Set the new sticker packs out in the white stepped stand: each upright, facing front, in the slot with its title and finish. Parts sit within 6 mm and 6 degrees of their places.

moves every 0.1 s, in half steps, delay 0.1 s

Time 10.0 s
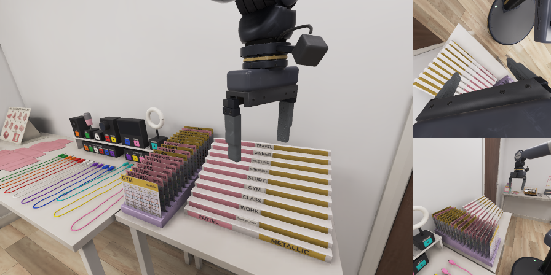C519 R524532322500600499417499445110e458457272

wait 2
Re501490502
R500502500e504480502
Re505472504
Re506468506
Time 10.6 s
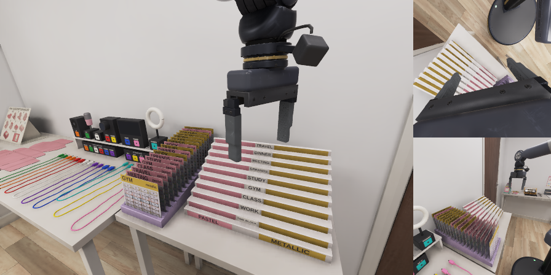C519 R524532322500600499417499445110e458455272

R498500501e506466506
Re506468506
R498498501e505474504
Re504482502
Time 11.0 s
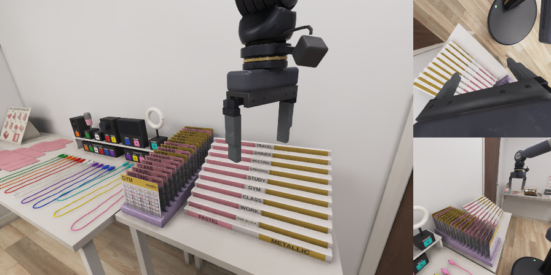C519 R524532322500600499417499445110e460448274

hold
hold
hold
hold
B500500499
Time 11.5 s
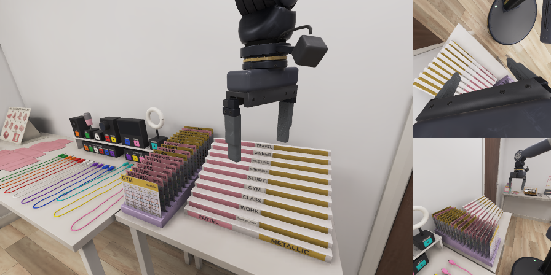C519 R524532322500600499417499445110e460446274

B502499494
B504498485
B507497476
B510497467
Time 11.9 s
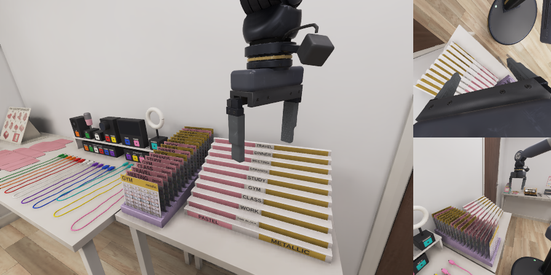C519 R526532321500600500415499447110e461446275

B513496458
B515494450
R500500500 B517493442
B518492435
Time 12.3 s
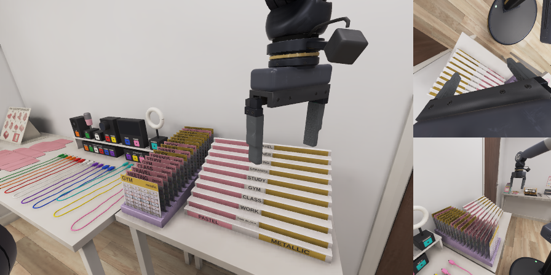C519 R534532316500600500409500459110e463446279

B519492431
B521491426
B523490421
B524490419
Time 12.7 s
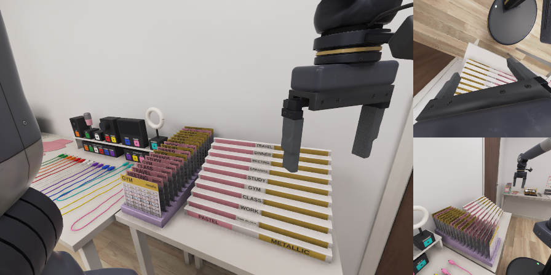C519 R545532306499600500402499480110e467446285

B523490419
B523490417
B523490419
B523490420
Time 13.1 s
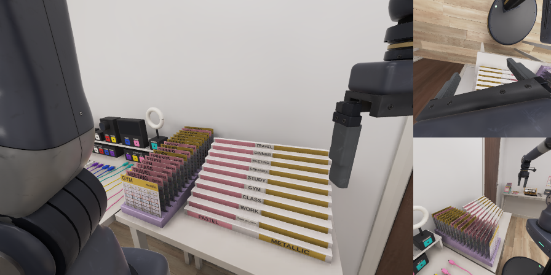C519 R555532293499600500400499504110e474446291

B522491423
B521491428
B519492433
B518493439
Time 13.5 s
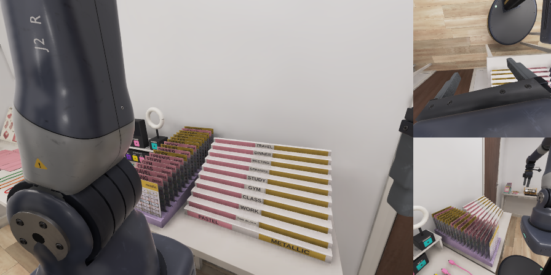C519 R561532278499600500404499526110e482446294

B516494446
B513495454
B511495462
B509496470
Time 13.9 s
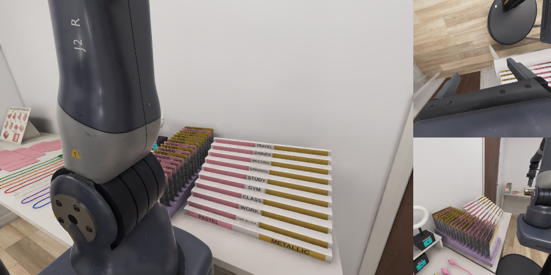C519 R563532268499600500409499541110e488446296

B506498480
B503499489
hold
hold
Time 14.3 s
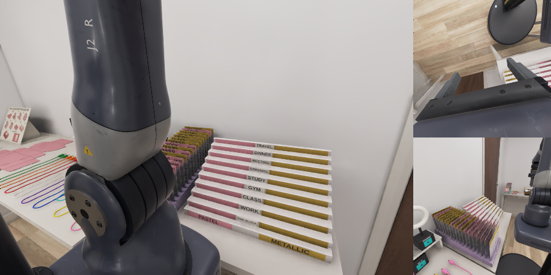C519 R564532264499600500411499546110e490446296

hold
R491498520502498499500
R482496542502496499500
R470494569504494500500
R463494587506494499500
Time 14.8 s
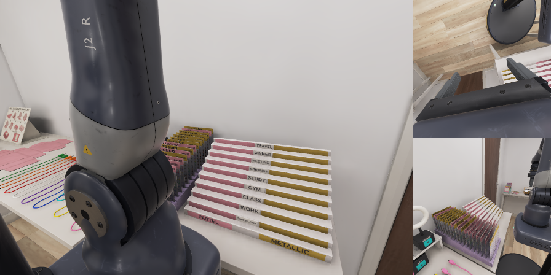C519 R562532268500600501410499545110e488445298

R459494597506492499500
R457492600506492499500
R457492600507492500500
R455492601507492500500
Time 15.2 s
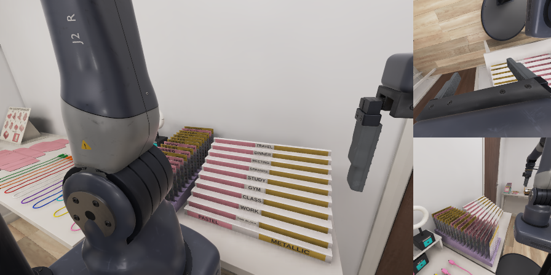C519 R553531288501600505408499540110e475443304

R457494600507492500500
R457494600509490499500
R458494599509490499500
R458492602507492500500
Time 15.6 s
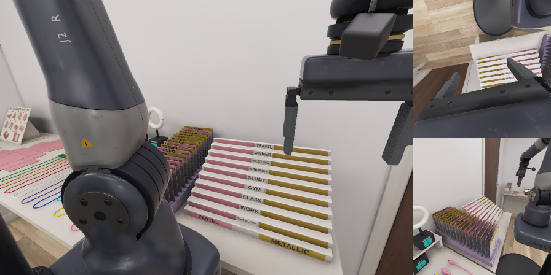C519 R544529310501600509406498533110e463443305

R457492600506492499500
R454492600509492499500
R447492597509492499500
R442492593509490499500
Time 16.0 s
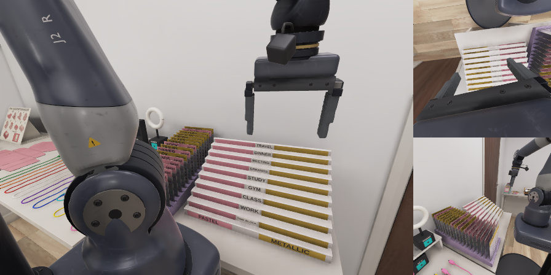C519 R535528331502599514404498528110e456444301

R434490584509490499500
R426490577509490499500
R416490569509490499500
R411490558509490499500
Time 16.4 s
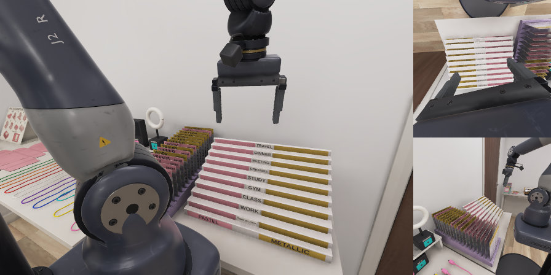C519 R520526350502598519402498520110e452446292

R402490547510490501500
R397488536508490502500
R396490525507490500500
R396490515507492500500
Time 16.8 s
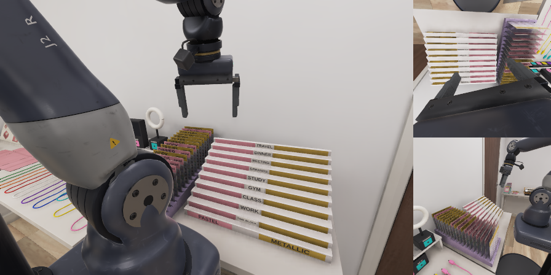C519 R500524360501597525401498513110e451449278

R395490507507492500500
R393490503507492500500
R392492501506492501500
R393490503506492501500
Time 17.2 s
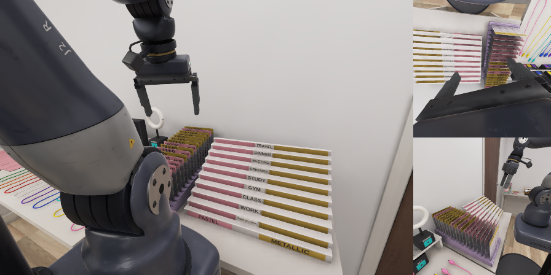C519 R477522362501596529400499507110e464454262

R393490503506490501500
R391490502506490501500
R391490502507492500500
R392490501507492500500
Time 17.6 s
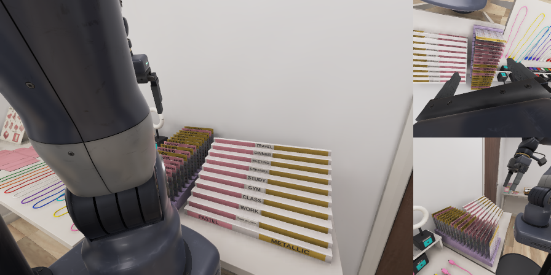C519 R454520362500594533400500501110e487454265

R408492501504494500500
R430494501503494501500
R456496502
R482498502
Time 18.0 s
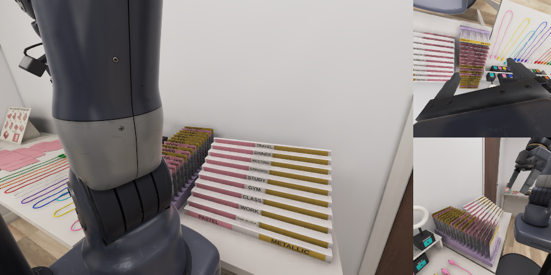C519 R435519363499593537400501496110e494449281

R496498500
hold
hold
hold
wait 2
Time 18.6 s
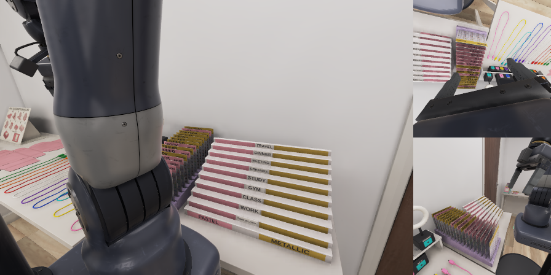C519 R433519363498593537400500495110e494449283

R503500501
hold
R503498501
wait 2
R504510502496496498496
R507520503492490495489
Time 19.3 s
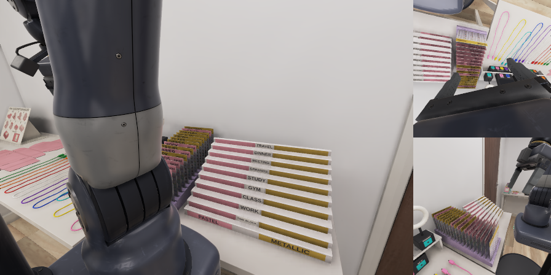C519 R433519363498593537400500495110e494449283

R509530504489482493500
R510538505485476491491
R513546506484472489500
R513546506484472489492
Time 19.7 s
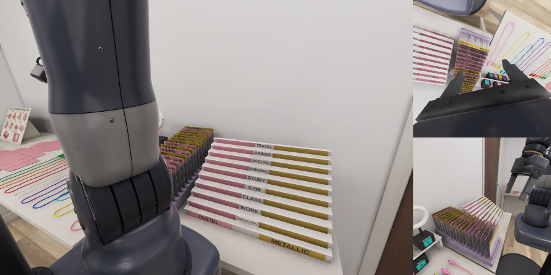C519 R435526364499596528402505480090e488447284

R513544506483472487500
R514544508483472487492
R514544508483472487500
R514546508481472488492
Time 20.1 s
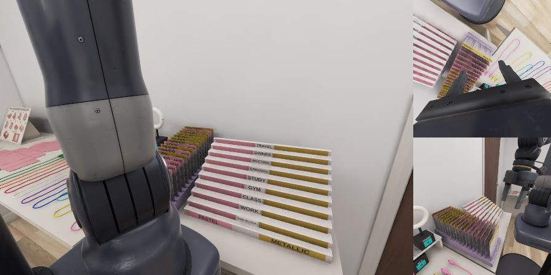C519 R438536365503599515409509459074e480445291

R514544508482472490500
R516544507484472489492
R516544507484472489500
R514544508483472487492
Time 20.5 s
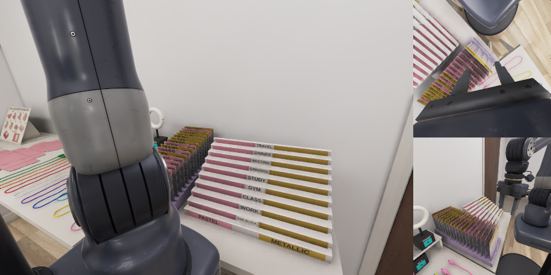C519 R441546367510599503421509439058e473443301

R514542508483472487500
R516542507484472489491
R516544507484472489500
R516542507484472489492
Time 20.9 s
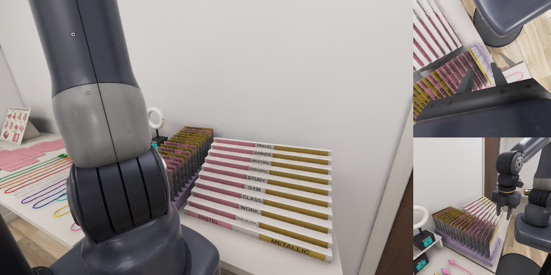C519 R443555368519598493436506423041e465443314

R517542508483472487500
R517542508484474489500
R515546509489482493500
R514546510495492496500
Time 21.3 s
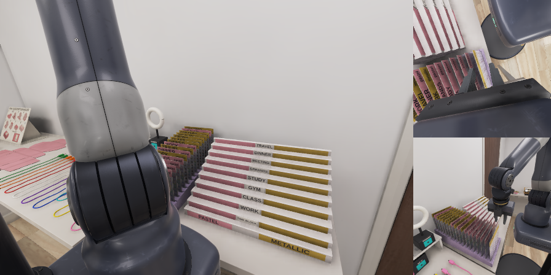C519 R447565370529594485453500412033e458446327

R510530505499496498500
R506512501
hold
hold
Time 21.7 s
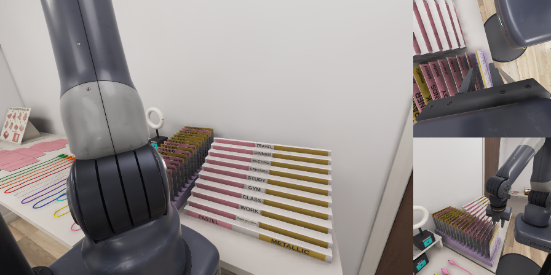C519 R448570371531594484456500410033e455449334

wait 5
R491514501
R483528506
R478538509
R479540511500500500486
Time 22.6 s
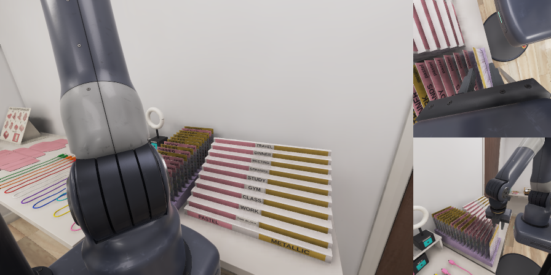C519 R446573372531594485456500410033e453450336

R482532509
R489520505
R496510500
hold
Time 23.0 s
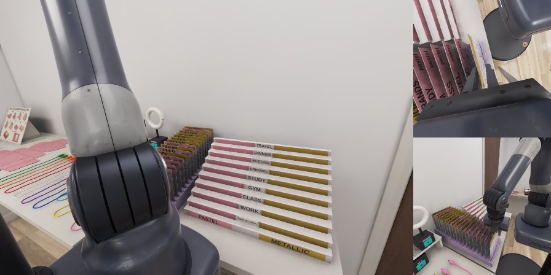C519 R442580374531594484456500410019e448454343

hold
R502498499500500500480
hold
hold
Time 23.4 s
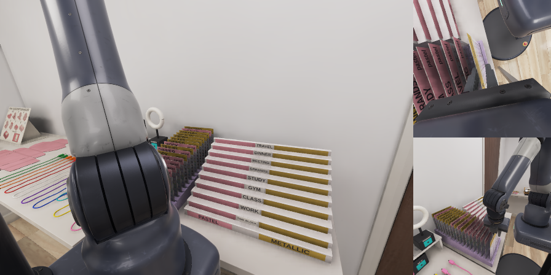C519 R442581374531594484456500410013e447455343

hold
R502498499
R502488499
R502472499
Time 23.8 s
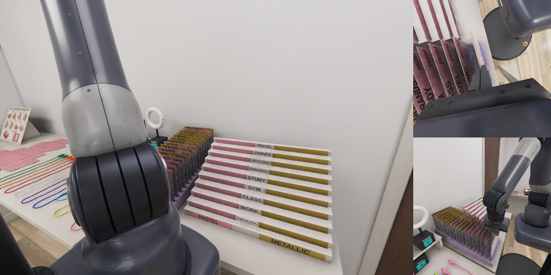C519 R442581374531594484456500410000e447455343

R502454499
R507436496
R528426485501500502500
R552422474
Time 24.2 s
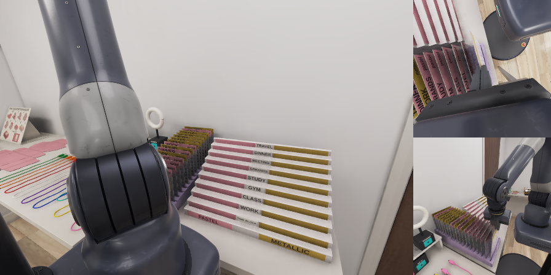C519 R443569374531594485456500410000e452451337

R566420470
R570420468
R568420469
R568420469500500500500
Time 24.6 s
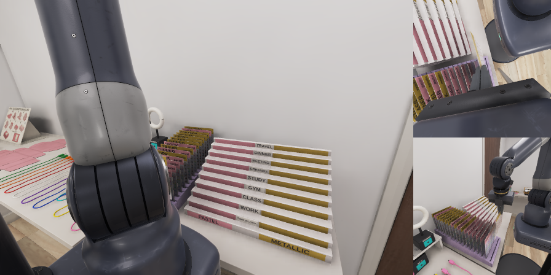C519 R457552368530594485456500410000e464444318

R576426474
R585438477500500500500
R596458487
R606474495
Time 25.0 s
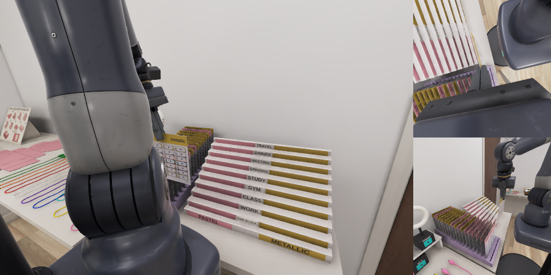C519 R473538362529595486455500410000e472443299

R610482499
R612484501
R612484501500500500500
R610486502
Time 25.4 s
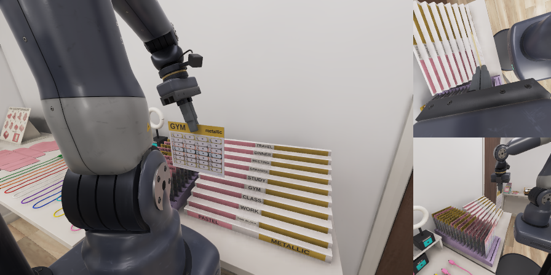C519 R496534362528595485455499411000e469444294

R610486502
R612484501
R612484501502500499500
R612486501
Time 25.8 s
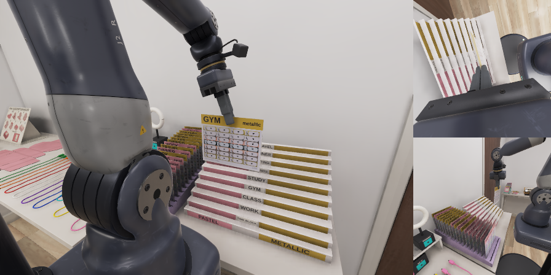C519 R519530362527595485455499411000e468443299

R612486501
R612486501
R610486502
R610488502
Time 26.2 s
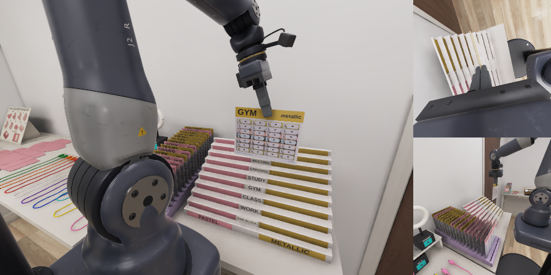C519 R542527362527595486455500411000e473443308

R610496502500500500500
R600514501
R569552501
R532588501
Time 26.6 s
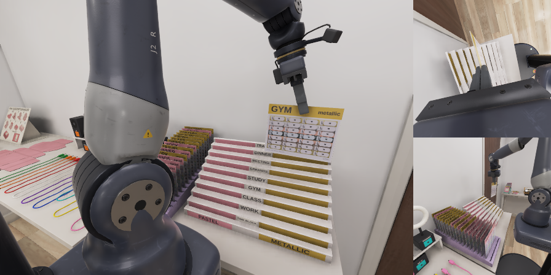C519 R564529362526595486455499411000e485445318

R510602501502500499500
R503598501
R500574500
R497550499
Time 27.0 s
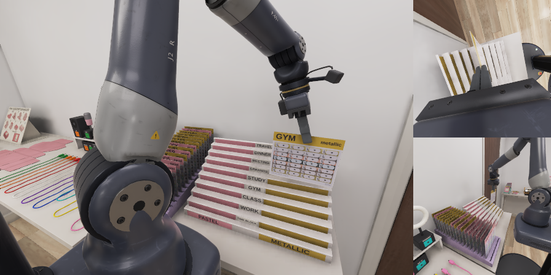C519 R566549362526596486455500411000e493448324

R499526498
R500510500
hold
hold
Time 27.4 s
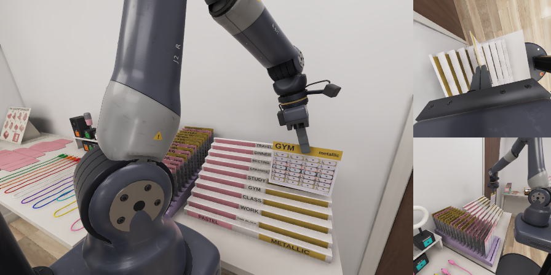C519 R566554362527595487455500411000e496449326

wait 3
R499498498
hold
R497500499
hold
R499500498
hold
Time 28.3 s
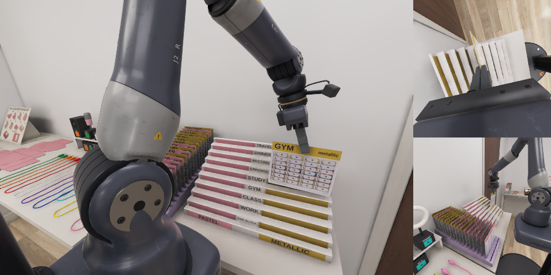C519 R566554362527596487455500411000e496449326

R492502495
R486508492498498501500
R489518493
R495524496500498500500
R500526500501496502500
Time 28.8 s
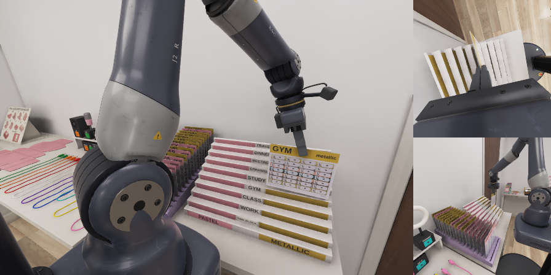C519 R564556361526596486456499410000e496449326

R503522501
R504516502
R504514500
R506510499500502500500
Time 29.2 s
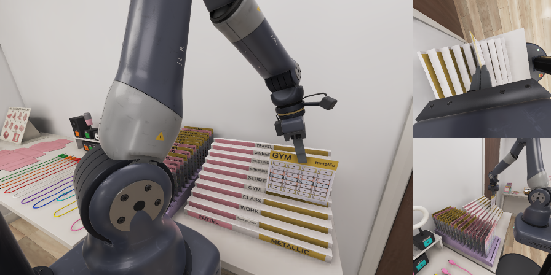C519 R564561361526596487457499410000e498450328

R508506497500504500500
R503510501499504498500
R498516504495502496500
R493522507493500493500
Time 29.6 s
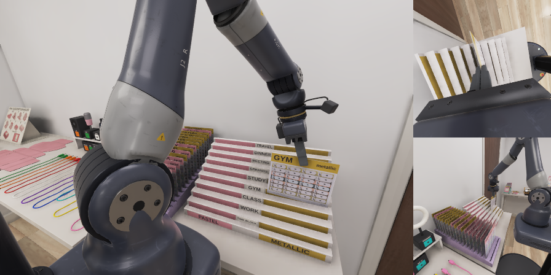C519 R565564361525596486455499410000e500451329

R491520508493500493500
R493512504
hold
R499500498500500500500
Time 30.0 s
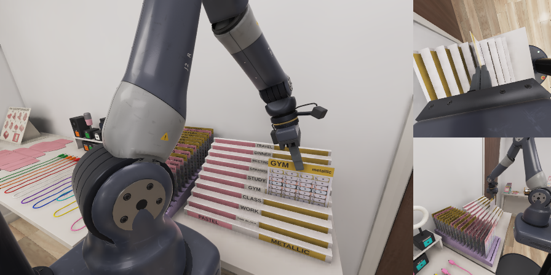C519 R564568363529594482455497411000e501453333

hold
R499500498500500500514
hold
hold
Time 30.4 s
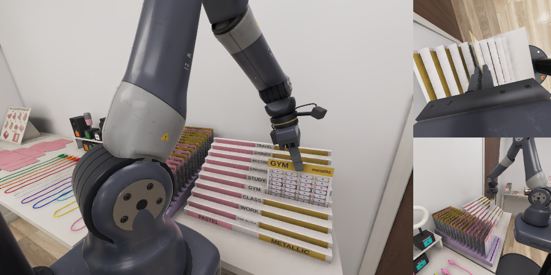C519 R563568363529594482455497411011e501453333

hold
R500498500
R497486502
R490472504
R484452508
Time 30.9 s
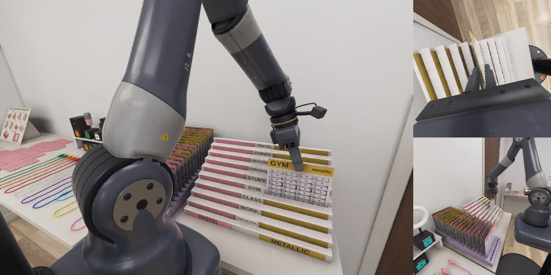C519 R563567363529594482455497411014e501453333

R474436511500500500503
R448434511
R421442509
R402458509
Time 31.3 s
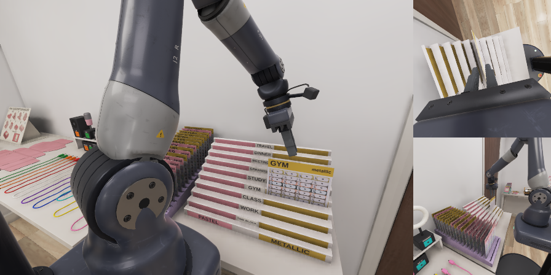C519 R557555365529594482455497411017e492448327

R395476509501500502504
R390496510
R392510509
R392520509502500499500
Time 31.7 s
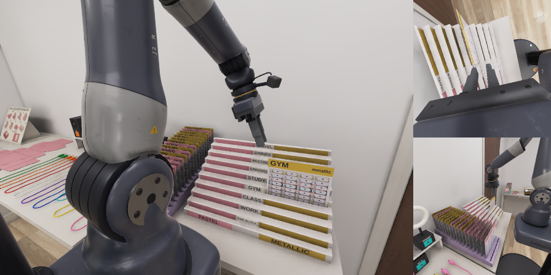C519 R535549368530594482455497411021e480445320

R393526510502500499504
R393526510
R393526510
R390528512
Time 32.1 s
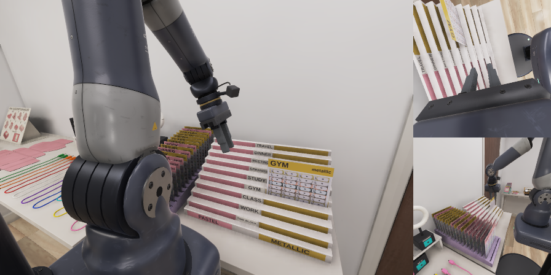C519 R512553370531593483455498411025e474444318

R391528511502500503504
R390526510
R392526509501500502503
R393528510
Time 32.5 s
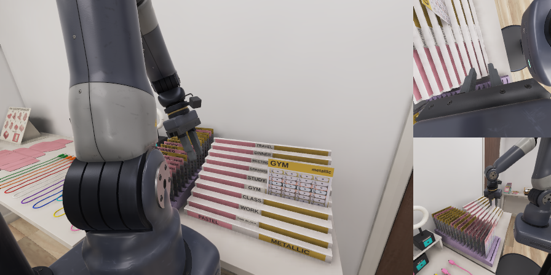C519 R489558372531594484456499410029e470444321

R391530511501502502500
R393530510
R396532511
R411530509
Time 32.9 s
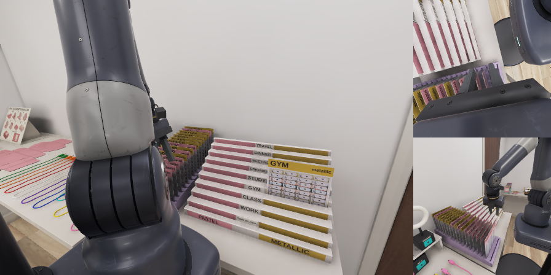C519 R466564375531594484455500411032e463446329

R429526507
R458518505501500502500
R485510502
hold
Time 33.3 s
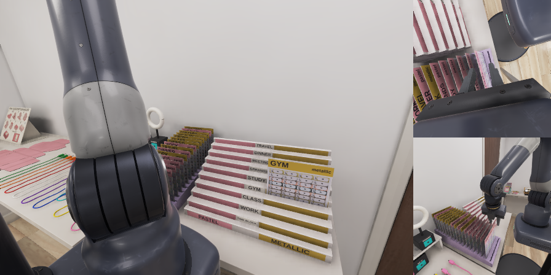C519 R451570377531594484455500411032e456450336

hold
hold
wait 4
R497514502
R488530507
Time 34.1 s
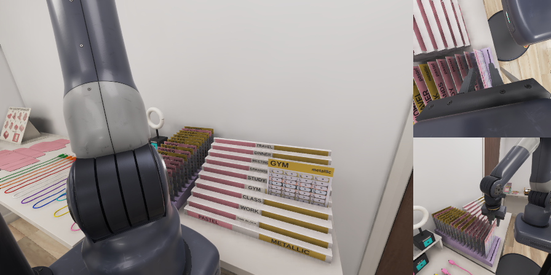C519 R450570377531594484455500411032e455450336

R481538512
R479540511500500500488
R483532506
R489520505
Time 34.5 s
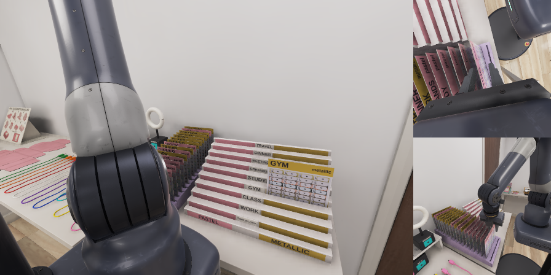C519 R447578379531594484455500411032e451454344

R497508502
hold
hold
R502500499500500500480
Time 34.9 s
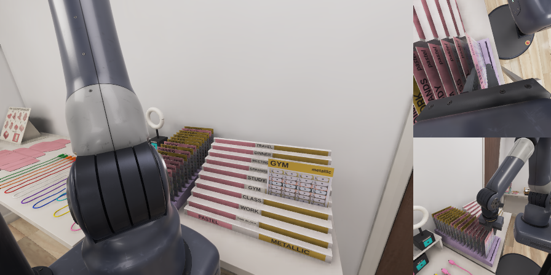C519 R445581380531594484455500411020e449455346

hold
hold
hold
R502496496
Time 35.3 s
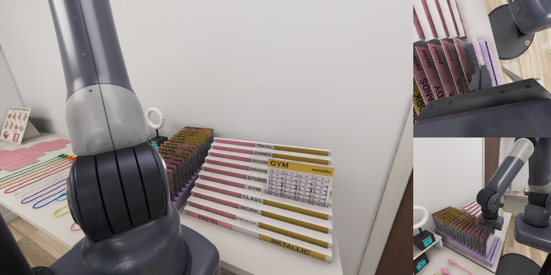C519 R445581380531594484455500411001e449456346

R502486496
R502474499
R502454499
R503436498
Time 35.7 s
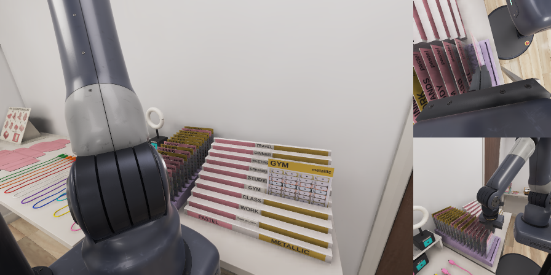C519 R445578380531594484455500411001e450454344

R518416491
R533404484501500502500
R541396479
R543396478
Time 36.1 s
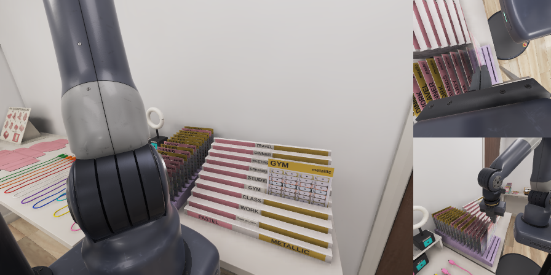C519 R448561378530594485455500411001e458448331

R547402485
R556408495500500500500
R573424515
R585446534500500500500
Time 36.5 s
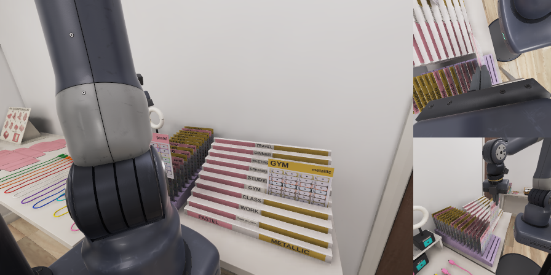C519 R458540375529594485455500411001e467443314

R594456548
R593462550500500500500
R596462551
R596462551500500500500
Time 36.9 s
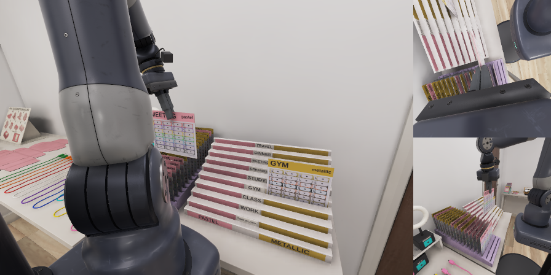C519 R477529384528595485455499411001e469443314

R596462551
R594464552502500499500
R594464552
R596462551503500501500
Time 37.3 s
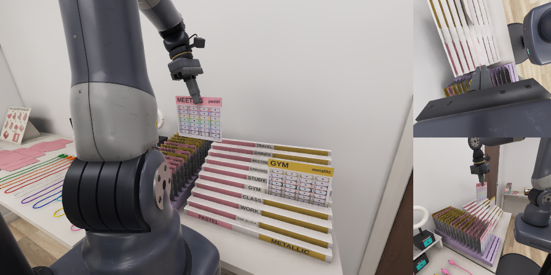C519 R497521395528595485455499411001e472444322

R596468551
R588484546
R561534533
R531580516500500500500
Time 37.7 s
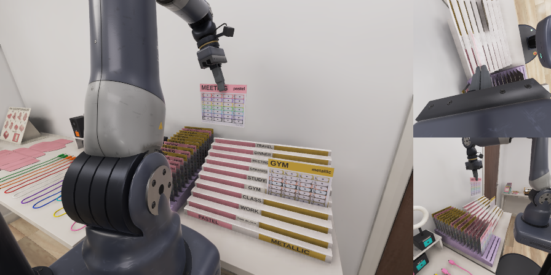C519 R518515406527595486455499411001e478448333

R510602505
R502600499
R499576498
R499550498503500501500
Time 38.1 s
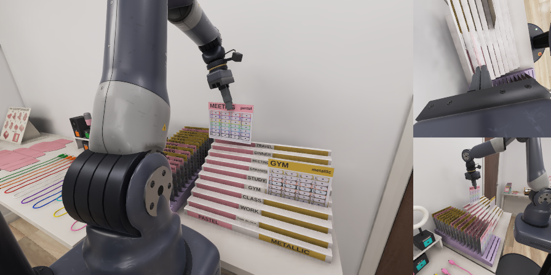C519 R522534408526595485454499411001e481451340

R499526498
R499510498
hold
hold
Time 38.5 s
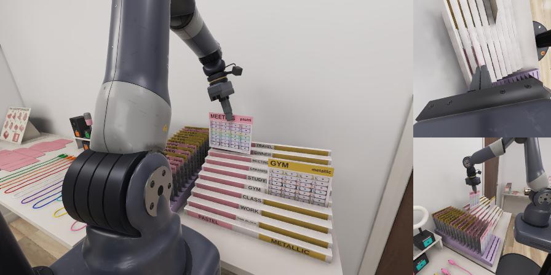C519 R521541408526596487454500411001e482452342

hold
hold
hold
R500498496
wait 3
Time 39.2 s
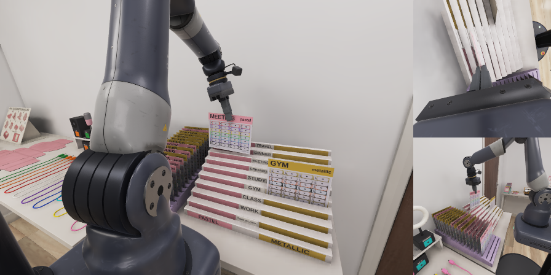C519 R521541408526596487454500411001e482451342

R500518496500496500500
R499534494498494501500
R499534498
R503524501500498500500
R504518500
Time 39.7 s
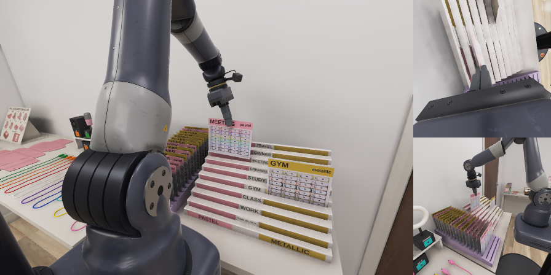C519 R521547408526596486457499410001e482452343

R506514499
R506508499501502502500
R508506497500504500500
R503510498499504498500
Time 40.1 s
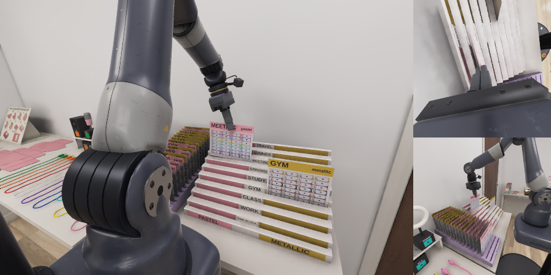C519 R522550408526596487457499410001e483453345

R498518501495502496500
R495520503493500493500
R492520505490500492500
R495512503
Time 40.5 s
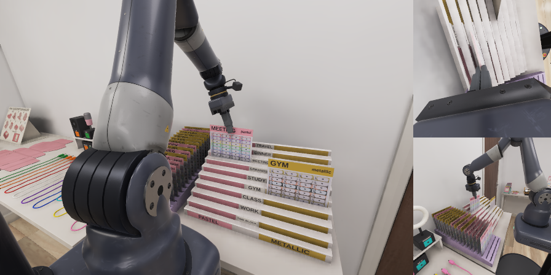C519 R522554409528595484455498411001e483455348

hold
hold
R500502496500500500513
hold
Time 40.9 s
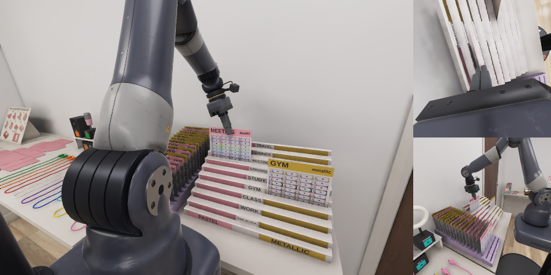C519 R521555410529594482455497411001e483456350

hold
hold
R500496500
R497486502
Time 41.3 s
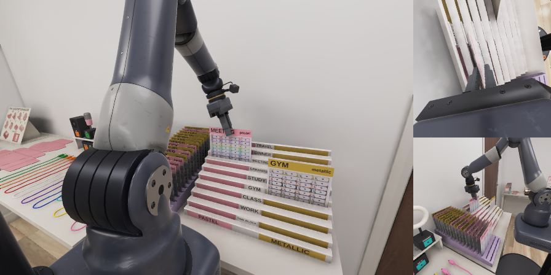C519 R521555409529594482455497411013e483456350

R490472504
R484452505
R475438506500500500504
R448446488
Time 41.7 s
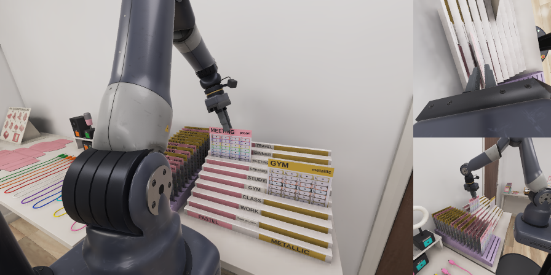C519 R519550410530594482455497411013e482455349

R422468466500500500508
R410496455502500499500
R408520454502500499503
R409536456
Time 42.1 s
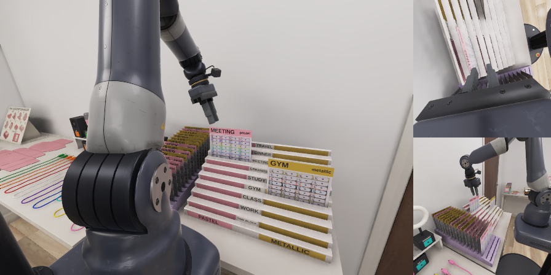C519 R504542405530594482455497411022e475450340

R411540456501500502504
R411542456
R411542456501500502503
R412546458
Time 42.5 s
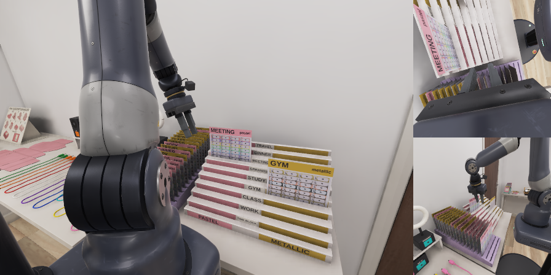C519 R485551396531594483455499410029e469448336

R411548456501502502500
R415550459
R419550461501500502500
R428546465
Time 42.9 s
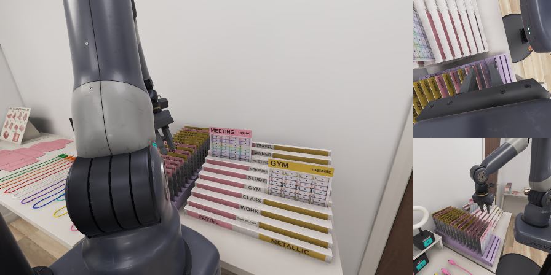C519 R466561388531594484455499411032e463449336

R445536473500500500500
R470522486
R490510495
hold
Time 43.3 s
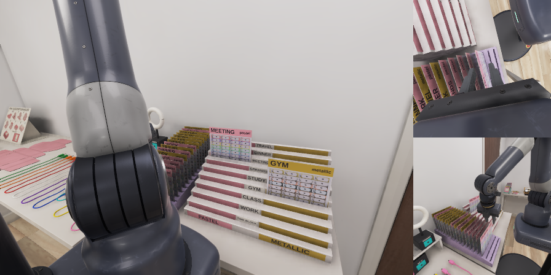C519 R453569382531594484455500411032e456451339

R502500499501500502500
hold
R502498499
hold
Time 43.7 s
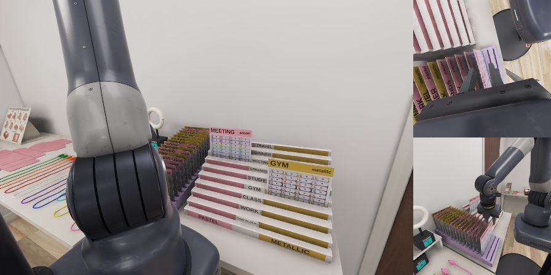C519 R453569382531594485455500411032e456451339

hold
hold
R503500501
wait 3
R494514501
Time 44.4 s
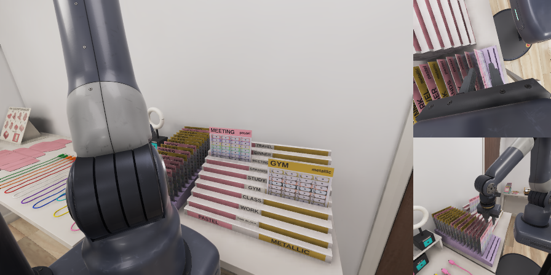C519 R453570382531594484455500411032e456451339

R485528507
R480538510
R479538511500500500488
R484532508
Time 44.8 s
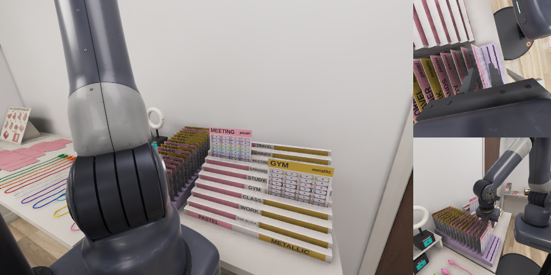C519 R451575384531594484455500411032e453453344

R489522505
R496510500
R500502500
hold
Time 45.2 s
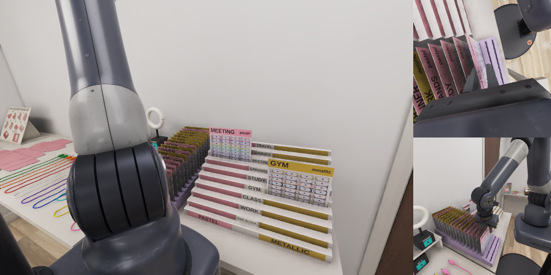C519 R448580385531594484455500411020e450456348

R502498499500500500480
hold
hold
hold
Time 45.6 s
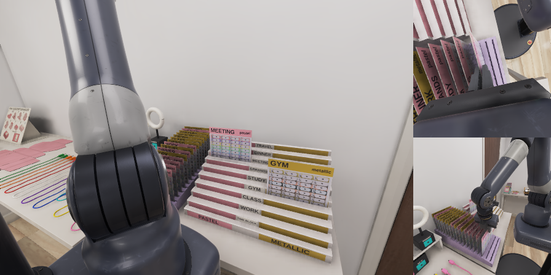C519 R448580385531594484455500411001e450456348

hold
hold
R502494499
R502482499
R502464499
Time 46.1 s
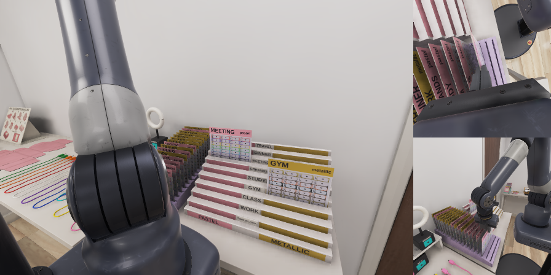C519 R448580385531594484455500411000e450456348

R502444499
R510426494
R525410484501500502500
R537402479
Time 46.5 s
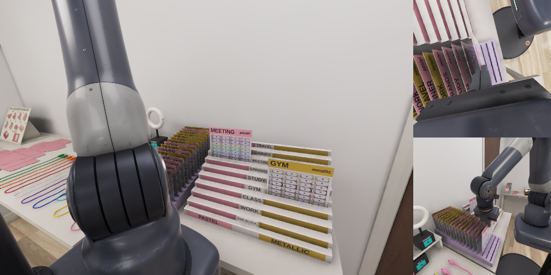C519 R448568385531594484455500411000e454452341

R543396478
R543400482
R549402488500500500500
R560414505
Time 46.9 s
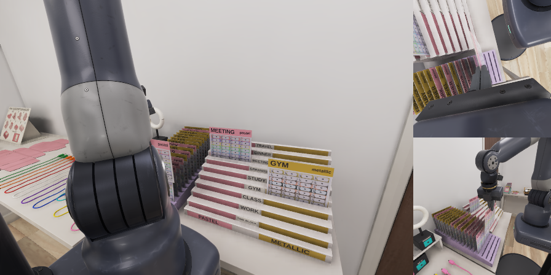C519 R456547381530594485455500411000e464445323

R574432527500500500500
R583448545
R587454552500500500500
R588456554
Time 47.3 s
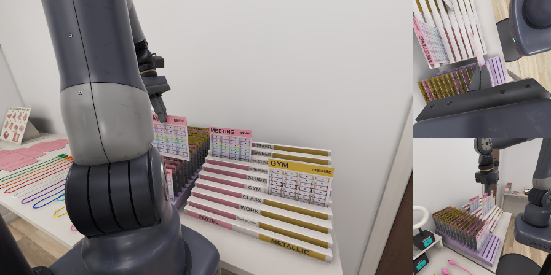C519 R471531386529595485455500411000e468444317

R587456552
R588456554502500499500
R588456554503500501500
R587456552
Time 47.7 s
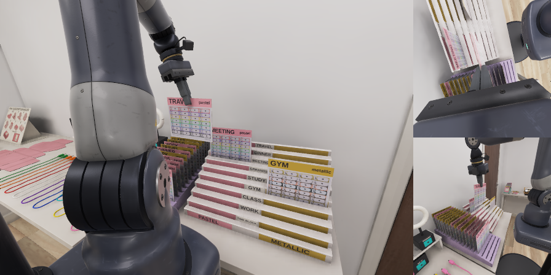C519 R490522398528595485455499411000e471445324

R588456554
R588456554500500500500
R587458552
R587460552
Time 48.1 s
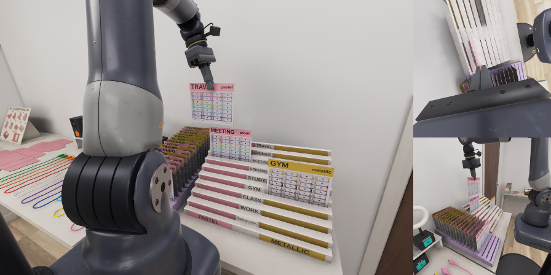C519 R509512409527595485455499411000e476448335

R588466554
R572502543503500501500
R541558524
R517592508
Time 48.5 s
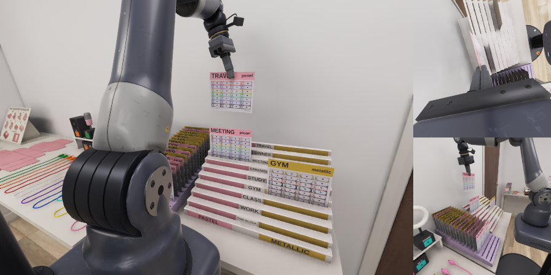C519 R526507420526595486455499411000e484455348

R503602501
R499586498
R498562497
R499534498
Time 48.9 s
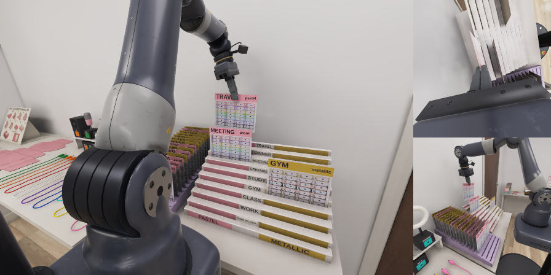C519 R529527422526595486455500411000e486457351

R499516498
hold
R501500497
hold
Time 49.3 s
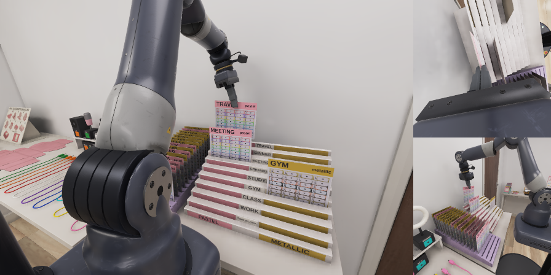C519 R528533422527595486455500411000e486457351

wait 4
R500498496
hold
hold
R499498498
hold
R501502497
R500516496498498501500
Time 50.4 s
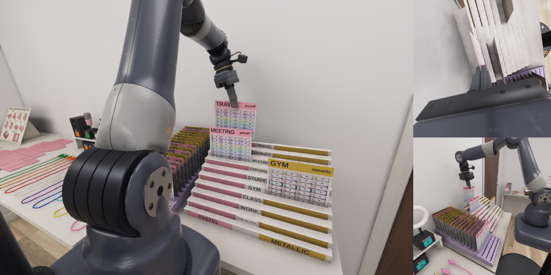C519 R528532421527595486455500411000e486457351

R498530497498496501500
R499532498501496502500
R503524501501496502500
R504516500501498502500
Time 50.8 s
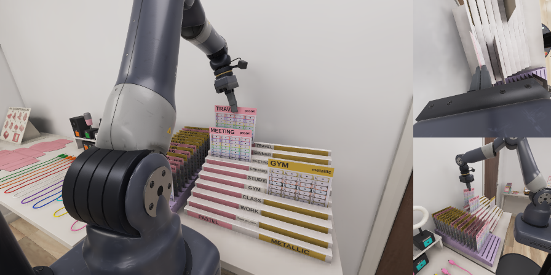C519 R528538421526596487457499410000e486457352

R504512500
R507508496500504500500
R510506496
R504512500499504498500
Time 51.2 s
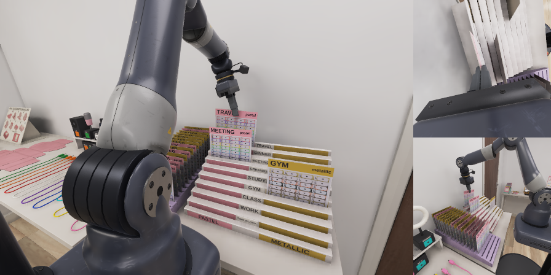C519 R529541421526596487456499410000e487458353

R498518501495502496500
R493520504493502493500
R492518505493500493500
R493512504
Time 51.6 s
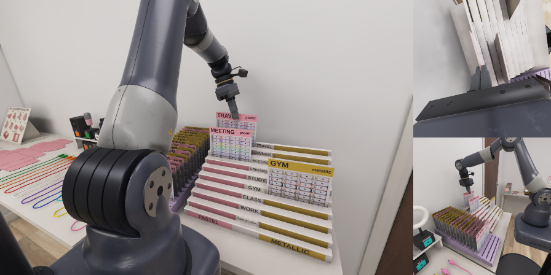C519 R529544422528595484455498411000e487460356

R497504499
R501502497500500500500
hold
R501502497500500500514
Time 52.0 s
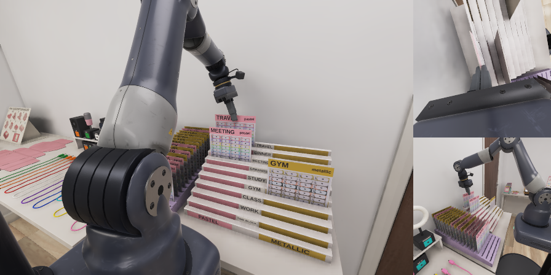C519 R528546423529594482455497411000e487461358

hold
hold
hold
R499496498
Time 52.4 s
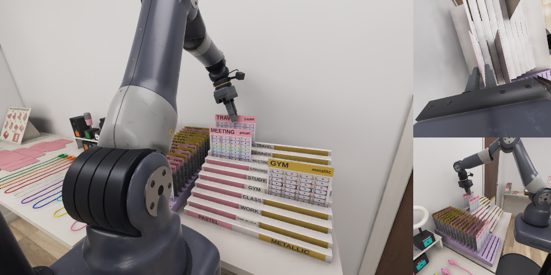C519 R528546423529594482455497411014e487461358

R496484500
R490470504
R485450507
R476440503500500500503
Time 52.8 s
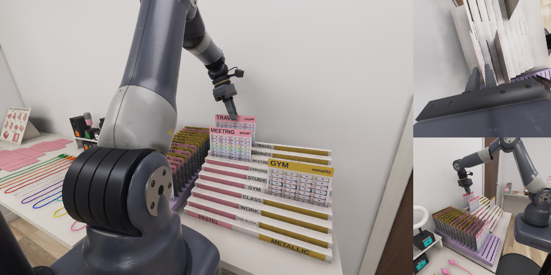C519 R527543424529594482455497411014e486461357

R450448484
R426470461500500500504
R414500450
R414526450
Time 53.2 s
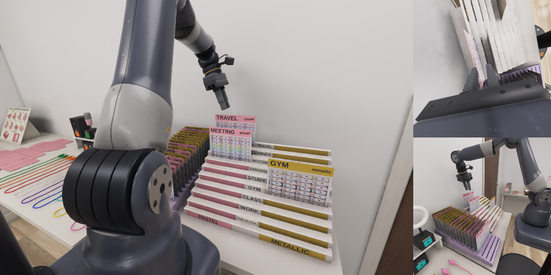C519 R517533421530594482455497411021e481456352

R418542452502500499500
R421548453503500501506
R421550453
R419550454501500502504
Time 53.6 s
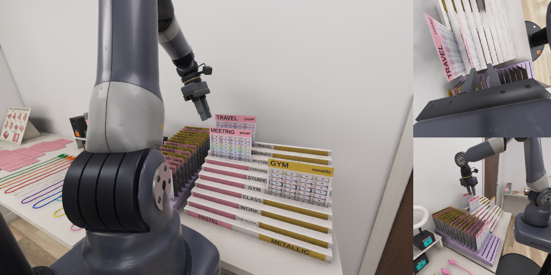C519 R499541411530594483455499411027e474451343

R419550454
R421550453
R421550453
R421550453500500500500
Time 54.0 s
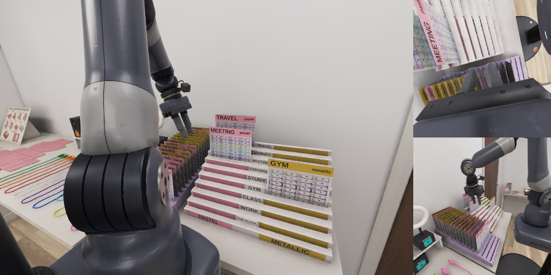C519 R481552401530594484455499411031e468450340

R421552453
R423550456
R433544462501500502500
R448534469
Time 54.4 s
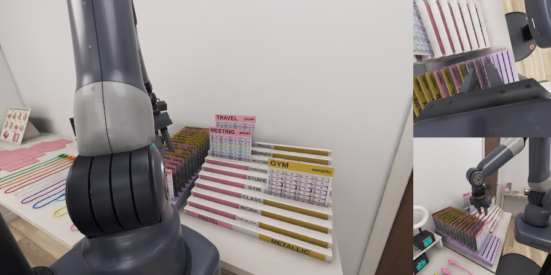C519 R464564391531594484455499411031e461451341

R471520483
R490508495
R499502498
hold
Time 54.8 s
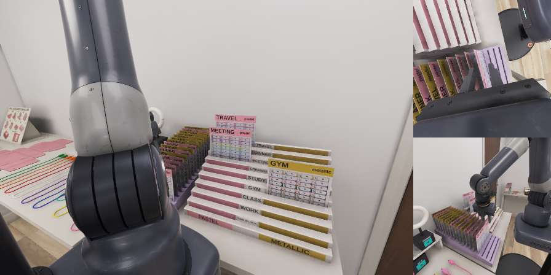C519 R456569387531594484455500411031e457452342

hold
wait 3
R503500501
hold
hold
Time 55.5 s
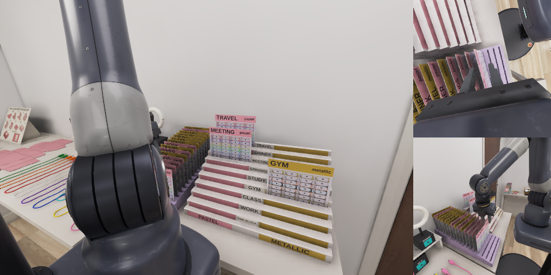C519 R456569388530594484455500411031e457452342

hold
R494514501
R485528507
R480538510
R480540510500502500489
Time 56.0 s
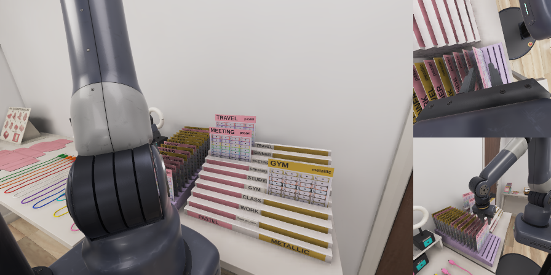C519 R454572388531594484455499410031e456453345

R484532508
R489520505
R494510501
hold
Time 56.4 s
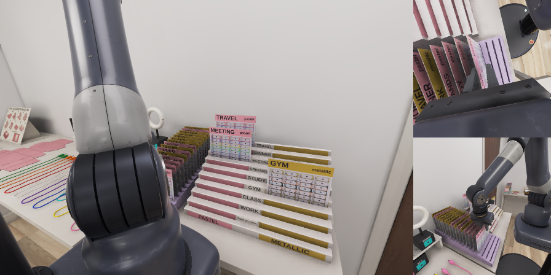C519 R451579390531594484455499411020e452457351

hold
R502498499500500500480
hold
hold
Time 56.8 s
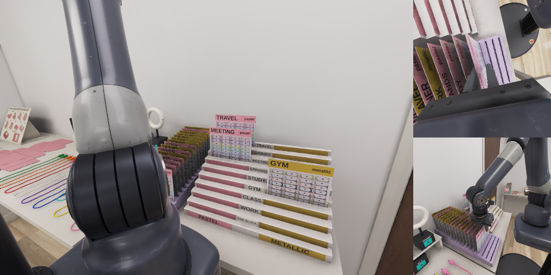C519 R450579391531594484455499411019e452458351

hold
hold
hold
R502496499
R502486499
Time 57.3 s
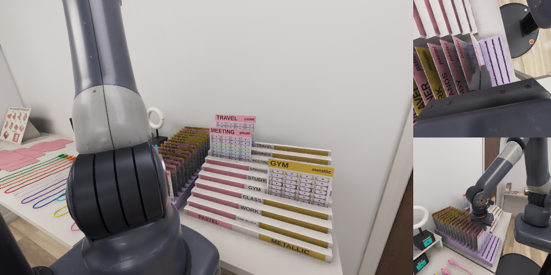C519 R450579391531594484455499411001e452458351

R502474499
R502454496
R504436495
R516422480501500502500
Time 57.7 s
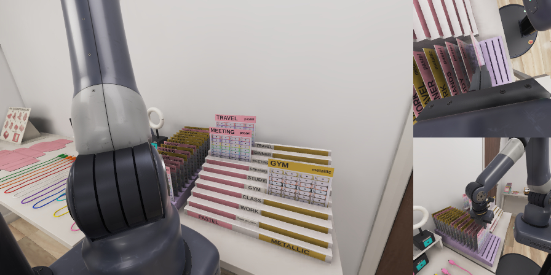C519 R450574391531594484455499411001e453455348

R531416466
R537412458
R538414459500500500500
R550420466501500502500
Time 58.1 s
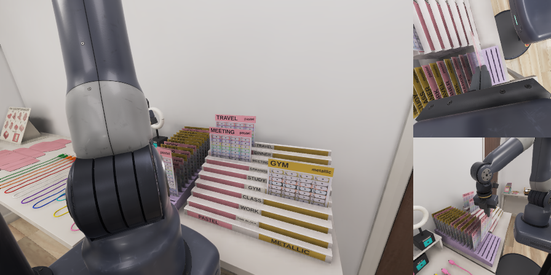C519 R455556385530594484455500411001e461447332

R567430475
R584448487
R596462499500500500500
R599470504
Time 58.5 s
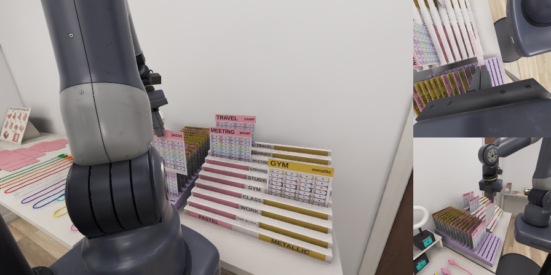C519 R469541380529595485455500411001e468444316

R601470503
R601470503502500499500
R602472505
R598484505500500500500
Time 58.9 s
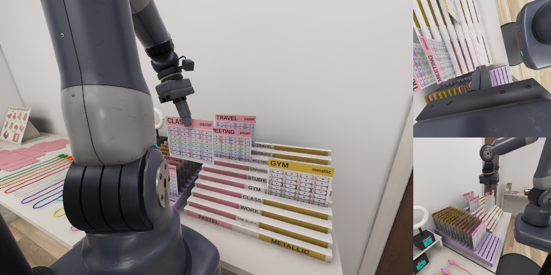C519 R490535380528595485455500411001e471443312

R590506505501500502500
R560548505
R525584503
R504598502
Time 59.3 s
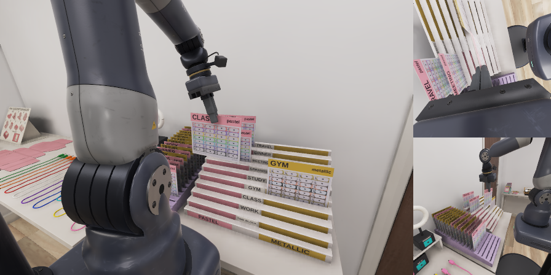C519 R508537381526596486454499411001e473444315

R501592502
R500572500
R500550500
R499526498
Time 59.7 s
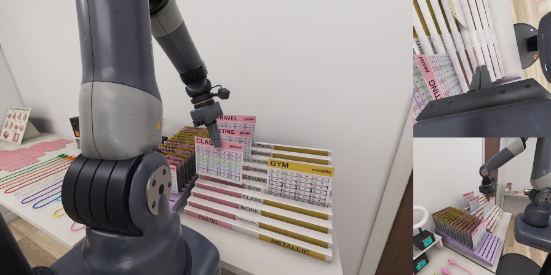C519 R509556381527595486455499411001e476446326

R499510498501500502500
hold
R502500499
hold
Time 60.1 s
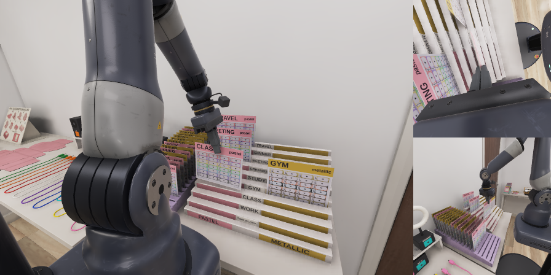C519 R508559381526596486455499411001e477446329

hold
R496516498500498500500
R493534497499496498500
R497534499500496500500
R502524503501496502500
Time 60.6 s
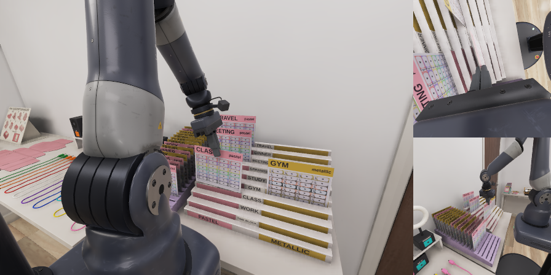C519 R508563381527595486456499410001e477447331

R506518501
R504514500500500500500
R506508499502502499500
R509506499500504500500
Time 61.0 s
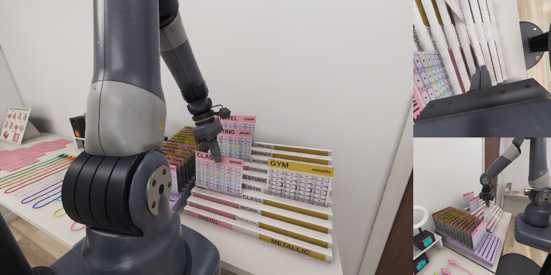C519 R508568381526596487457499410001e478448335

R506512501499504498500
R501518502497502495500
R496520505493500493500
R493520507492500491500
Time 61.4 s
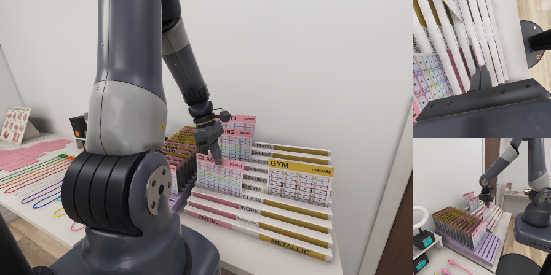C519 R508570382526595485455499411001e479449338

R496514505
hold
hold
R500504500500500500513
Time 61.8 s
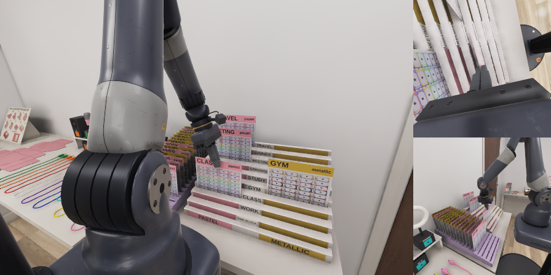C519 R507573383530594482455497411001e478451342

hold
hold
hold
R499492498
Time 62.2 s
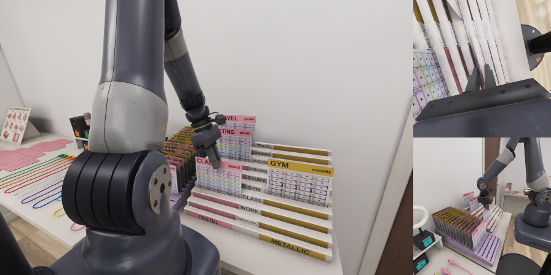C519 R507573383530594481455497411013e479452343

R496480500
R489462505
R482442509
R464438511500500500506
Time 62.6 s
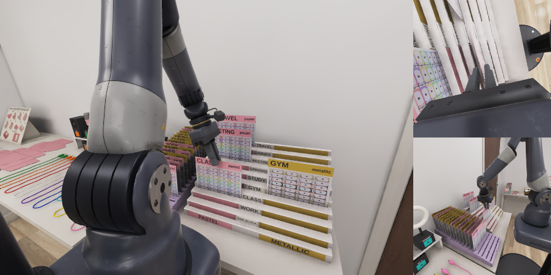C519 R506569384530594482455497411013e477450340

R439450512
R419472513502500499511
R411496516
R408512515501500502506
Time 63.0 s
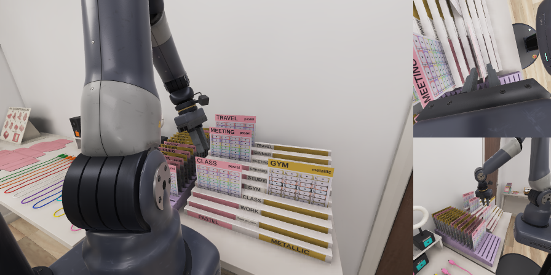C519 R494559387531594482455498411025e472448334

R408518515501500502500
R407522513503500501500
R408526515
R419526513
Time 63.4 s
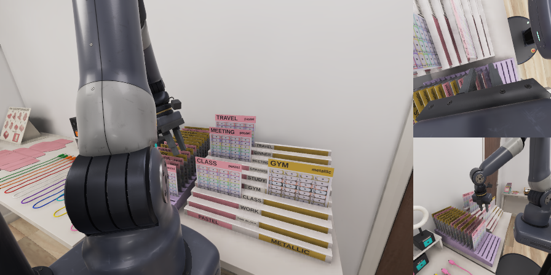C519 R474562390531594484455499411031e465449338

R435524510501500502500
R458518505
R480510503
R496504500
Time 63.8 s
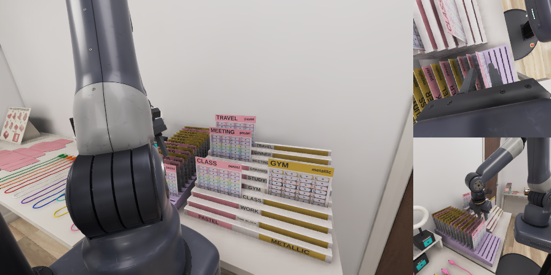C519 R460567393531594484455500411031e459453344

hold
hold
R494514501
R483530506
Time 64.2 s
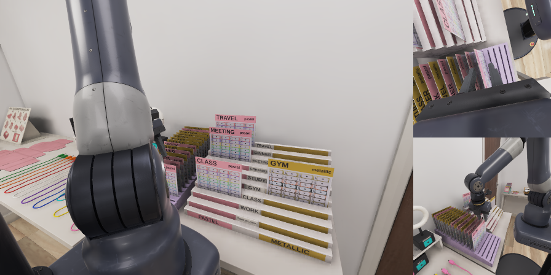C519 R459568393531594484455500411031e458453345

R476538508
R478538509500500500489
R484532508
R489522505
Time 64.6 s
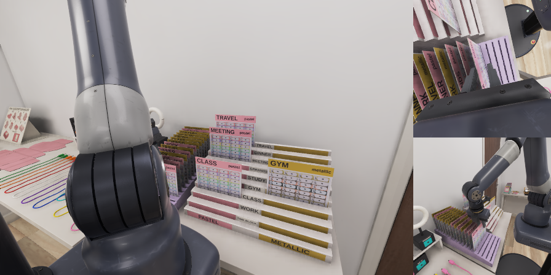C519 R454576395531594484455499411021e454457351

hold
hold
R502500499501500502480
hold
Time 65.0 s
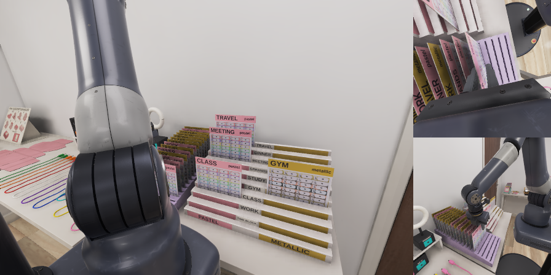C519 R453578396531594484455500411016e453459353

hold
R501498497
R501496497
R501486497
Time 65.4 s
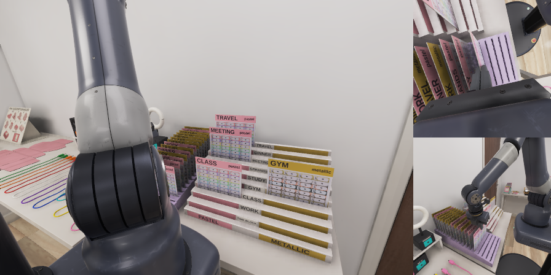C519 R452579396530594484455500411001e453459353

R502474499
R502454499
R505436497
R517416489
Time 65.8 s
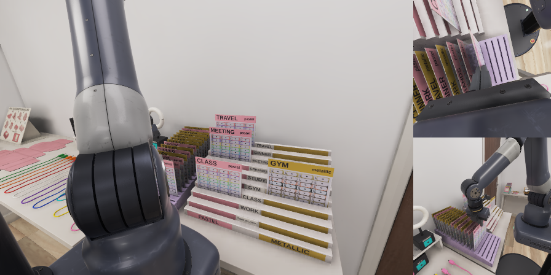C519 R453571396530594484455500411001e454456350

R532406483
R538400478
R541402479501500502500
R544404480
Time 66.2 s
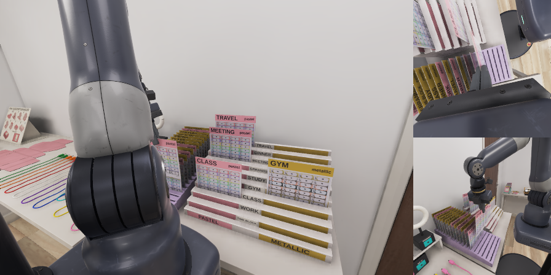C519 R459551393530594485455500411001e461449336

R554412480
R573432485500500500500
R592454492
R603468495500500500500
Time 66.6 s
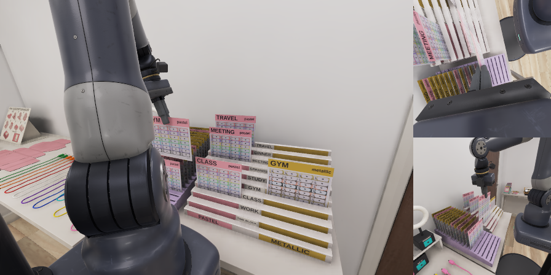C519 R472534389529595485455500411001e467445322

R607474497
R607476497
R604478496501500502500
R604486496
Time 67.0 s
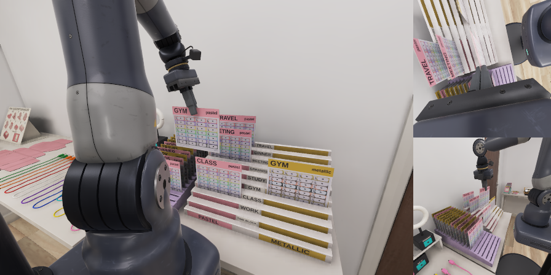C519 R495529388528595485455499411001e471444318

R598504498
R566546499502500499500
R531586500
R507602500
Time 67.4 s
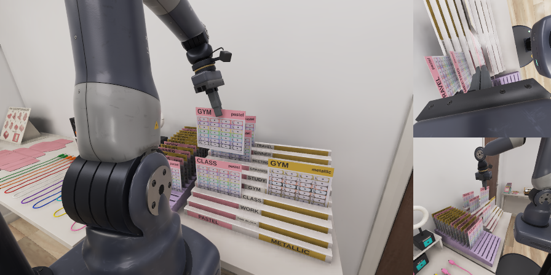C519 R511534388526595486455500411001e474444320

R500598500500500500500
R500574500
R500550500
R500526500
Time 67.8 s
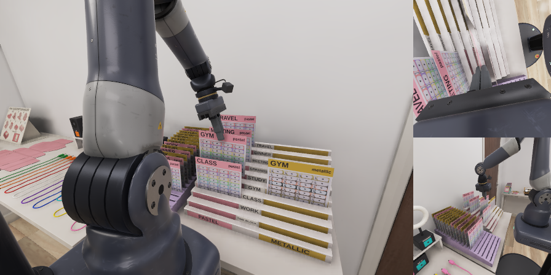C519 R512553388526595486455499411001e477446329

R501510497
hold
hold
hold
R496516498501498502500
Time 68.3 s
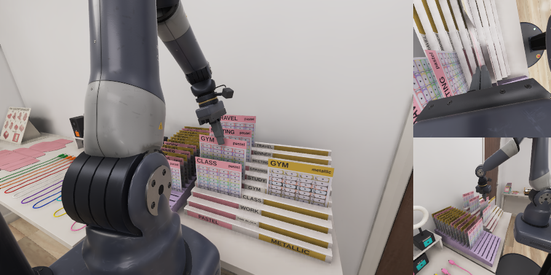C519 R512555388527595486455500411001e478447331

R491534496501496502500
R494534499501496502500
R501524502501496502500
R506516501
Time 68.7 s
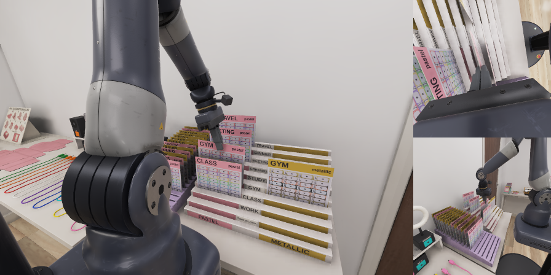C519 R511560388526596487457499410001e478448334

R504514500501502502500
R506510499
R508508497500504500500
R504510500498504497500
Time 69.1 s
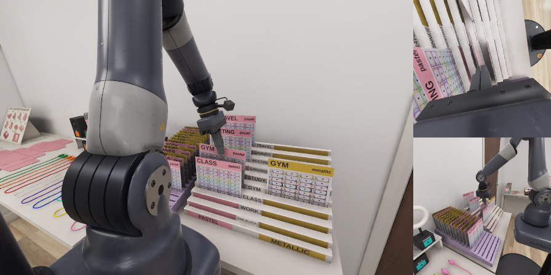C519 R512564388525596487457499410001e479449336

R499516503497502495500
R496522505493500493500
R492520505493500493500
R495512503494500494500
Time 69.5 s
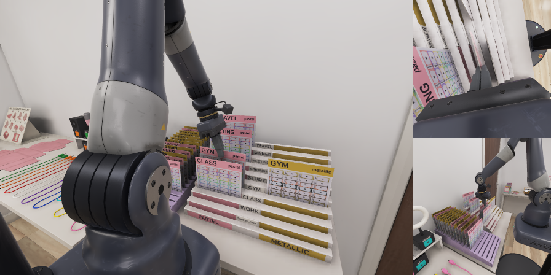C519 R511567389527595485455498411001e480451340

hold
hold
R499500498
R499500498500500500513
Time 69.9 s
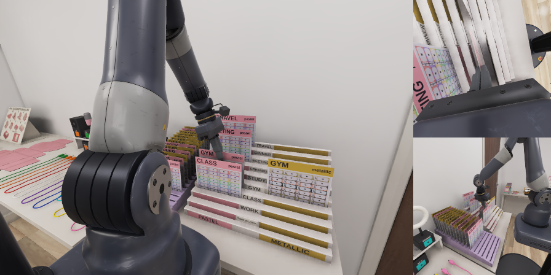C519 R511569389529594482455497411001e479452343

hold
hold
hold
R502496499
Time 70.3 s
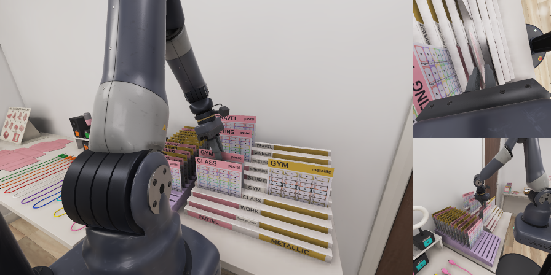C519 R510569389529594482455497411013e479452343

R497486499
R492472503
R485452507
R476438510501500502505
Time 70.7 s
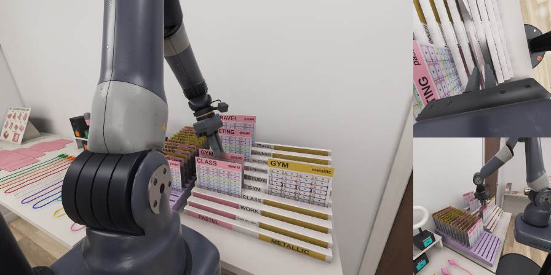C519 R509565390529594482455497411013e479451342

R450444510
R425460512500500500509
R409488512502500499500
R404512513502500499504
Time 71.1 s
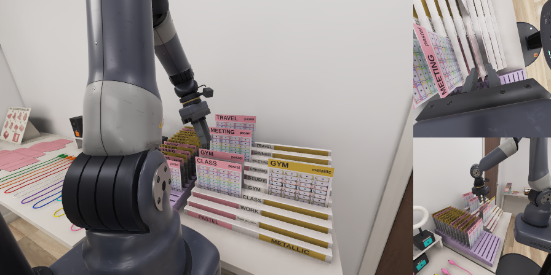C519 R497554393529594483455498411024e474448336

R403524511
R406526512500500500504
R408528511
R410532511503500501500
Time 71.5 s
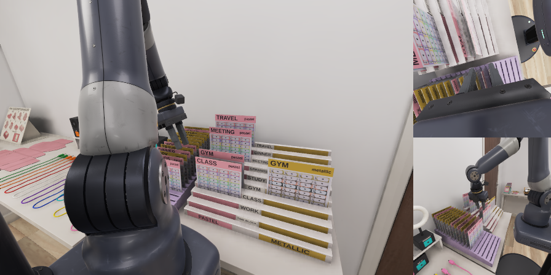C519 R476559396531594483455499411032e467450340

R428534510
R448534507
R472522504
R488510500
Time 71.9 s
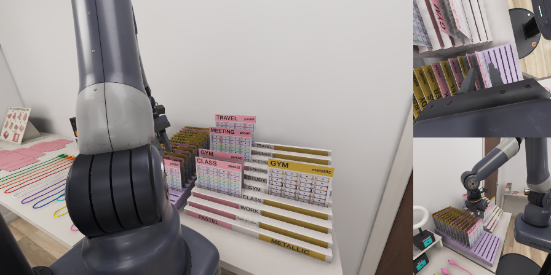C519 R462567398531594484455500411032e460453346

hold
hold
hold
R495514503
R487530506
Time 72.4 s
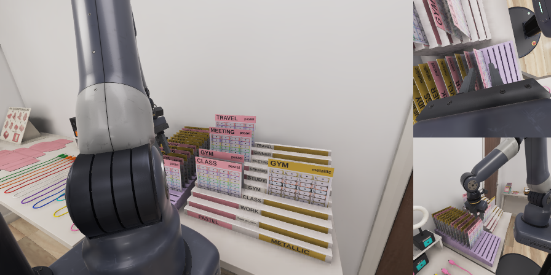C519 R461567398530594484455500411032e459454347

R481538507
R479538508500500500488
R482532509
R489522505
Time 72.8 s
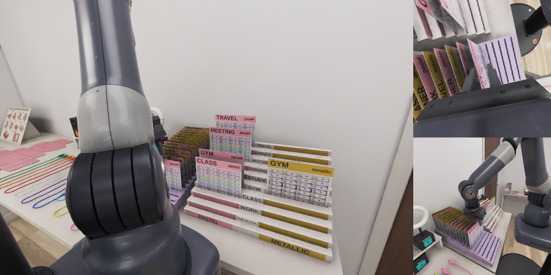C519 R456576400531594484455499411021e456458353

R496510500
hold
hold
R502498499500500500480
hold
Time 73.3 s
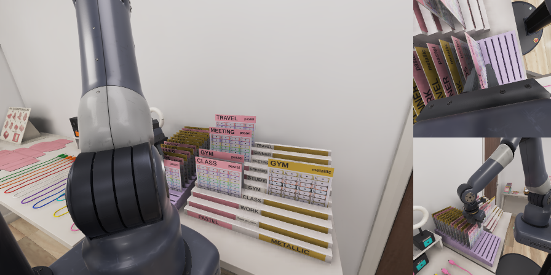C519 R455578401531594484455500411020e454460355

hold
hold
R501496497
R501488497
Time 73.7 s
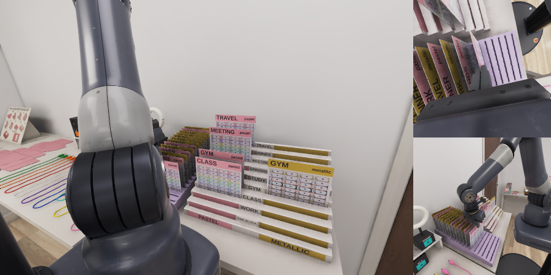C519 R455578401531594484455499411001e454460356

R501474497
R501454497
R504434495
R517416485
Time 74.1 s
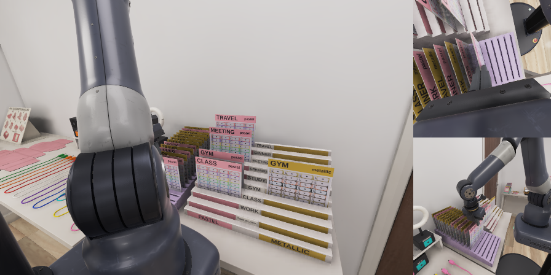C519 R455572401531594484455500411000e455458352

R528404473501500502500
R533400465
R534398464
R541402467500500500500
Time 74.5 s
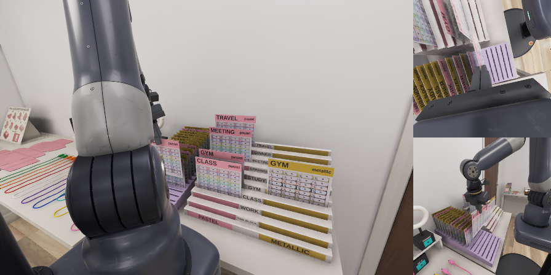C519 R460553396530594485455500411000e461449338

R553408472501500502500
R575428484
R593450498
R604464508500500500500
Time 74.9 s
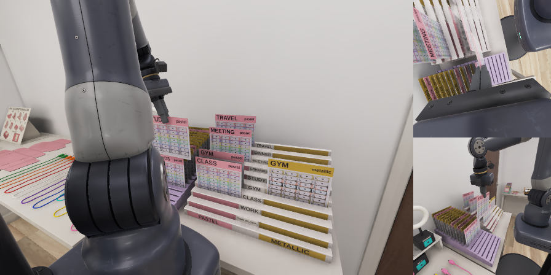C519 R471534391529595486455500411000e467445323

R610468509
R609468507500500500500
R607470509
R608478510500500500500
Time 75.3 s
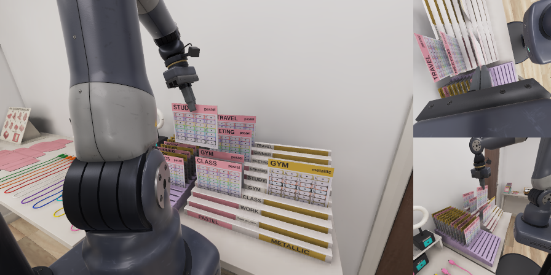C519 R494526393528595485455499411000e472444321

R601492510503500501500
R571538508
R534582502
R510606501500500500500
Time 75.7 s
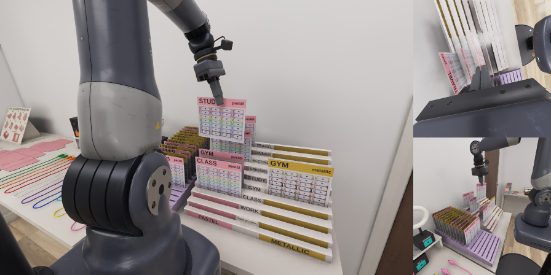C519 R514526394526596487455500411000e476445324

R503598501
R500576500
R499550498
R499526498
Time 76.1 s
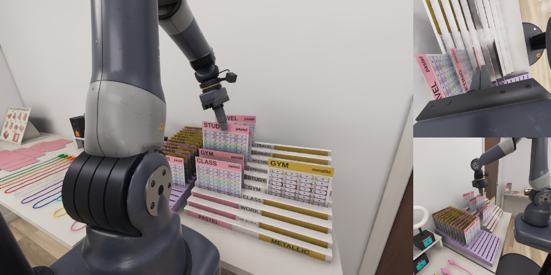C519 R515547395526595486455500411000e479448333

R499510498
R500502500
hold
hold
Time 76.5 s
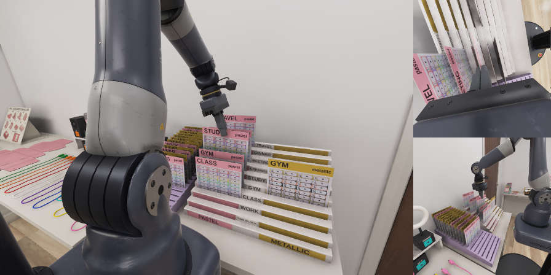C519 R515550395526596486455500411000e479448334

hold
R498516497500498500500
R493530497501496502500
R496532498501494502500
R502524499501496502500
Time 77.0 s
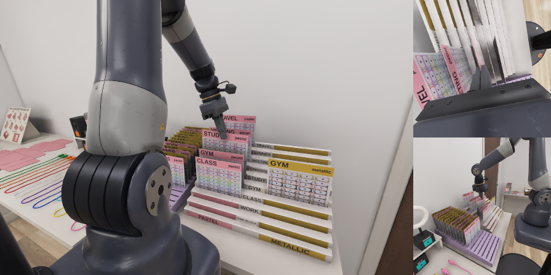C519 R514554395526596487456500410000e479449336

R504518500
R504512500
R506508499500502500500
R509508499500504500500
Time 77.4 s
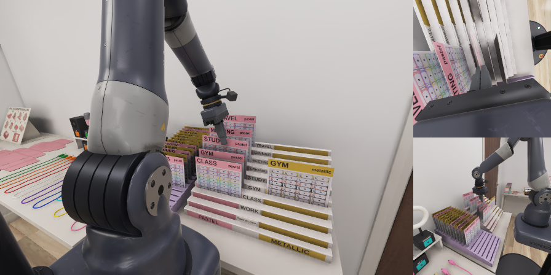C519 R515558395526596488458500409000e480450338

R506512501499504498500
R499516503497502495500
R494520506493502493500
R493520507493500493500
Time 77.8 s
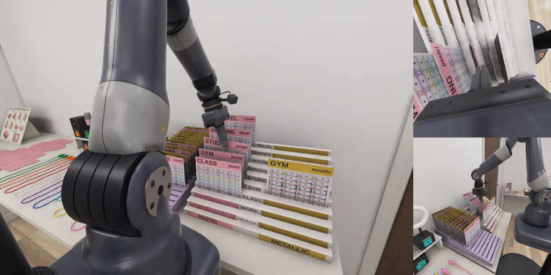C519 R515561395526595486455499411000e481451341

R493514504
hold
R500502500500500500500
hold
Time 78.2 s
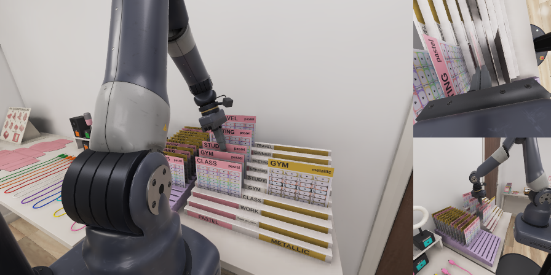C519 R514564396529594482455497411000e480453345

hold
R501502497500500500514
hold
hold
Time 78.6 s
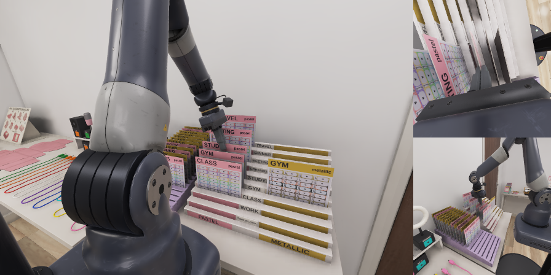C519 R514564396529594482455497411000e481453345

hold
R499496498
R496486500
R492472505
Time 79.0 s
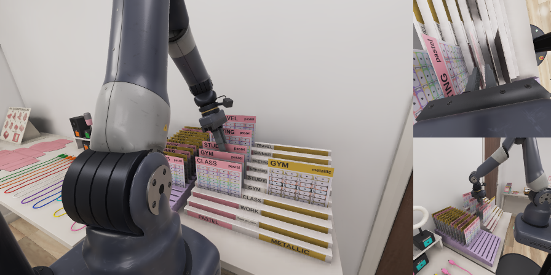C519 R514564396529594482455497411014e480453345

R485452507
R476438510500500500505
R449446509
R423466508502500499505
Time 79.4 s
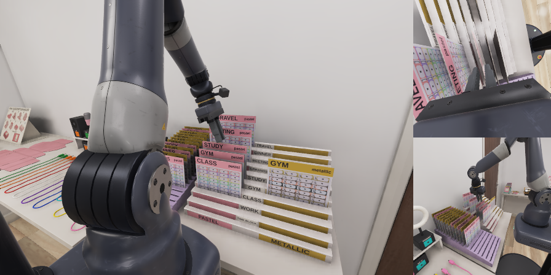C519 R511555398529594482455497411018e478451341

R405496507
R404520508503500501504
R404534508
R405536507500500500504
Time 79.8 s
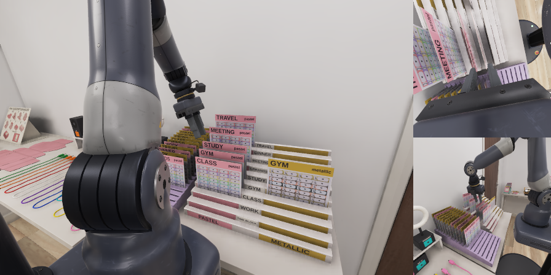C519 R492553400530594483455498411027e471450340

R405538507500500500500
R411540509503500501500
R426540506
R448536504
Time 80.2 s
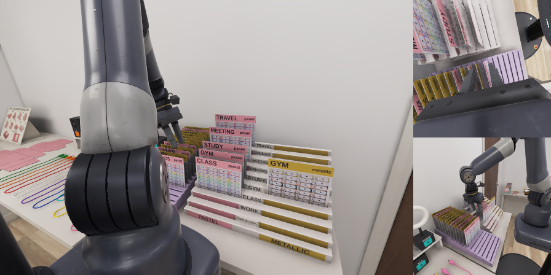C519 R471561403531594484455500411031e464453346

R471522502
R488510500
hold
hold
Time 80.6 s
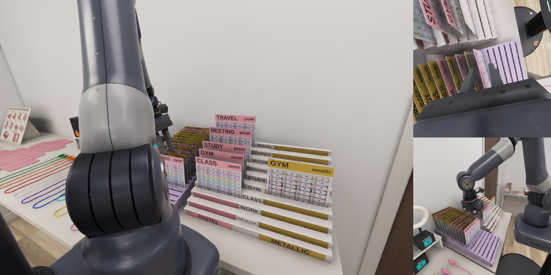C519 R464566403531594484455500411031e460455350

hold
R495514503
R485528507
R480538510
R478540509500500500488
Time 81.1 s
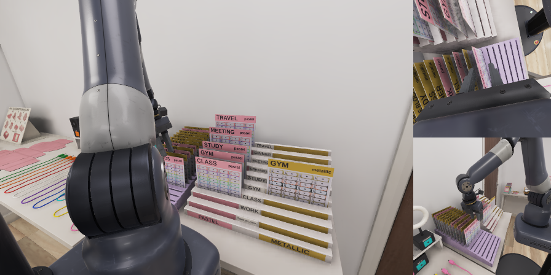C519 R462570404531594484455500411031e459457352

R481532507
R489520505
R497510502
hold
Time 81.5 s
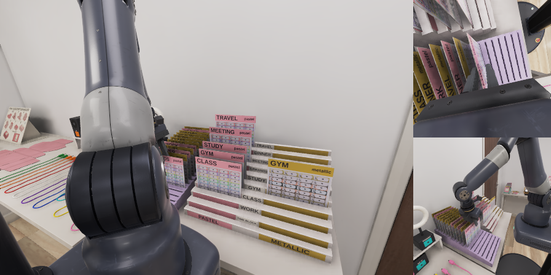C519 R458577406531594484455499411019e456461358

hold
R501498497500500500480
hold
hold
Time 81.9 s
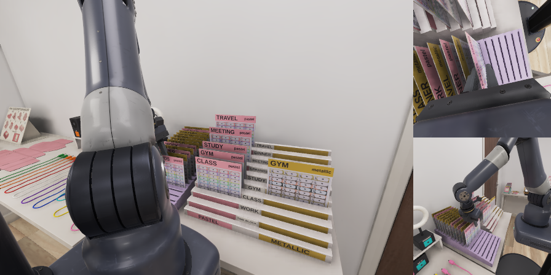C519 R458577406531594484455499411014e456461358

hold
hold
hold
R501496497
R501488497
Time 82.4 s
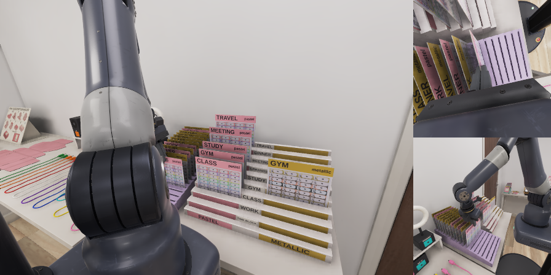C519 R458577406531594484455500411000e455461358

R501474497
R502452499
R504436495
R511420479501500502500
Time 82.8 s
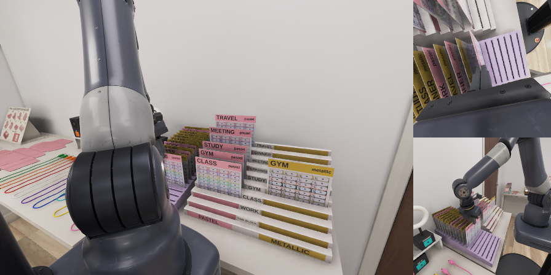C519 R458572406531594484455500411000e456459355

R519410462
R526406455
R526408455500500500500
R527408457501500502500
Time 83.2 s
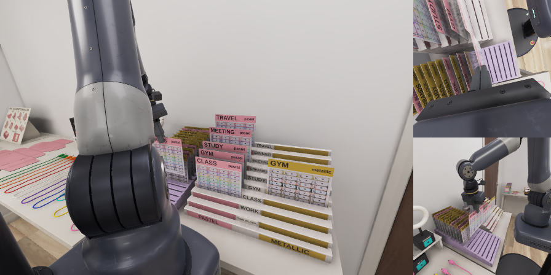C519 R461553400530594485455500411000e461451341

R533410458
R555424475
R577440494
R594454510500500500500
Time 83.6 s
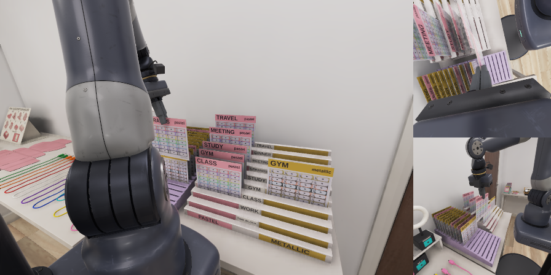C519 R469535393529595486455500411000e467445325

R599462516501500502500
R599466518
R599464518
R597466519
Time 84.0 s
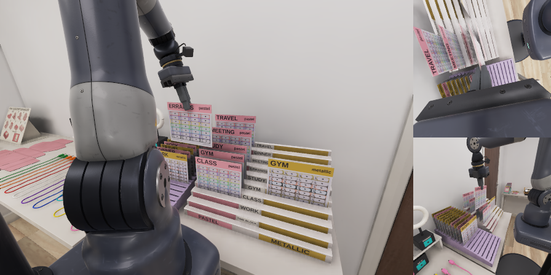C519 R489526396528595486455500411000e471445323

R599468518500500500500
R596480518
R589498517502500499500
R559542511503500501500
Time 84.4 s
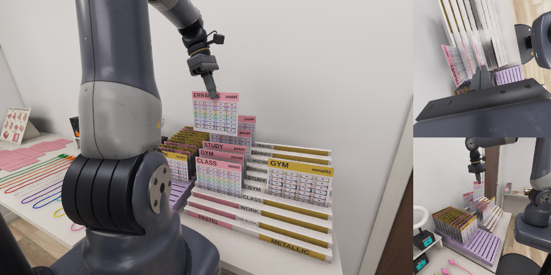C519 R510520400527595485455499411000e476446327

R525582503
R504598500
R500592500
R500572500
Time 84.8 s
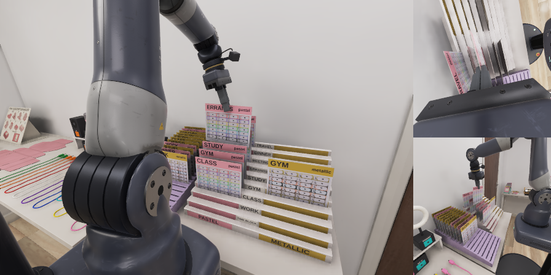C519 R518534401526596486455500411000e479448333

R499548498
R499524498
R499510498
hold
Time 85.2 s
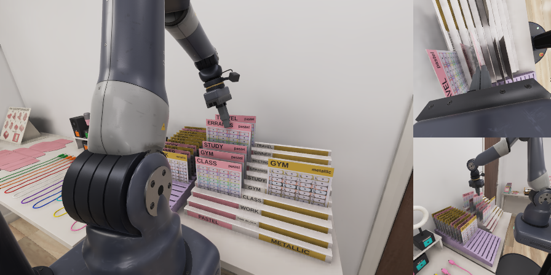C519 R518546401527595486455500411000e480450338

R501500497
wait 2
R496514498501498502500
R492530495501496502500
R496532498
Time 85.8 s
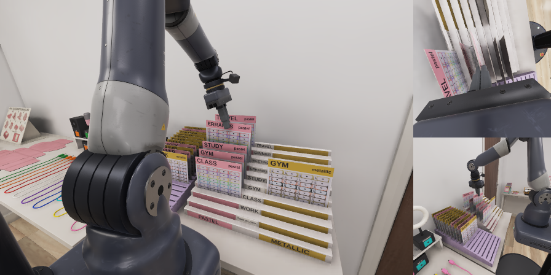C519 R518547401526596487455500410000e480450338

R501524502501496502500
R504518500
R506514499500500500500
R508510497500504500500
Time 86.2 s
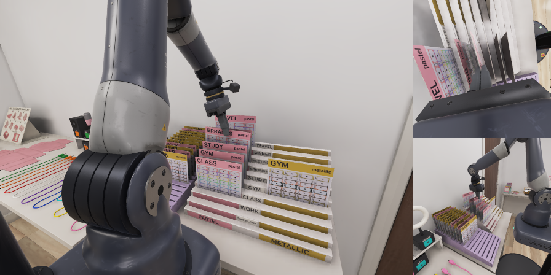C519 R518553401525596488458500409000e481451340

R508506497500504500500
R504510500499504498500
R499518503495502496500
R494522506493500493500
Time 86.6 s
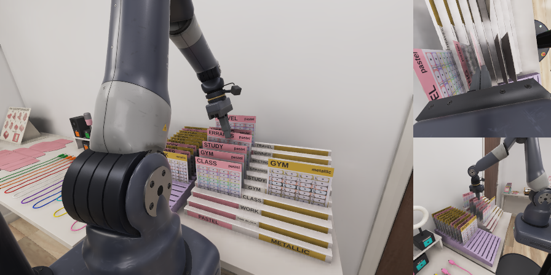C519 R519555402525596487455500411000e482452342

R490520506493500493500
R493512504494500494500
hold
hold
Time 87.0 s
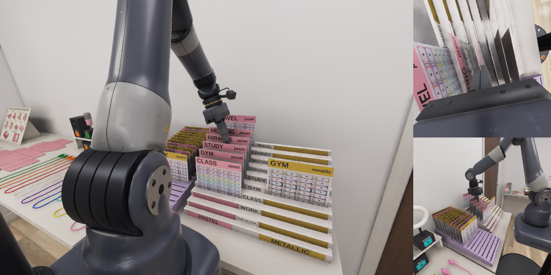C519 R517559403530594482455497411000e482454347

hold
R501502497500500500514
hold
hold
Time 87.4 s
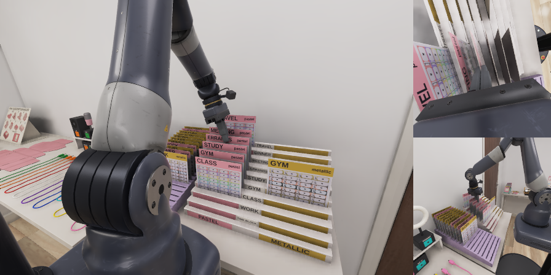C519 R517559403529594482455497411001e482454347

hold
R499496498
R496486500
R490472504
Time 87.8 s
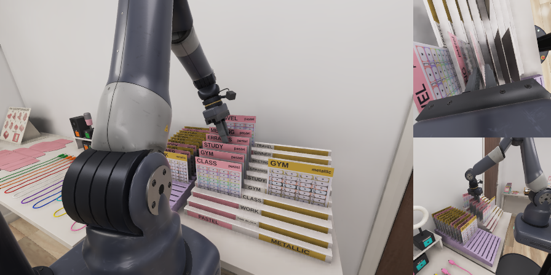C519 R517559403529594482455497411014e482454347

R485450507
R475438509500500500505
R447448510
R419472506502500499506
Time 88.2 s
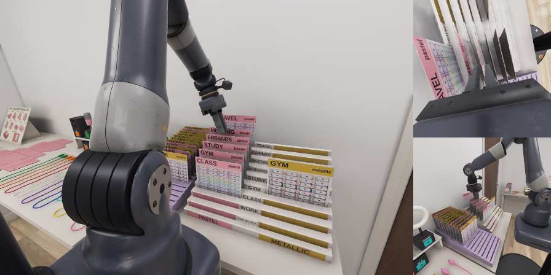C519 R514550405530594482455497411018e479452344

R404502506
R403530504503500501504
R406544505
R406546505501500502504
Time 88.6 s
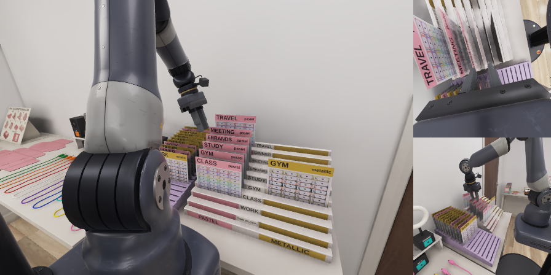C519 R495550407530594483455499411028e472451343

R404546506500500500500
R409548505
R425544505503500501500
R446538503
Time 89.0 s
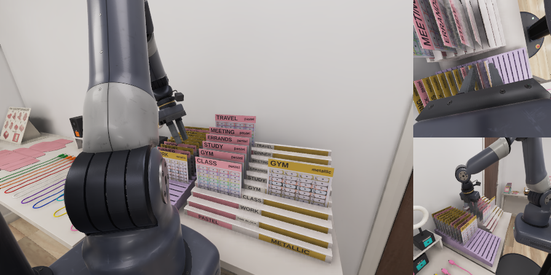C519 R474560408531594484455499411032e465455350

R469524500
R488512500
hold
hold
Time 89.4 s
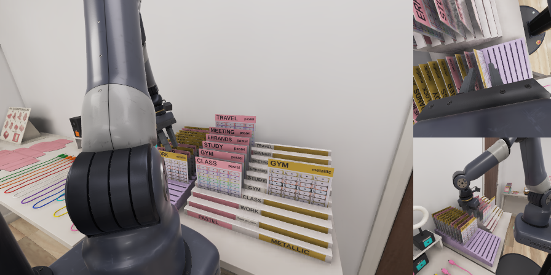C519 R466566409531594485455500411032e461457353

hold
R494512501
R485528507
R479538511
R479540511500500500488
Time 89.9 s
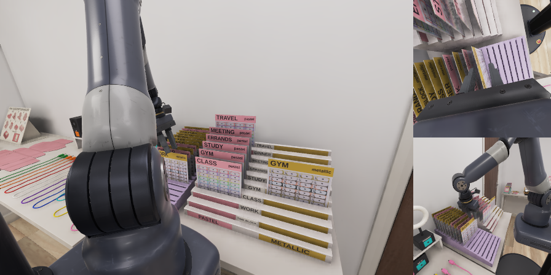C519 R465569410531594484455500411032e460459355

R483532506
R488520503
R496508500
hold
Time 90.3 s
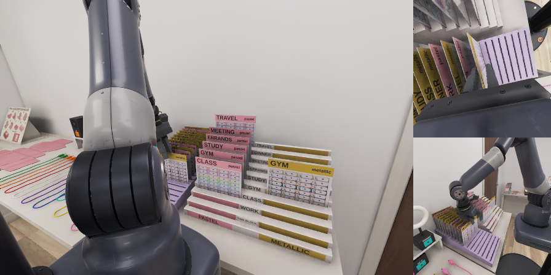C519 R461576412531594484455500411020e457463360

hold
R502498499500500500480
hold
hold
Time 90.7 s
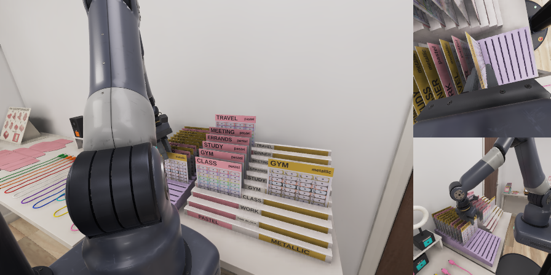C519 R461576412531594484455500411014e457463361

R501500497
R501498497
R501488497
R501474497
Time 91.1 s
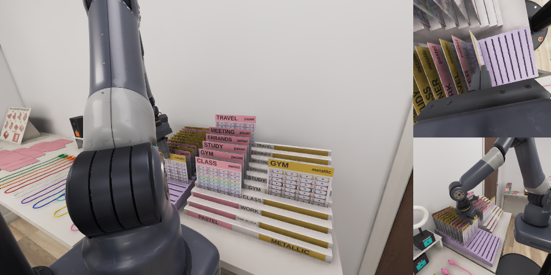C519 R461576412531594484455500411000e457463361

R501452497
R505438492
R517436463
R531442433501500502500
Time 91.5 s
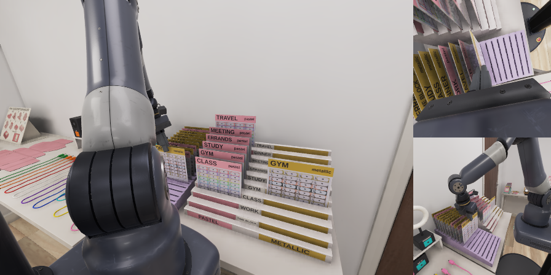C519 R461567411531594484455500411000e458459356

R543446421
R551452423
R566462432
R583470441
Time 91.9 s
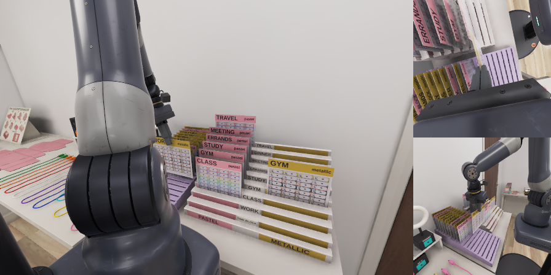C519 R469556397530594485455500411000e464449338

R592474447
R594476450500500500500
R593478453
R595480452500500500500
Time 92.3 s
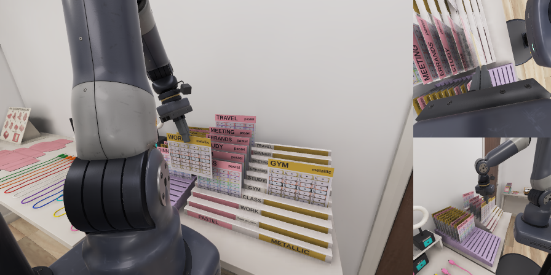C519 R487550385529594485455500411000e470445324

R593478453500500500500
R592478452500500500500
R592478452
R595478452500500500500
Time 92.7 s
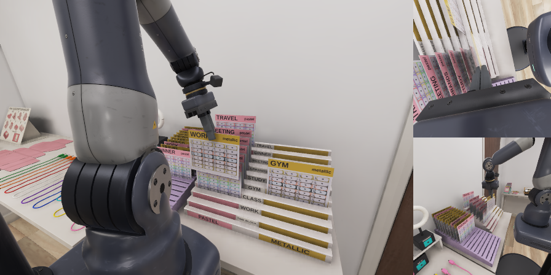C519 R507546375528595485455500411000e473443314

R595478452
R593478453
R595478452
R594478455500500500500
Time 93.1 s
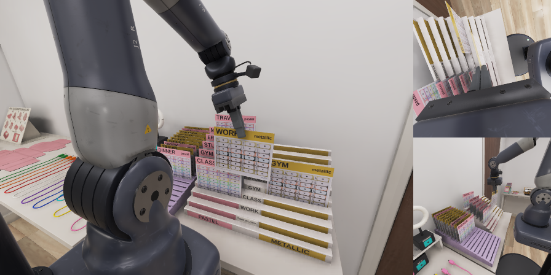C519 R527541364527595486455500411000e473443309

R594478455
R595480452
R592492454
R583510460500500500500
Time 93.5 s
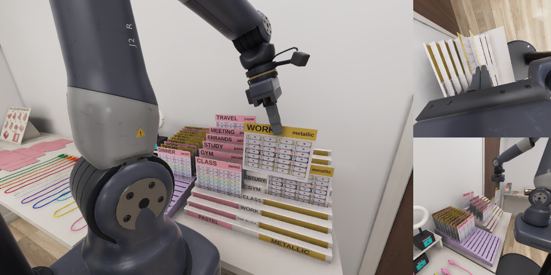C519 R546537354527595486455499411000e475443310

R555550475
R526586489
R508598497
R503594501
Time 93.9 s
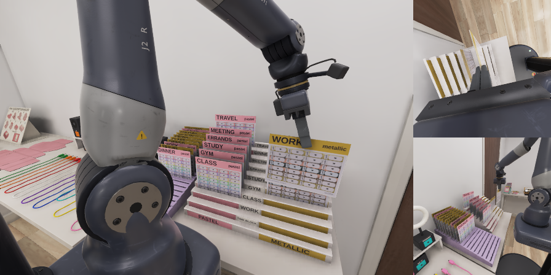C519 R558546348526596486455499411000e484445315

R501572502
R498550501
R497526499
R499510498
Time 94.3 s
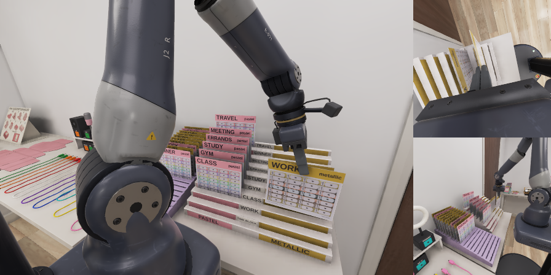C519 R559563348526595486455499411000e493447321

hold
hold
hold
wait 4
R492516498501498502500
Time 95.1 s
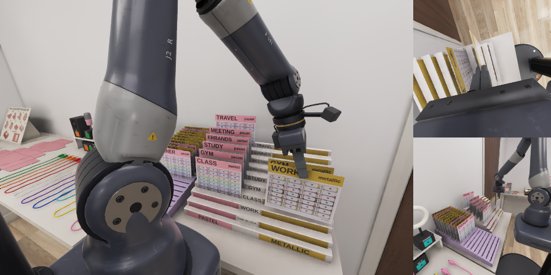C519 R558564348527595486455499411000e494448322

R483532496
R489532497501496502500
R498524501
R504518502
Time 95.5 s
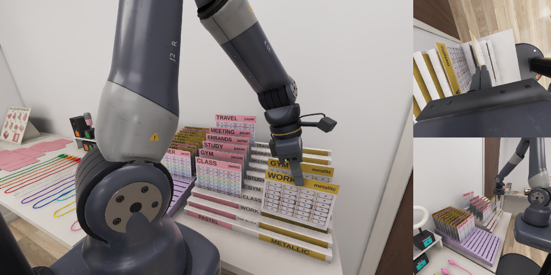C519 R556570347526596487457500410000e496448323

R506514501
R507510500500502500500
R508508497500504500500
R504510500499504498500
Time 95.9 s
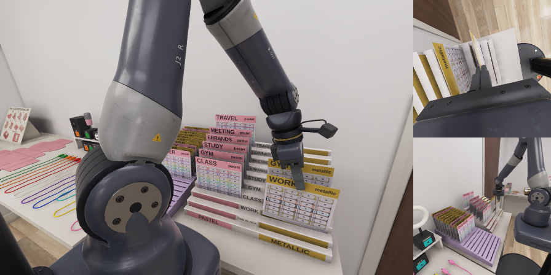C519 R558573348525596487456499410000e499450325

R498516504497502495500
R494520506493502493500
R491520508493500493500
R493512504495500496500
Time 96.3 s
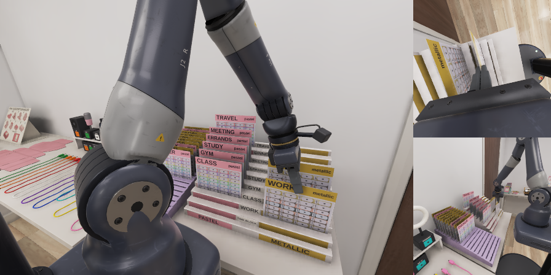C519 R557576349528595484455498411000e501451328

hold
hold
R499504498500500500514
hold
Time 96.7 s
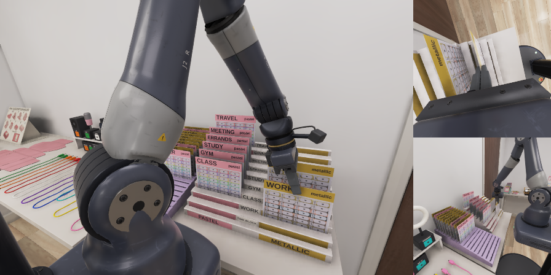C519 R556577349529594482455497411001e501452330

hold
hold
R500496500
R497486502
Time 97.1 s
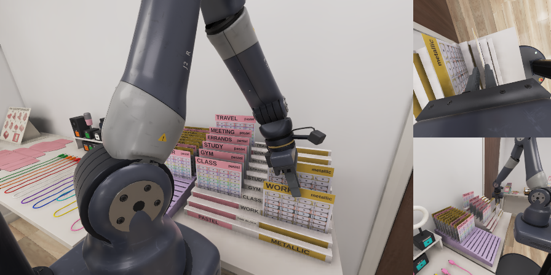C519 R556578349529594482455497411014e502452330

R490472504
R484450508
R475436513500500500503
R457434529
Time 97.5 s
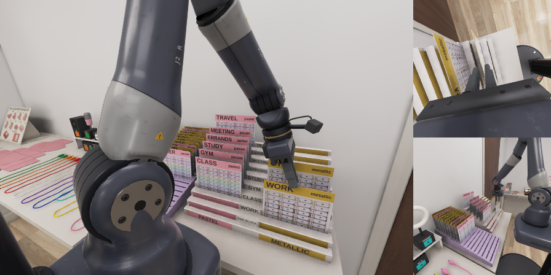C519 R554570351529594482455497411014e497450327

R439438543
R429446552
R422456556501500502505
R418466561
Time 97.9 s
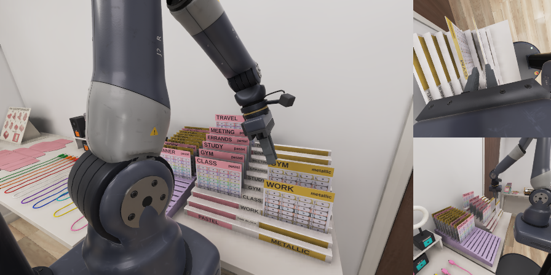C519 R541557360530594482455498411021e485446322

R416476562
R416484562
R413486564503500501505
R414488563
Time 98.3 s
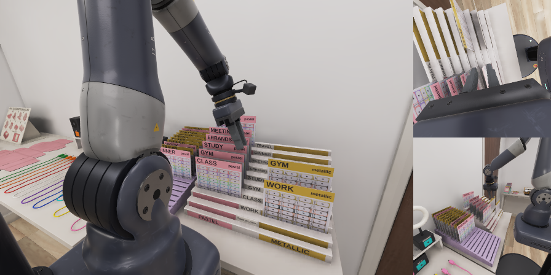C519 R523552374530594483455498411026e478445322

R414490563
R413492564
R414496563500500500505
R416504562
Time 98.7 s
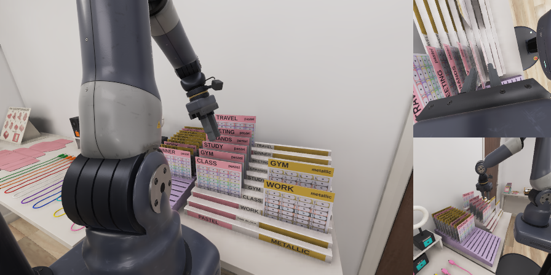C519 R504549388530594483455499411031e475446327

R416512562501500502500
R416524562
R420534560
R423544558
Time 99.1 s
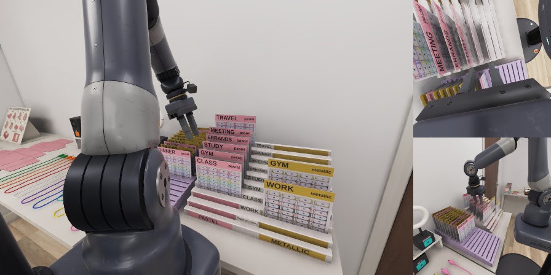C519 R486553401531594483455499411032e470449339

R428548555503500501500
R439546545
R453538534
R474524519
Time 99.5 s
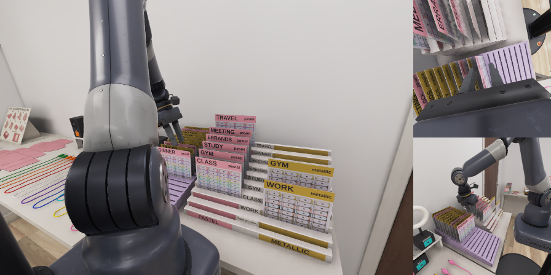C519 R471563413531594484455500411032e464457353

R492510505
hold
hold
hold
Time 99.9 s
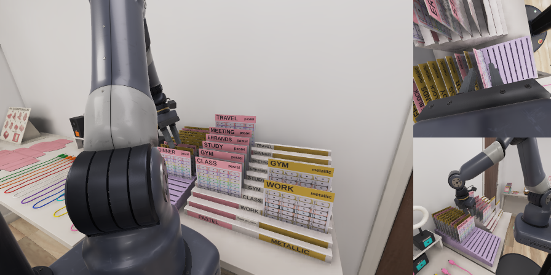C519 R469565414531594484455500411032e462459356

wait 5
R496514500
R489528505
R482538509
R480540510500500500488
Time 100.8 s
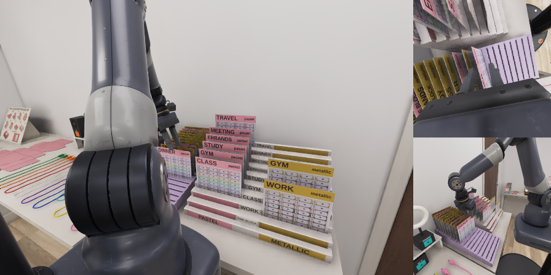C519 R468568415531594484455500411032e461460358

R483532506
R489520505
R496510500
hold
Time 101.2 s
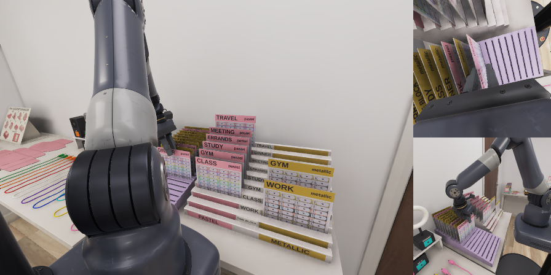C519 R464575417531594484455500411020e458465363

R501498497
R502498499500500500480
hold
hold
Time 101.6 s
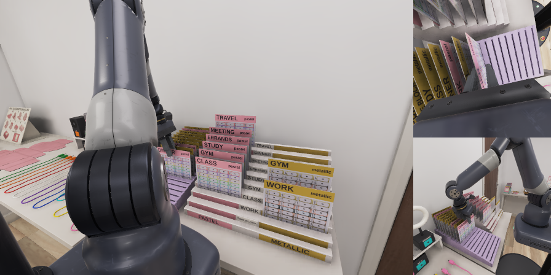C519 R464576417531594484455500411015e458465363

R501498497
R501496497
R501486497
R501472497
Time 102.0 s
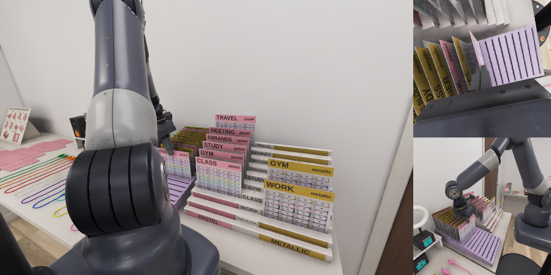C519 R464576417531594484455500411001e458465363

R501454497
R502436496
R504418488
R508406479501500502500
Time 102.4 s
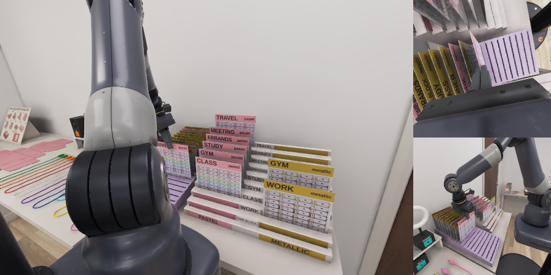C519 R464566417531594484455500411001e459461359

R508398476
R509398473
R507400474
R513400475501500502500
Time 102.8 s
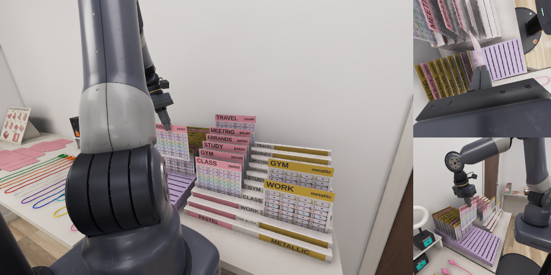C519 R465545412530594485455500411001e462453346

R528406480
R548418486
R572440498
R591456506
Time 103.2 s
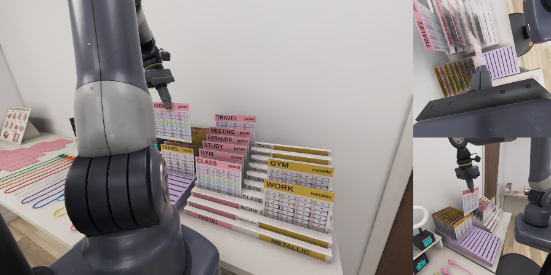C519 R471526409529595486455500411001e466448336

R599468511501500502500
R601470510
R600468508
R601468510500500500500
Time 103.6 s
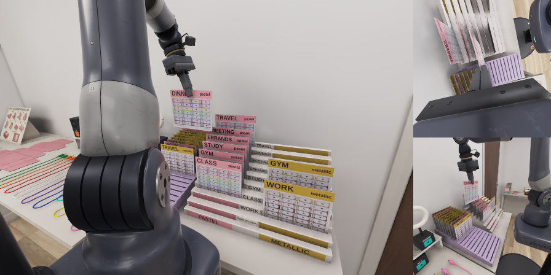C519 R491518411528595486455500411001e471448335

R599470511
R599472511
R596484510
R588504509500500500500
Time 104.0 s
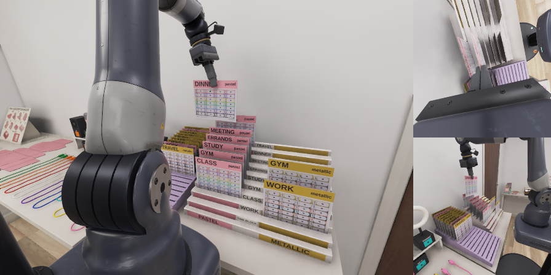C519 R512511413527595486455499411001e478450339

R557544504501500502500
R524582501
R503596498
R499590498502500499500
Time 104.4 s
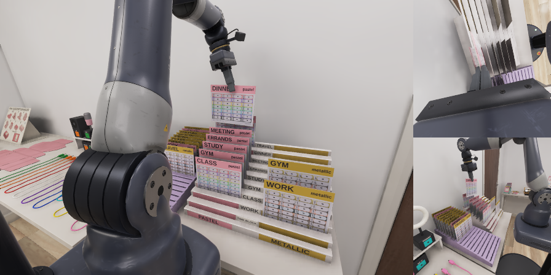C519 R525520415526596486455499411001e483452343

R497570499
R499548498
R499526498
hold
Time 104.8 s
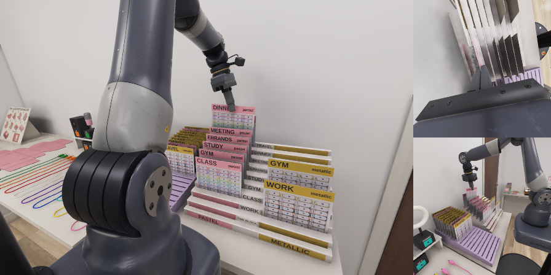C519 R525536415526595486455500411001e484454346

R501500497
hold
hold
hold
R500516496501498502500
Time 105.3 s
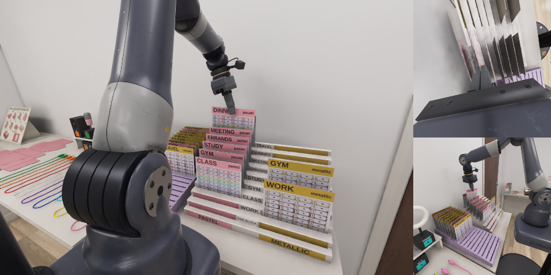C519 R525537415526595486455500411001e484454346

R499532494501496502500
R501532497501496502500
R503524501501496502500
R504516500
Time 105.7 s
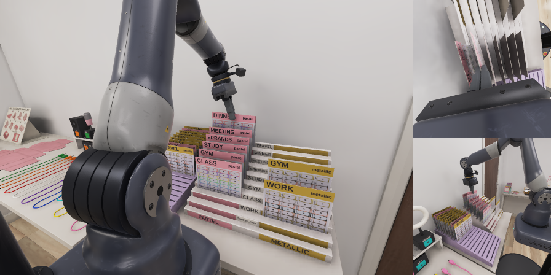C519 R525543414526596488457500410001e484454347

R506512499500502500500
R508508497
R508506497500504500500
R504510500499504498500
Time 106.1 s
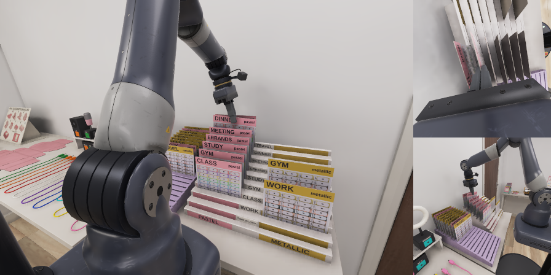C519 R526546415525596487456500410001e485455348

R499518503495502496500
R493522504493500493500
R492520505493500493500
R494512501
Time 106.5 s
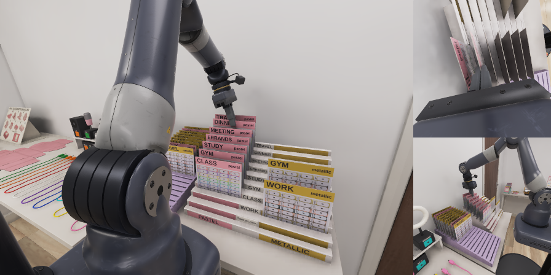C519 R525550416528595484455498411001e485457351

R497504499499500498500
R501502497
R501502497500500500500
hold
R501500497500500500513
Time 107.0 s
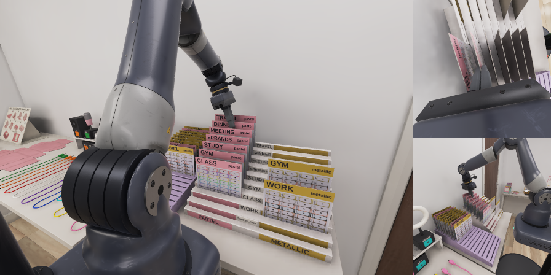C519 R525550416530594483455498411001e485458353

hold
hold
hold
R499496498
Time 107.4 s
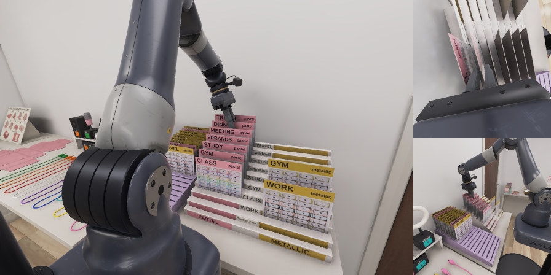C519 R525551416530594482455497411013e485458353

R496486500
R490472504
R485452507
R476438508501500502505
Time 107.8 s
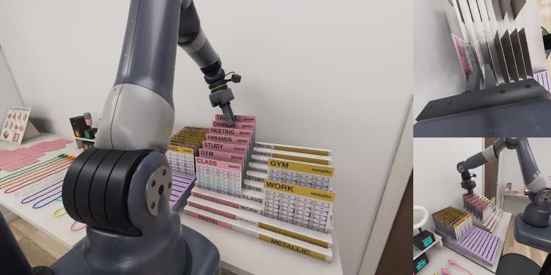C519 R523547417530594482455497411013e484458353

R451448505
R426470502500500500507
R416504501
R416532501502500499505
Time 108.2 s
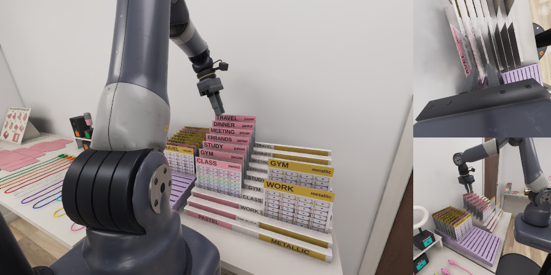C519 R511538419530594483455498411023e480455350

R417546500
R419548499500500500504
R419552499
R422552499503500501500
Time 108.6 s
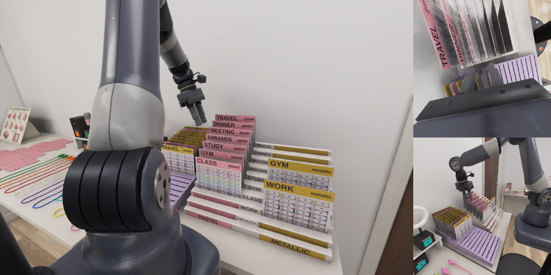C519 R493548419530594483455499411032e473456352

R423556498
R429556500
R441550499
R457538499
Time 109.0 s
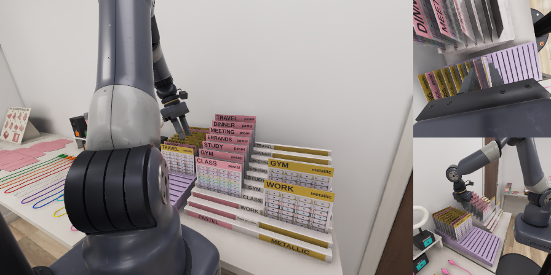C519 R477560419531594484455500411032e466459356

R474524500
R490510499500500500500
hold
hold
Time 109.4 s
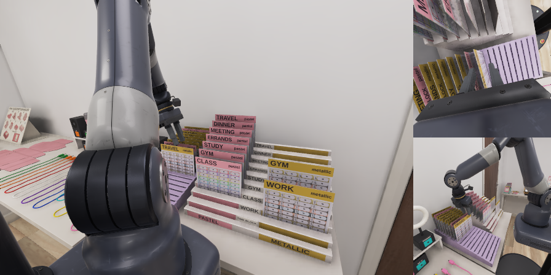C519 R472564419531594484455500411032e463461359

R492512503
R481528507
R476538510
R478540509500500500488
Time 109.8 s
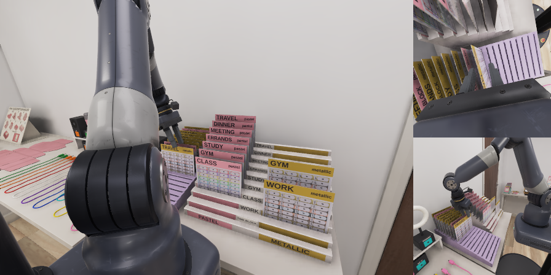C519 R469569421531594484455500411032e462463361

R483532506
R490520504
R496508500
R499502498
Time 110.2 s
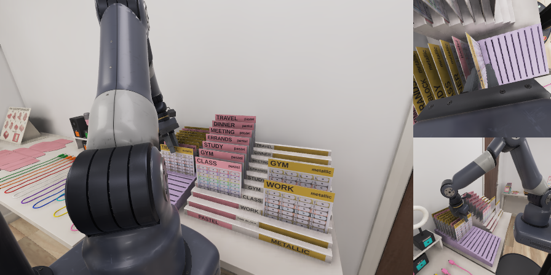C519 R466575422531594484455499411020e459467366

hold
R502498499501500502480
hold
R501498497
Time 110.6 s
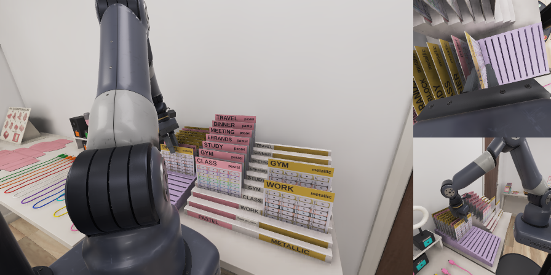C519 R466575423530594484455500411016e459467366

hold
hold
hold
R501496497
R501488497
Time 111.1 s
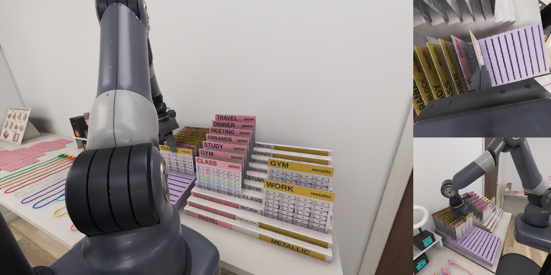C519 R466575423530594484455500411000e459467366

R502474496
R502452496
R501434494
R504418476
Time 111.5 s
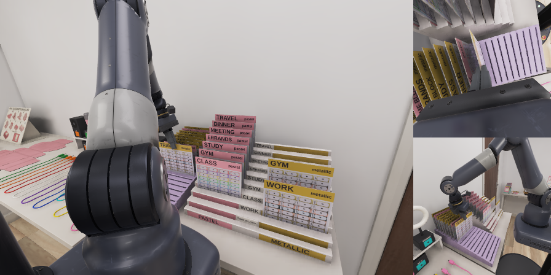C519 R466569422530594484455500411000e460465363

R510408456
R514402447
R515402445
R514402447500500500500
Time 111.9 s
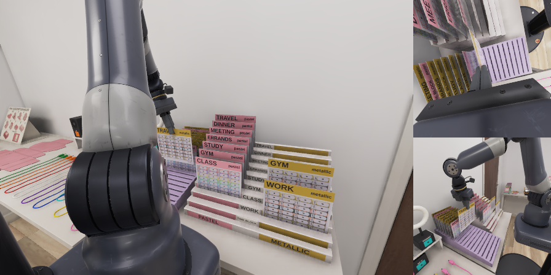C519 R467550415530594485455500411000e462455350

R516402447
R529408449
R548418456
R575442469501500502500
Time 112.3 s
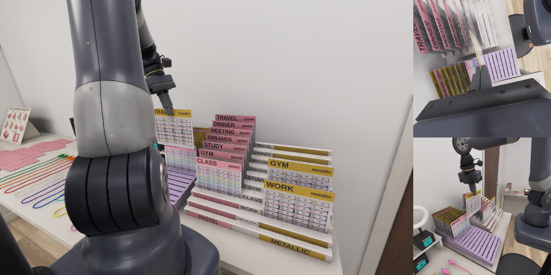C519 R471530404530594485455500411000e466448333

R596464484
R608476491
R612478494
R612478494500500500500
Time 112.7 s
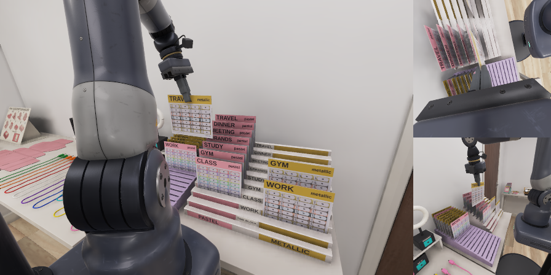C519 R490520400529595486455500411000e471445326

R612478494
R612478494
R609478493
R609478493
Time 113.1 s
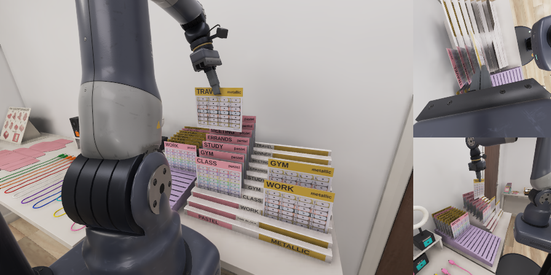C519 R514516399528595485455500411000e476446326

R607478494500500500500
R609478493
R609478493
R607478494502500499500
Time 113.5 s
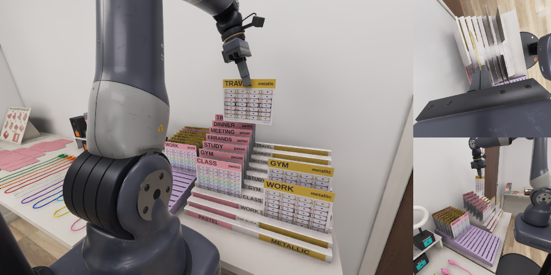C519 R537511397527595485455499411000e483447330

R609478493
R608478491
R608480491500500500500
R606486492
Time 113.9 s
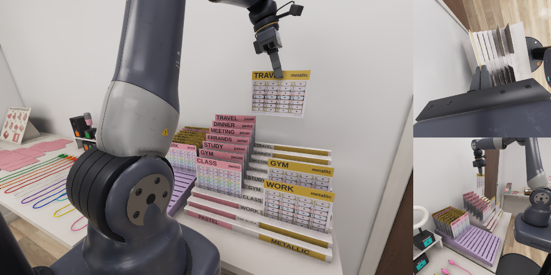C519 R561507396527595486455500411000e494452336

R600502494
R566544496
R531586497502500499500
R506602499
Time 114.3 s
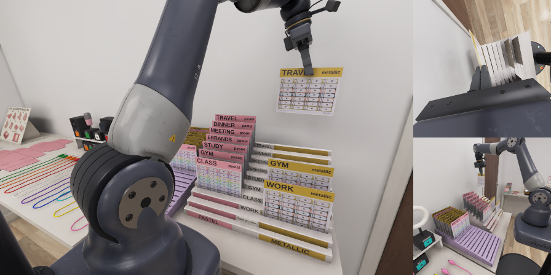C519 R581509395526595486455499411000e506459343

R499594498
R499574498500500500500
R499548498
R499524498
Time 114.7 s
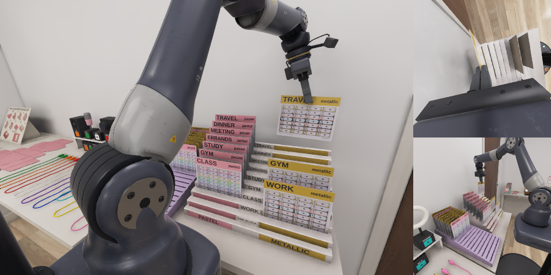C519 R582529395526595486455500411000e507460343

R499510498
hold
hold
hold
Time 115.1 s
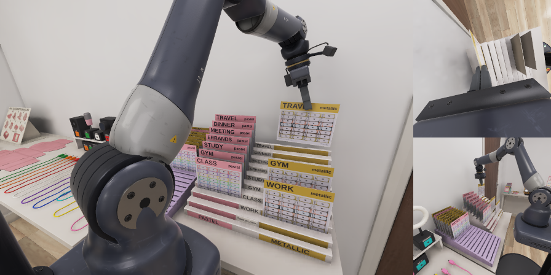C519 R582533395526595486455500411000e508460344

hold
R496498498
hold
R496498498
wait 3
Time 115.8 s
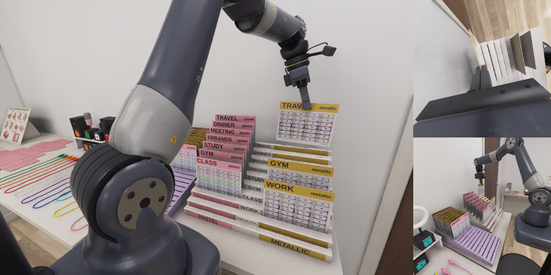C519 R582533395526595486455500411000e507460343

R495514496501498502500
R490530495501496502500
R493532497501496502500
R500522500
R503518501
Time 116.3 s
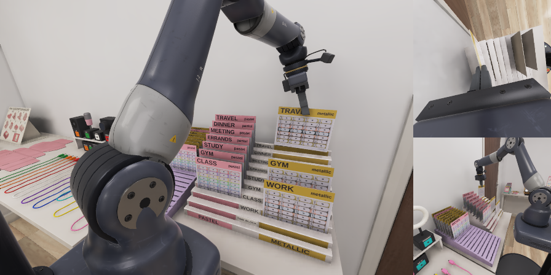C519 R580537394526596487457500410000e507460343

R504514500
R506508499501502502500
R508506497500504500500
R502510499498504497500
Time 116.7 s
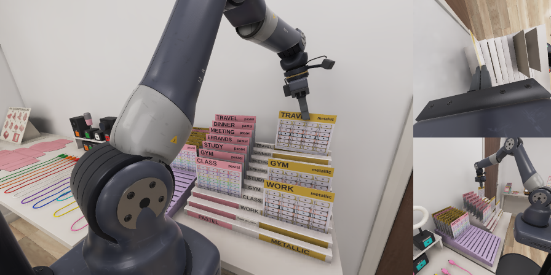C519 R581541395525596488457500410000e509461344

R497516502495502496500
R493520504494500494500
R490520506493500493500
R492512505
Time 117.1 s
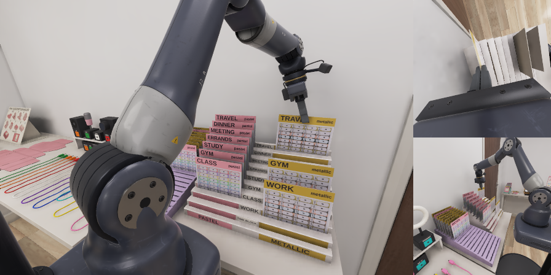C519 R581544395527595484455498411000e509462346

hold
hold
R499500498500500500514
hold
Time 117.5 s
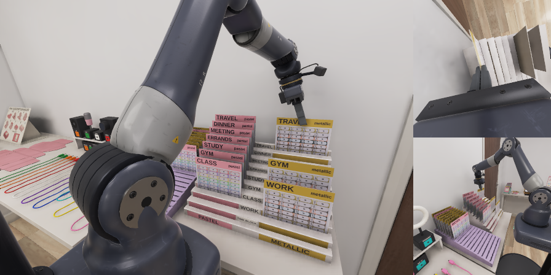C519 R580546396529594483455497411000e509463347

hold
hold
R499496498
R496486500
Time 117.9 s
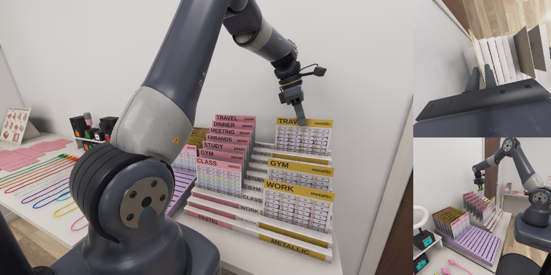C519 R580546396529594482455497411014e509463348

R489470502
R483450506
R474438511500500500503
R447446524
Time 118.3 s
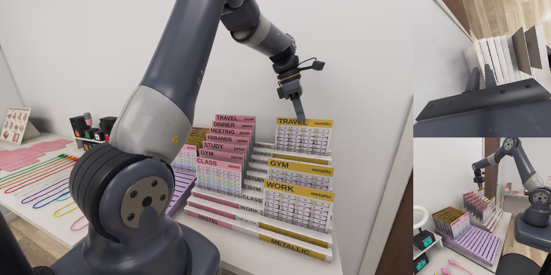C519 R578540397529594482455497411014e507461347

R416462531
R397480532
R393492525500500500505
R393502518
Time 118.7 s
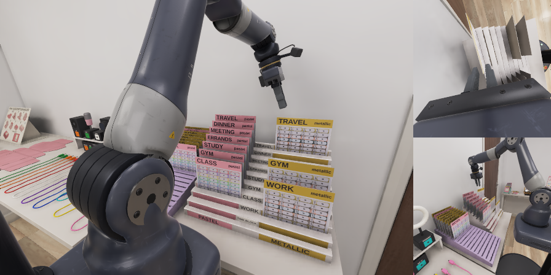C519 R562532404529594482455497411017e498457346

R393508513
R390512512503500501500
R390512512503500501505
R390512512
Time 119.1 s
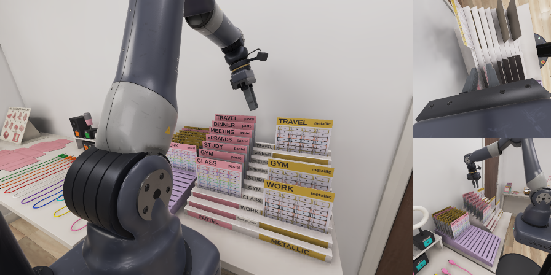C519 R539533408530594483455498411022e488453344

R390514512500500500503
R394516515
R392522516
R397532520
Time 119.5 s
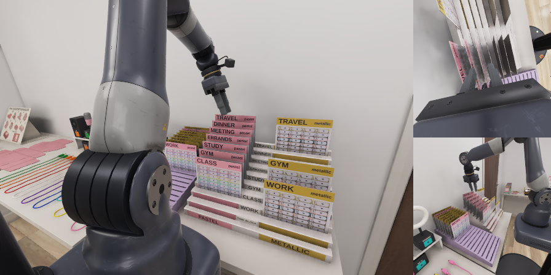C519 R515536411531594483455499411030e479452343

R403540523501500502500
R407550525
R411560527
R420566531
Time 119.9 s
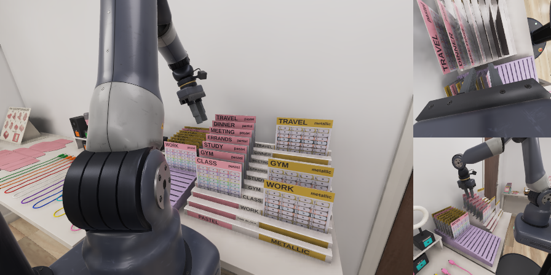C519 R494545416531594484455499411030e472454349

R429570533
R440562528503500501500
R453550523
R474528511
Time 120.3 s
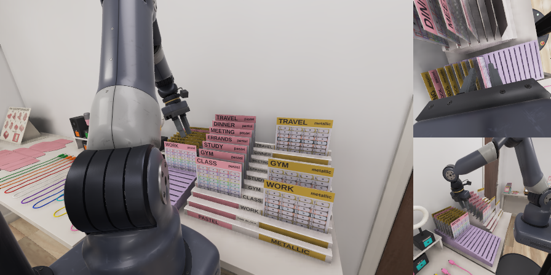C519 R478559423531594484455499411030e466461359

R490512504
hold
hold
hold
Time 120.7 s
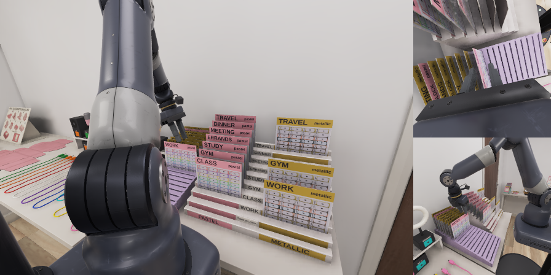C519 R474564425531594485455500411030e464463362

hold
hold
R503498498
hold
R503498498
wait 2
R497514502
R490530506
R484538508
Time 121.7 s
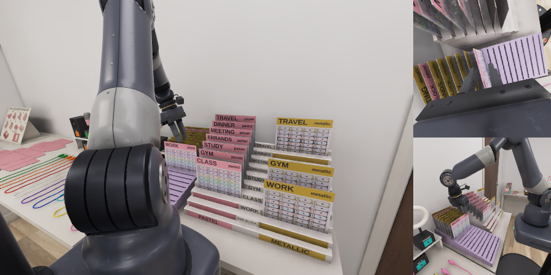C519 R474565425531594485455500411030e464464363

R479538508500500500490
R483532506
R489520505
R496508500
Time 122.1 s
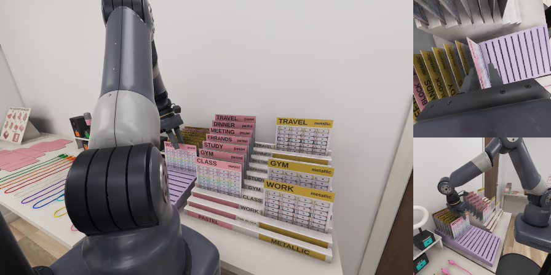C519 R470573427531594484455500411030e461468368

R499502498
hold
R502498499500500500480
hold
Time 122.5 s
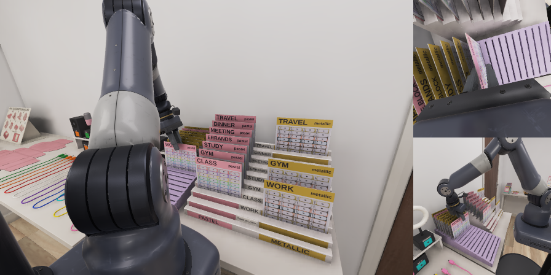C519 R469574428531594484455500411020e461469368

hold
hold
hold
hold
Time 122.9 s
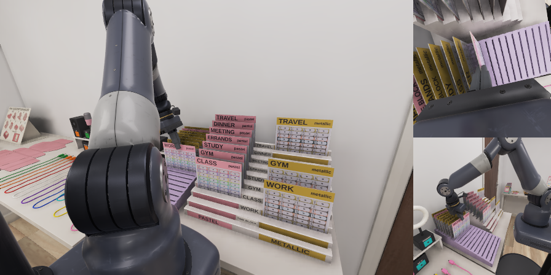C519 R469574428531594484455500411000e461469369

R501498497
R501488497
R501472497
R501452497
R499438491
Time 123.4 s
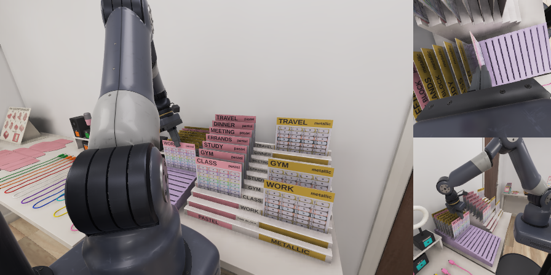C519 R469570428531594484455500411000e461468367

R492438460
R484440425501500502500
R478442405
R480444404501500502500
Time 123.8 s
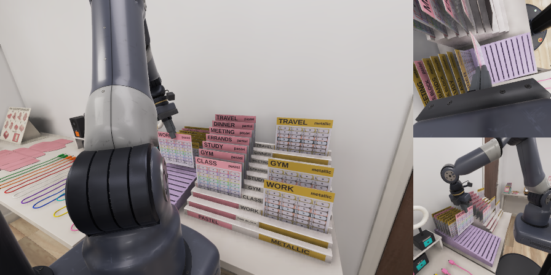C519 R467557417530594485455500411000e461460357

R487446404
R503448406
R537456420499500503500
R572464434
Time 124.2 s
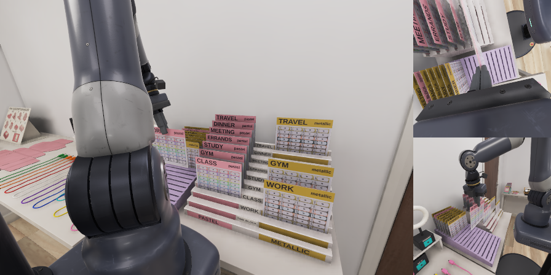C519 R465546398530594486455500411000e463449337

R592470443
R595472445
R595472448500500500500
R595474448
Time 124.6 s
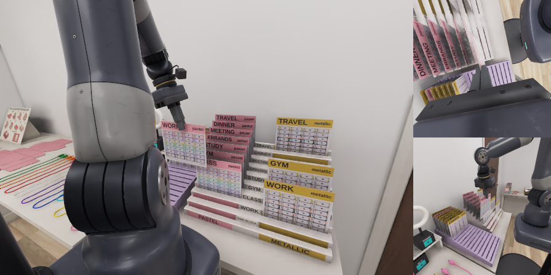C519 R484540386528595486455500411000e469444321

R597484448501502502500
R589500454
R561542469500500500500
R529584486
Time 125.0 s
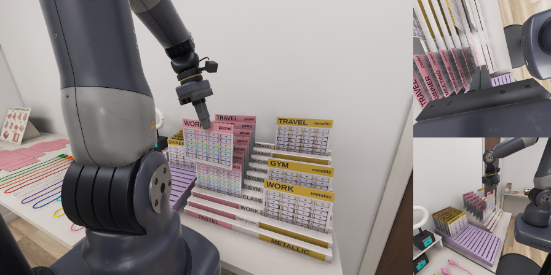C519 R503538375526596487454500411000e471443310

R511602498500500500500
R503596501
R502574499
R500550500
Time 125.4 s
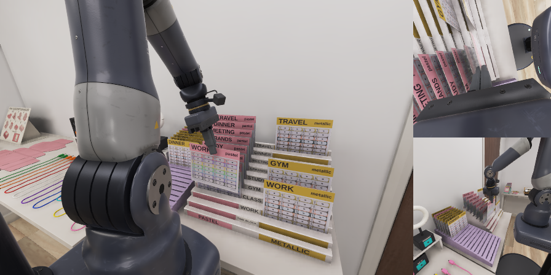C519 R505559374526596486455499411000e474444321

R499524498
R502510499
R502502499
hold
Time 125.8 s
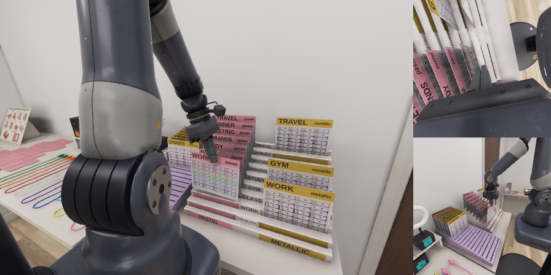C519 R505564374526596487455500411000e475446326

hold
hold
hold
R500500500
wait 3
R498516497500498500500
R495530496500496500500
R497532499500494500500
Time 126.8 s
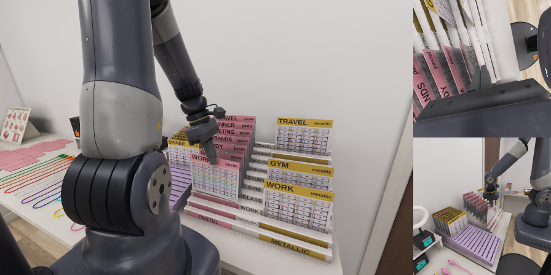C519 R504566374526596487455500410000e476446327

R501524502501496502500
R506518501
R507512500
R508510497500502500500
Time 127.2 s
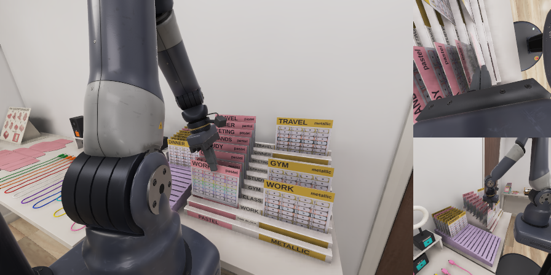C519 R505571374526596487457500410000e477447332

R508508497500504500500
R503510501499504498500
R499516503495502496500
R494520506493500493500
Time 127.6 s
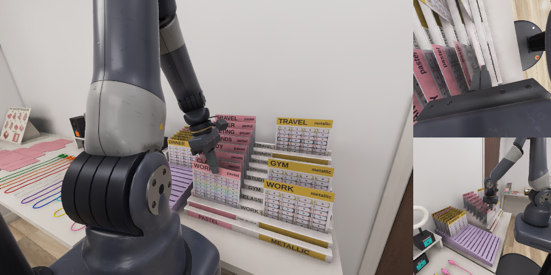C519 R505574375526596486455499411000e478448335

R491520508493500493500
R493514504
R498506501499500498500
hold
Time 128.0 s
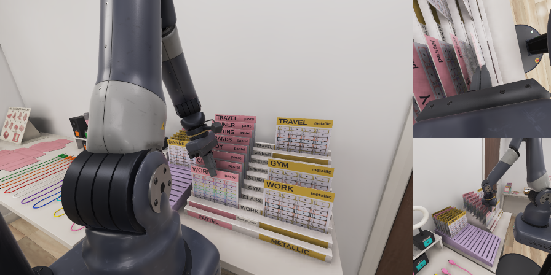C519 R504577376530594482455497411000e477450341

hold
R502504499500500500514
hold
hold
hold
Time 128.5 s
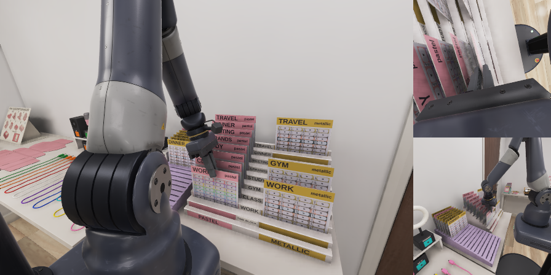C519 R504577376529594482455497411012e478451342

R497492499
R494480501
R487462506
R482442509
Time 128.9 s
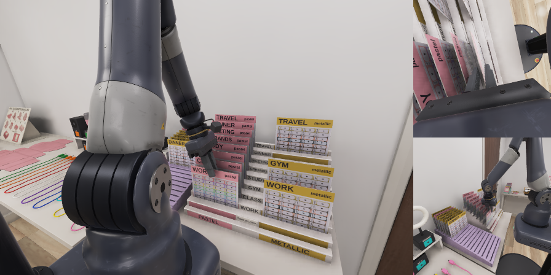C519 R503576376530594482455497411014e477450340

R477434527500500500504
R471440551
R467450572500500500505
R466462581
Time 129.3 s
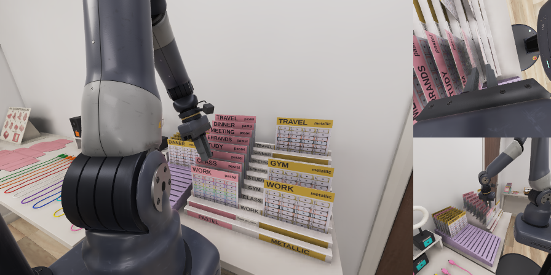C519 R498563383530594482455497411018e474448334

R463472584502500499504
R462482585
R462492590503500501503
R462500590
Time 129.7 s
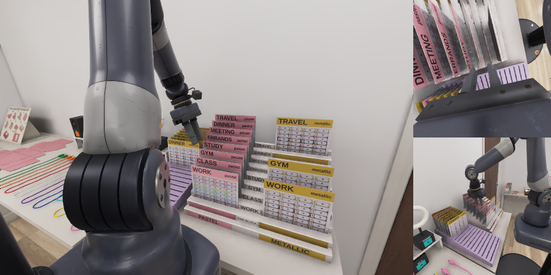C519 R490556401530594483455498411027e471451343

R461508588
R462516585
R468522577503500501500
R475526563
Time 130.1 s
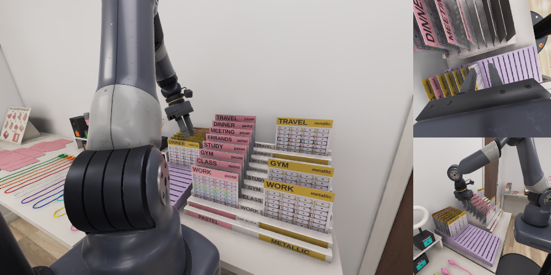C519 R482558421530594483455498411030e467460358

R484522538502500499503
R491512515
R497504502
hold
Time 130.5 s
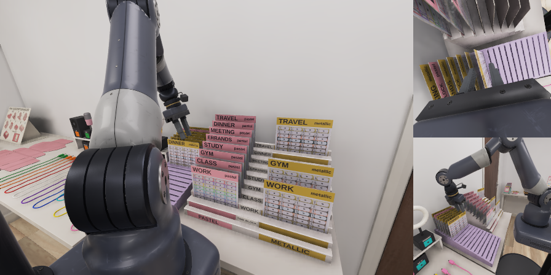C519 R478563431531594484455499411033e465466366

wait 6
R502498496
hold
hold
hold
R493512500
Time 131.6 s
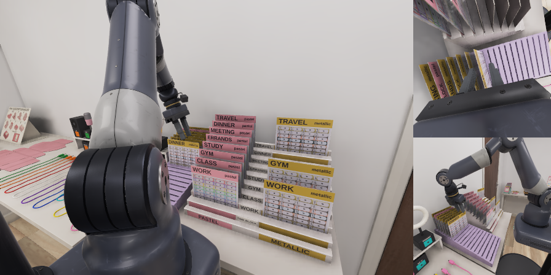C519 R478563430531594484455500411033e465466366

R486528504
R479538508
R479540508500500500487
R483532506
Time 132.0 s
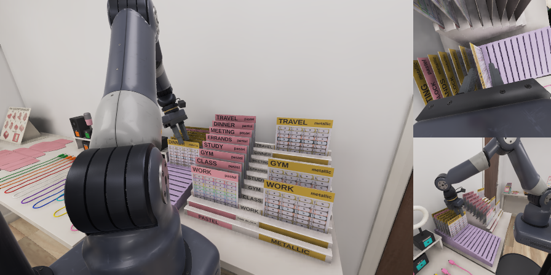C519 R474569432531594484455499411033e464469369

R489520505
R496508500
R499502498
hold
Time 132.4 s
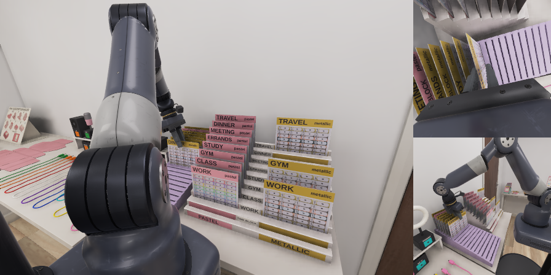C519 R472573433531594484455500411020e462472371

R501498497501500502480
hold
hold
hold
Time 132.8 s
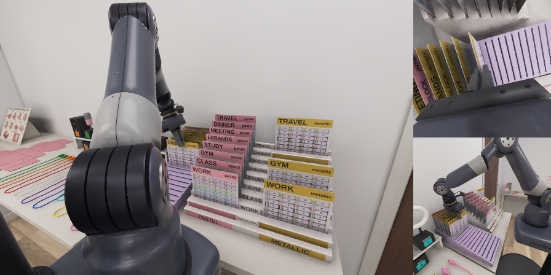C519 R472573433530594484455500411003e462472371

R501496497
R501486497
R501474497
R501454497
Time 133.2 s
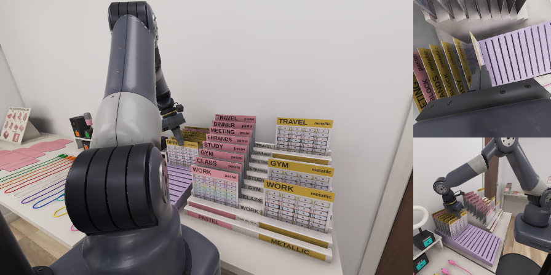C519 R472572433530594484455500411000e462471371

R501434497
R501412497
R501398497
R502390496
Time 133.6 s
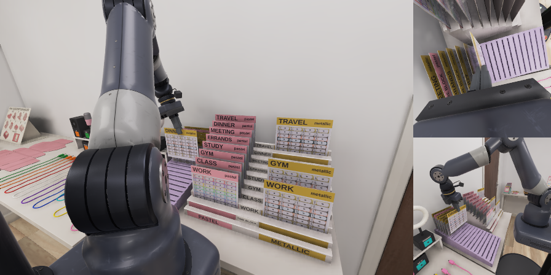C519 R472556433530594484455500411000e463467366

R502390496
R501392497
R504392495
R517396489501500502500
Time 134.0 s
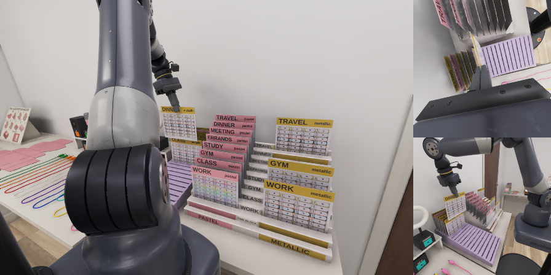C519 R472533433530594484455500411000e464461360

R536404482
R563428472
R584452464
R595472459500500500500
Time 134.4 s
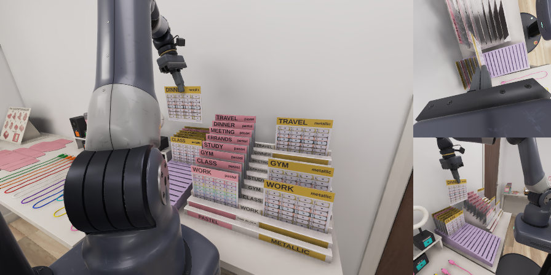C519 R482515429529594485455500411000e467457354

R598480457
R600484456
R600484456500500500500
R600484456
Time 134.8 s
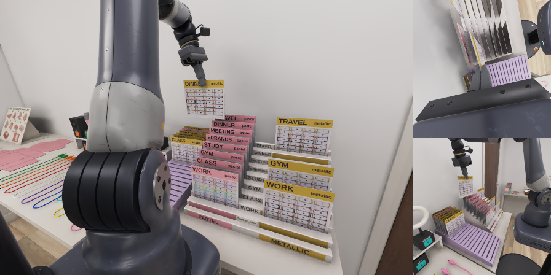C519 R503511420529595485455500411000e474452345

R598484457
R600484456500500500500
R598484457
R600484456
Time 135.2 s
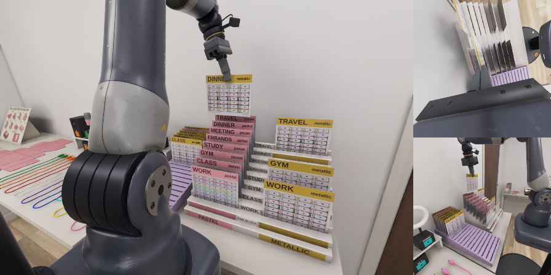C519 R524508411528595485455499411000e480450340

R600484456502500499500
R598484457
R598484457500500500500
R597484458
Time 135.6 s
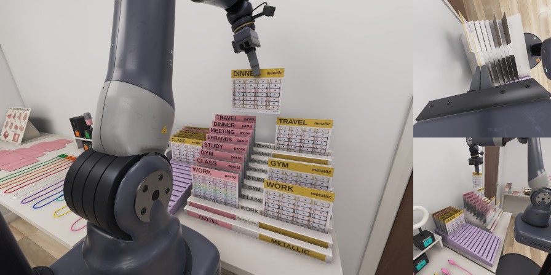C519 R546504402528595486455500411000e487450336

R598484457500500500500
R598488457
R595498459
R582526465500500500500
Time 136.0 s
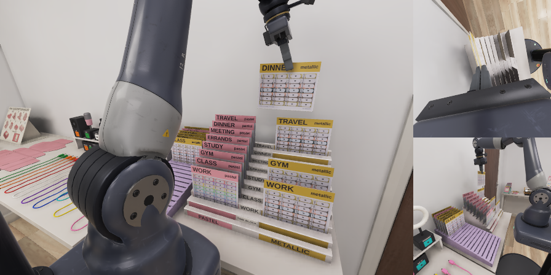C519 R567502393527595486455499411000e495452336

R565560471
R536588482
R512600493502500499500
R500600500
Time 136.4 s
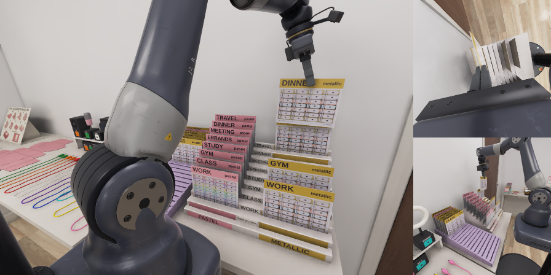C519 R579517388526595486455499411000e502455337

R497592499
R497572499
R499550498
R500524500
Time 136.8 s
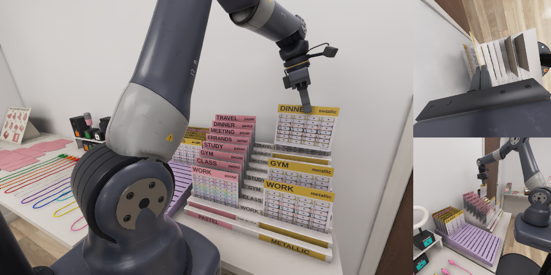C519 R578535388527595486455500411000e504456338

R499508498
R499500498
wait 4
R497498499
hold
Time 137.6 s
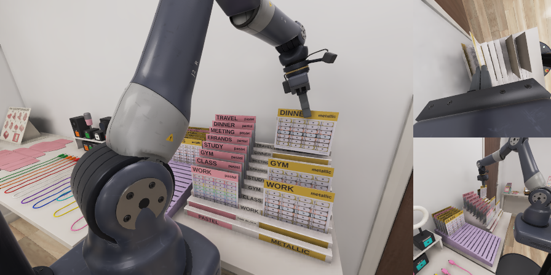C519 R578537388527595486455500411000e505457339

hold
hold
R497516495501498502500
R496532493
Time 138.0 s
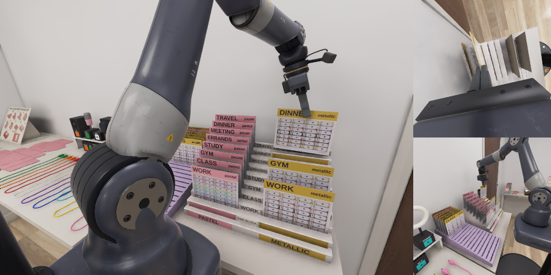C519 R578537388527595487455500411000e504457339

R497532495499496503500
R500524500499496503500
R503518501501498502500
R504514500
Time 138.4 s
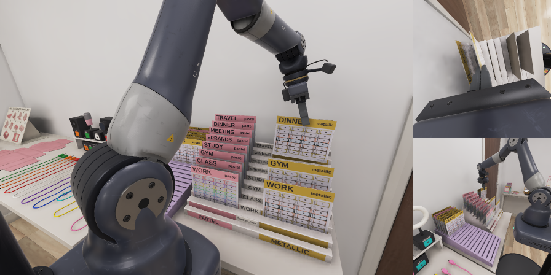C519 R578544388525596487457499410000e506457340

R506508499500504500500
R508506497
R502510499499504498500
R497516502497502495500
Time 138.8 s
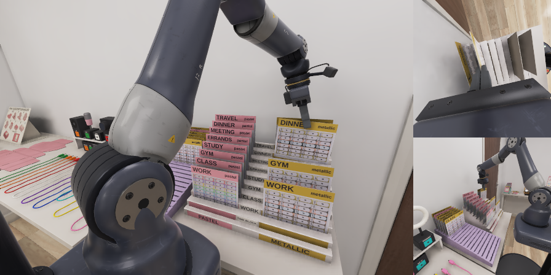C519 R579546388525596487456499410000e507459341

R492520505494500494500
R490520506493500493500
R492512505
hold
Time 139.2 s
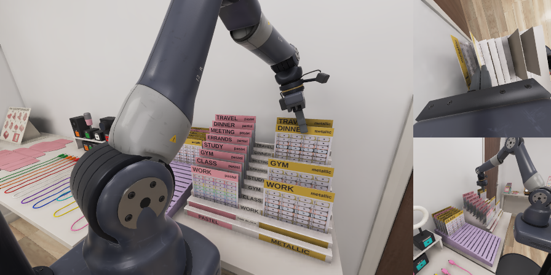C519 R578550389529594483455497411000e507460343

hold
R499502498500500500514
hold
hold
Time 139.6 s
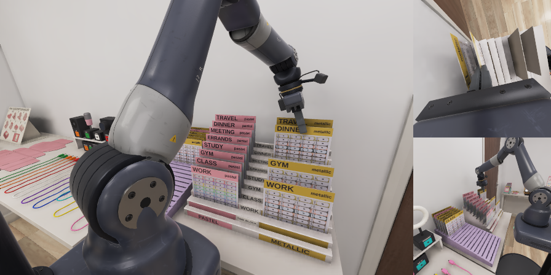C519 R577550389529594482455497411006e507460344

R499498498500500500500
R499496498
R496484500
R492470503
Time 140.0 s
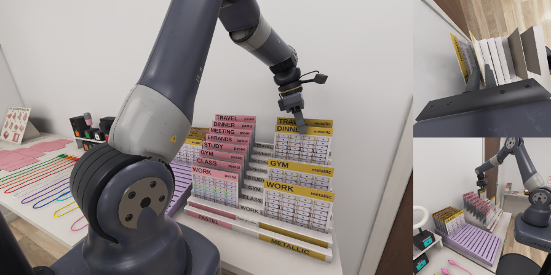C519 R577550389529594482455497411014e507460344

R485450507
R475436513500500500503
R451434524
R428436531500500500504
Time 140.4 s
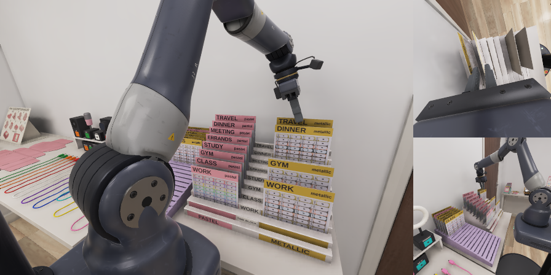C519 R573539392529594482455497411017e503458342

R412444536
R407454540500500500503
R404470543
R403484544503500501500
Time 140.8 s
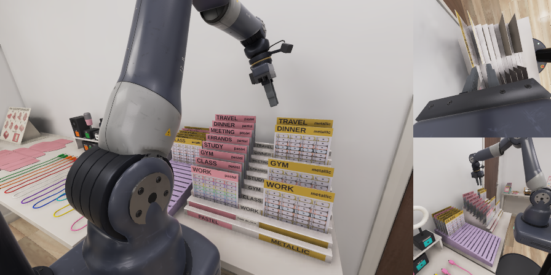C519 R554528401529594482455497411022e494454341

R398498545
R400512544500500500504
R403526544500500500500
R403534544
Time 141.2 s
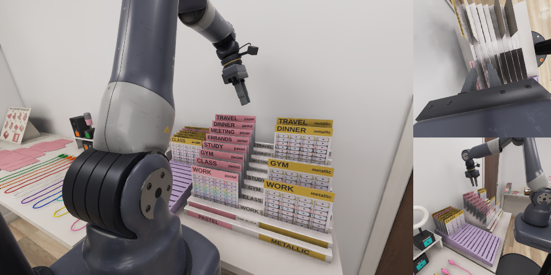C519 R533529411530594483455498411026e486453343

R403534542
R405536541501500502505
R406538542
R406540542
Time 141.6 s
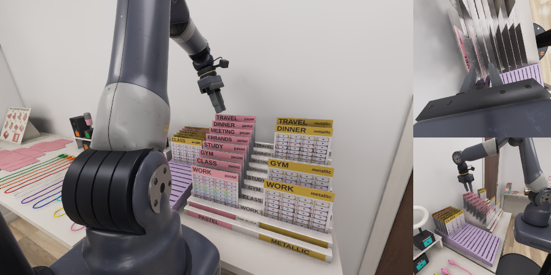C519 R512537421530594483455498411031e480455350

R410548540502500499500
R416556539
R421564536
R426570532
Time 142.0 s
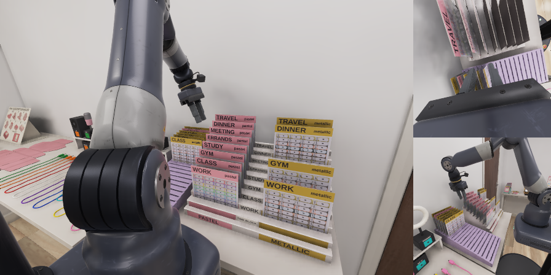C519 R493548430531594484455499411031e473461359

R440566526
R457556518
R478532509
R492512503
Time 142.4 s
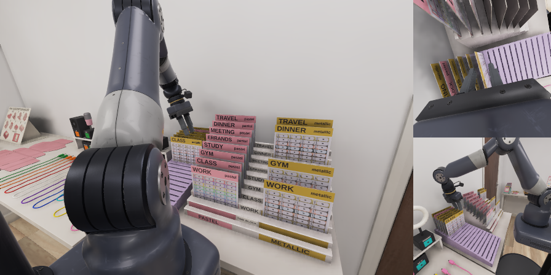C519 R481562435531594484455499411031e467468368

hold
hold
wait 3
R504498495
hold
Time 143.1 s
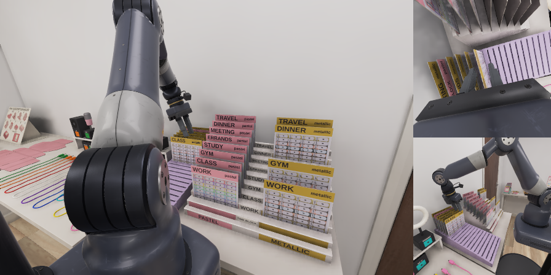C519 R480562436531594484455499411031e466469369

hold
hold
R494514501
R487528506
R479538508
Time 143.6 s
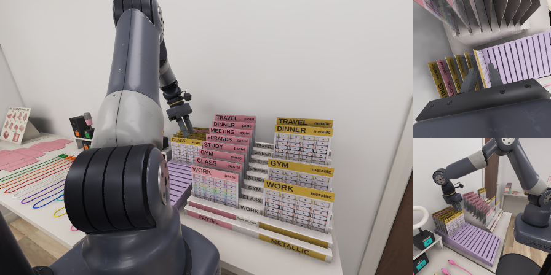C519 R480563436531594484455499411031e466469369

R479538508502500499489
R483532506
R489520505
R496510500501500502500
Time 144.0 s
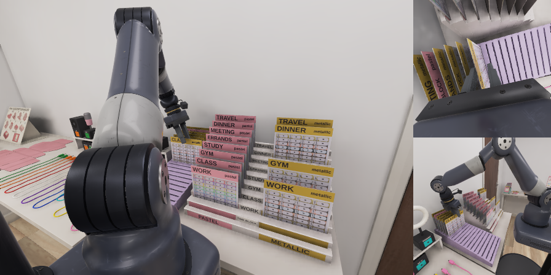C519 R476571438531594484455500411022e464474373

hold
hold
R501496497500500500480
hold
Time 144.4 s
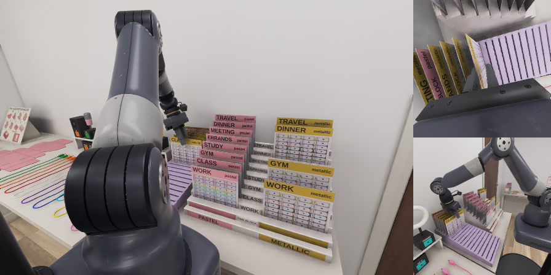C519 R475573438531594485455500411020e464475374

hold
hold
hold
R501488497
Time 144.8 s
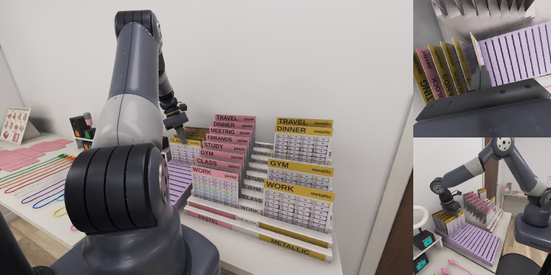C519 R475573438531594484455500411000e464475374

R501472497
R501452497
R499434494
R492420479
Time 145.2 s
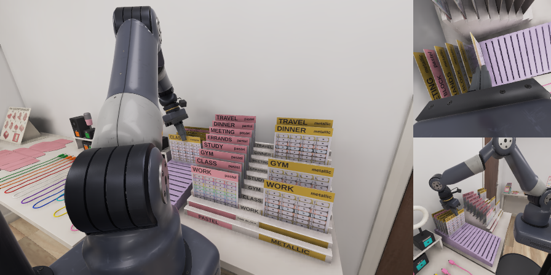C519 R475567438531594485455500411000e464473372

R484408463
R481404455
R482404452501500502500
R487406449
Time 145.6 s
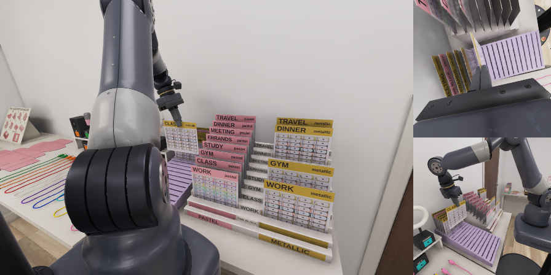C519 R472548432531594485455500411000e463463362

R497408446
R516414438
R537428432
R561446431
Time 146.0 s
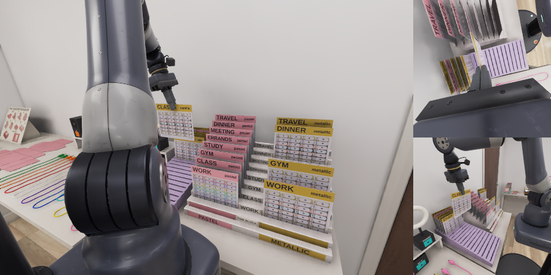C519 R471529421530594485455500411000e464454347

R573464433499500503500
R583480434
R588488438
R589492439
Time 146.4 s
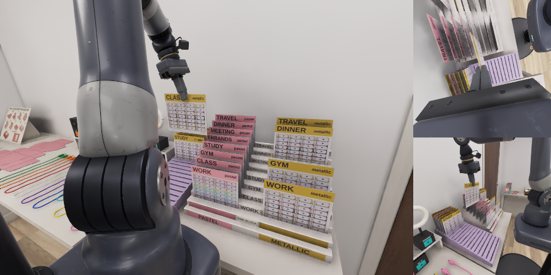C519 R486521406529595485455500411000e470447332

R589492439
R590492436
R590492436
R589492439500500500500
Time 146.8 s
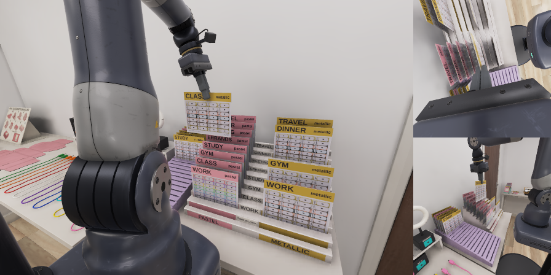C519 R505519393528595485455500411000e473444320

R588492440
R589492439
R589492439
R591492438500500500500
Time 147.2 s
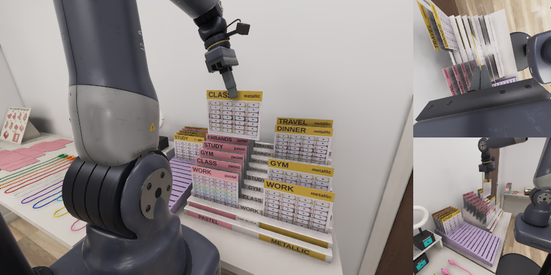C519 R524518380528595486455499411000e474443313

R589492439
R589494439
R589500442502502499500
R585520444
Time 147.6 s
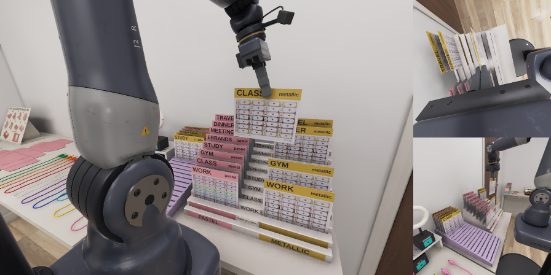C519 R543516367527595486455499411000e475443311

R579544448500500500500
R560570460
R541590475
R521602489
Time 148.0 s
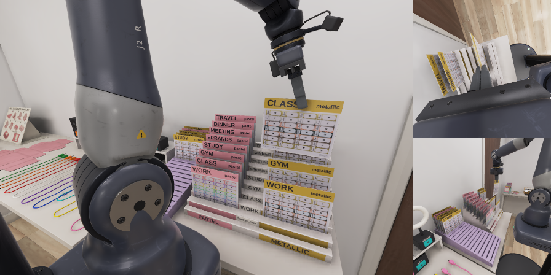C519 R559525356526596486455500411000e480444313

R508606497500500500500
R500602500
R500594500
R500572500
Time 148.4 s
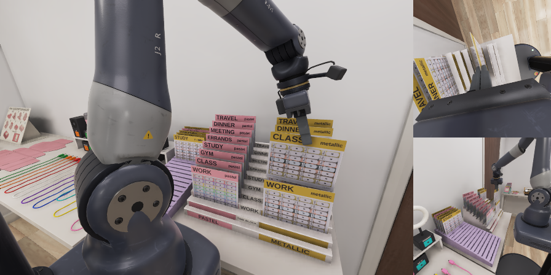C519 R562547354526596486455499411000e489446319

R500548500
R497526499
R500510500
hold
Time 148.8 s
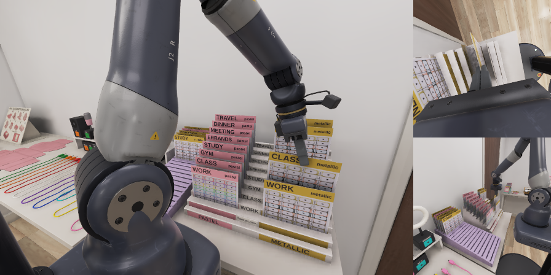C519 R562559354526596486455500411000e494448323

hold
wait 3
R498500501
R497500502
hold
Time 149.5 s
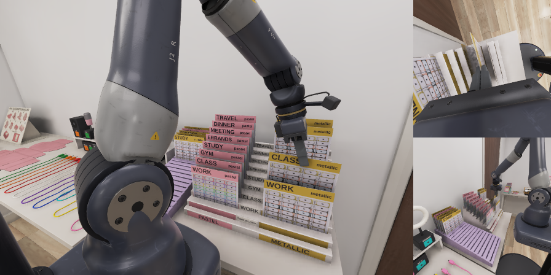C519 R562560355526596486455500411000e495448324

hold
hold
R495516496500498500500
R491530494500496500500
R495532496501496502500
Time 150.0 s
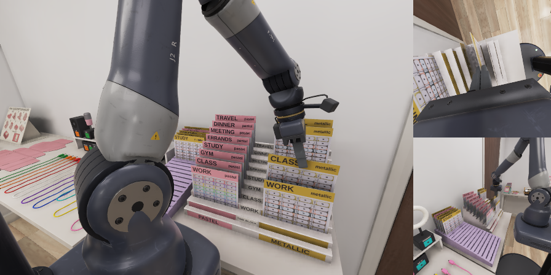C519 R561562354526596487456499410000e495448324

R503524501
R504518502
R503514501
R506508499500502500500
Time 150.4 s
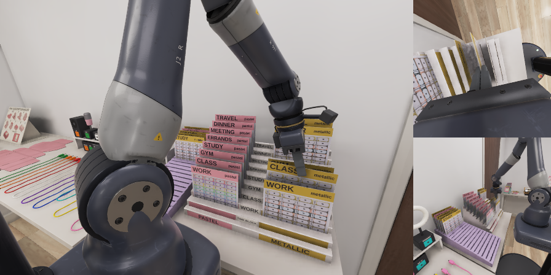C519 R561567354526596487457500410000e498450326

R508508497500504500500
R504512500499504498500
R498516504497502495500
R493518507494500494500
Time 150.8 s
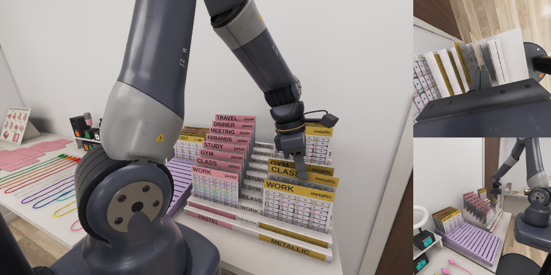C519 R562570354526596486455499411000e500451328

R491520508491500494500
R492514505
hold
hold
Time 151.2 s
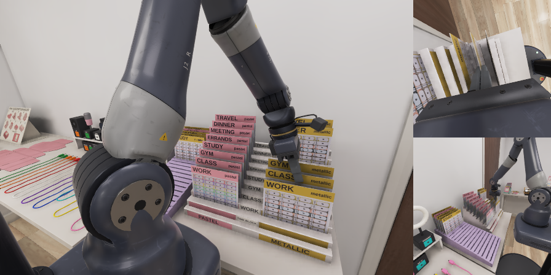C519 R560572356529594482455497411000e501452331

hold
R499502498500500500514
hold
hold
hold
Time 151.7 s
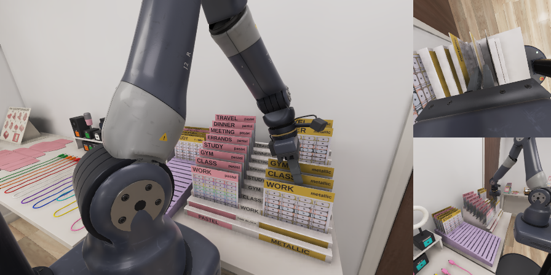C519 R560573356529594482455497411013e501453331

R498492501
R495480503
R487462506
R480442510
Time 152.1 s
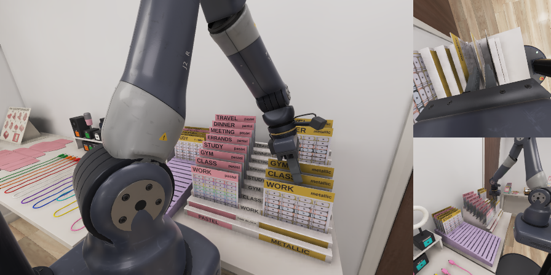C519 R560571356529594482455497411014e500452331

R470436524500500500503
R455438545
R443446559500500500504
R438450567
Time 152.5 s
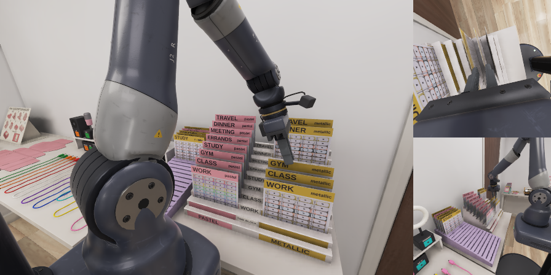C519 R553558362529594482455497411017e491448327

R438454570503500501500
R436460571
R434466572501500502505
R434474575500500500500
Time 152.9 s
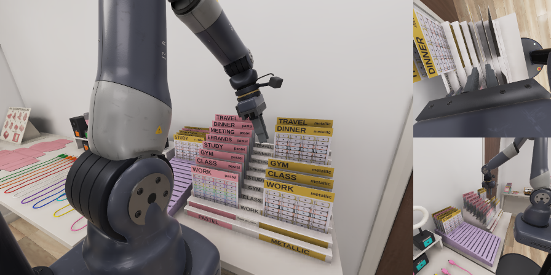C519 R540549377530594483455498411018e484447327

R432482576
R430490577
R430494577501500502503
R432498576
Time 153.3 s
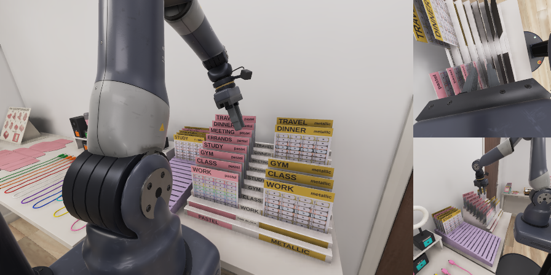C519 R525544394530594483455498411023e481448334

R432498576503500501500
R432498576
R430500577502500499505
R431506574
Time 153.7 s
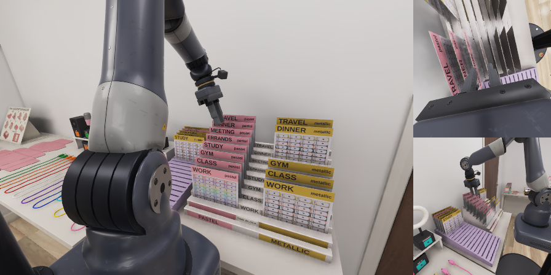C519 R510544411530594483455499411026e478452345

R432514573
R436526571
R439540569
R443552564
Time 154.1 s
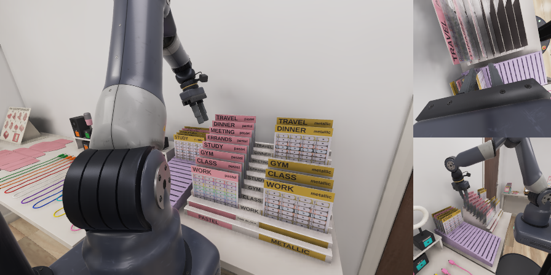C519 R495547427531594483455499411031e473460358

R450558555503498501500
R463552539
R477538524
R489520509
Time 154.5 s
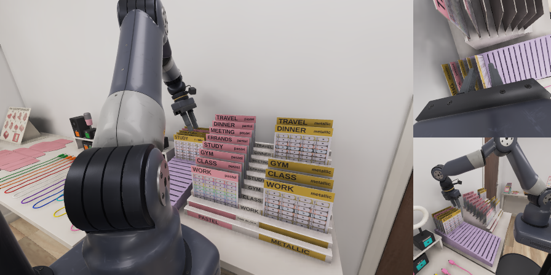C519 R485559439531594484455500411031e468470370

R497506499
R501498497
hold
hold
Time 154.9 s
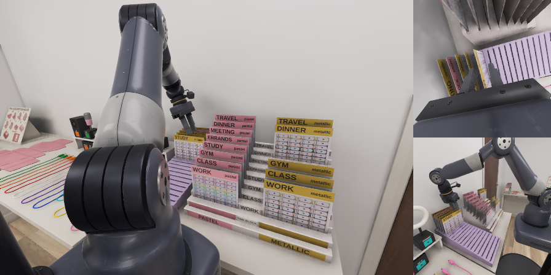C519 R483562441531594484455500411031e467472372

hold
hold
hold
R504498495
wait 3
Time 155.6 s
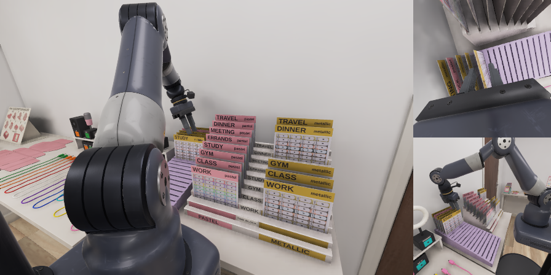C519 R483562441531594484455500411031e468472372

R492512503
R485528507
R479538508
R478538509500500500489
R481530507
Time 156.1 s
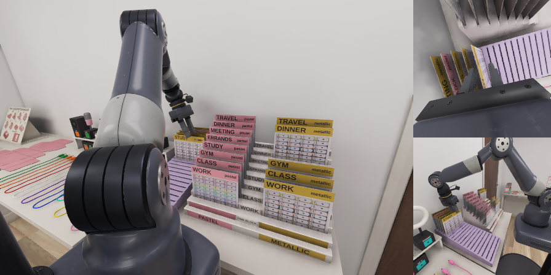C519 R481567442531594484455500411031e466475375

R489522505
R496510500
hold
hold
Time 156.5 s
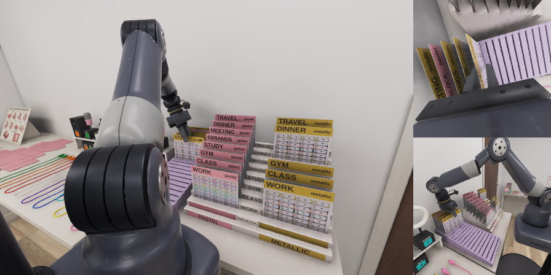C519 R478572444531594484455500411020e465479377

R501498497501500502480
hold
hold
hold
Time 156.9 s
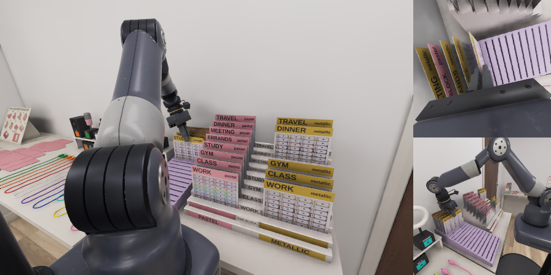C519 R477572444530594484455500411002e465478377

R502496496
R502486496
R501472497
R501452497
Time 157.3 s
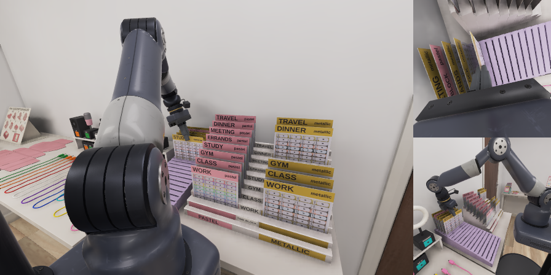C519 R478570444530594484455500411000e465478377

R500434496
R497414488
R493398481
R491392478
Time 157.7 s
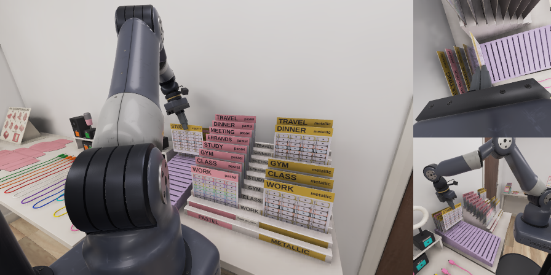C519 R477555442530594485455500411000e465473372

R491392478
R496392474
R501394468501500502500
R518402461
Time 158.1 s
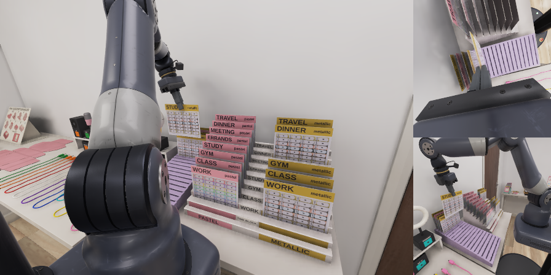C519 R475532438530594485455500411000e465465364

R536410452
R557432443
R574450437
R583470436
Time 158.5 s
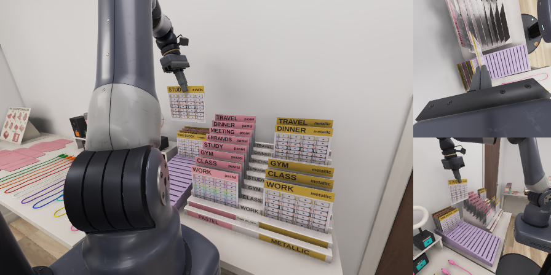C519 R484515427529594485455500411000e468456353

R587484436501500502500
R589490435
R591490434
R592490435
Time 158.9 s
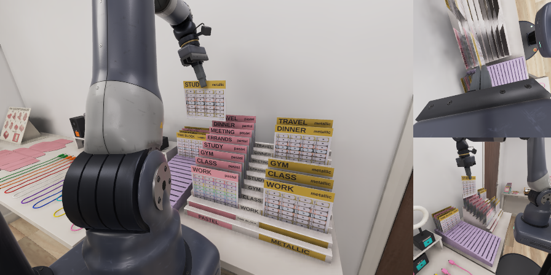C519 R503511414528595486455500411000e474450340

R590492436
R592492435
R592490435500502500500
R587490436
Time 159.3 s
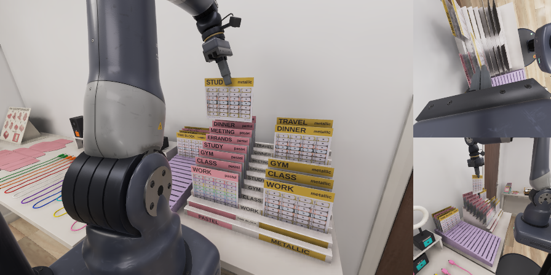C519 R523510400528595486455500411000e478447329

R588490438500500500500
R588490438
R590492436
R590494436500500500500
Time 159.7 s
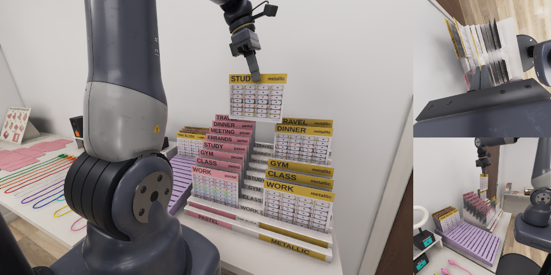C519 R542508387527595486455500411000e481445323

R588498438
R585516440
R580538443500500500500
R561568457
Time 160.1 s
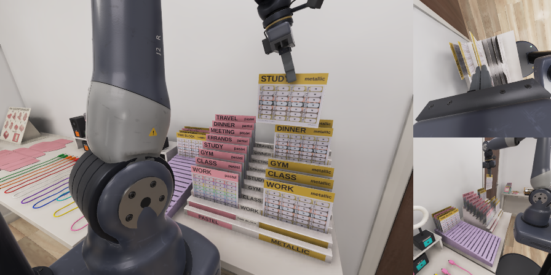C519 R560510373527595486455500411000e485445321

R541590472
R520602487
R508606495
R502604499
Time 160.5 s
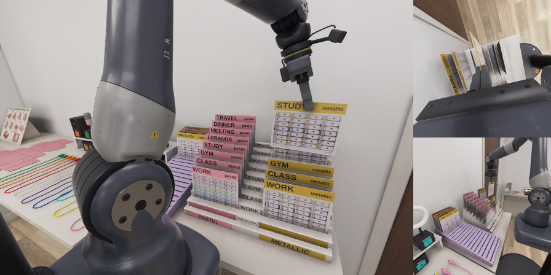C519 R568530368526595486455499411000e491447323

R500596500
R497572499501500502500
R497548499
R499524498
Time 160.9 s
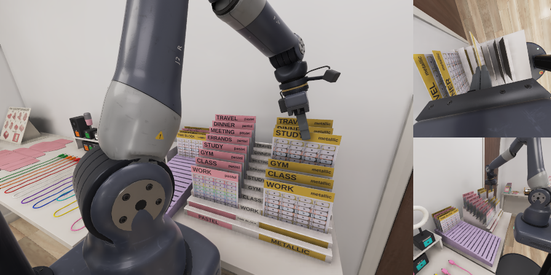C519 R568548368526596486455499411000e496450328

R500510500
hold
hold
R499498498
hold
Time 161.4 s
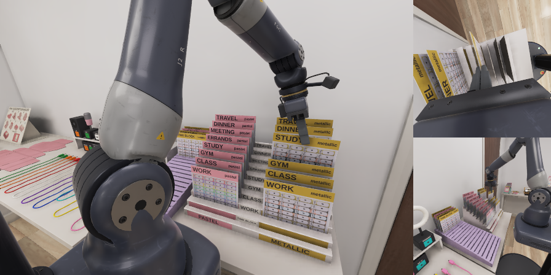C519 R568550368526596486455499411000e498450329

hold
hold
R497500499
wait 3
R495516496500498500500
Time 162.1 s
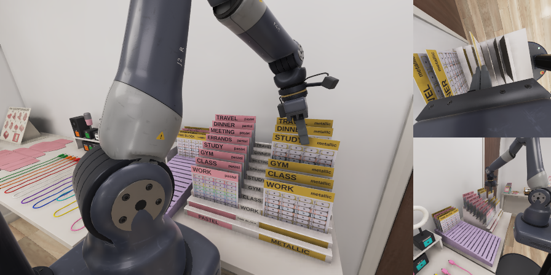C519 R568551368526596486455499411000e498450329

R494532494500496500500
R496532498501496502500
R501524502
R503518501
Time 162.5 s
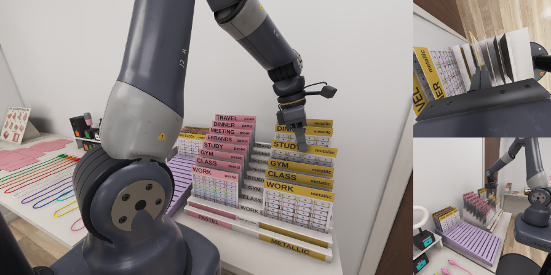C519 R567556368525596487457499410000e499451330

R504514500
R508508497502502499500
R508506497502504499500
R503510501499504498500
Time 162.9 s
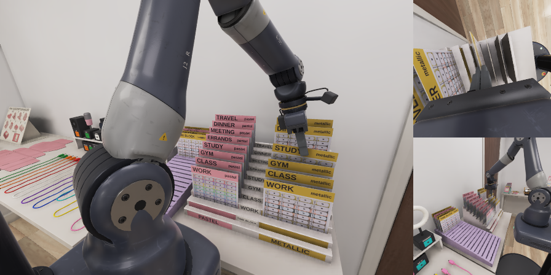C519 R569559367525596488456500410000e501452331

R498516504495502496500
R492522505493500493500
R490520506493500493500
R493512504
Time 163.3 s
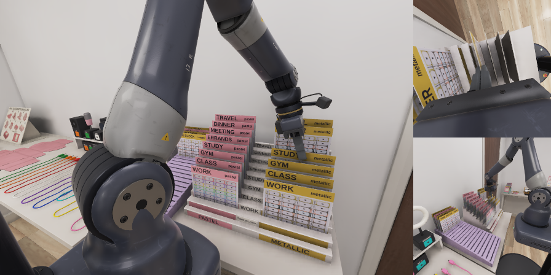C519 R568563369528595484455498411000e502453334

hold
hold
R497502499500500500514
hold
hold
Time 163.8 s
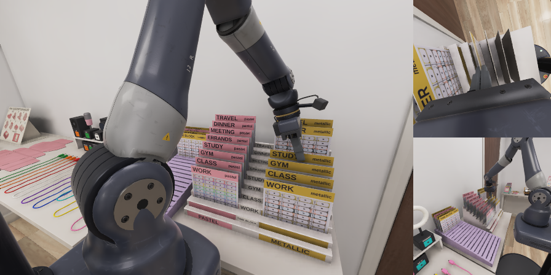C519 R567564369529594483455498411001e502454335

hold
R498492501
R494480501
R489462505
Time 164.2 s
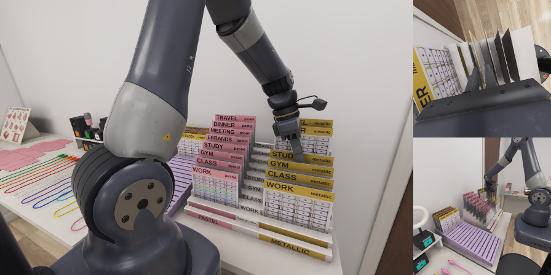C519 R567564369529594483455498411014e502454335

R482442509
R469432522500500500503
R450432541
R439440557
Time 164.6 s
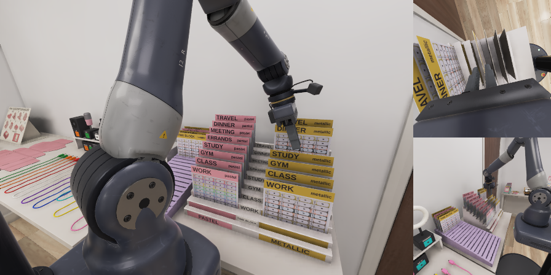C519 R563553372529594483455498411017e496451332

R433448563
R430456565500500500504
R427466567
R426472570
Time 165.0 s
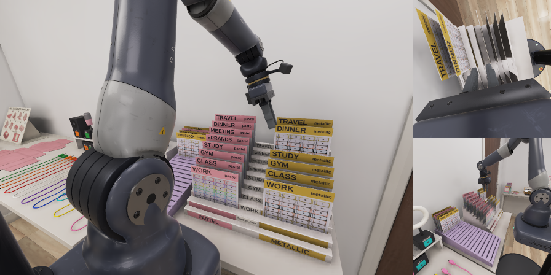C519 R549541386530594483455498411021e488449332

R424476571501500502500
R424478571501500502505
R424478571
R424478571
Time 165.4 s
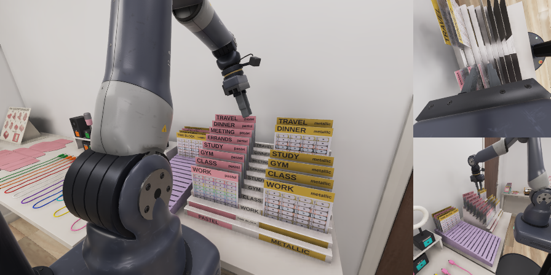C519 R533535401530594483455498411026e484450338

R424480571503500501500
R424488571503500501506
R425500568
R426516570
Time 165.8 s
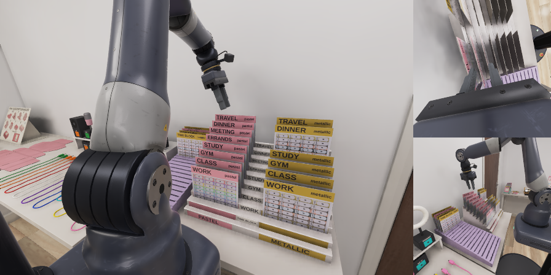C519 R516532417530594483455499411032e480454347

R429532568
R433550563
R441564556502500499500
R446572550
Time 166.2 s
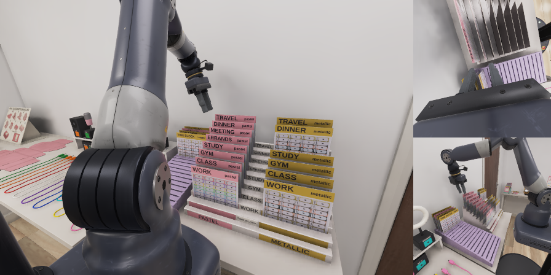C519 R500538432530594483455499411032e475462360

R449578546
R456574542
R463562535
R474542523
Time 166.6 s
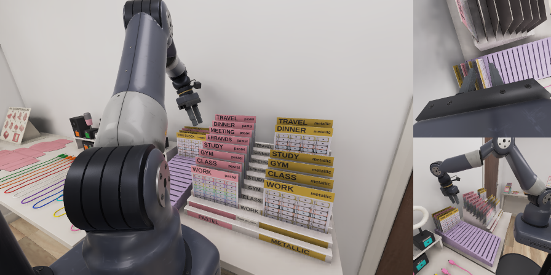C519 R489555443531594483455499411032e470472372

R488520507
R497506499
hold
hold
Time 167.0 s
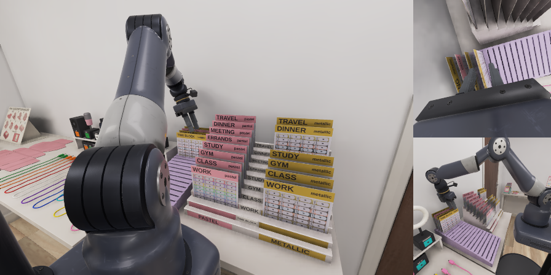C519 R486561446531594484455499411032e469477376

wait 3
R502496496
R504496495
hold
hold
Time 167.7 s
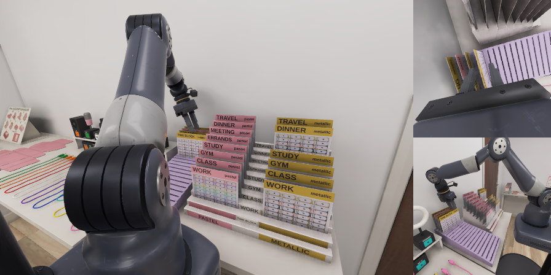C519 R486561446531594484455499411032e469476376

hold
R494512501
R484528505
R479538508
R478538509502500499488
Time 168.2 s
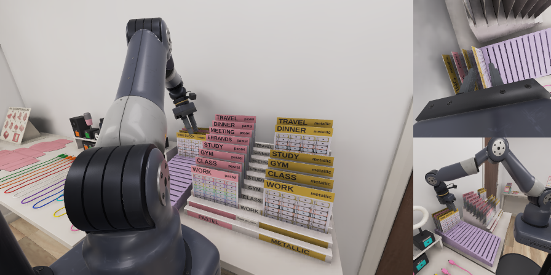C519 R484565447531594484455499411032e468478377

R483530506
R488520503
R496508500501500502500
R499502498
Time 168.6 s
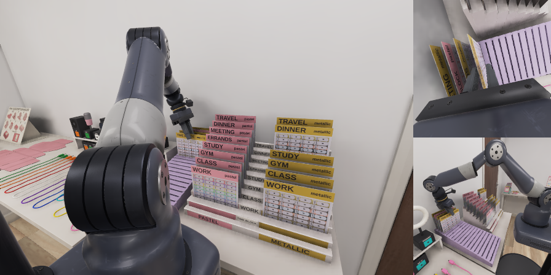C519 R480571449531594484455500411020e466482380

hold
R501498497500500500480
hold
hold
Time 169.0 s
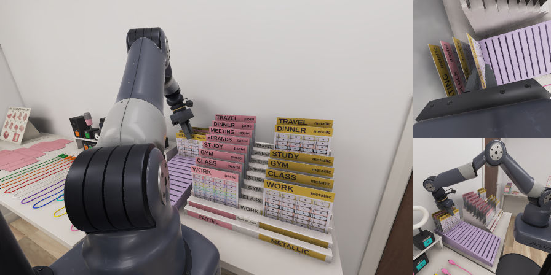C519 R480571449531594484455500411010e466482380

hold
R502496496
R502486496
R501472497
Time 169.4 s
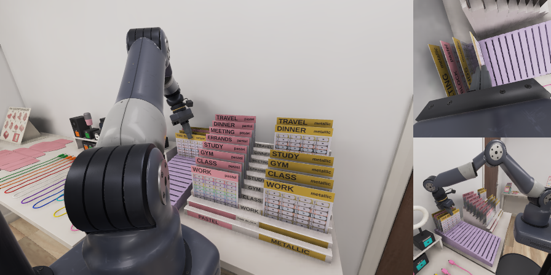C519 R480571449531594484455500411000e466482380

R501452497
R499436494
R487422472
R475412449
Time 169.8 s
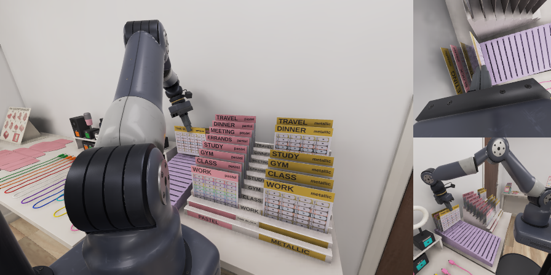C519 R480560448531594484455500411000e466479378

R471406435
R473408434
R475408433499500503500
R480412430
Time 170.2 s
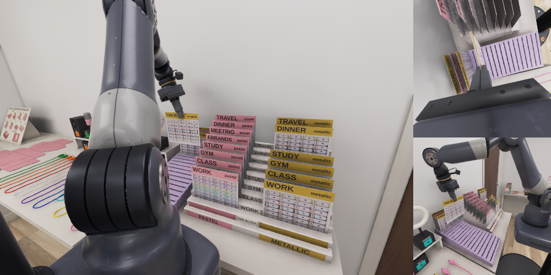C519 R474541436531594485455500411000e464465364

R496418422
R515428415
R539448412
R558466412501500502500
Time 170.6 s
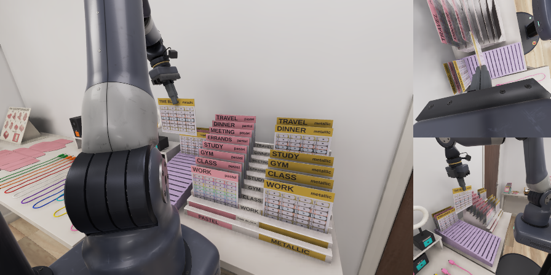C519 R474524419530594485455500411000e465453347

R572484415
R581494418
R585500421
R586502423
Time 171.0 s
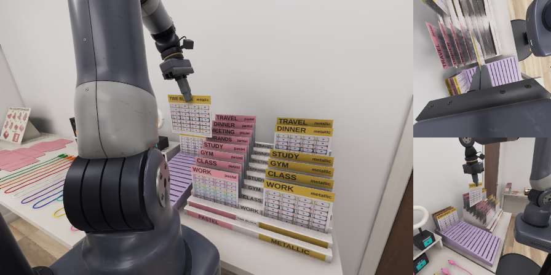C519 R490521401529595486455500411000e470446329

R584502424
R584502424500500500500
R584500424
R584500424
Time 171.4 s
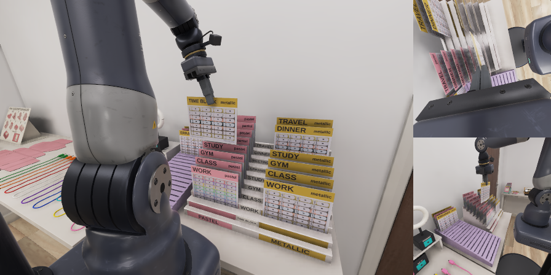C519 R508522384528595486455500411000e472443315

R585502421
R584502424500500500500
R584502424
R584502424
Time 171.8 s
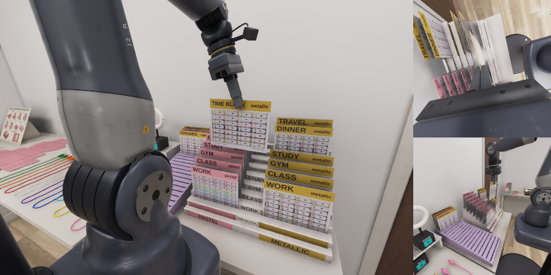C519 R525522368527595486455500411000e470443305

R584504424
R585508425
R581524430500502500500
R576544436
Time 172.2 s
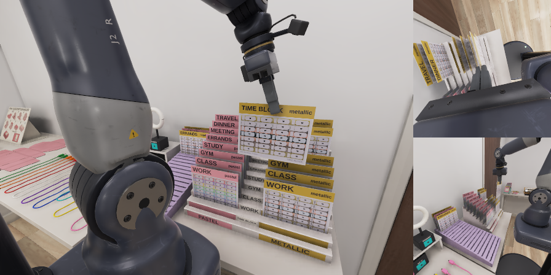C519 R543524351527595487455500411000e468443303

R561572447
R543592463
R524604482
R510612494500500500500
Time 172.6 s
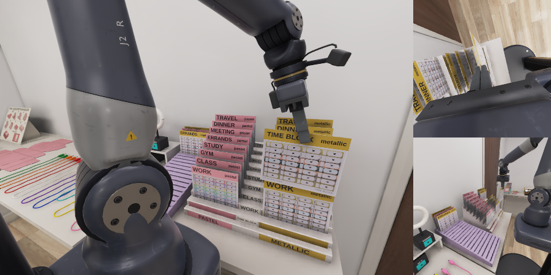C519 R554541341526595486455500411000e475443308

R504610500
R503598501
R500576500
R498552501
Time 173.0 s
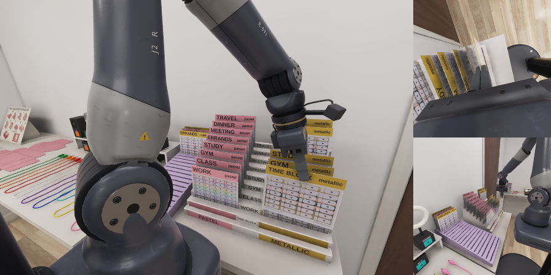C519 R555563341526596486454500411000e488445316

R498526501
R500510500
hold
hold
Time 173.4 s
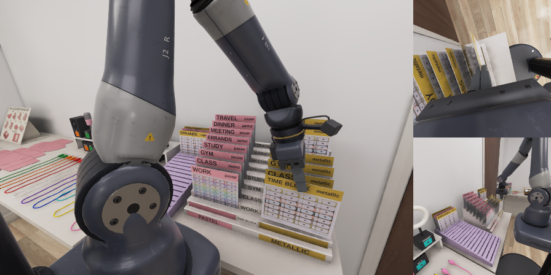C519 R555568341526596487455500411000e493447320

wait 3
R498500501
R497502502
hold
hold
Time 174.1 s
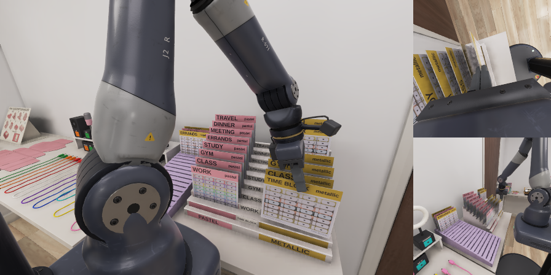C519 R554569341526596487455500411000e493447320

hold
R495514496501498502500
R491530496501494502500
R494532499
R499524503499496503500
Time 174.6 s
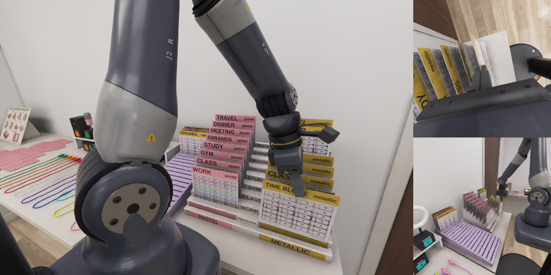C519 R553573341526596488457500410000e495448321

R504518502
R504514500500502500500
R506510499
R508506497500504500500
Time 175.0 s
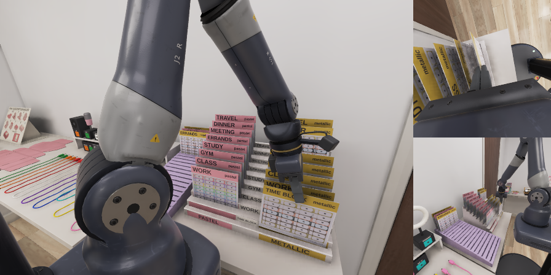C519 R554577341525596487457499410000e499450323

R503510501499504498500
R496516505497502495500
R491522508494500494500
R491520508493500493500
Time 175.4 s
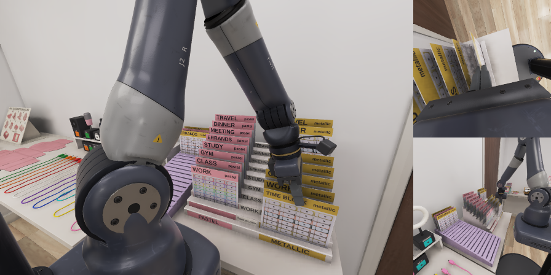C519 R554579342527595485455499411000e501451325

R493512504
R497504502
hold
hold
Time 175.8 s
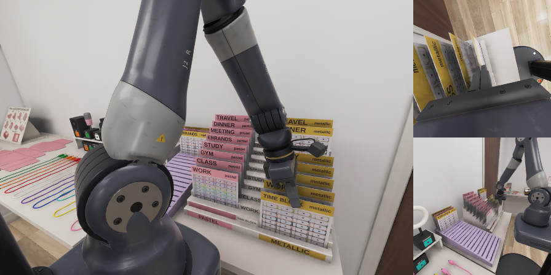C519 R553581343529594483455497411000e502452329

R500504500500500500514
hold
hold
hold
R497492499
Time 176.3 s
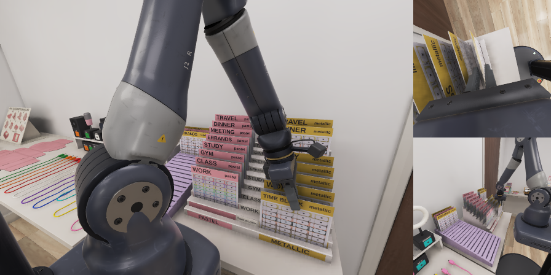C519 R553582343529594483455497411014e503452329

R494480501
R487462506
R480442510
R474428523
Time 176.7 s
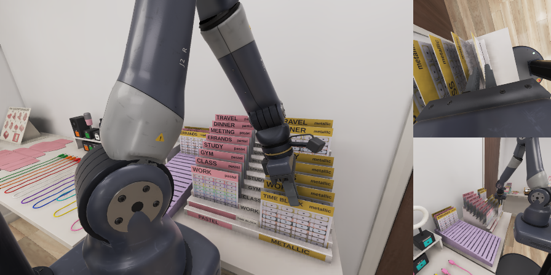C519 R552578343529594483455497411014e499450327

R467424545
R462428564501500502503
R459432573
R455440578500500500505
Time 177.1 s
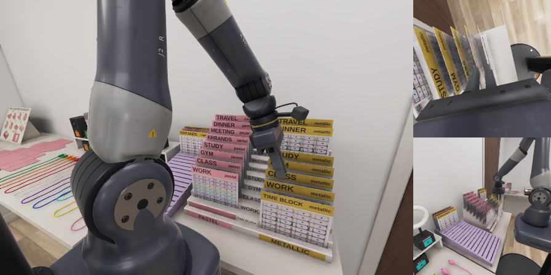C519 R545562352529594483455498411015e486446321

R451448583
R452456585501500502503
R451464587
R448472590
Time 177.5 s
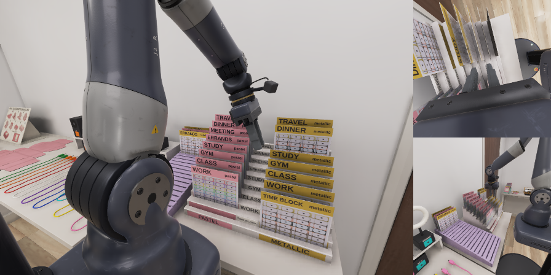C519 R535550370530594483455498411023e481445322

R448474590
R449474591502500499504
R447474592
R448474590
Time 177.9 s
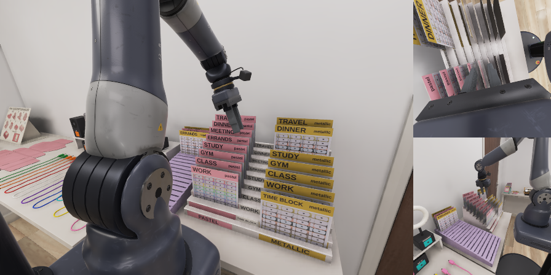C519 R524544390530594483455498411027e480447331

R449476588
R449480591501500502505
R447488592
R446502591
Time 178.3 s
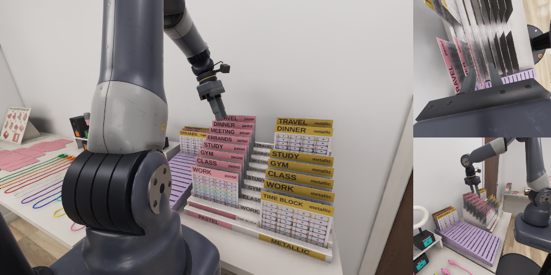C519 R512539410530594483455498411032e478452343

R448516590502500499500
R449530588
R452542585
R456554577
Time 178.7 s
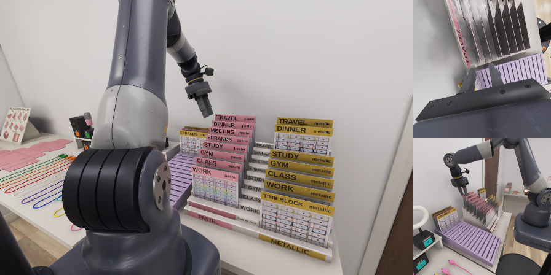C519 R501542430530594483455499411032e475461359

R459562573
R462562567503498501500
R467552553
R477536535
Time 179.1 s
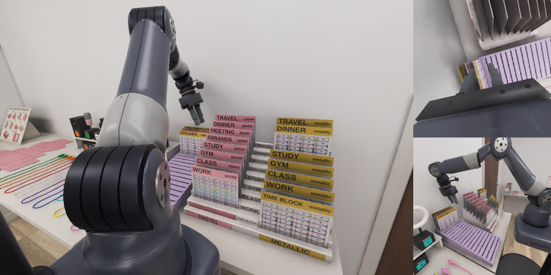C519 R492555447531594484455499411032e472475375

R491516515
R498502501
R501498497
hold
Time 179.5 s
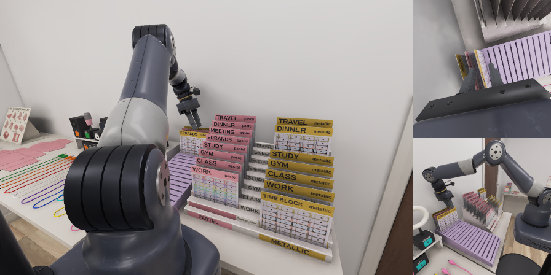C519 R488560452530594484455499411032e470481379

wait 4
R502498496
hold
R502496496
hold
R501498494
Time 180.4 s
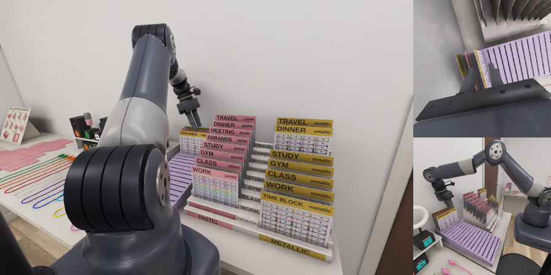C519 R489560452530594485455500410032e470481379

R500502496
R492512503
R485526507
R479536508
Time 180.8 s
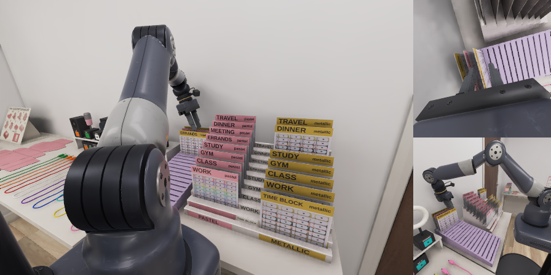C519 R487562452530594484455500410032e470481380

R479538508500500500488
R483532506
R488520503
R493508500
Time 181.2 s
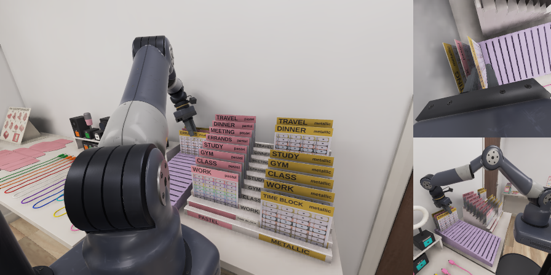C519 R483570454531594484455499411020e468486383

R499502498
hold
R502498496500500500480
hold
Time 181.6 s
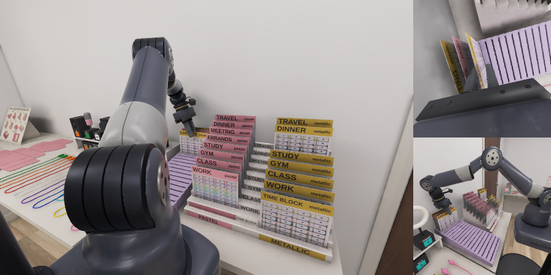C519 R483571455530594484455500410019e467487383

hold
hold
R501496497
R501486497
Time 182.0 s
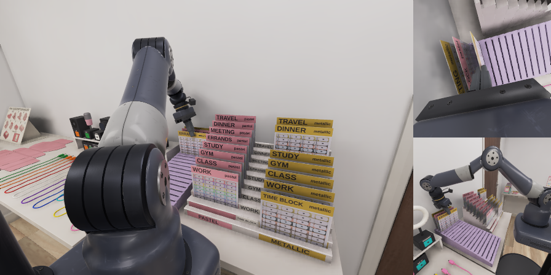C519 R483570454531594484455500411000e467487383

R501472497
R501452497
R504434495
R520416487
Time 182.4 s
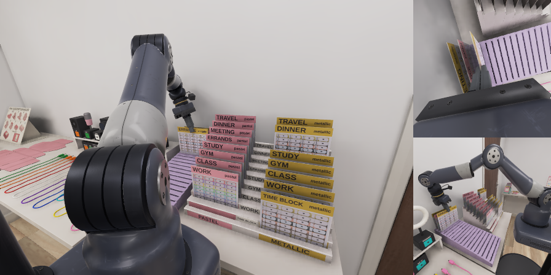C519 R483563455531594484455500410000e467485382

R538406478
R548400475501500502500
R547398473
R547400473
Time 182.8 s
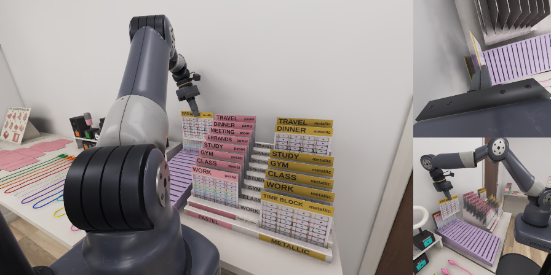C519 R491543451530594485455500411000e471477376

R547398473
R550400471
R553404467
R557414459501500502500
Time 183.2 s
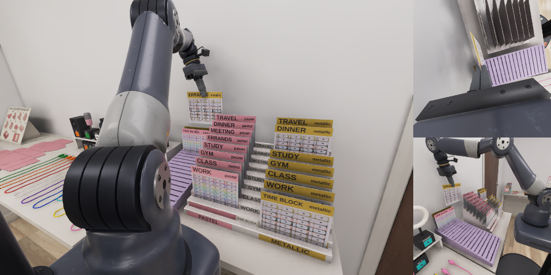C519 R501522445530594485455500410000e475470370

R564422448
R571438437
R576454429
R577470423
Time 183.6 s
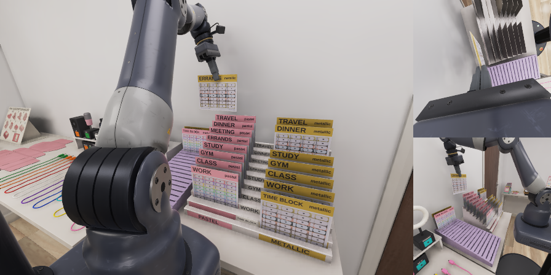C519 R515507434529595485455500410000e481463362

R577484419
R577490416501502502500
R577492416
R576494417500500500500
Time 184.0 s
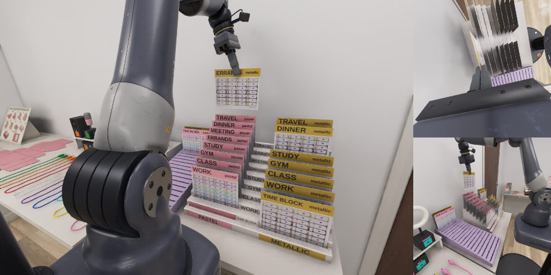C519 R532503417528595486455500411000e485455348

R576494417
R576494417
R576494417500500500500
R577496416
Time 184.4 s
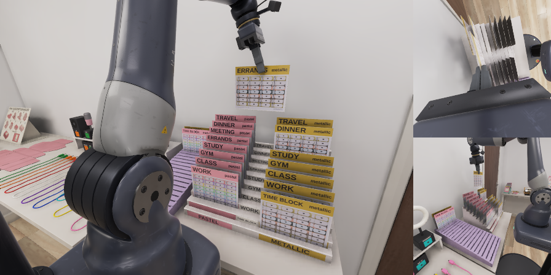C519 R548503399528595486455500411000e488450336

R577500416
R573516421500500500500
R568538427
R554566443500500500500
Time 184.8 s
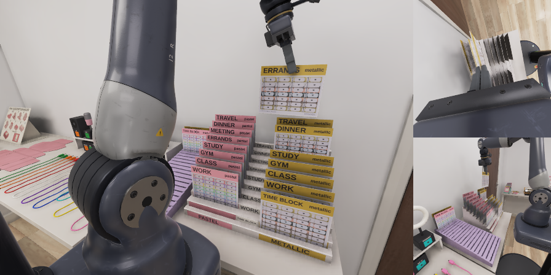C519 R564505382527595486455500411000e491448328

R537588461
R519604478500500500500
R508608490
R502604499501500502500
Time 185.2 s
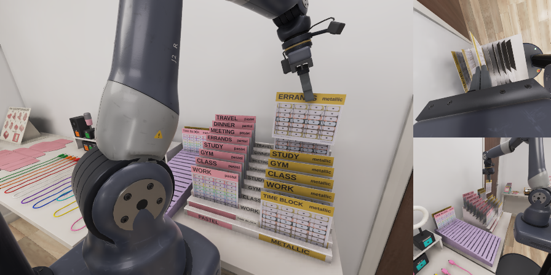C519 R571525374526595486455499411000e494449327

R500600500
R500576500
R499548498
R497524499
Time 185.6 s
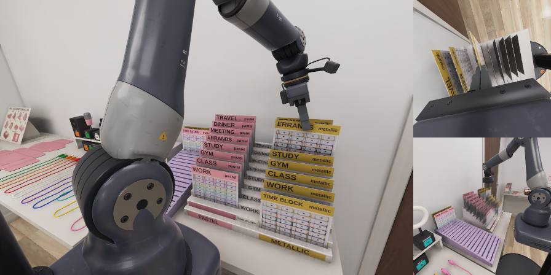C519 R571544374526596487455499411000e499451331

R499510498
hold
hold
hold
hold
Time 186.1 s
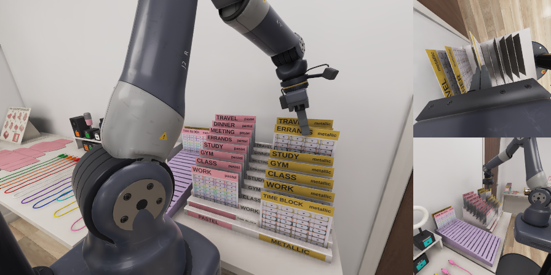C519 R571546374526596487455500411000e500452332

hold
R497500499
R496500500
hold
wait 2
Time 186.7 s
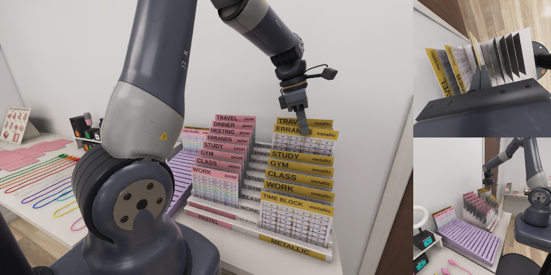C519 R571546375526596487455500411000e499452332

R498514497
R497530495500498500500
R498532497500496500500
R503524501
R504518502501498502500
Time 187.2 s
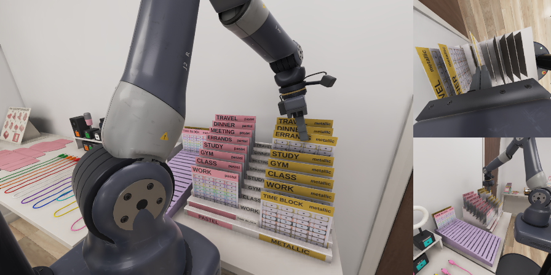C519 R571551374526596487457500410000e500452332

R504514500501500502500
R506508499500502500500
R508506497500504500500
R503510501499504498500
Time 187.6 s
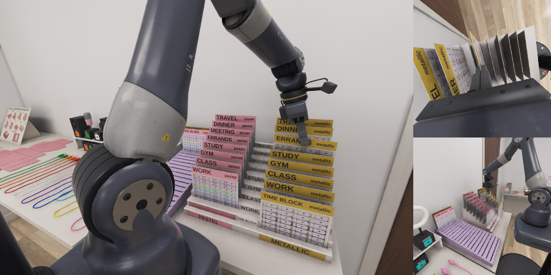C519 R572554374525596487457499410000e502454334

R497518502497502495500
R492520505493502493500
R490520506493500493500
R492512505
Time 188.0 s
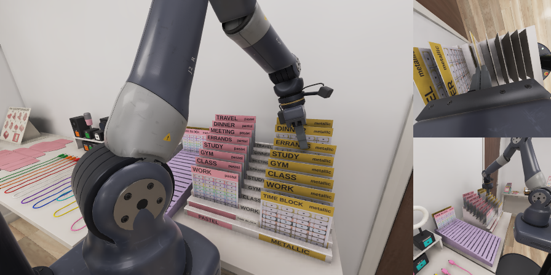C519 R571558375528595484455498411000e503455336

R497504502499500498500
hold
hold
R500502500500500500514
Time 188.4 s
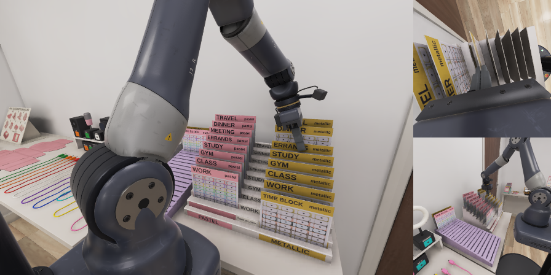C519 R570559376529594482455497411000e503455338

hold
hold
R499498498
R497490499
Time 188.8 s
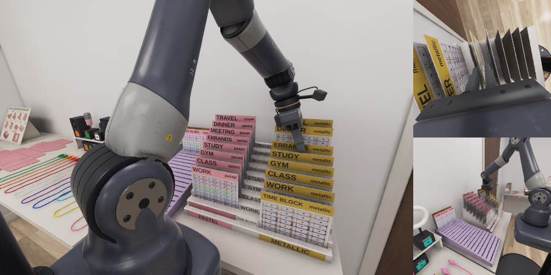C519 R571560376529594482455497411014e503456338

R494478501
R487462506
R480442510
R468428517500500500503
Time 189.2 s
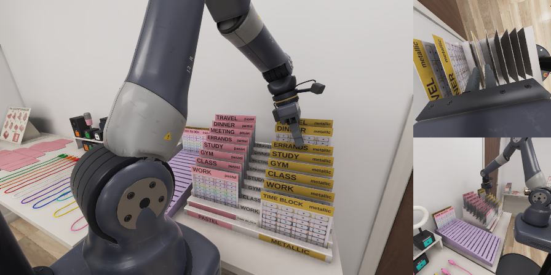C519 R569554377529594482455497411014e501454337

R453422527
R442428539
R436438552
R433452566502500499507
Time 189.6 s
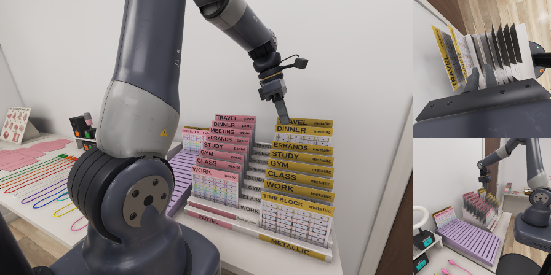C519 R558538384530594482455498411017e493450333

R432468573
R434482579503500501503
R435494585
R438502586503500501503
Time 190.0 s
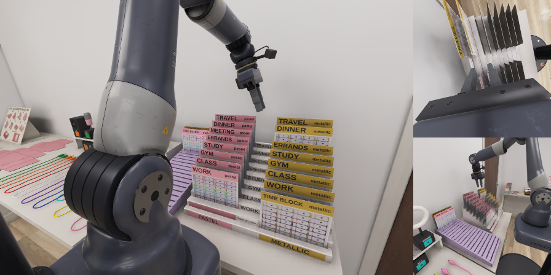C519 R544532401530594484455499411027e488451338

R439504588
R438504586502500499503
R437504587
R435506585503500501504
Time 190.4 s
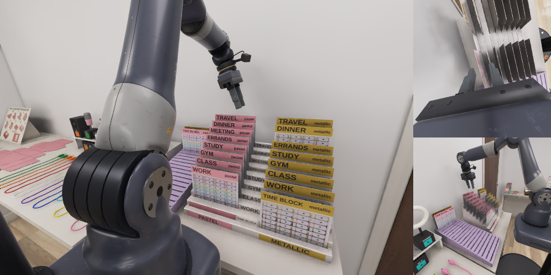C519 R531533420531594484455500411033e486456350

R435512585
R434520579
R431530574
R432540564502498499500
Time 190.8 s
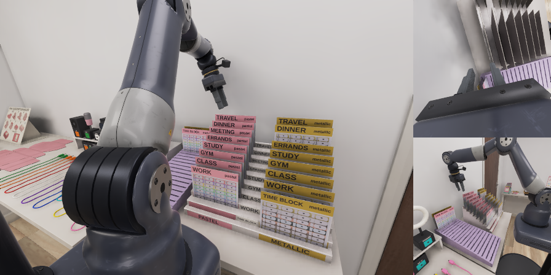C519 R516536439531594485455500411037e482465364

R431552555
R428560547
R430566539503500501500
R436566533
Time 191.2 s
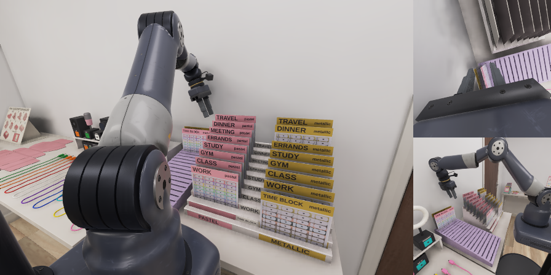C519 R501548451531594485455501411037e476476375

R448556526
R465538515
R483518506
R496504500
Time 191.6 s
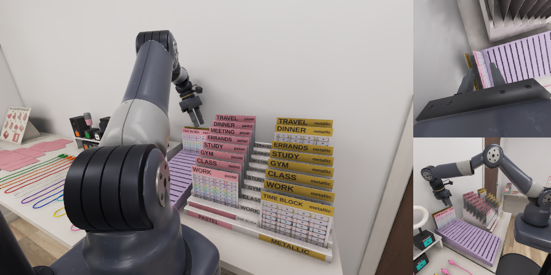C519 R491559456532594486455502411037e471484381

hold
R501498497502500499500
hold
hold
R494512501
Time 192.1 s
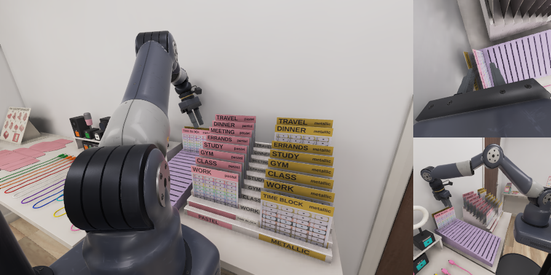C519 R491559456532594487455503411037e471484381

R484528505
R478538509
R478538509500500500489
R484532508
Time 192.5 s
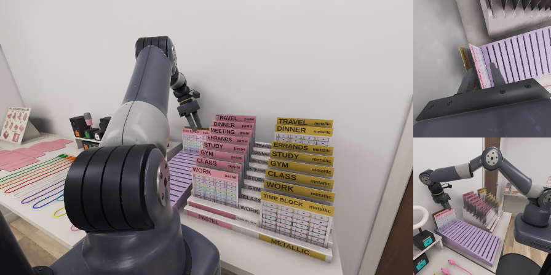C519 R487565458532594487455503411037e469488384

R490520504
R496508500
hold
hold
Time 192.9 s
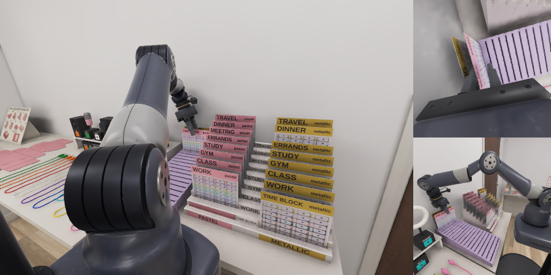C519 R485570460532594486455502411026e468491386

R501498497501500502474
hold
R501498497500500500500
hold
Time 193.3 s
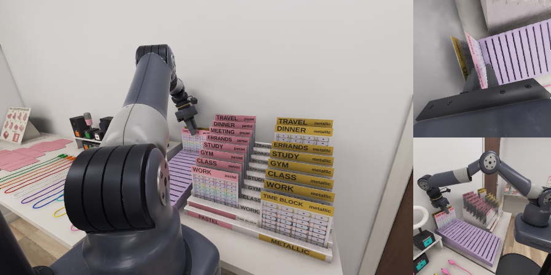C519 R485570460531594487455502411016e468491386

hold
hold
R502494496
R502486496
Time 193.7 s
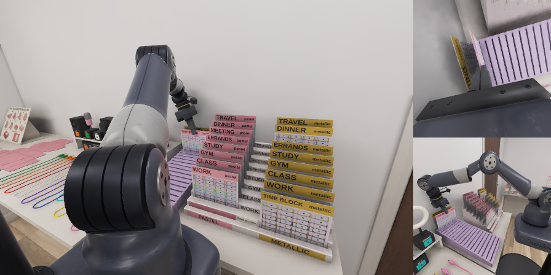C519 R485570460532594487455502411001e468491386

R501472497
R500452496
R498436489
R491428468
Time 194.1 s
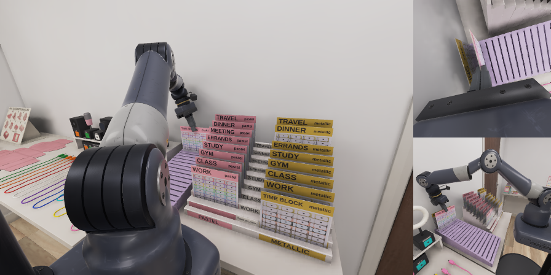C519 R485564459532594487455502411000e468489385

R484424441
R480424427501500502500
R479424426
R480426427
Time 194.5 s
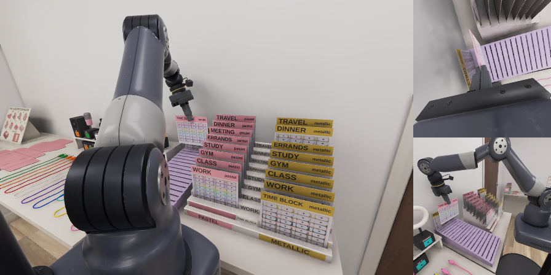C519 R482549449531594487455503411000e467474374

R479424426498500501500
R479422426
R482424426499500503500
R486430421
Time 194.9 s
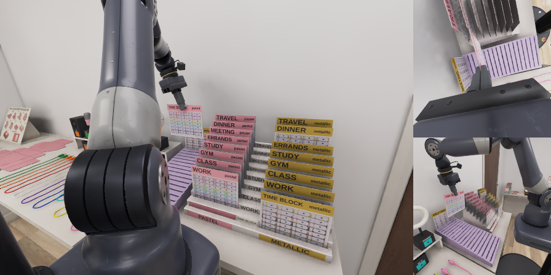C519 R477533434531594487455502411000e466460359

R495442416
R515470411
R536498407498502501500
R548512406
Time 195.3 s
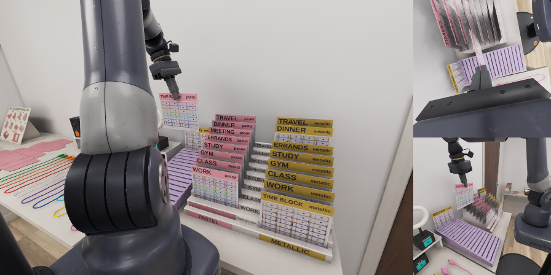C519 R476521417530595487456502410000e467450341

R548516406499500503500
R548520406
R549520408
R549518408
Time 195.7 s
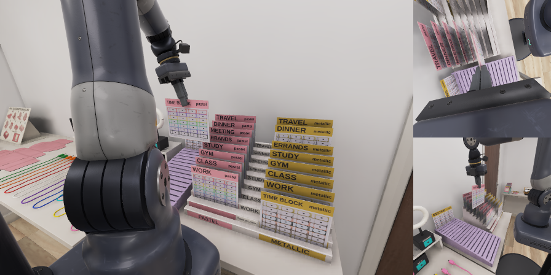C519 R486525396528595487455501411000e470445323

R549518408
R549522408498500501500
R544532416499500503500
R533556439
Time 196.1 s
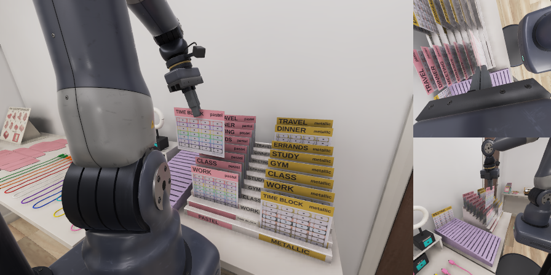C519 R496529377528595487455501411000e470443306

R521582466
R509598487
R502604496
R500598500
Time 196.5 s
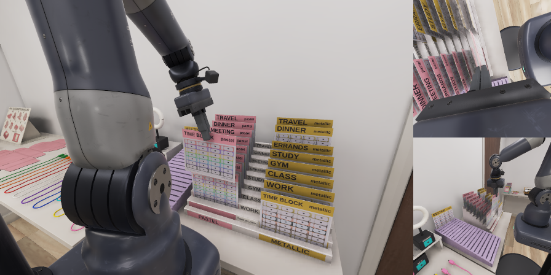C519 R501546368527595487455500411000e471443306

R501592502501500502500
R500572500
R500548500
R500524500
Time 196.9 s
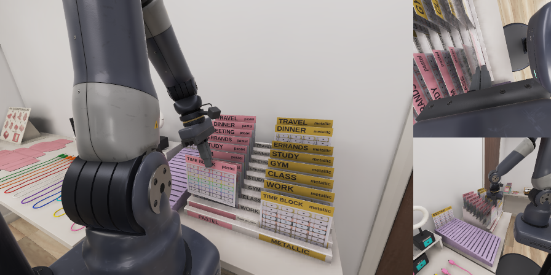C519 R501565368526596487455500411000e474444321

R500510500
hold
hold
hold
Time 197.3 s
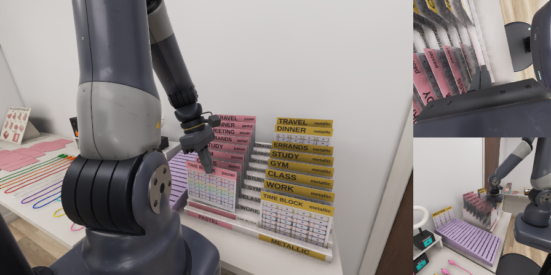C519 R501569368526596487455500411000e475445325

hold
hold
R502500499
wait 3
R499516498500498500500
R496532498500496500500
R497534499
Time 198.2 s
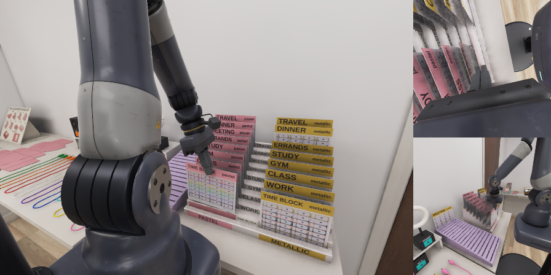C519 R501571367526596487456500410000e475445326

R501524502501496502500
R504518502501498502500
R507514500
R508510497500504500500
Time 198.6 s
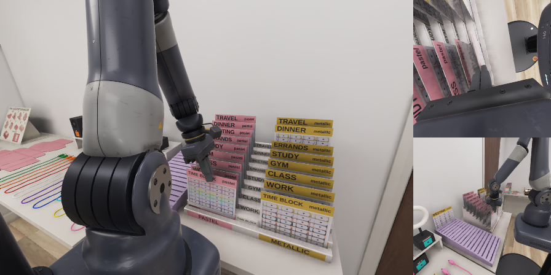C519 R501576368526596488458500409000e476447332

R508506497500504500500
R506510501499502498500
R499518503495502496500
R494522506493502493500
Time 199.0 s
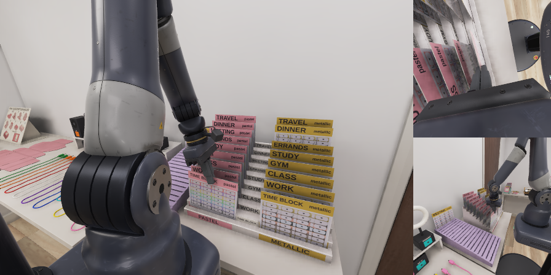C519 R501579368525596487455500411000e477448335

R493520507492500491500
R494512506
R498508501
R502506499500500500500
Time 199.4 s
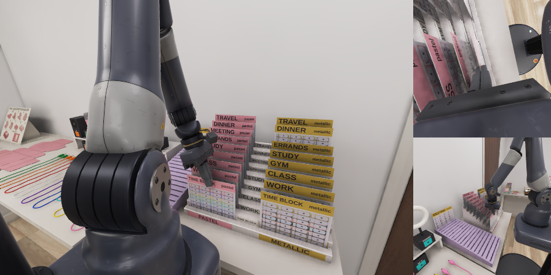C519 R500581370529594483455497411000e476451342

hold
hold
R502506499500500500514
hold
hold
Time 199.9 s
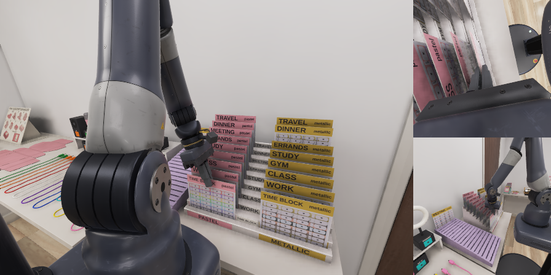C519 R500582370529594482455497411008e476451342

hold
R499496498
R496486500
R492472503
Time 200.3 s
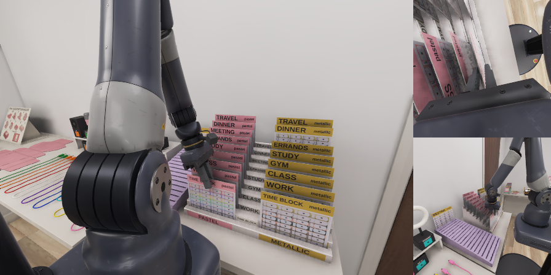C519 R500582370529594482455497411014e476451342

R485452507
R479436511500500500505
R468424525
R461420536502500499508
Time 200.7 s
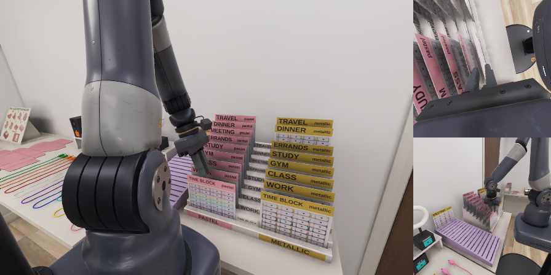C519 R496571372530594482455497411019e474448334

R464428556
R470440573503500501506
R484464591503500501500
R494480600503500498504
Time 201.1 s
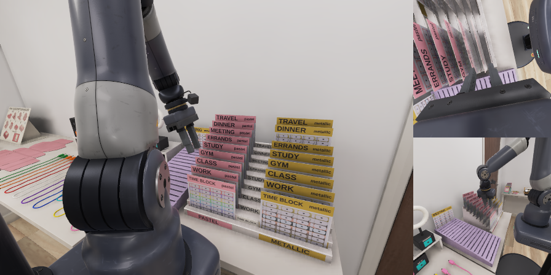C519 R489556386530594484455499411030e471446329

R501494603503500498500
R507502605503500498503
R508506603
R508504603504500500503
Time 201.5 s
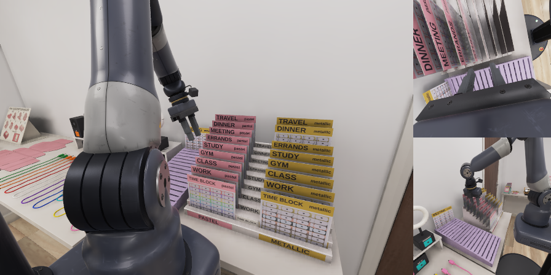C519 R489555408531594486455501411037e470452344

R508504603
R510504602503500498504
R510504602503500498500
R507504602503500498503
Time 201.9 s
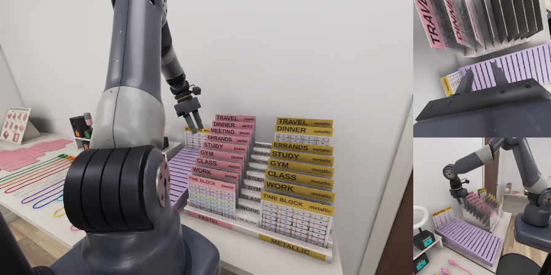C519 R491556431532594487455503411044e471462361

R507504602504500500500
R508504599504498500500
R508502587
R506502570503500498500
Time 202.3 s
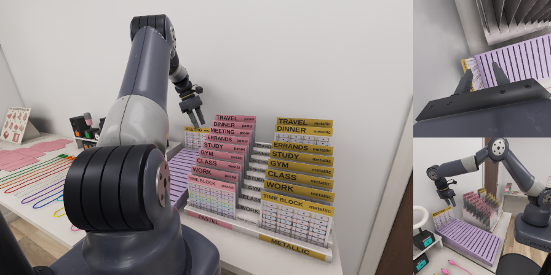C519 R492558453533594489455505411047e471477376

R505500537
R500500512502500499503
hold
hold
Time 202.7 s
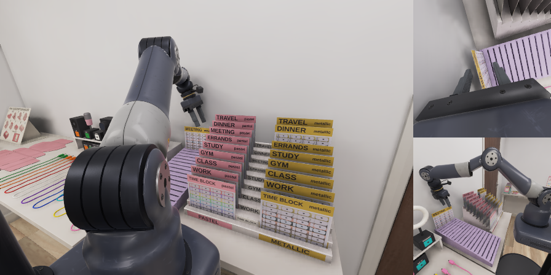C519 R493558461533594489455506411050e471487383

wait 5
R501498494
hold
R501496494
hold
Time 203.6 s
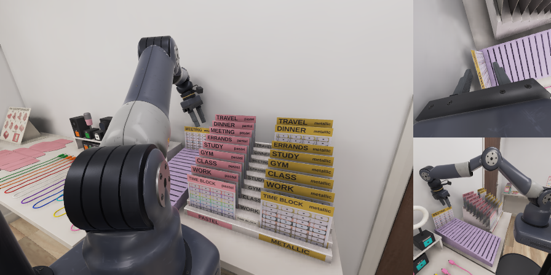C519 R493559460534594490455506411050e471487383

hold
R494512501
R486528504
R479538508
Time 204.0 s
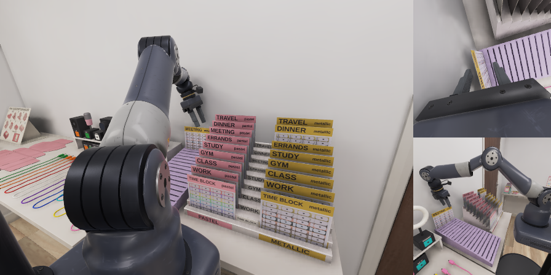C519 R492559461534594490455506411050e471487383

R479538511501500502487
R484530508
R490522504
R496510500
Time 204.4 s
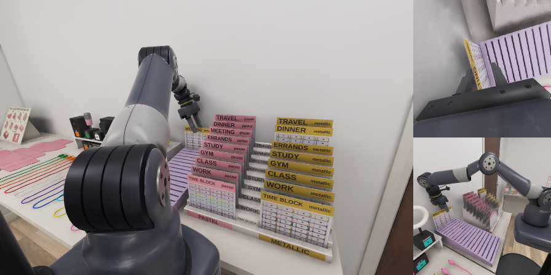C519 R488568463533594490455506411037e469492386

hold
hold
R501496497502500499463
hold
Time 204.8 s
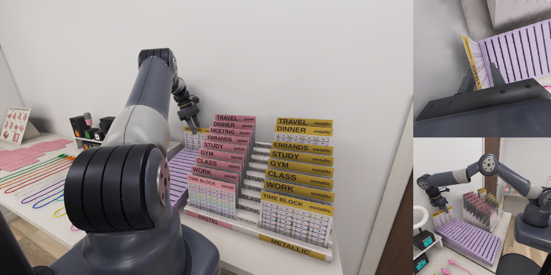C519 R487569463533594490455506411037e469493387

hold
hold
hold
hold
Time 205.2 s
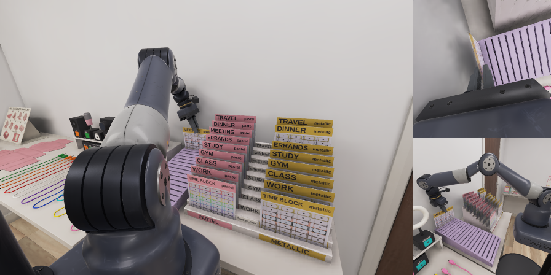C519 R487569463533594490455507411004e469493387

R501492497
R500480496
R499462494
R500444493
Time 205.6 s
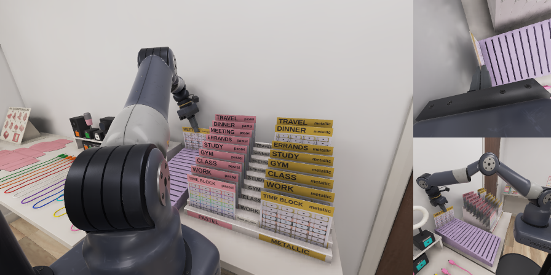C519 R487567463533594490455507411000e469492386

R513426487
R537414477498500501500
R554410469
R560408467
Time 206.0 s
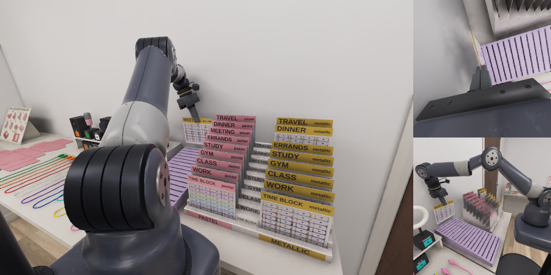C519 R490553461533594490455507411000e470486383

R560408467498500501500
R560410465
R563414458
R566418451501500502500
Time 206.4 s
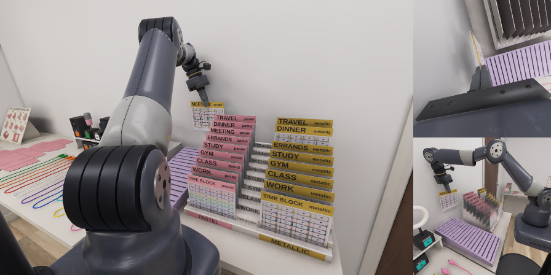C519 R503534455532594489455505411000e476477376

R569426445
R569436438498500501500
R571444432498500501500
R572452427
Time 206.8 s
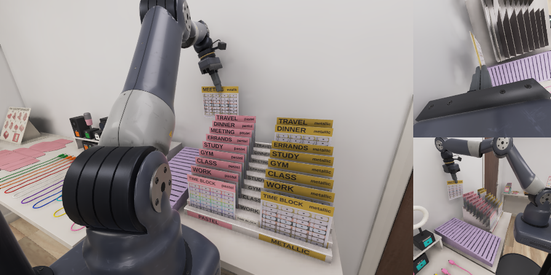C519 R518518443531594489455505411000e482468367

R573458421
R572462419498500501500
R573464417
R573464417
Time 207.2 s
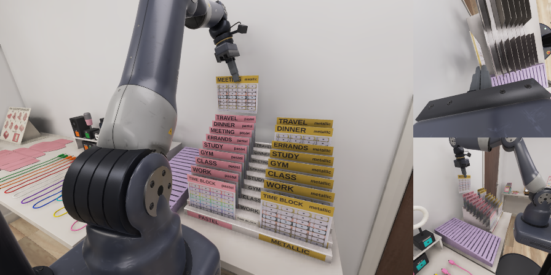C519 R533509427530595489455504411000e487459354

R571464418
R570464420498500501500
R570464420
R572464419
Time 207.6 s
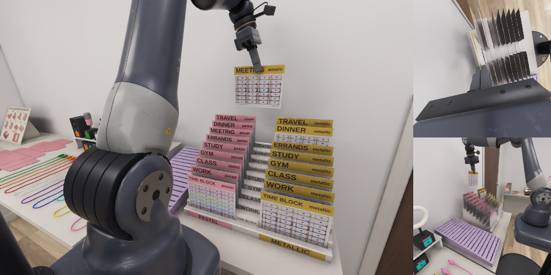C519 R549501410529595488455503411000e491454343

R572470419498500501500
R572478419
R570500423
R561534431498500501500
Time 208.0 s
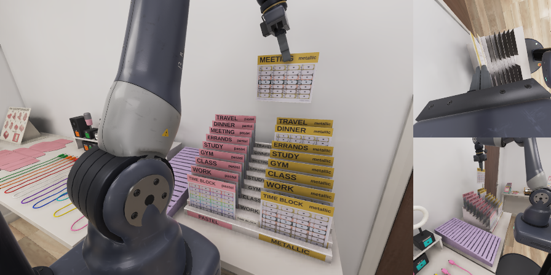C519 R565495393528595488455502411000e495451335

R545568448499500503500
R528592469
R510606486
R502608496
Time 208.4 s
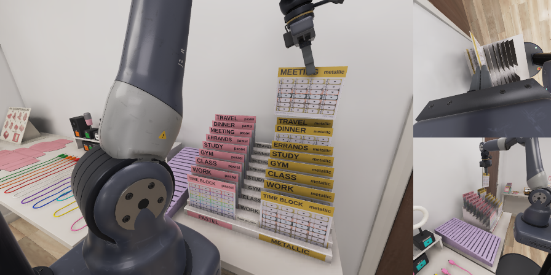C519 R575508382527596488455501411000e497451331

R500606500498500501500
R500604500
R500588500
R499560498
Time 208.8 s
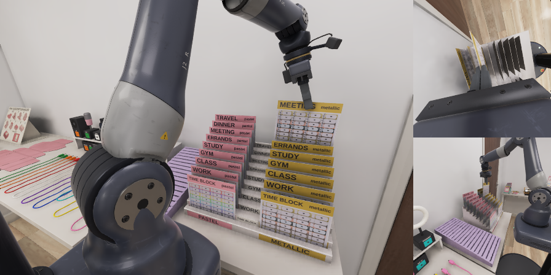C519 R575532381526596487455500411000e500453333

R499536498
R499516498
hold
R499500498
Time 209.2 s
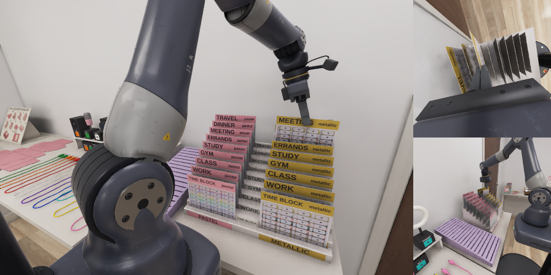C519 R575541381526596487455500411000e502454335

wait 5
R498498501
hold
hold
hold
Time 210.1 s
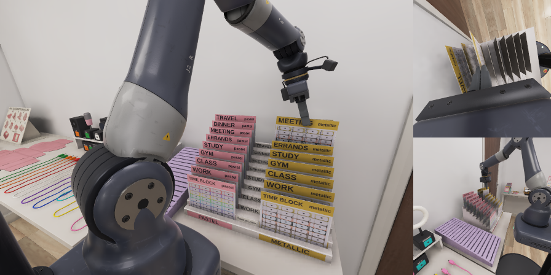C519 R575541381526596487455500411000e502454335

R495516496
R494530494501496502500
R498530497
R503522501501496502500
R504518502
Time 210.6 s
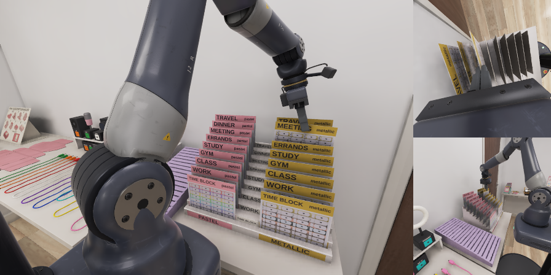C519 R574546381526596488457500410000e503454336

R503514501500502500500
R506508499
R508506497500504500500
R503510501499504498500
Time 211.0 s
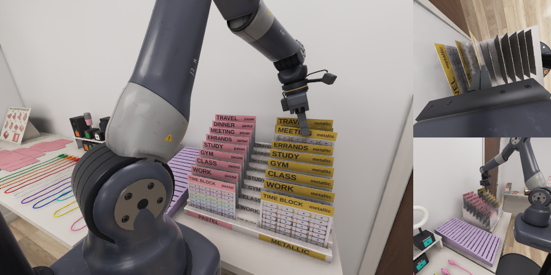C519 R575550381525596487456499410000e504456337

R498516504497502495500
R492520505494500494500
R490520506493500493500
R493514504
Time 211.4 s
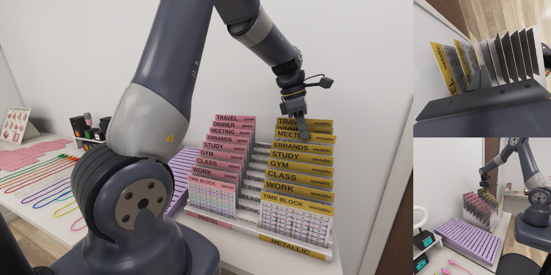C519 R575553382527595484455498411000e505457339

hold
hold
R499502498500500500514
hold
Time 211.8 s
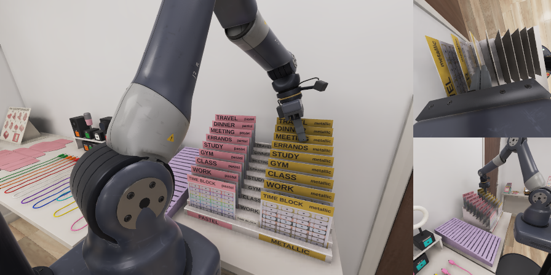C519 R574554383529594482455497411000e505457341

hold
hold
R499494498
R496484500
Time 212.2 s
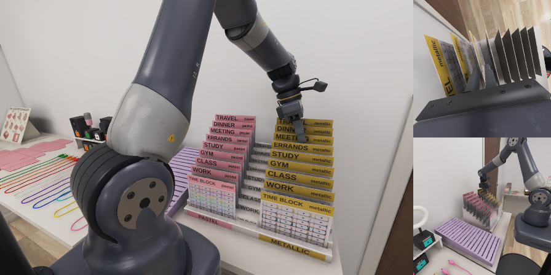C519 R574555383529594482455497411014e505458341

R490472504
R484452508
R478434509
R469418500
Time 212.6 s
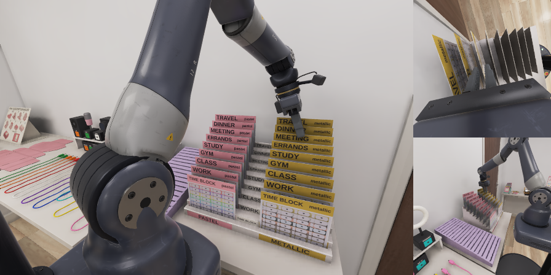C519 R572549384529594482455497411014e502456339

R463412486500500500528
R452422461
R439438441500500500540
R435450430500500500540
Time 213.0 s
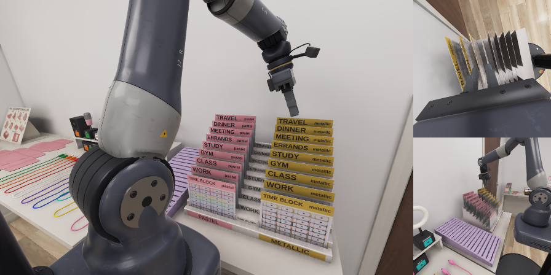C519 R564532381529594482455497411024e493450331

R439460429501500502540
R451468441499500503533
R465478458
R483490480
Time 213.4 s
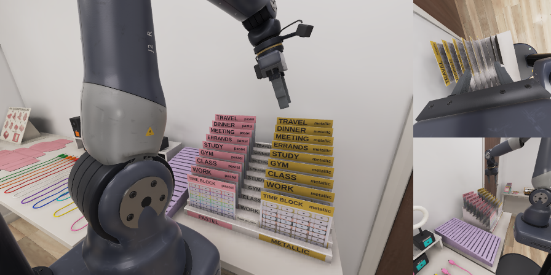C519 R552522367529594483455498411060e480444316

hold
R500500500
hold
hold
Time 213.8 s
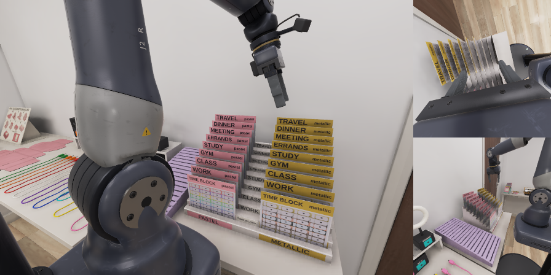C519 R549521365529594483455497411075e478444314

hold
hold
hold
hold
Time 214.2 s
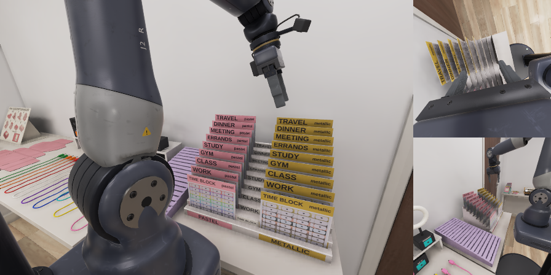C519 R549521365528594482455497411075e478444314

hold
hold
hold
hold
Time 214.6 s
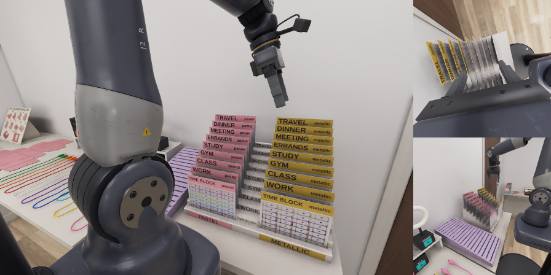C519 R549521365528594482455497411075e478444314

done
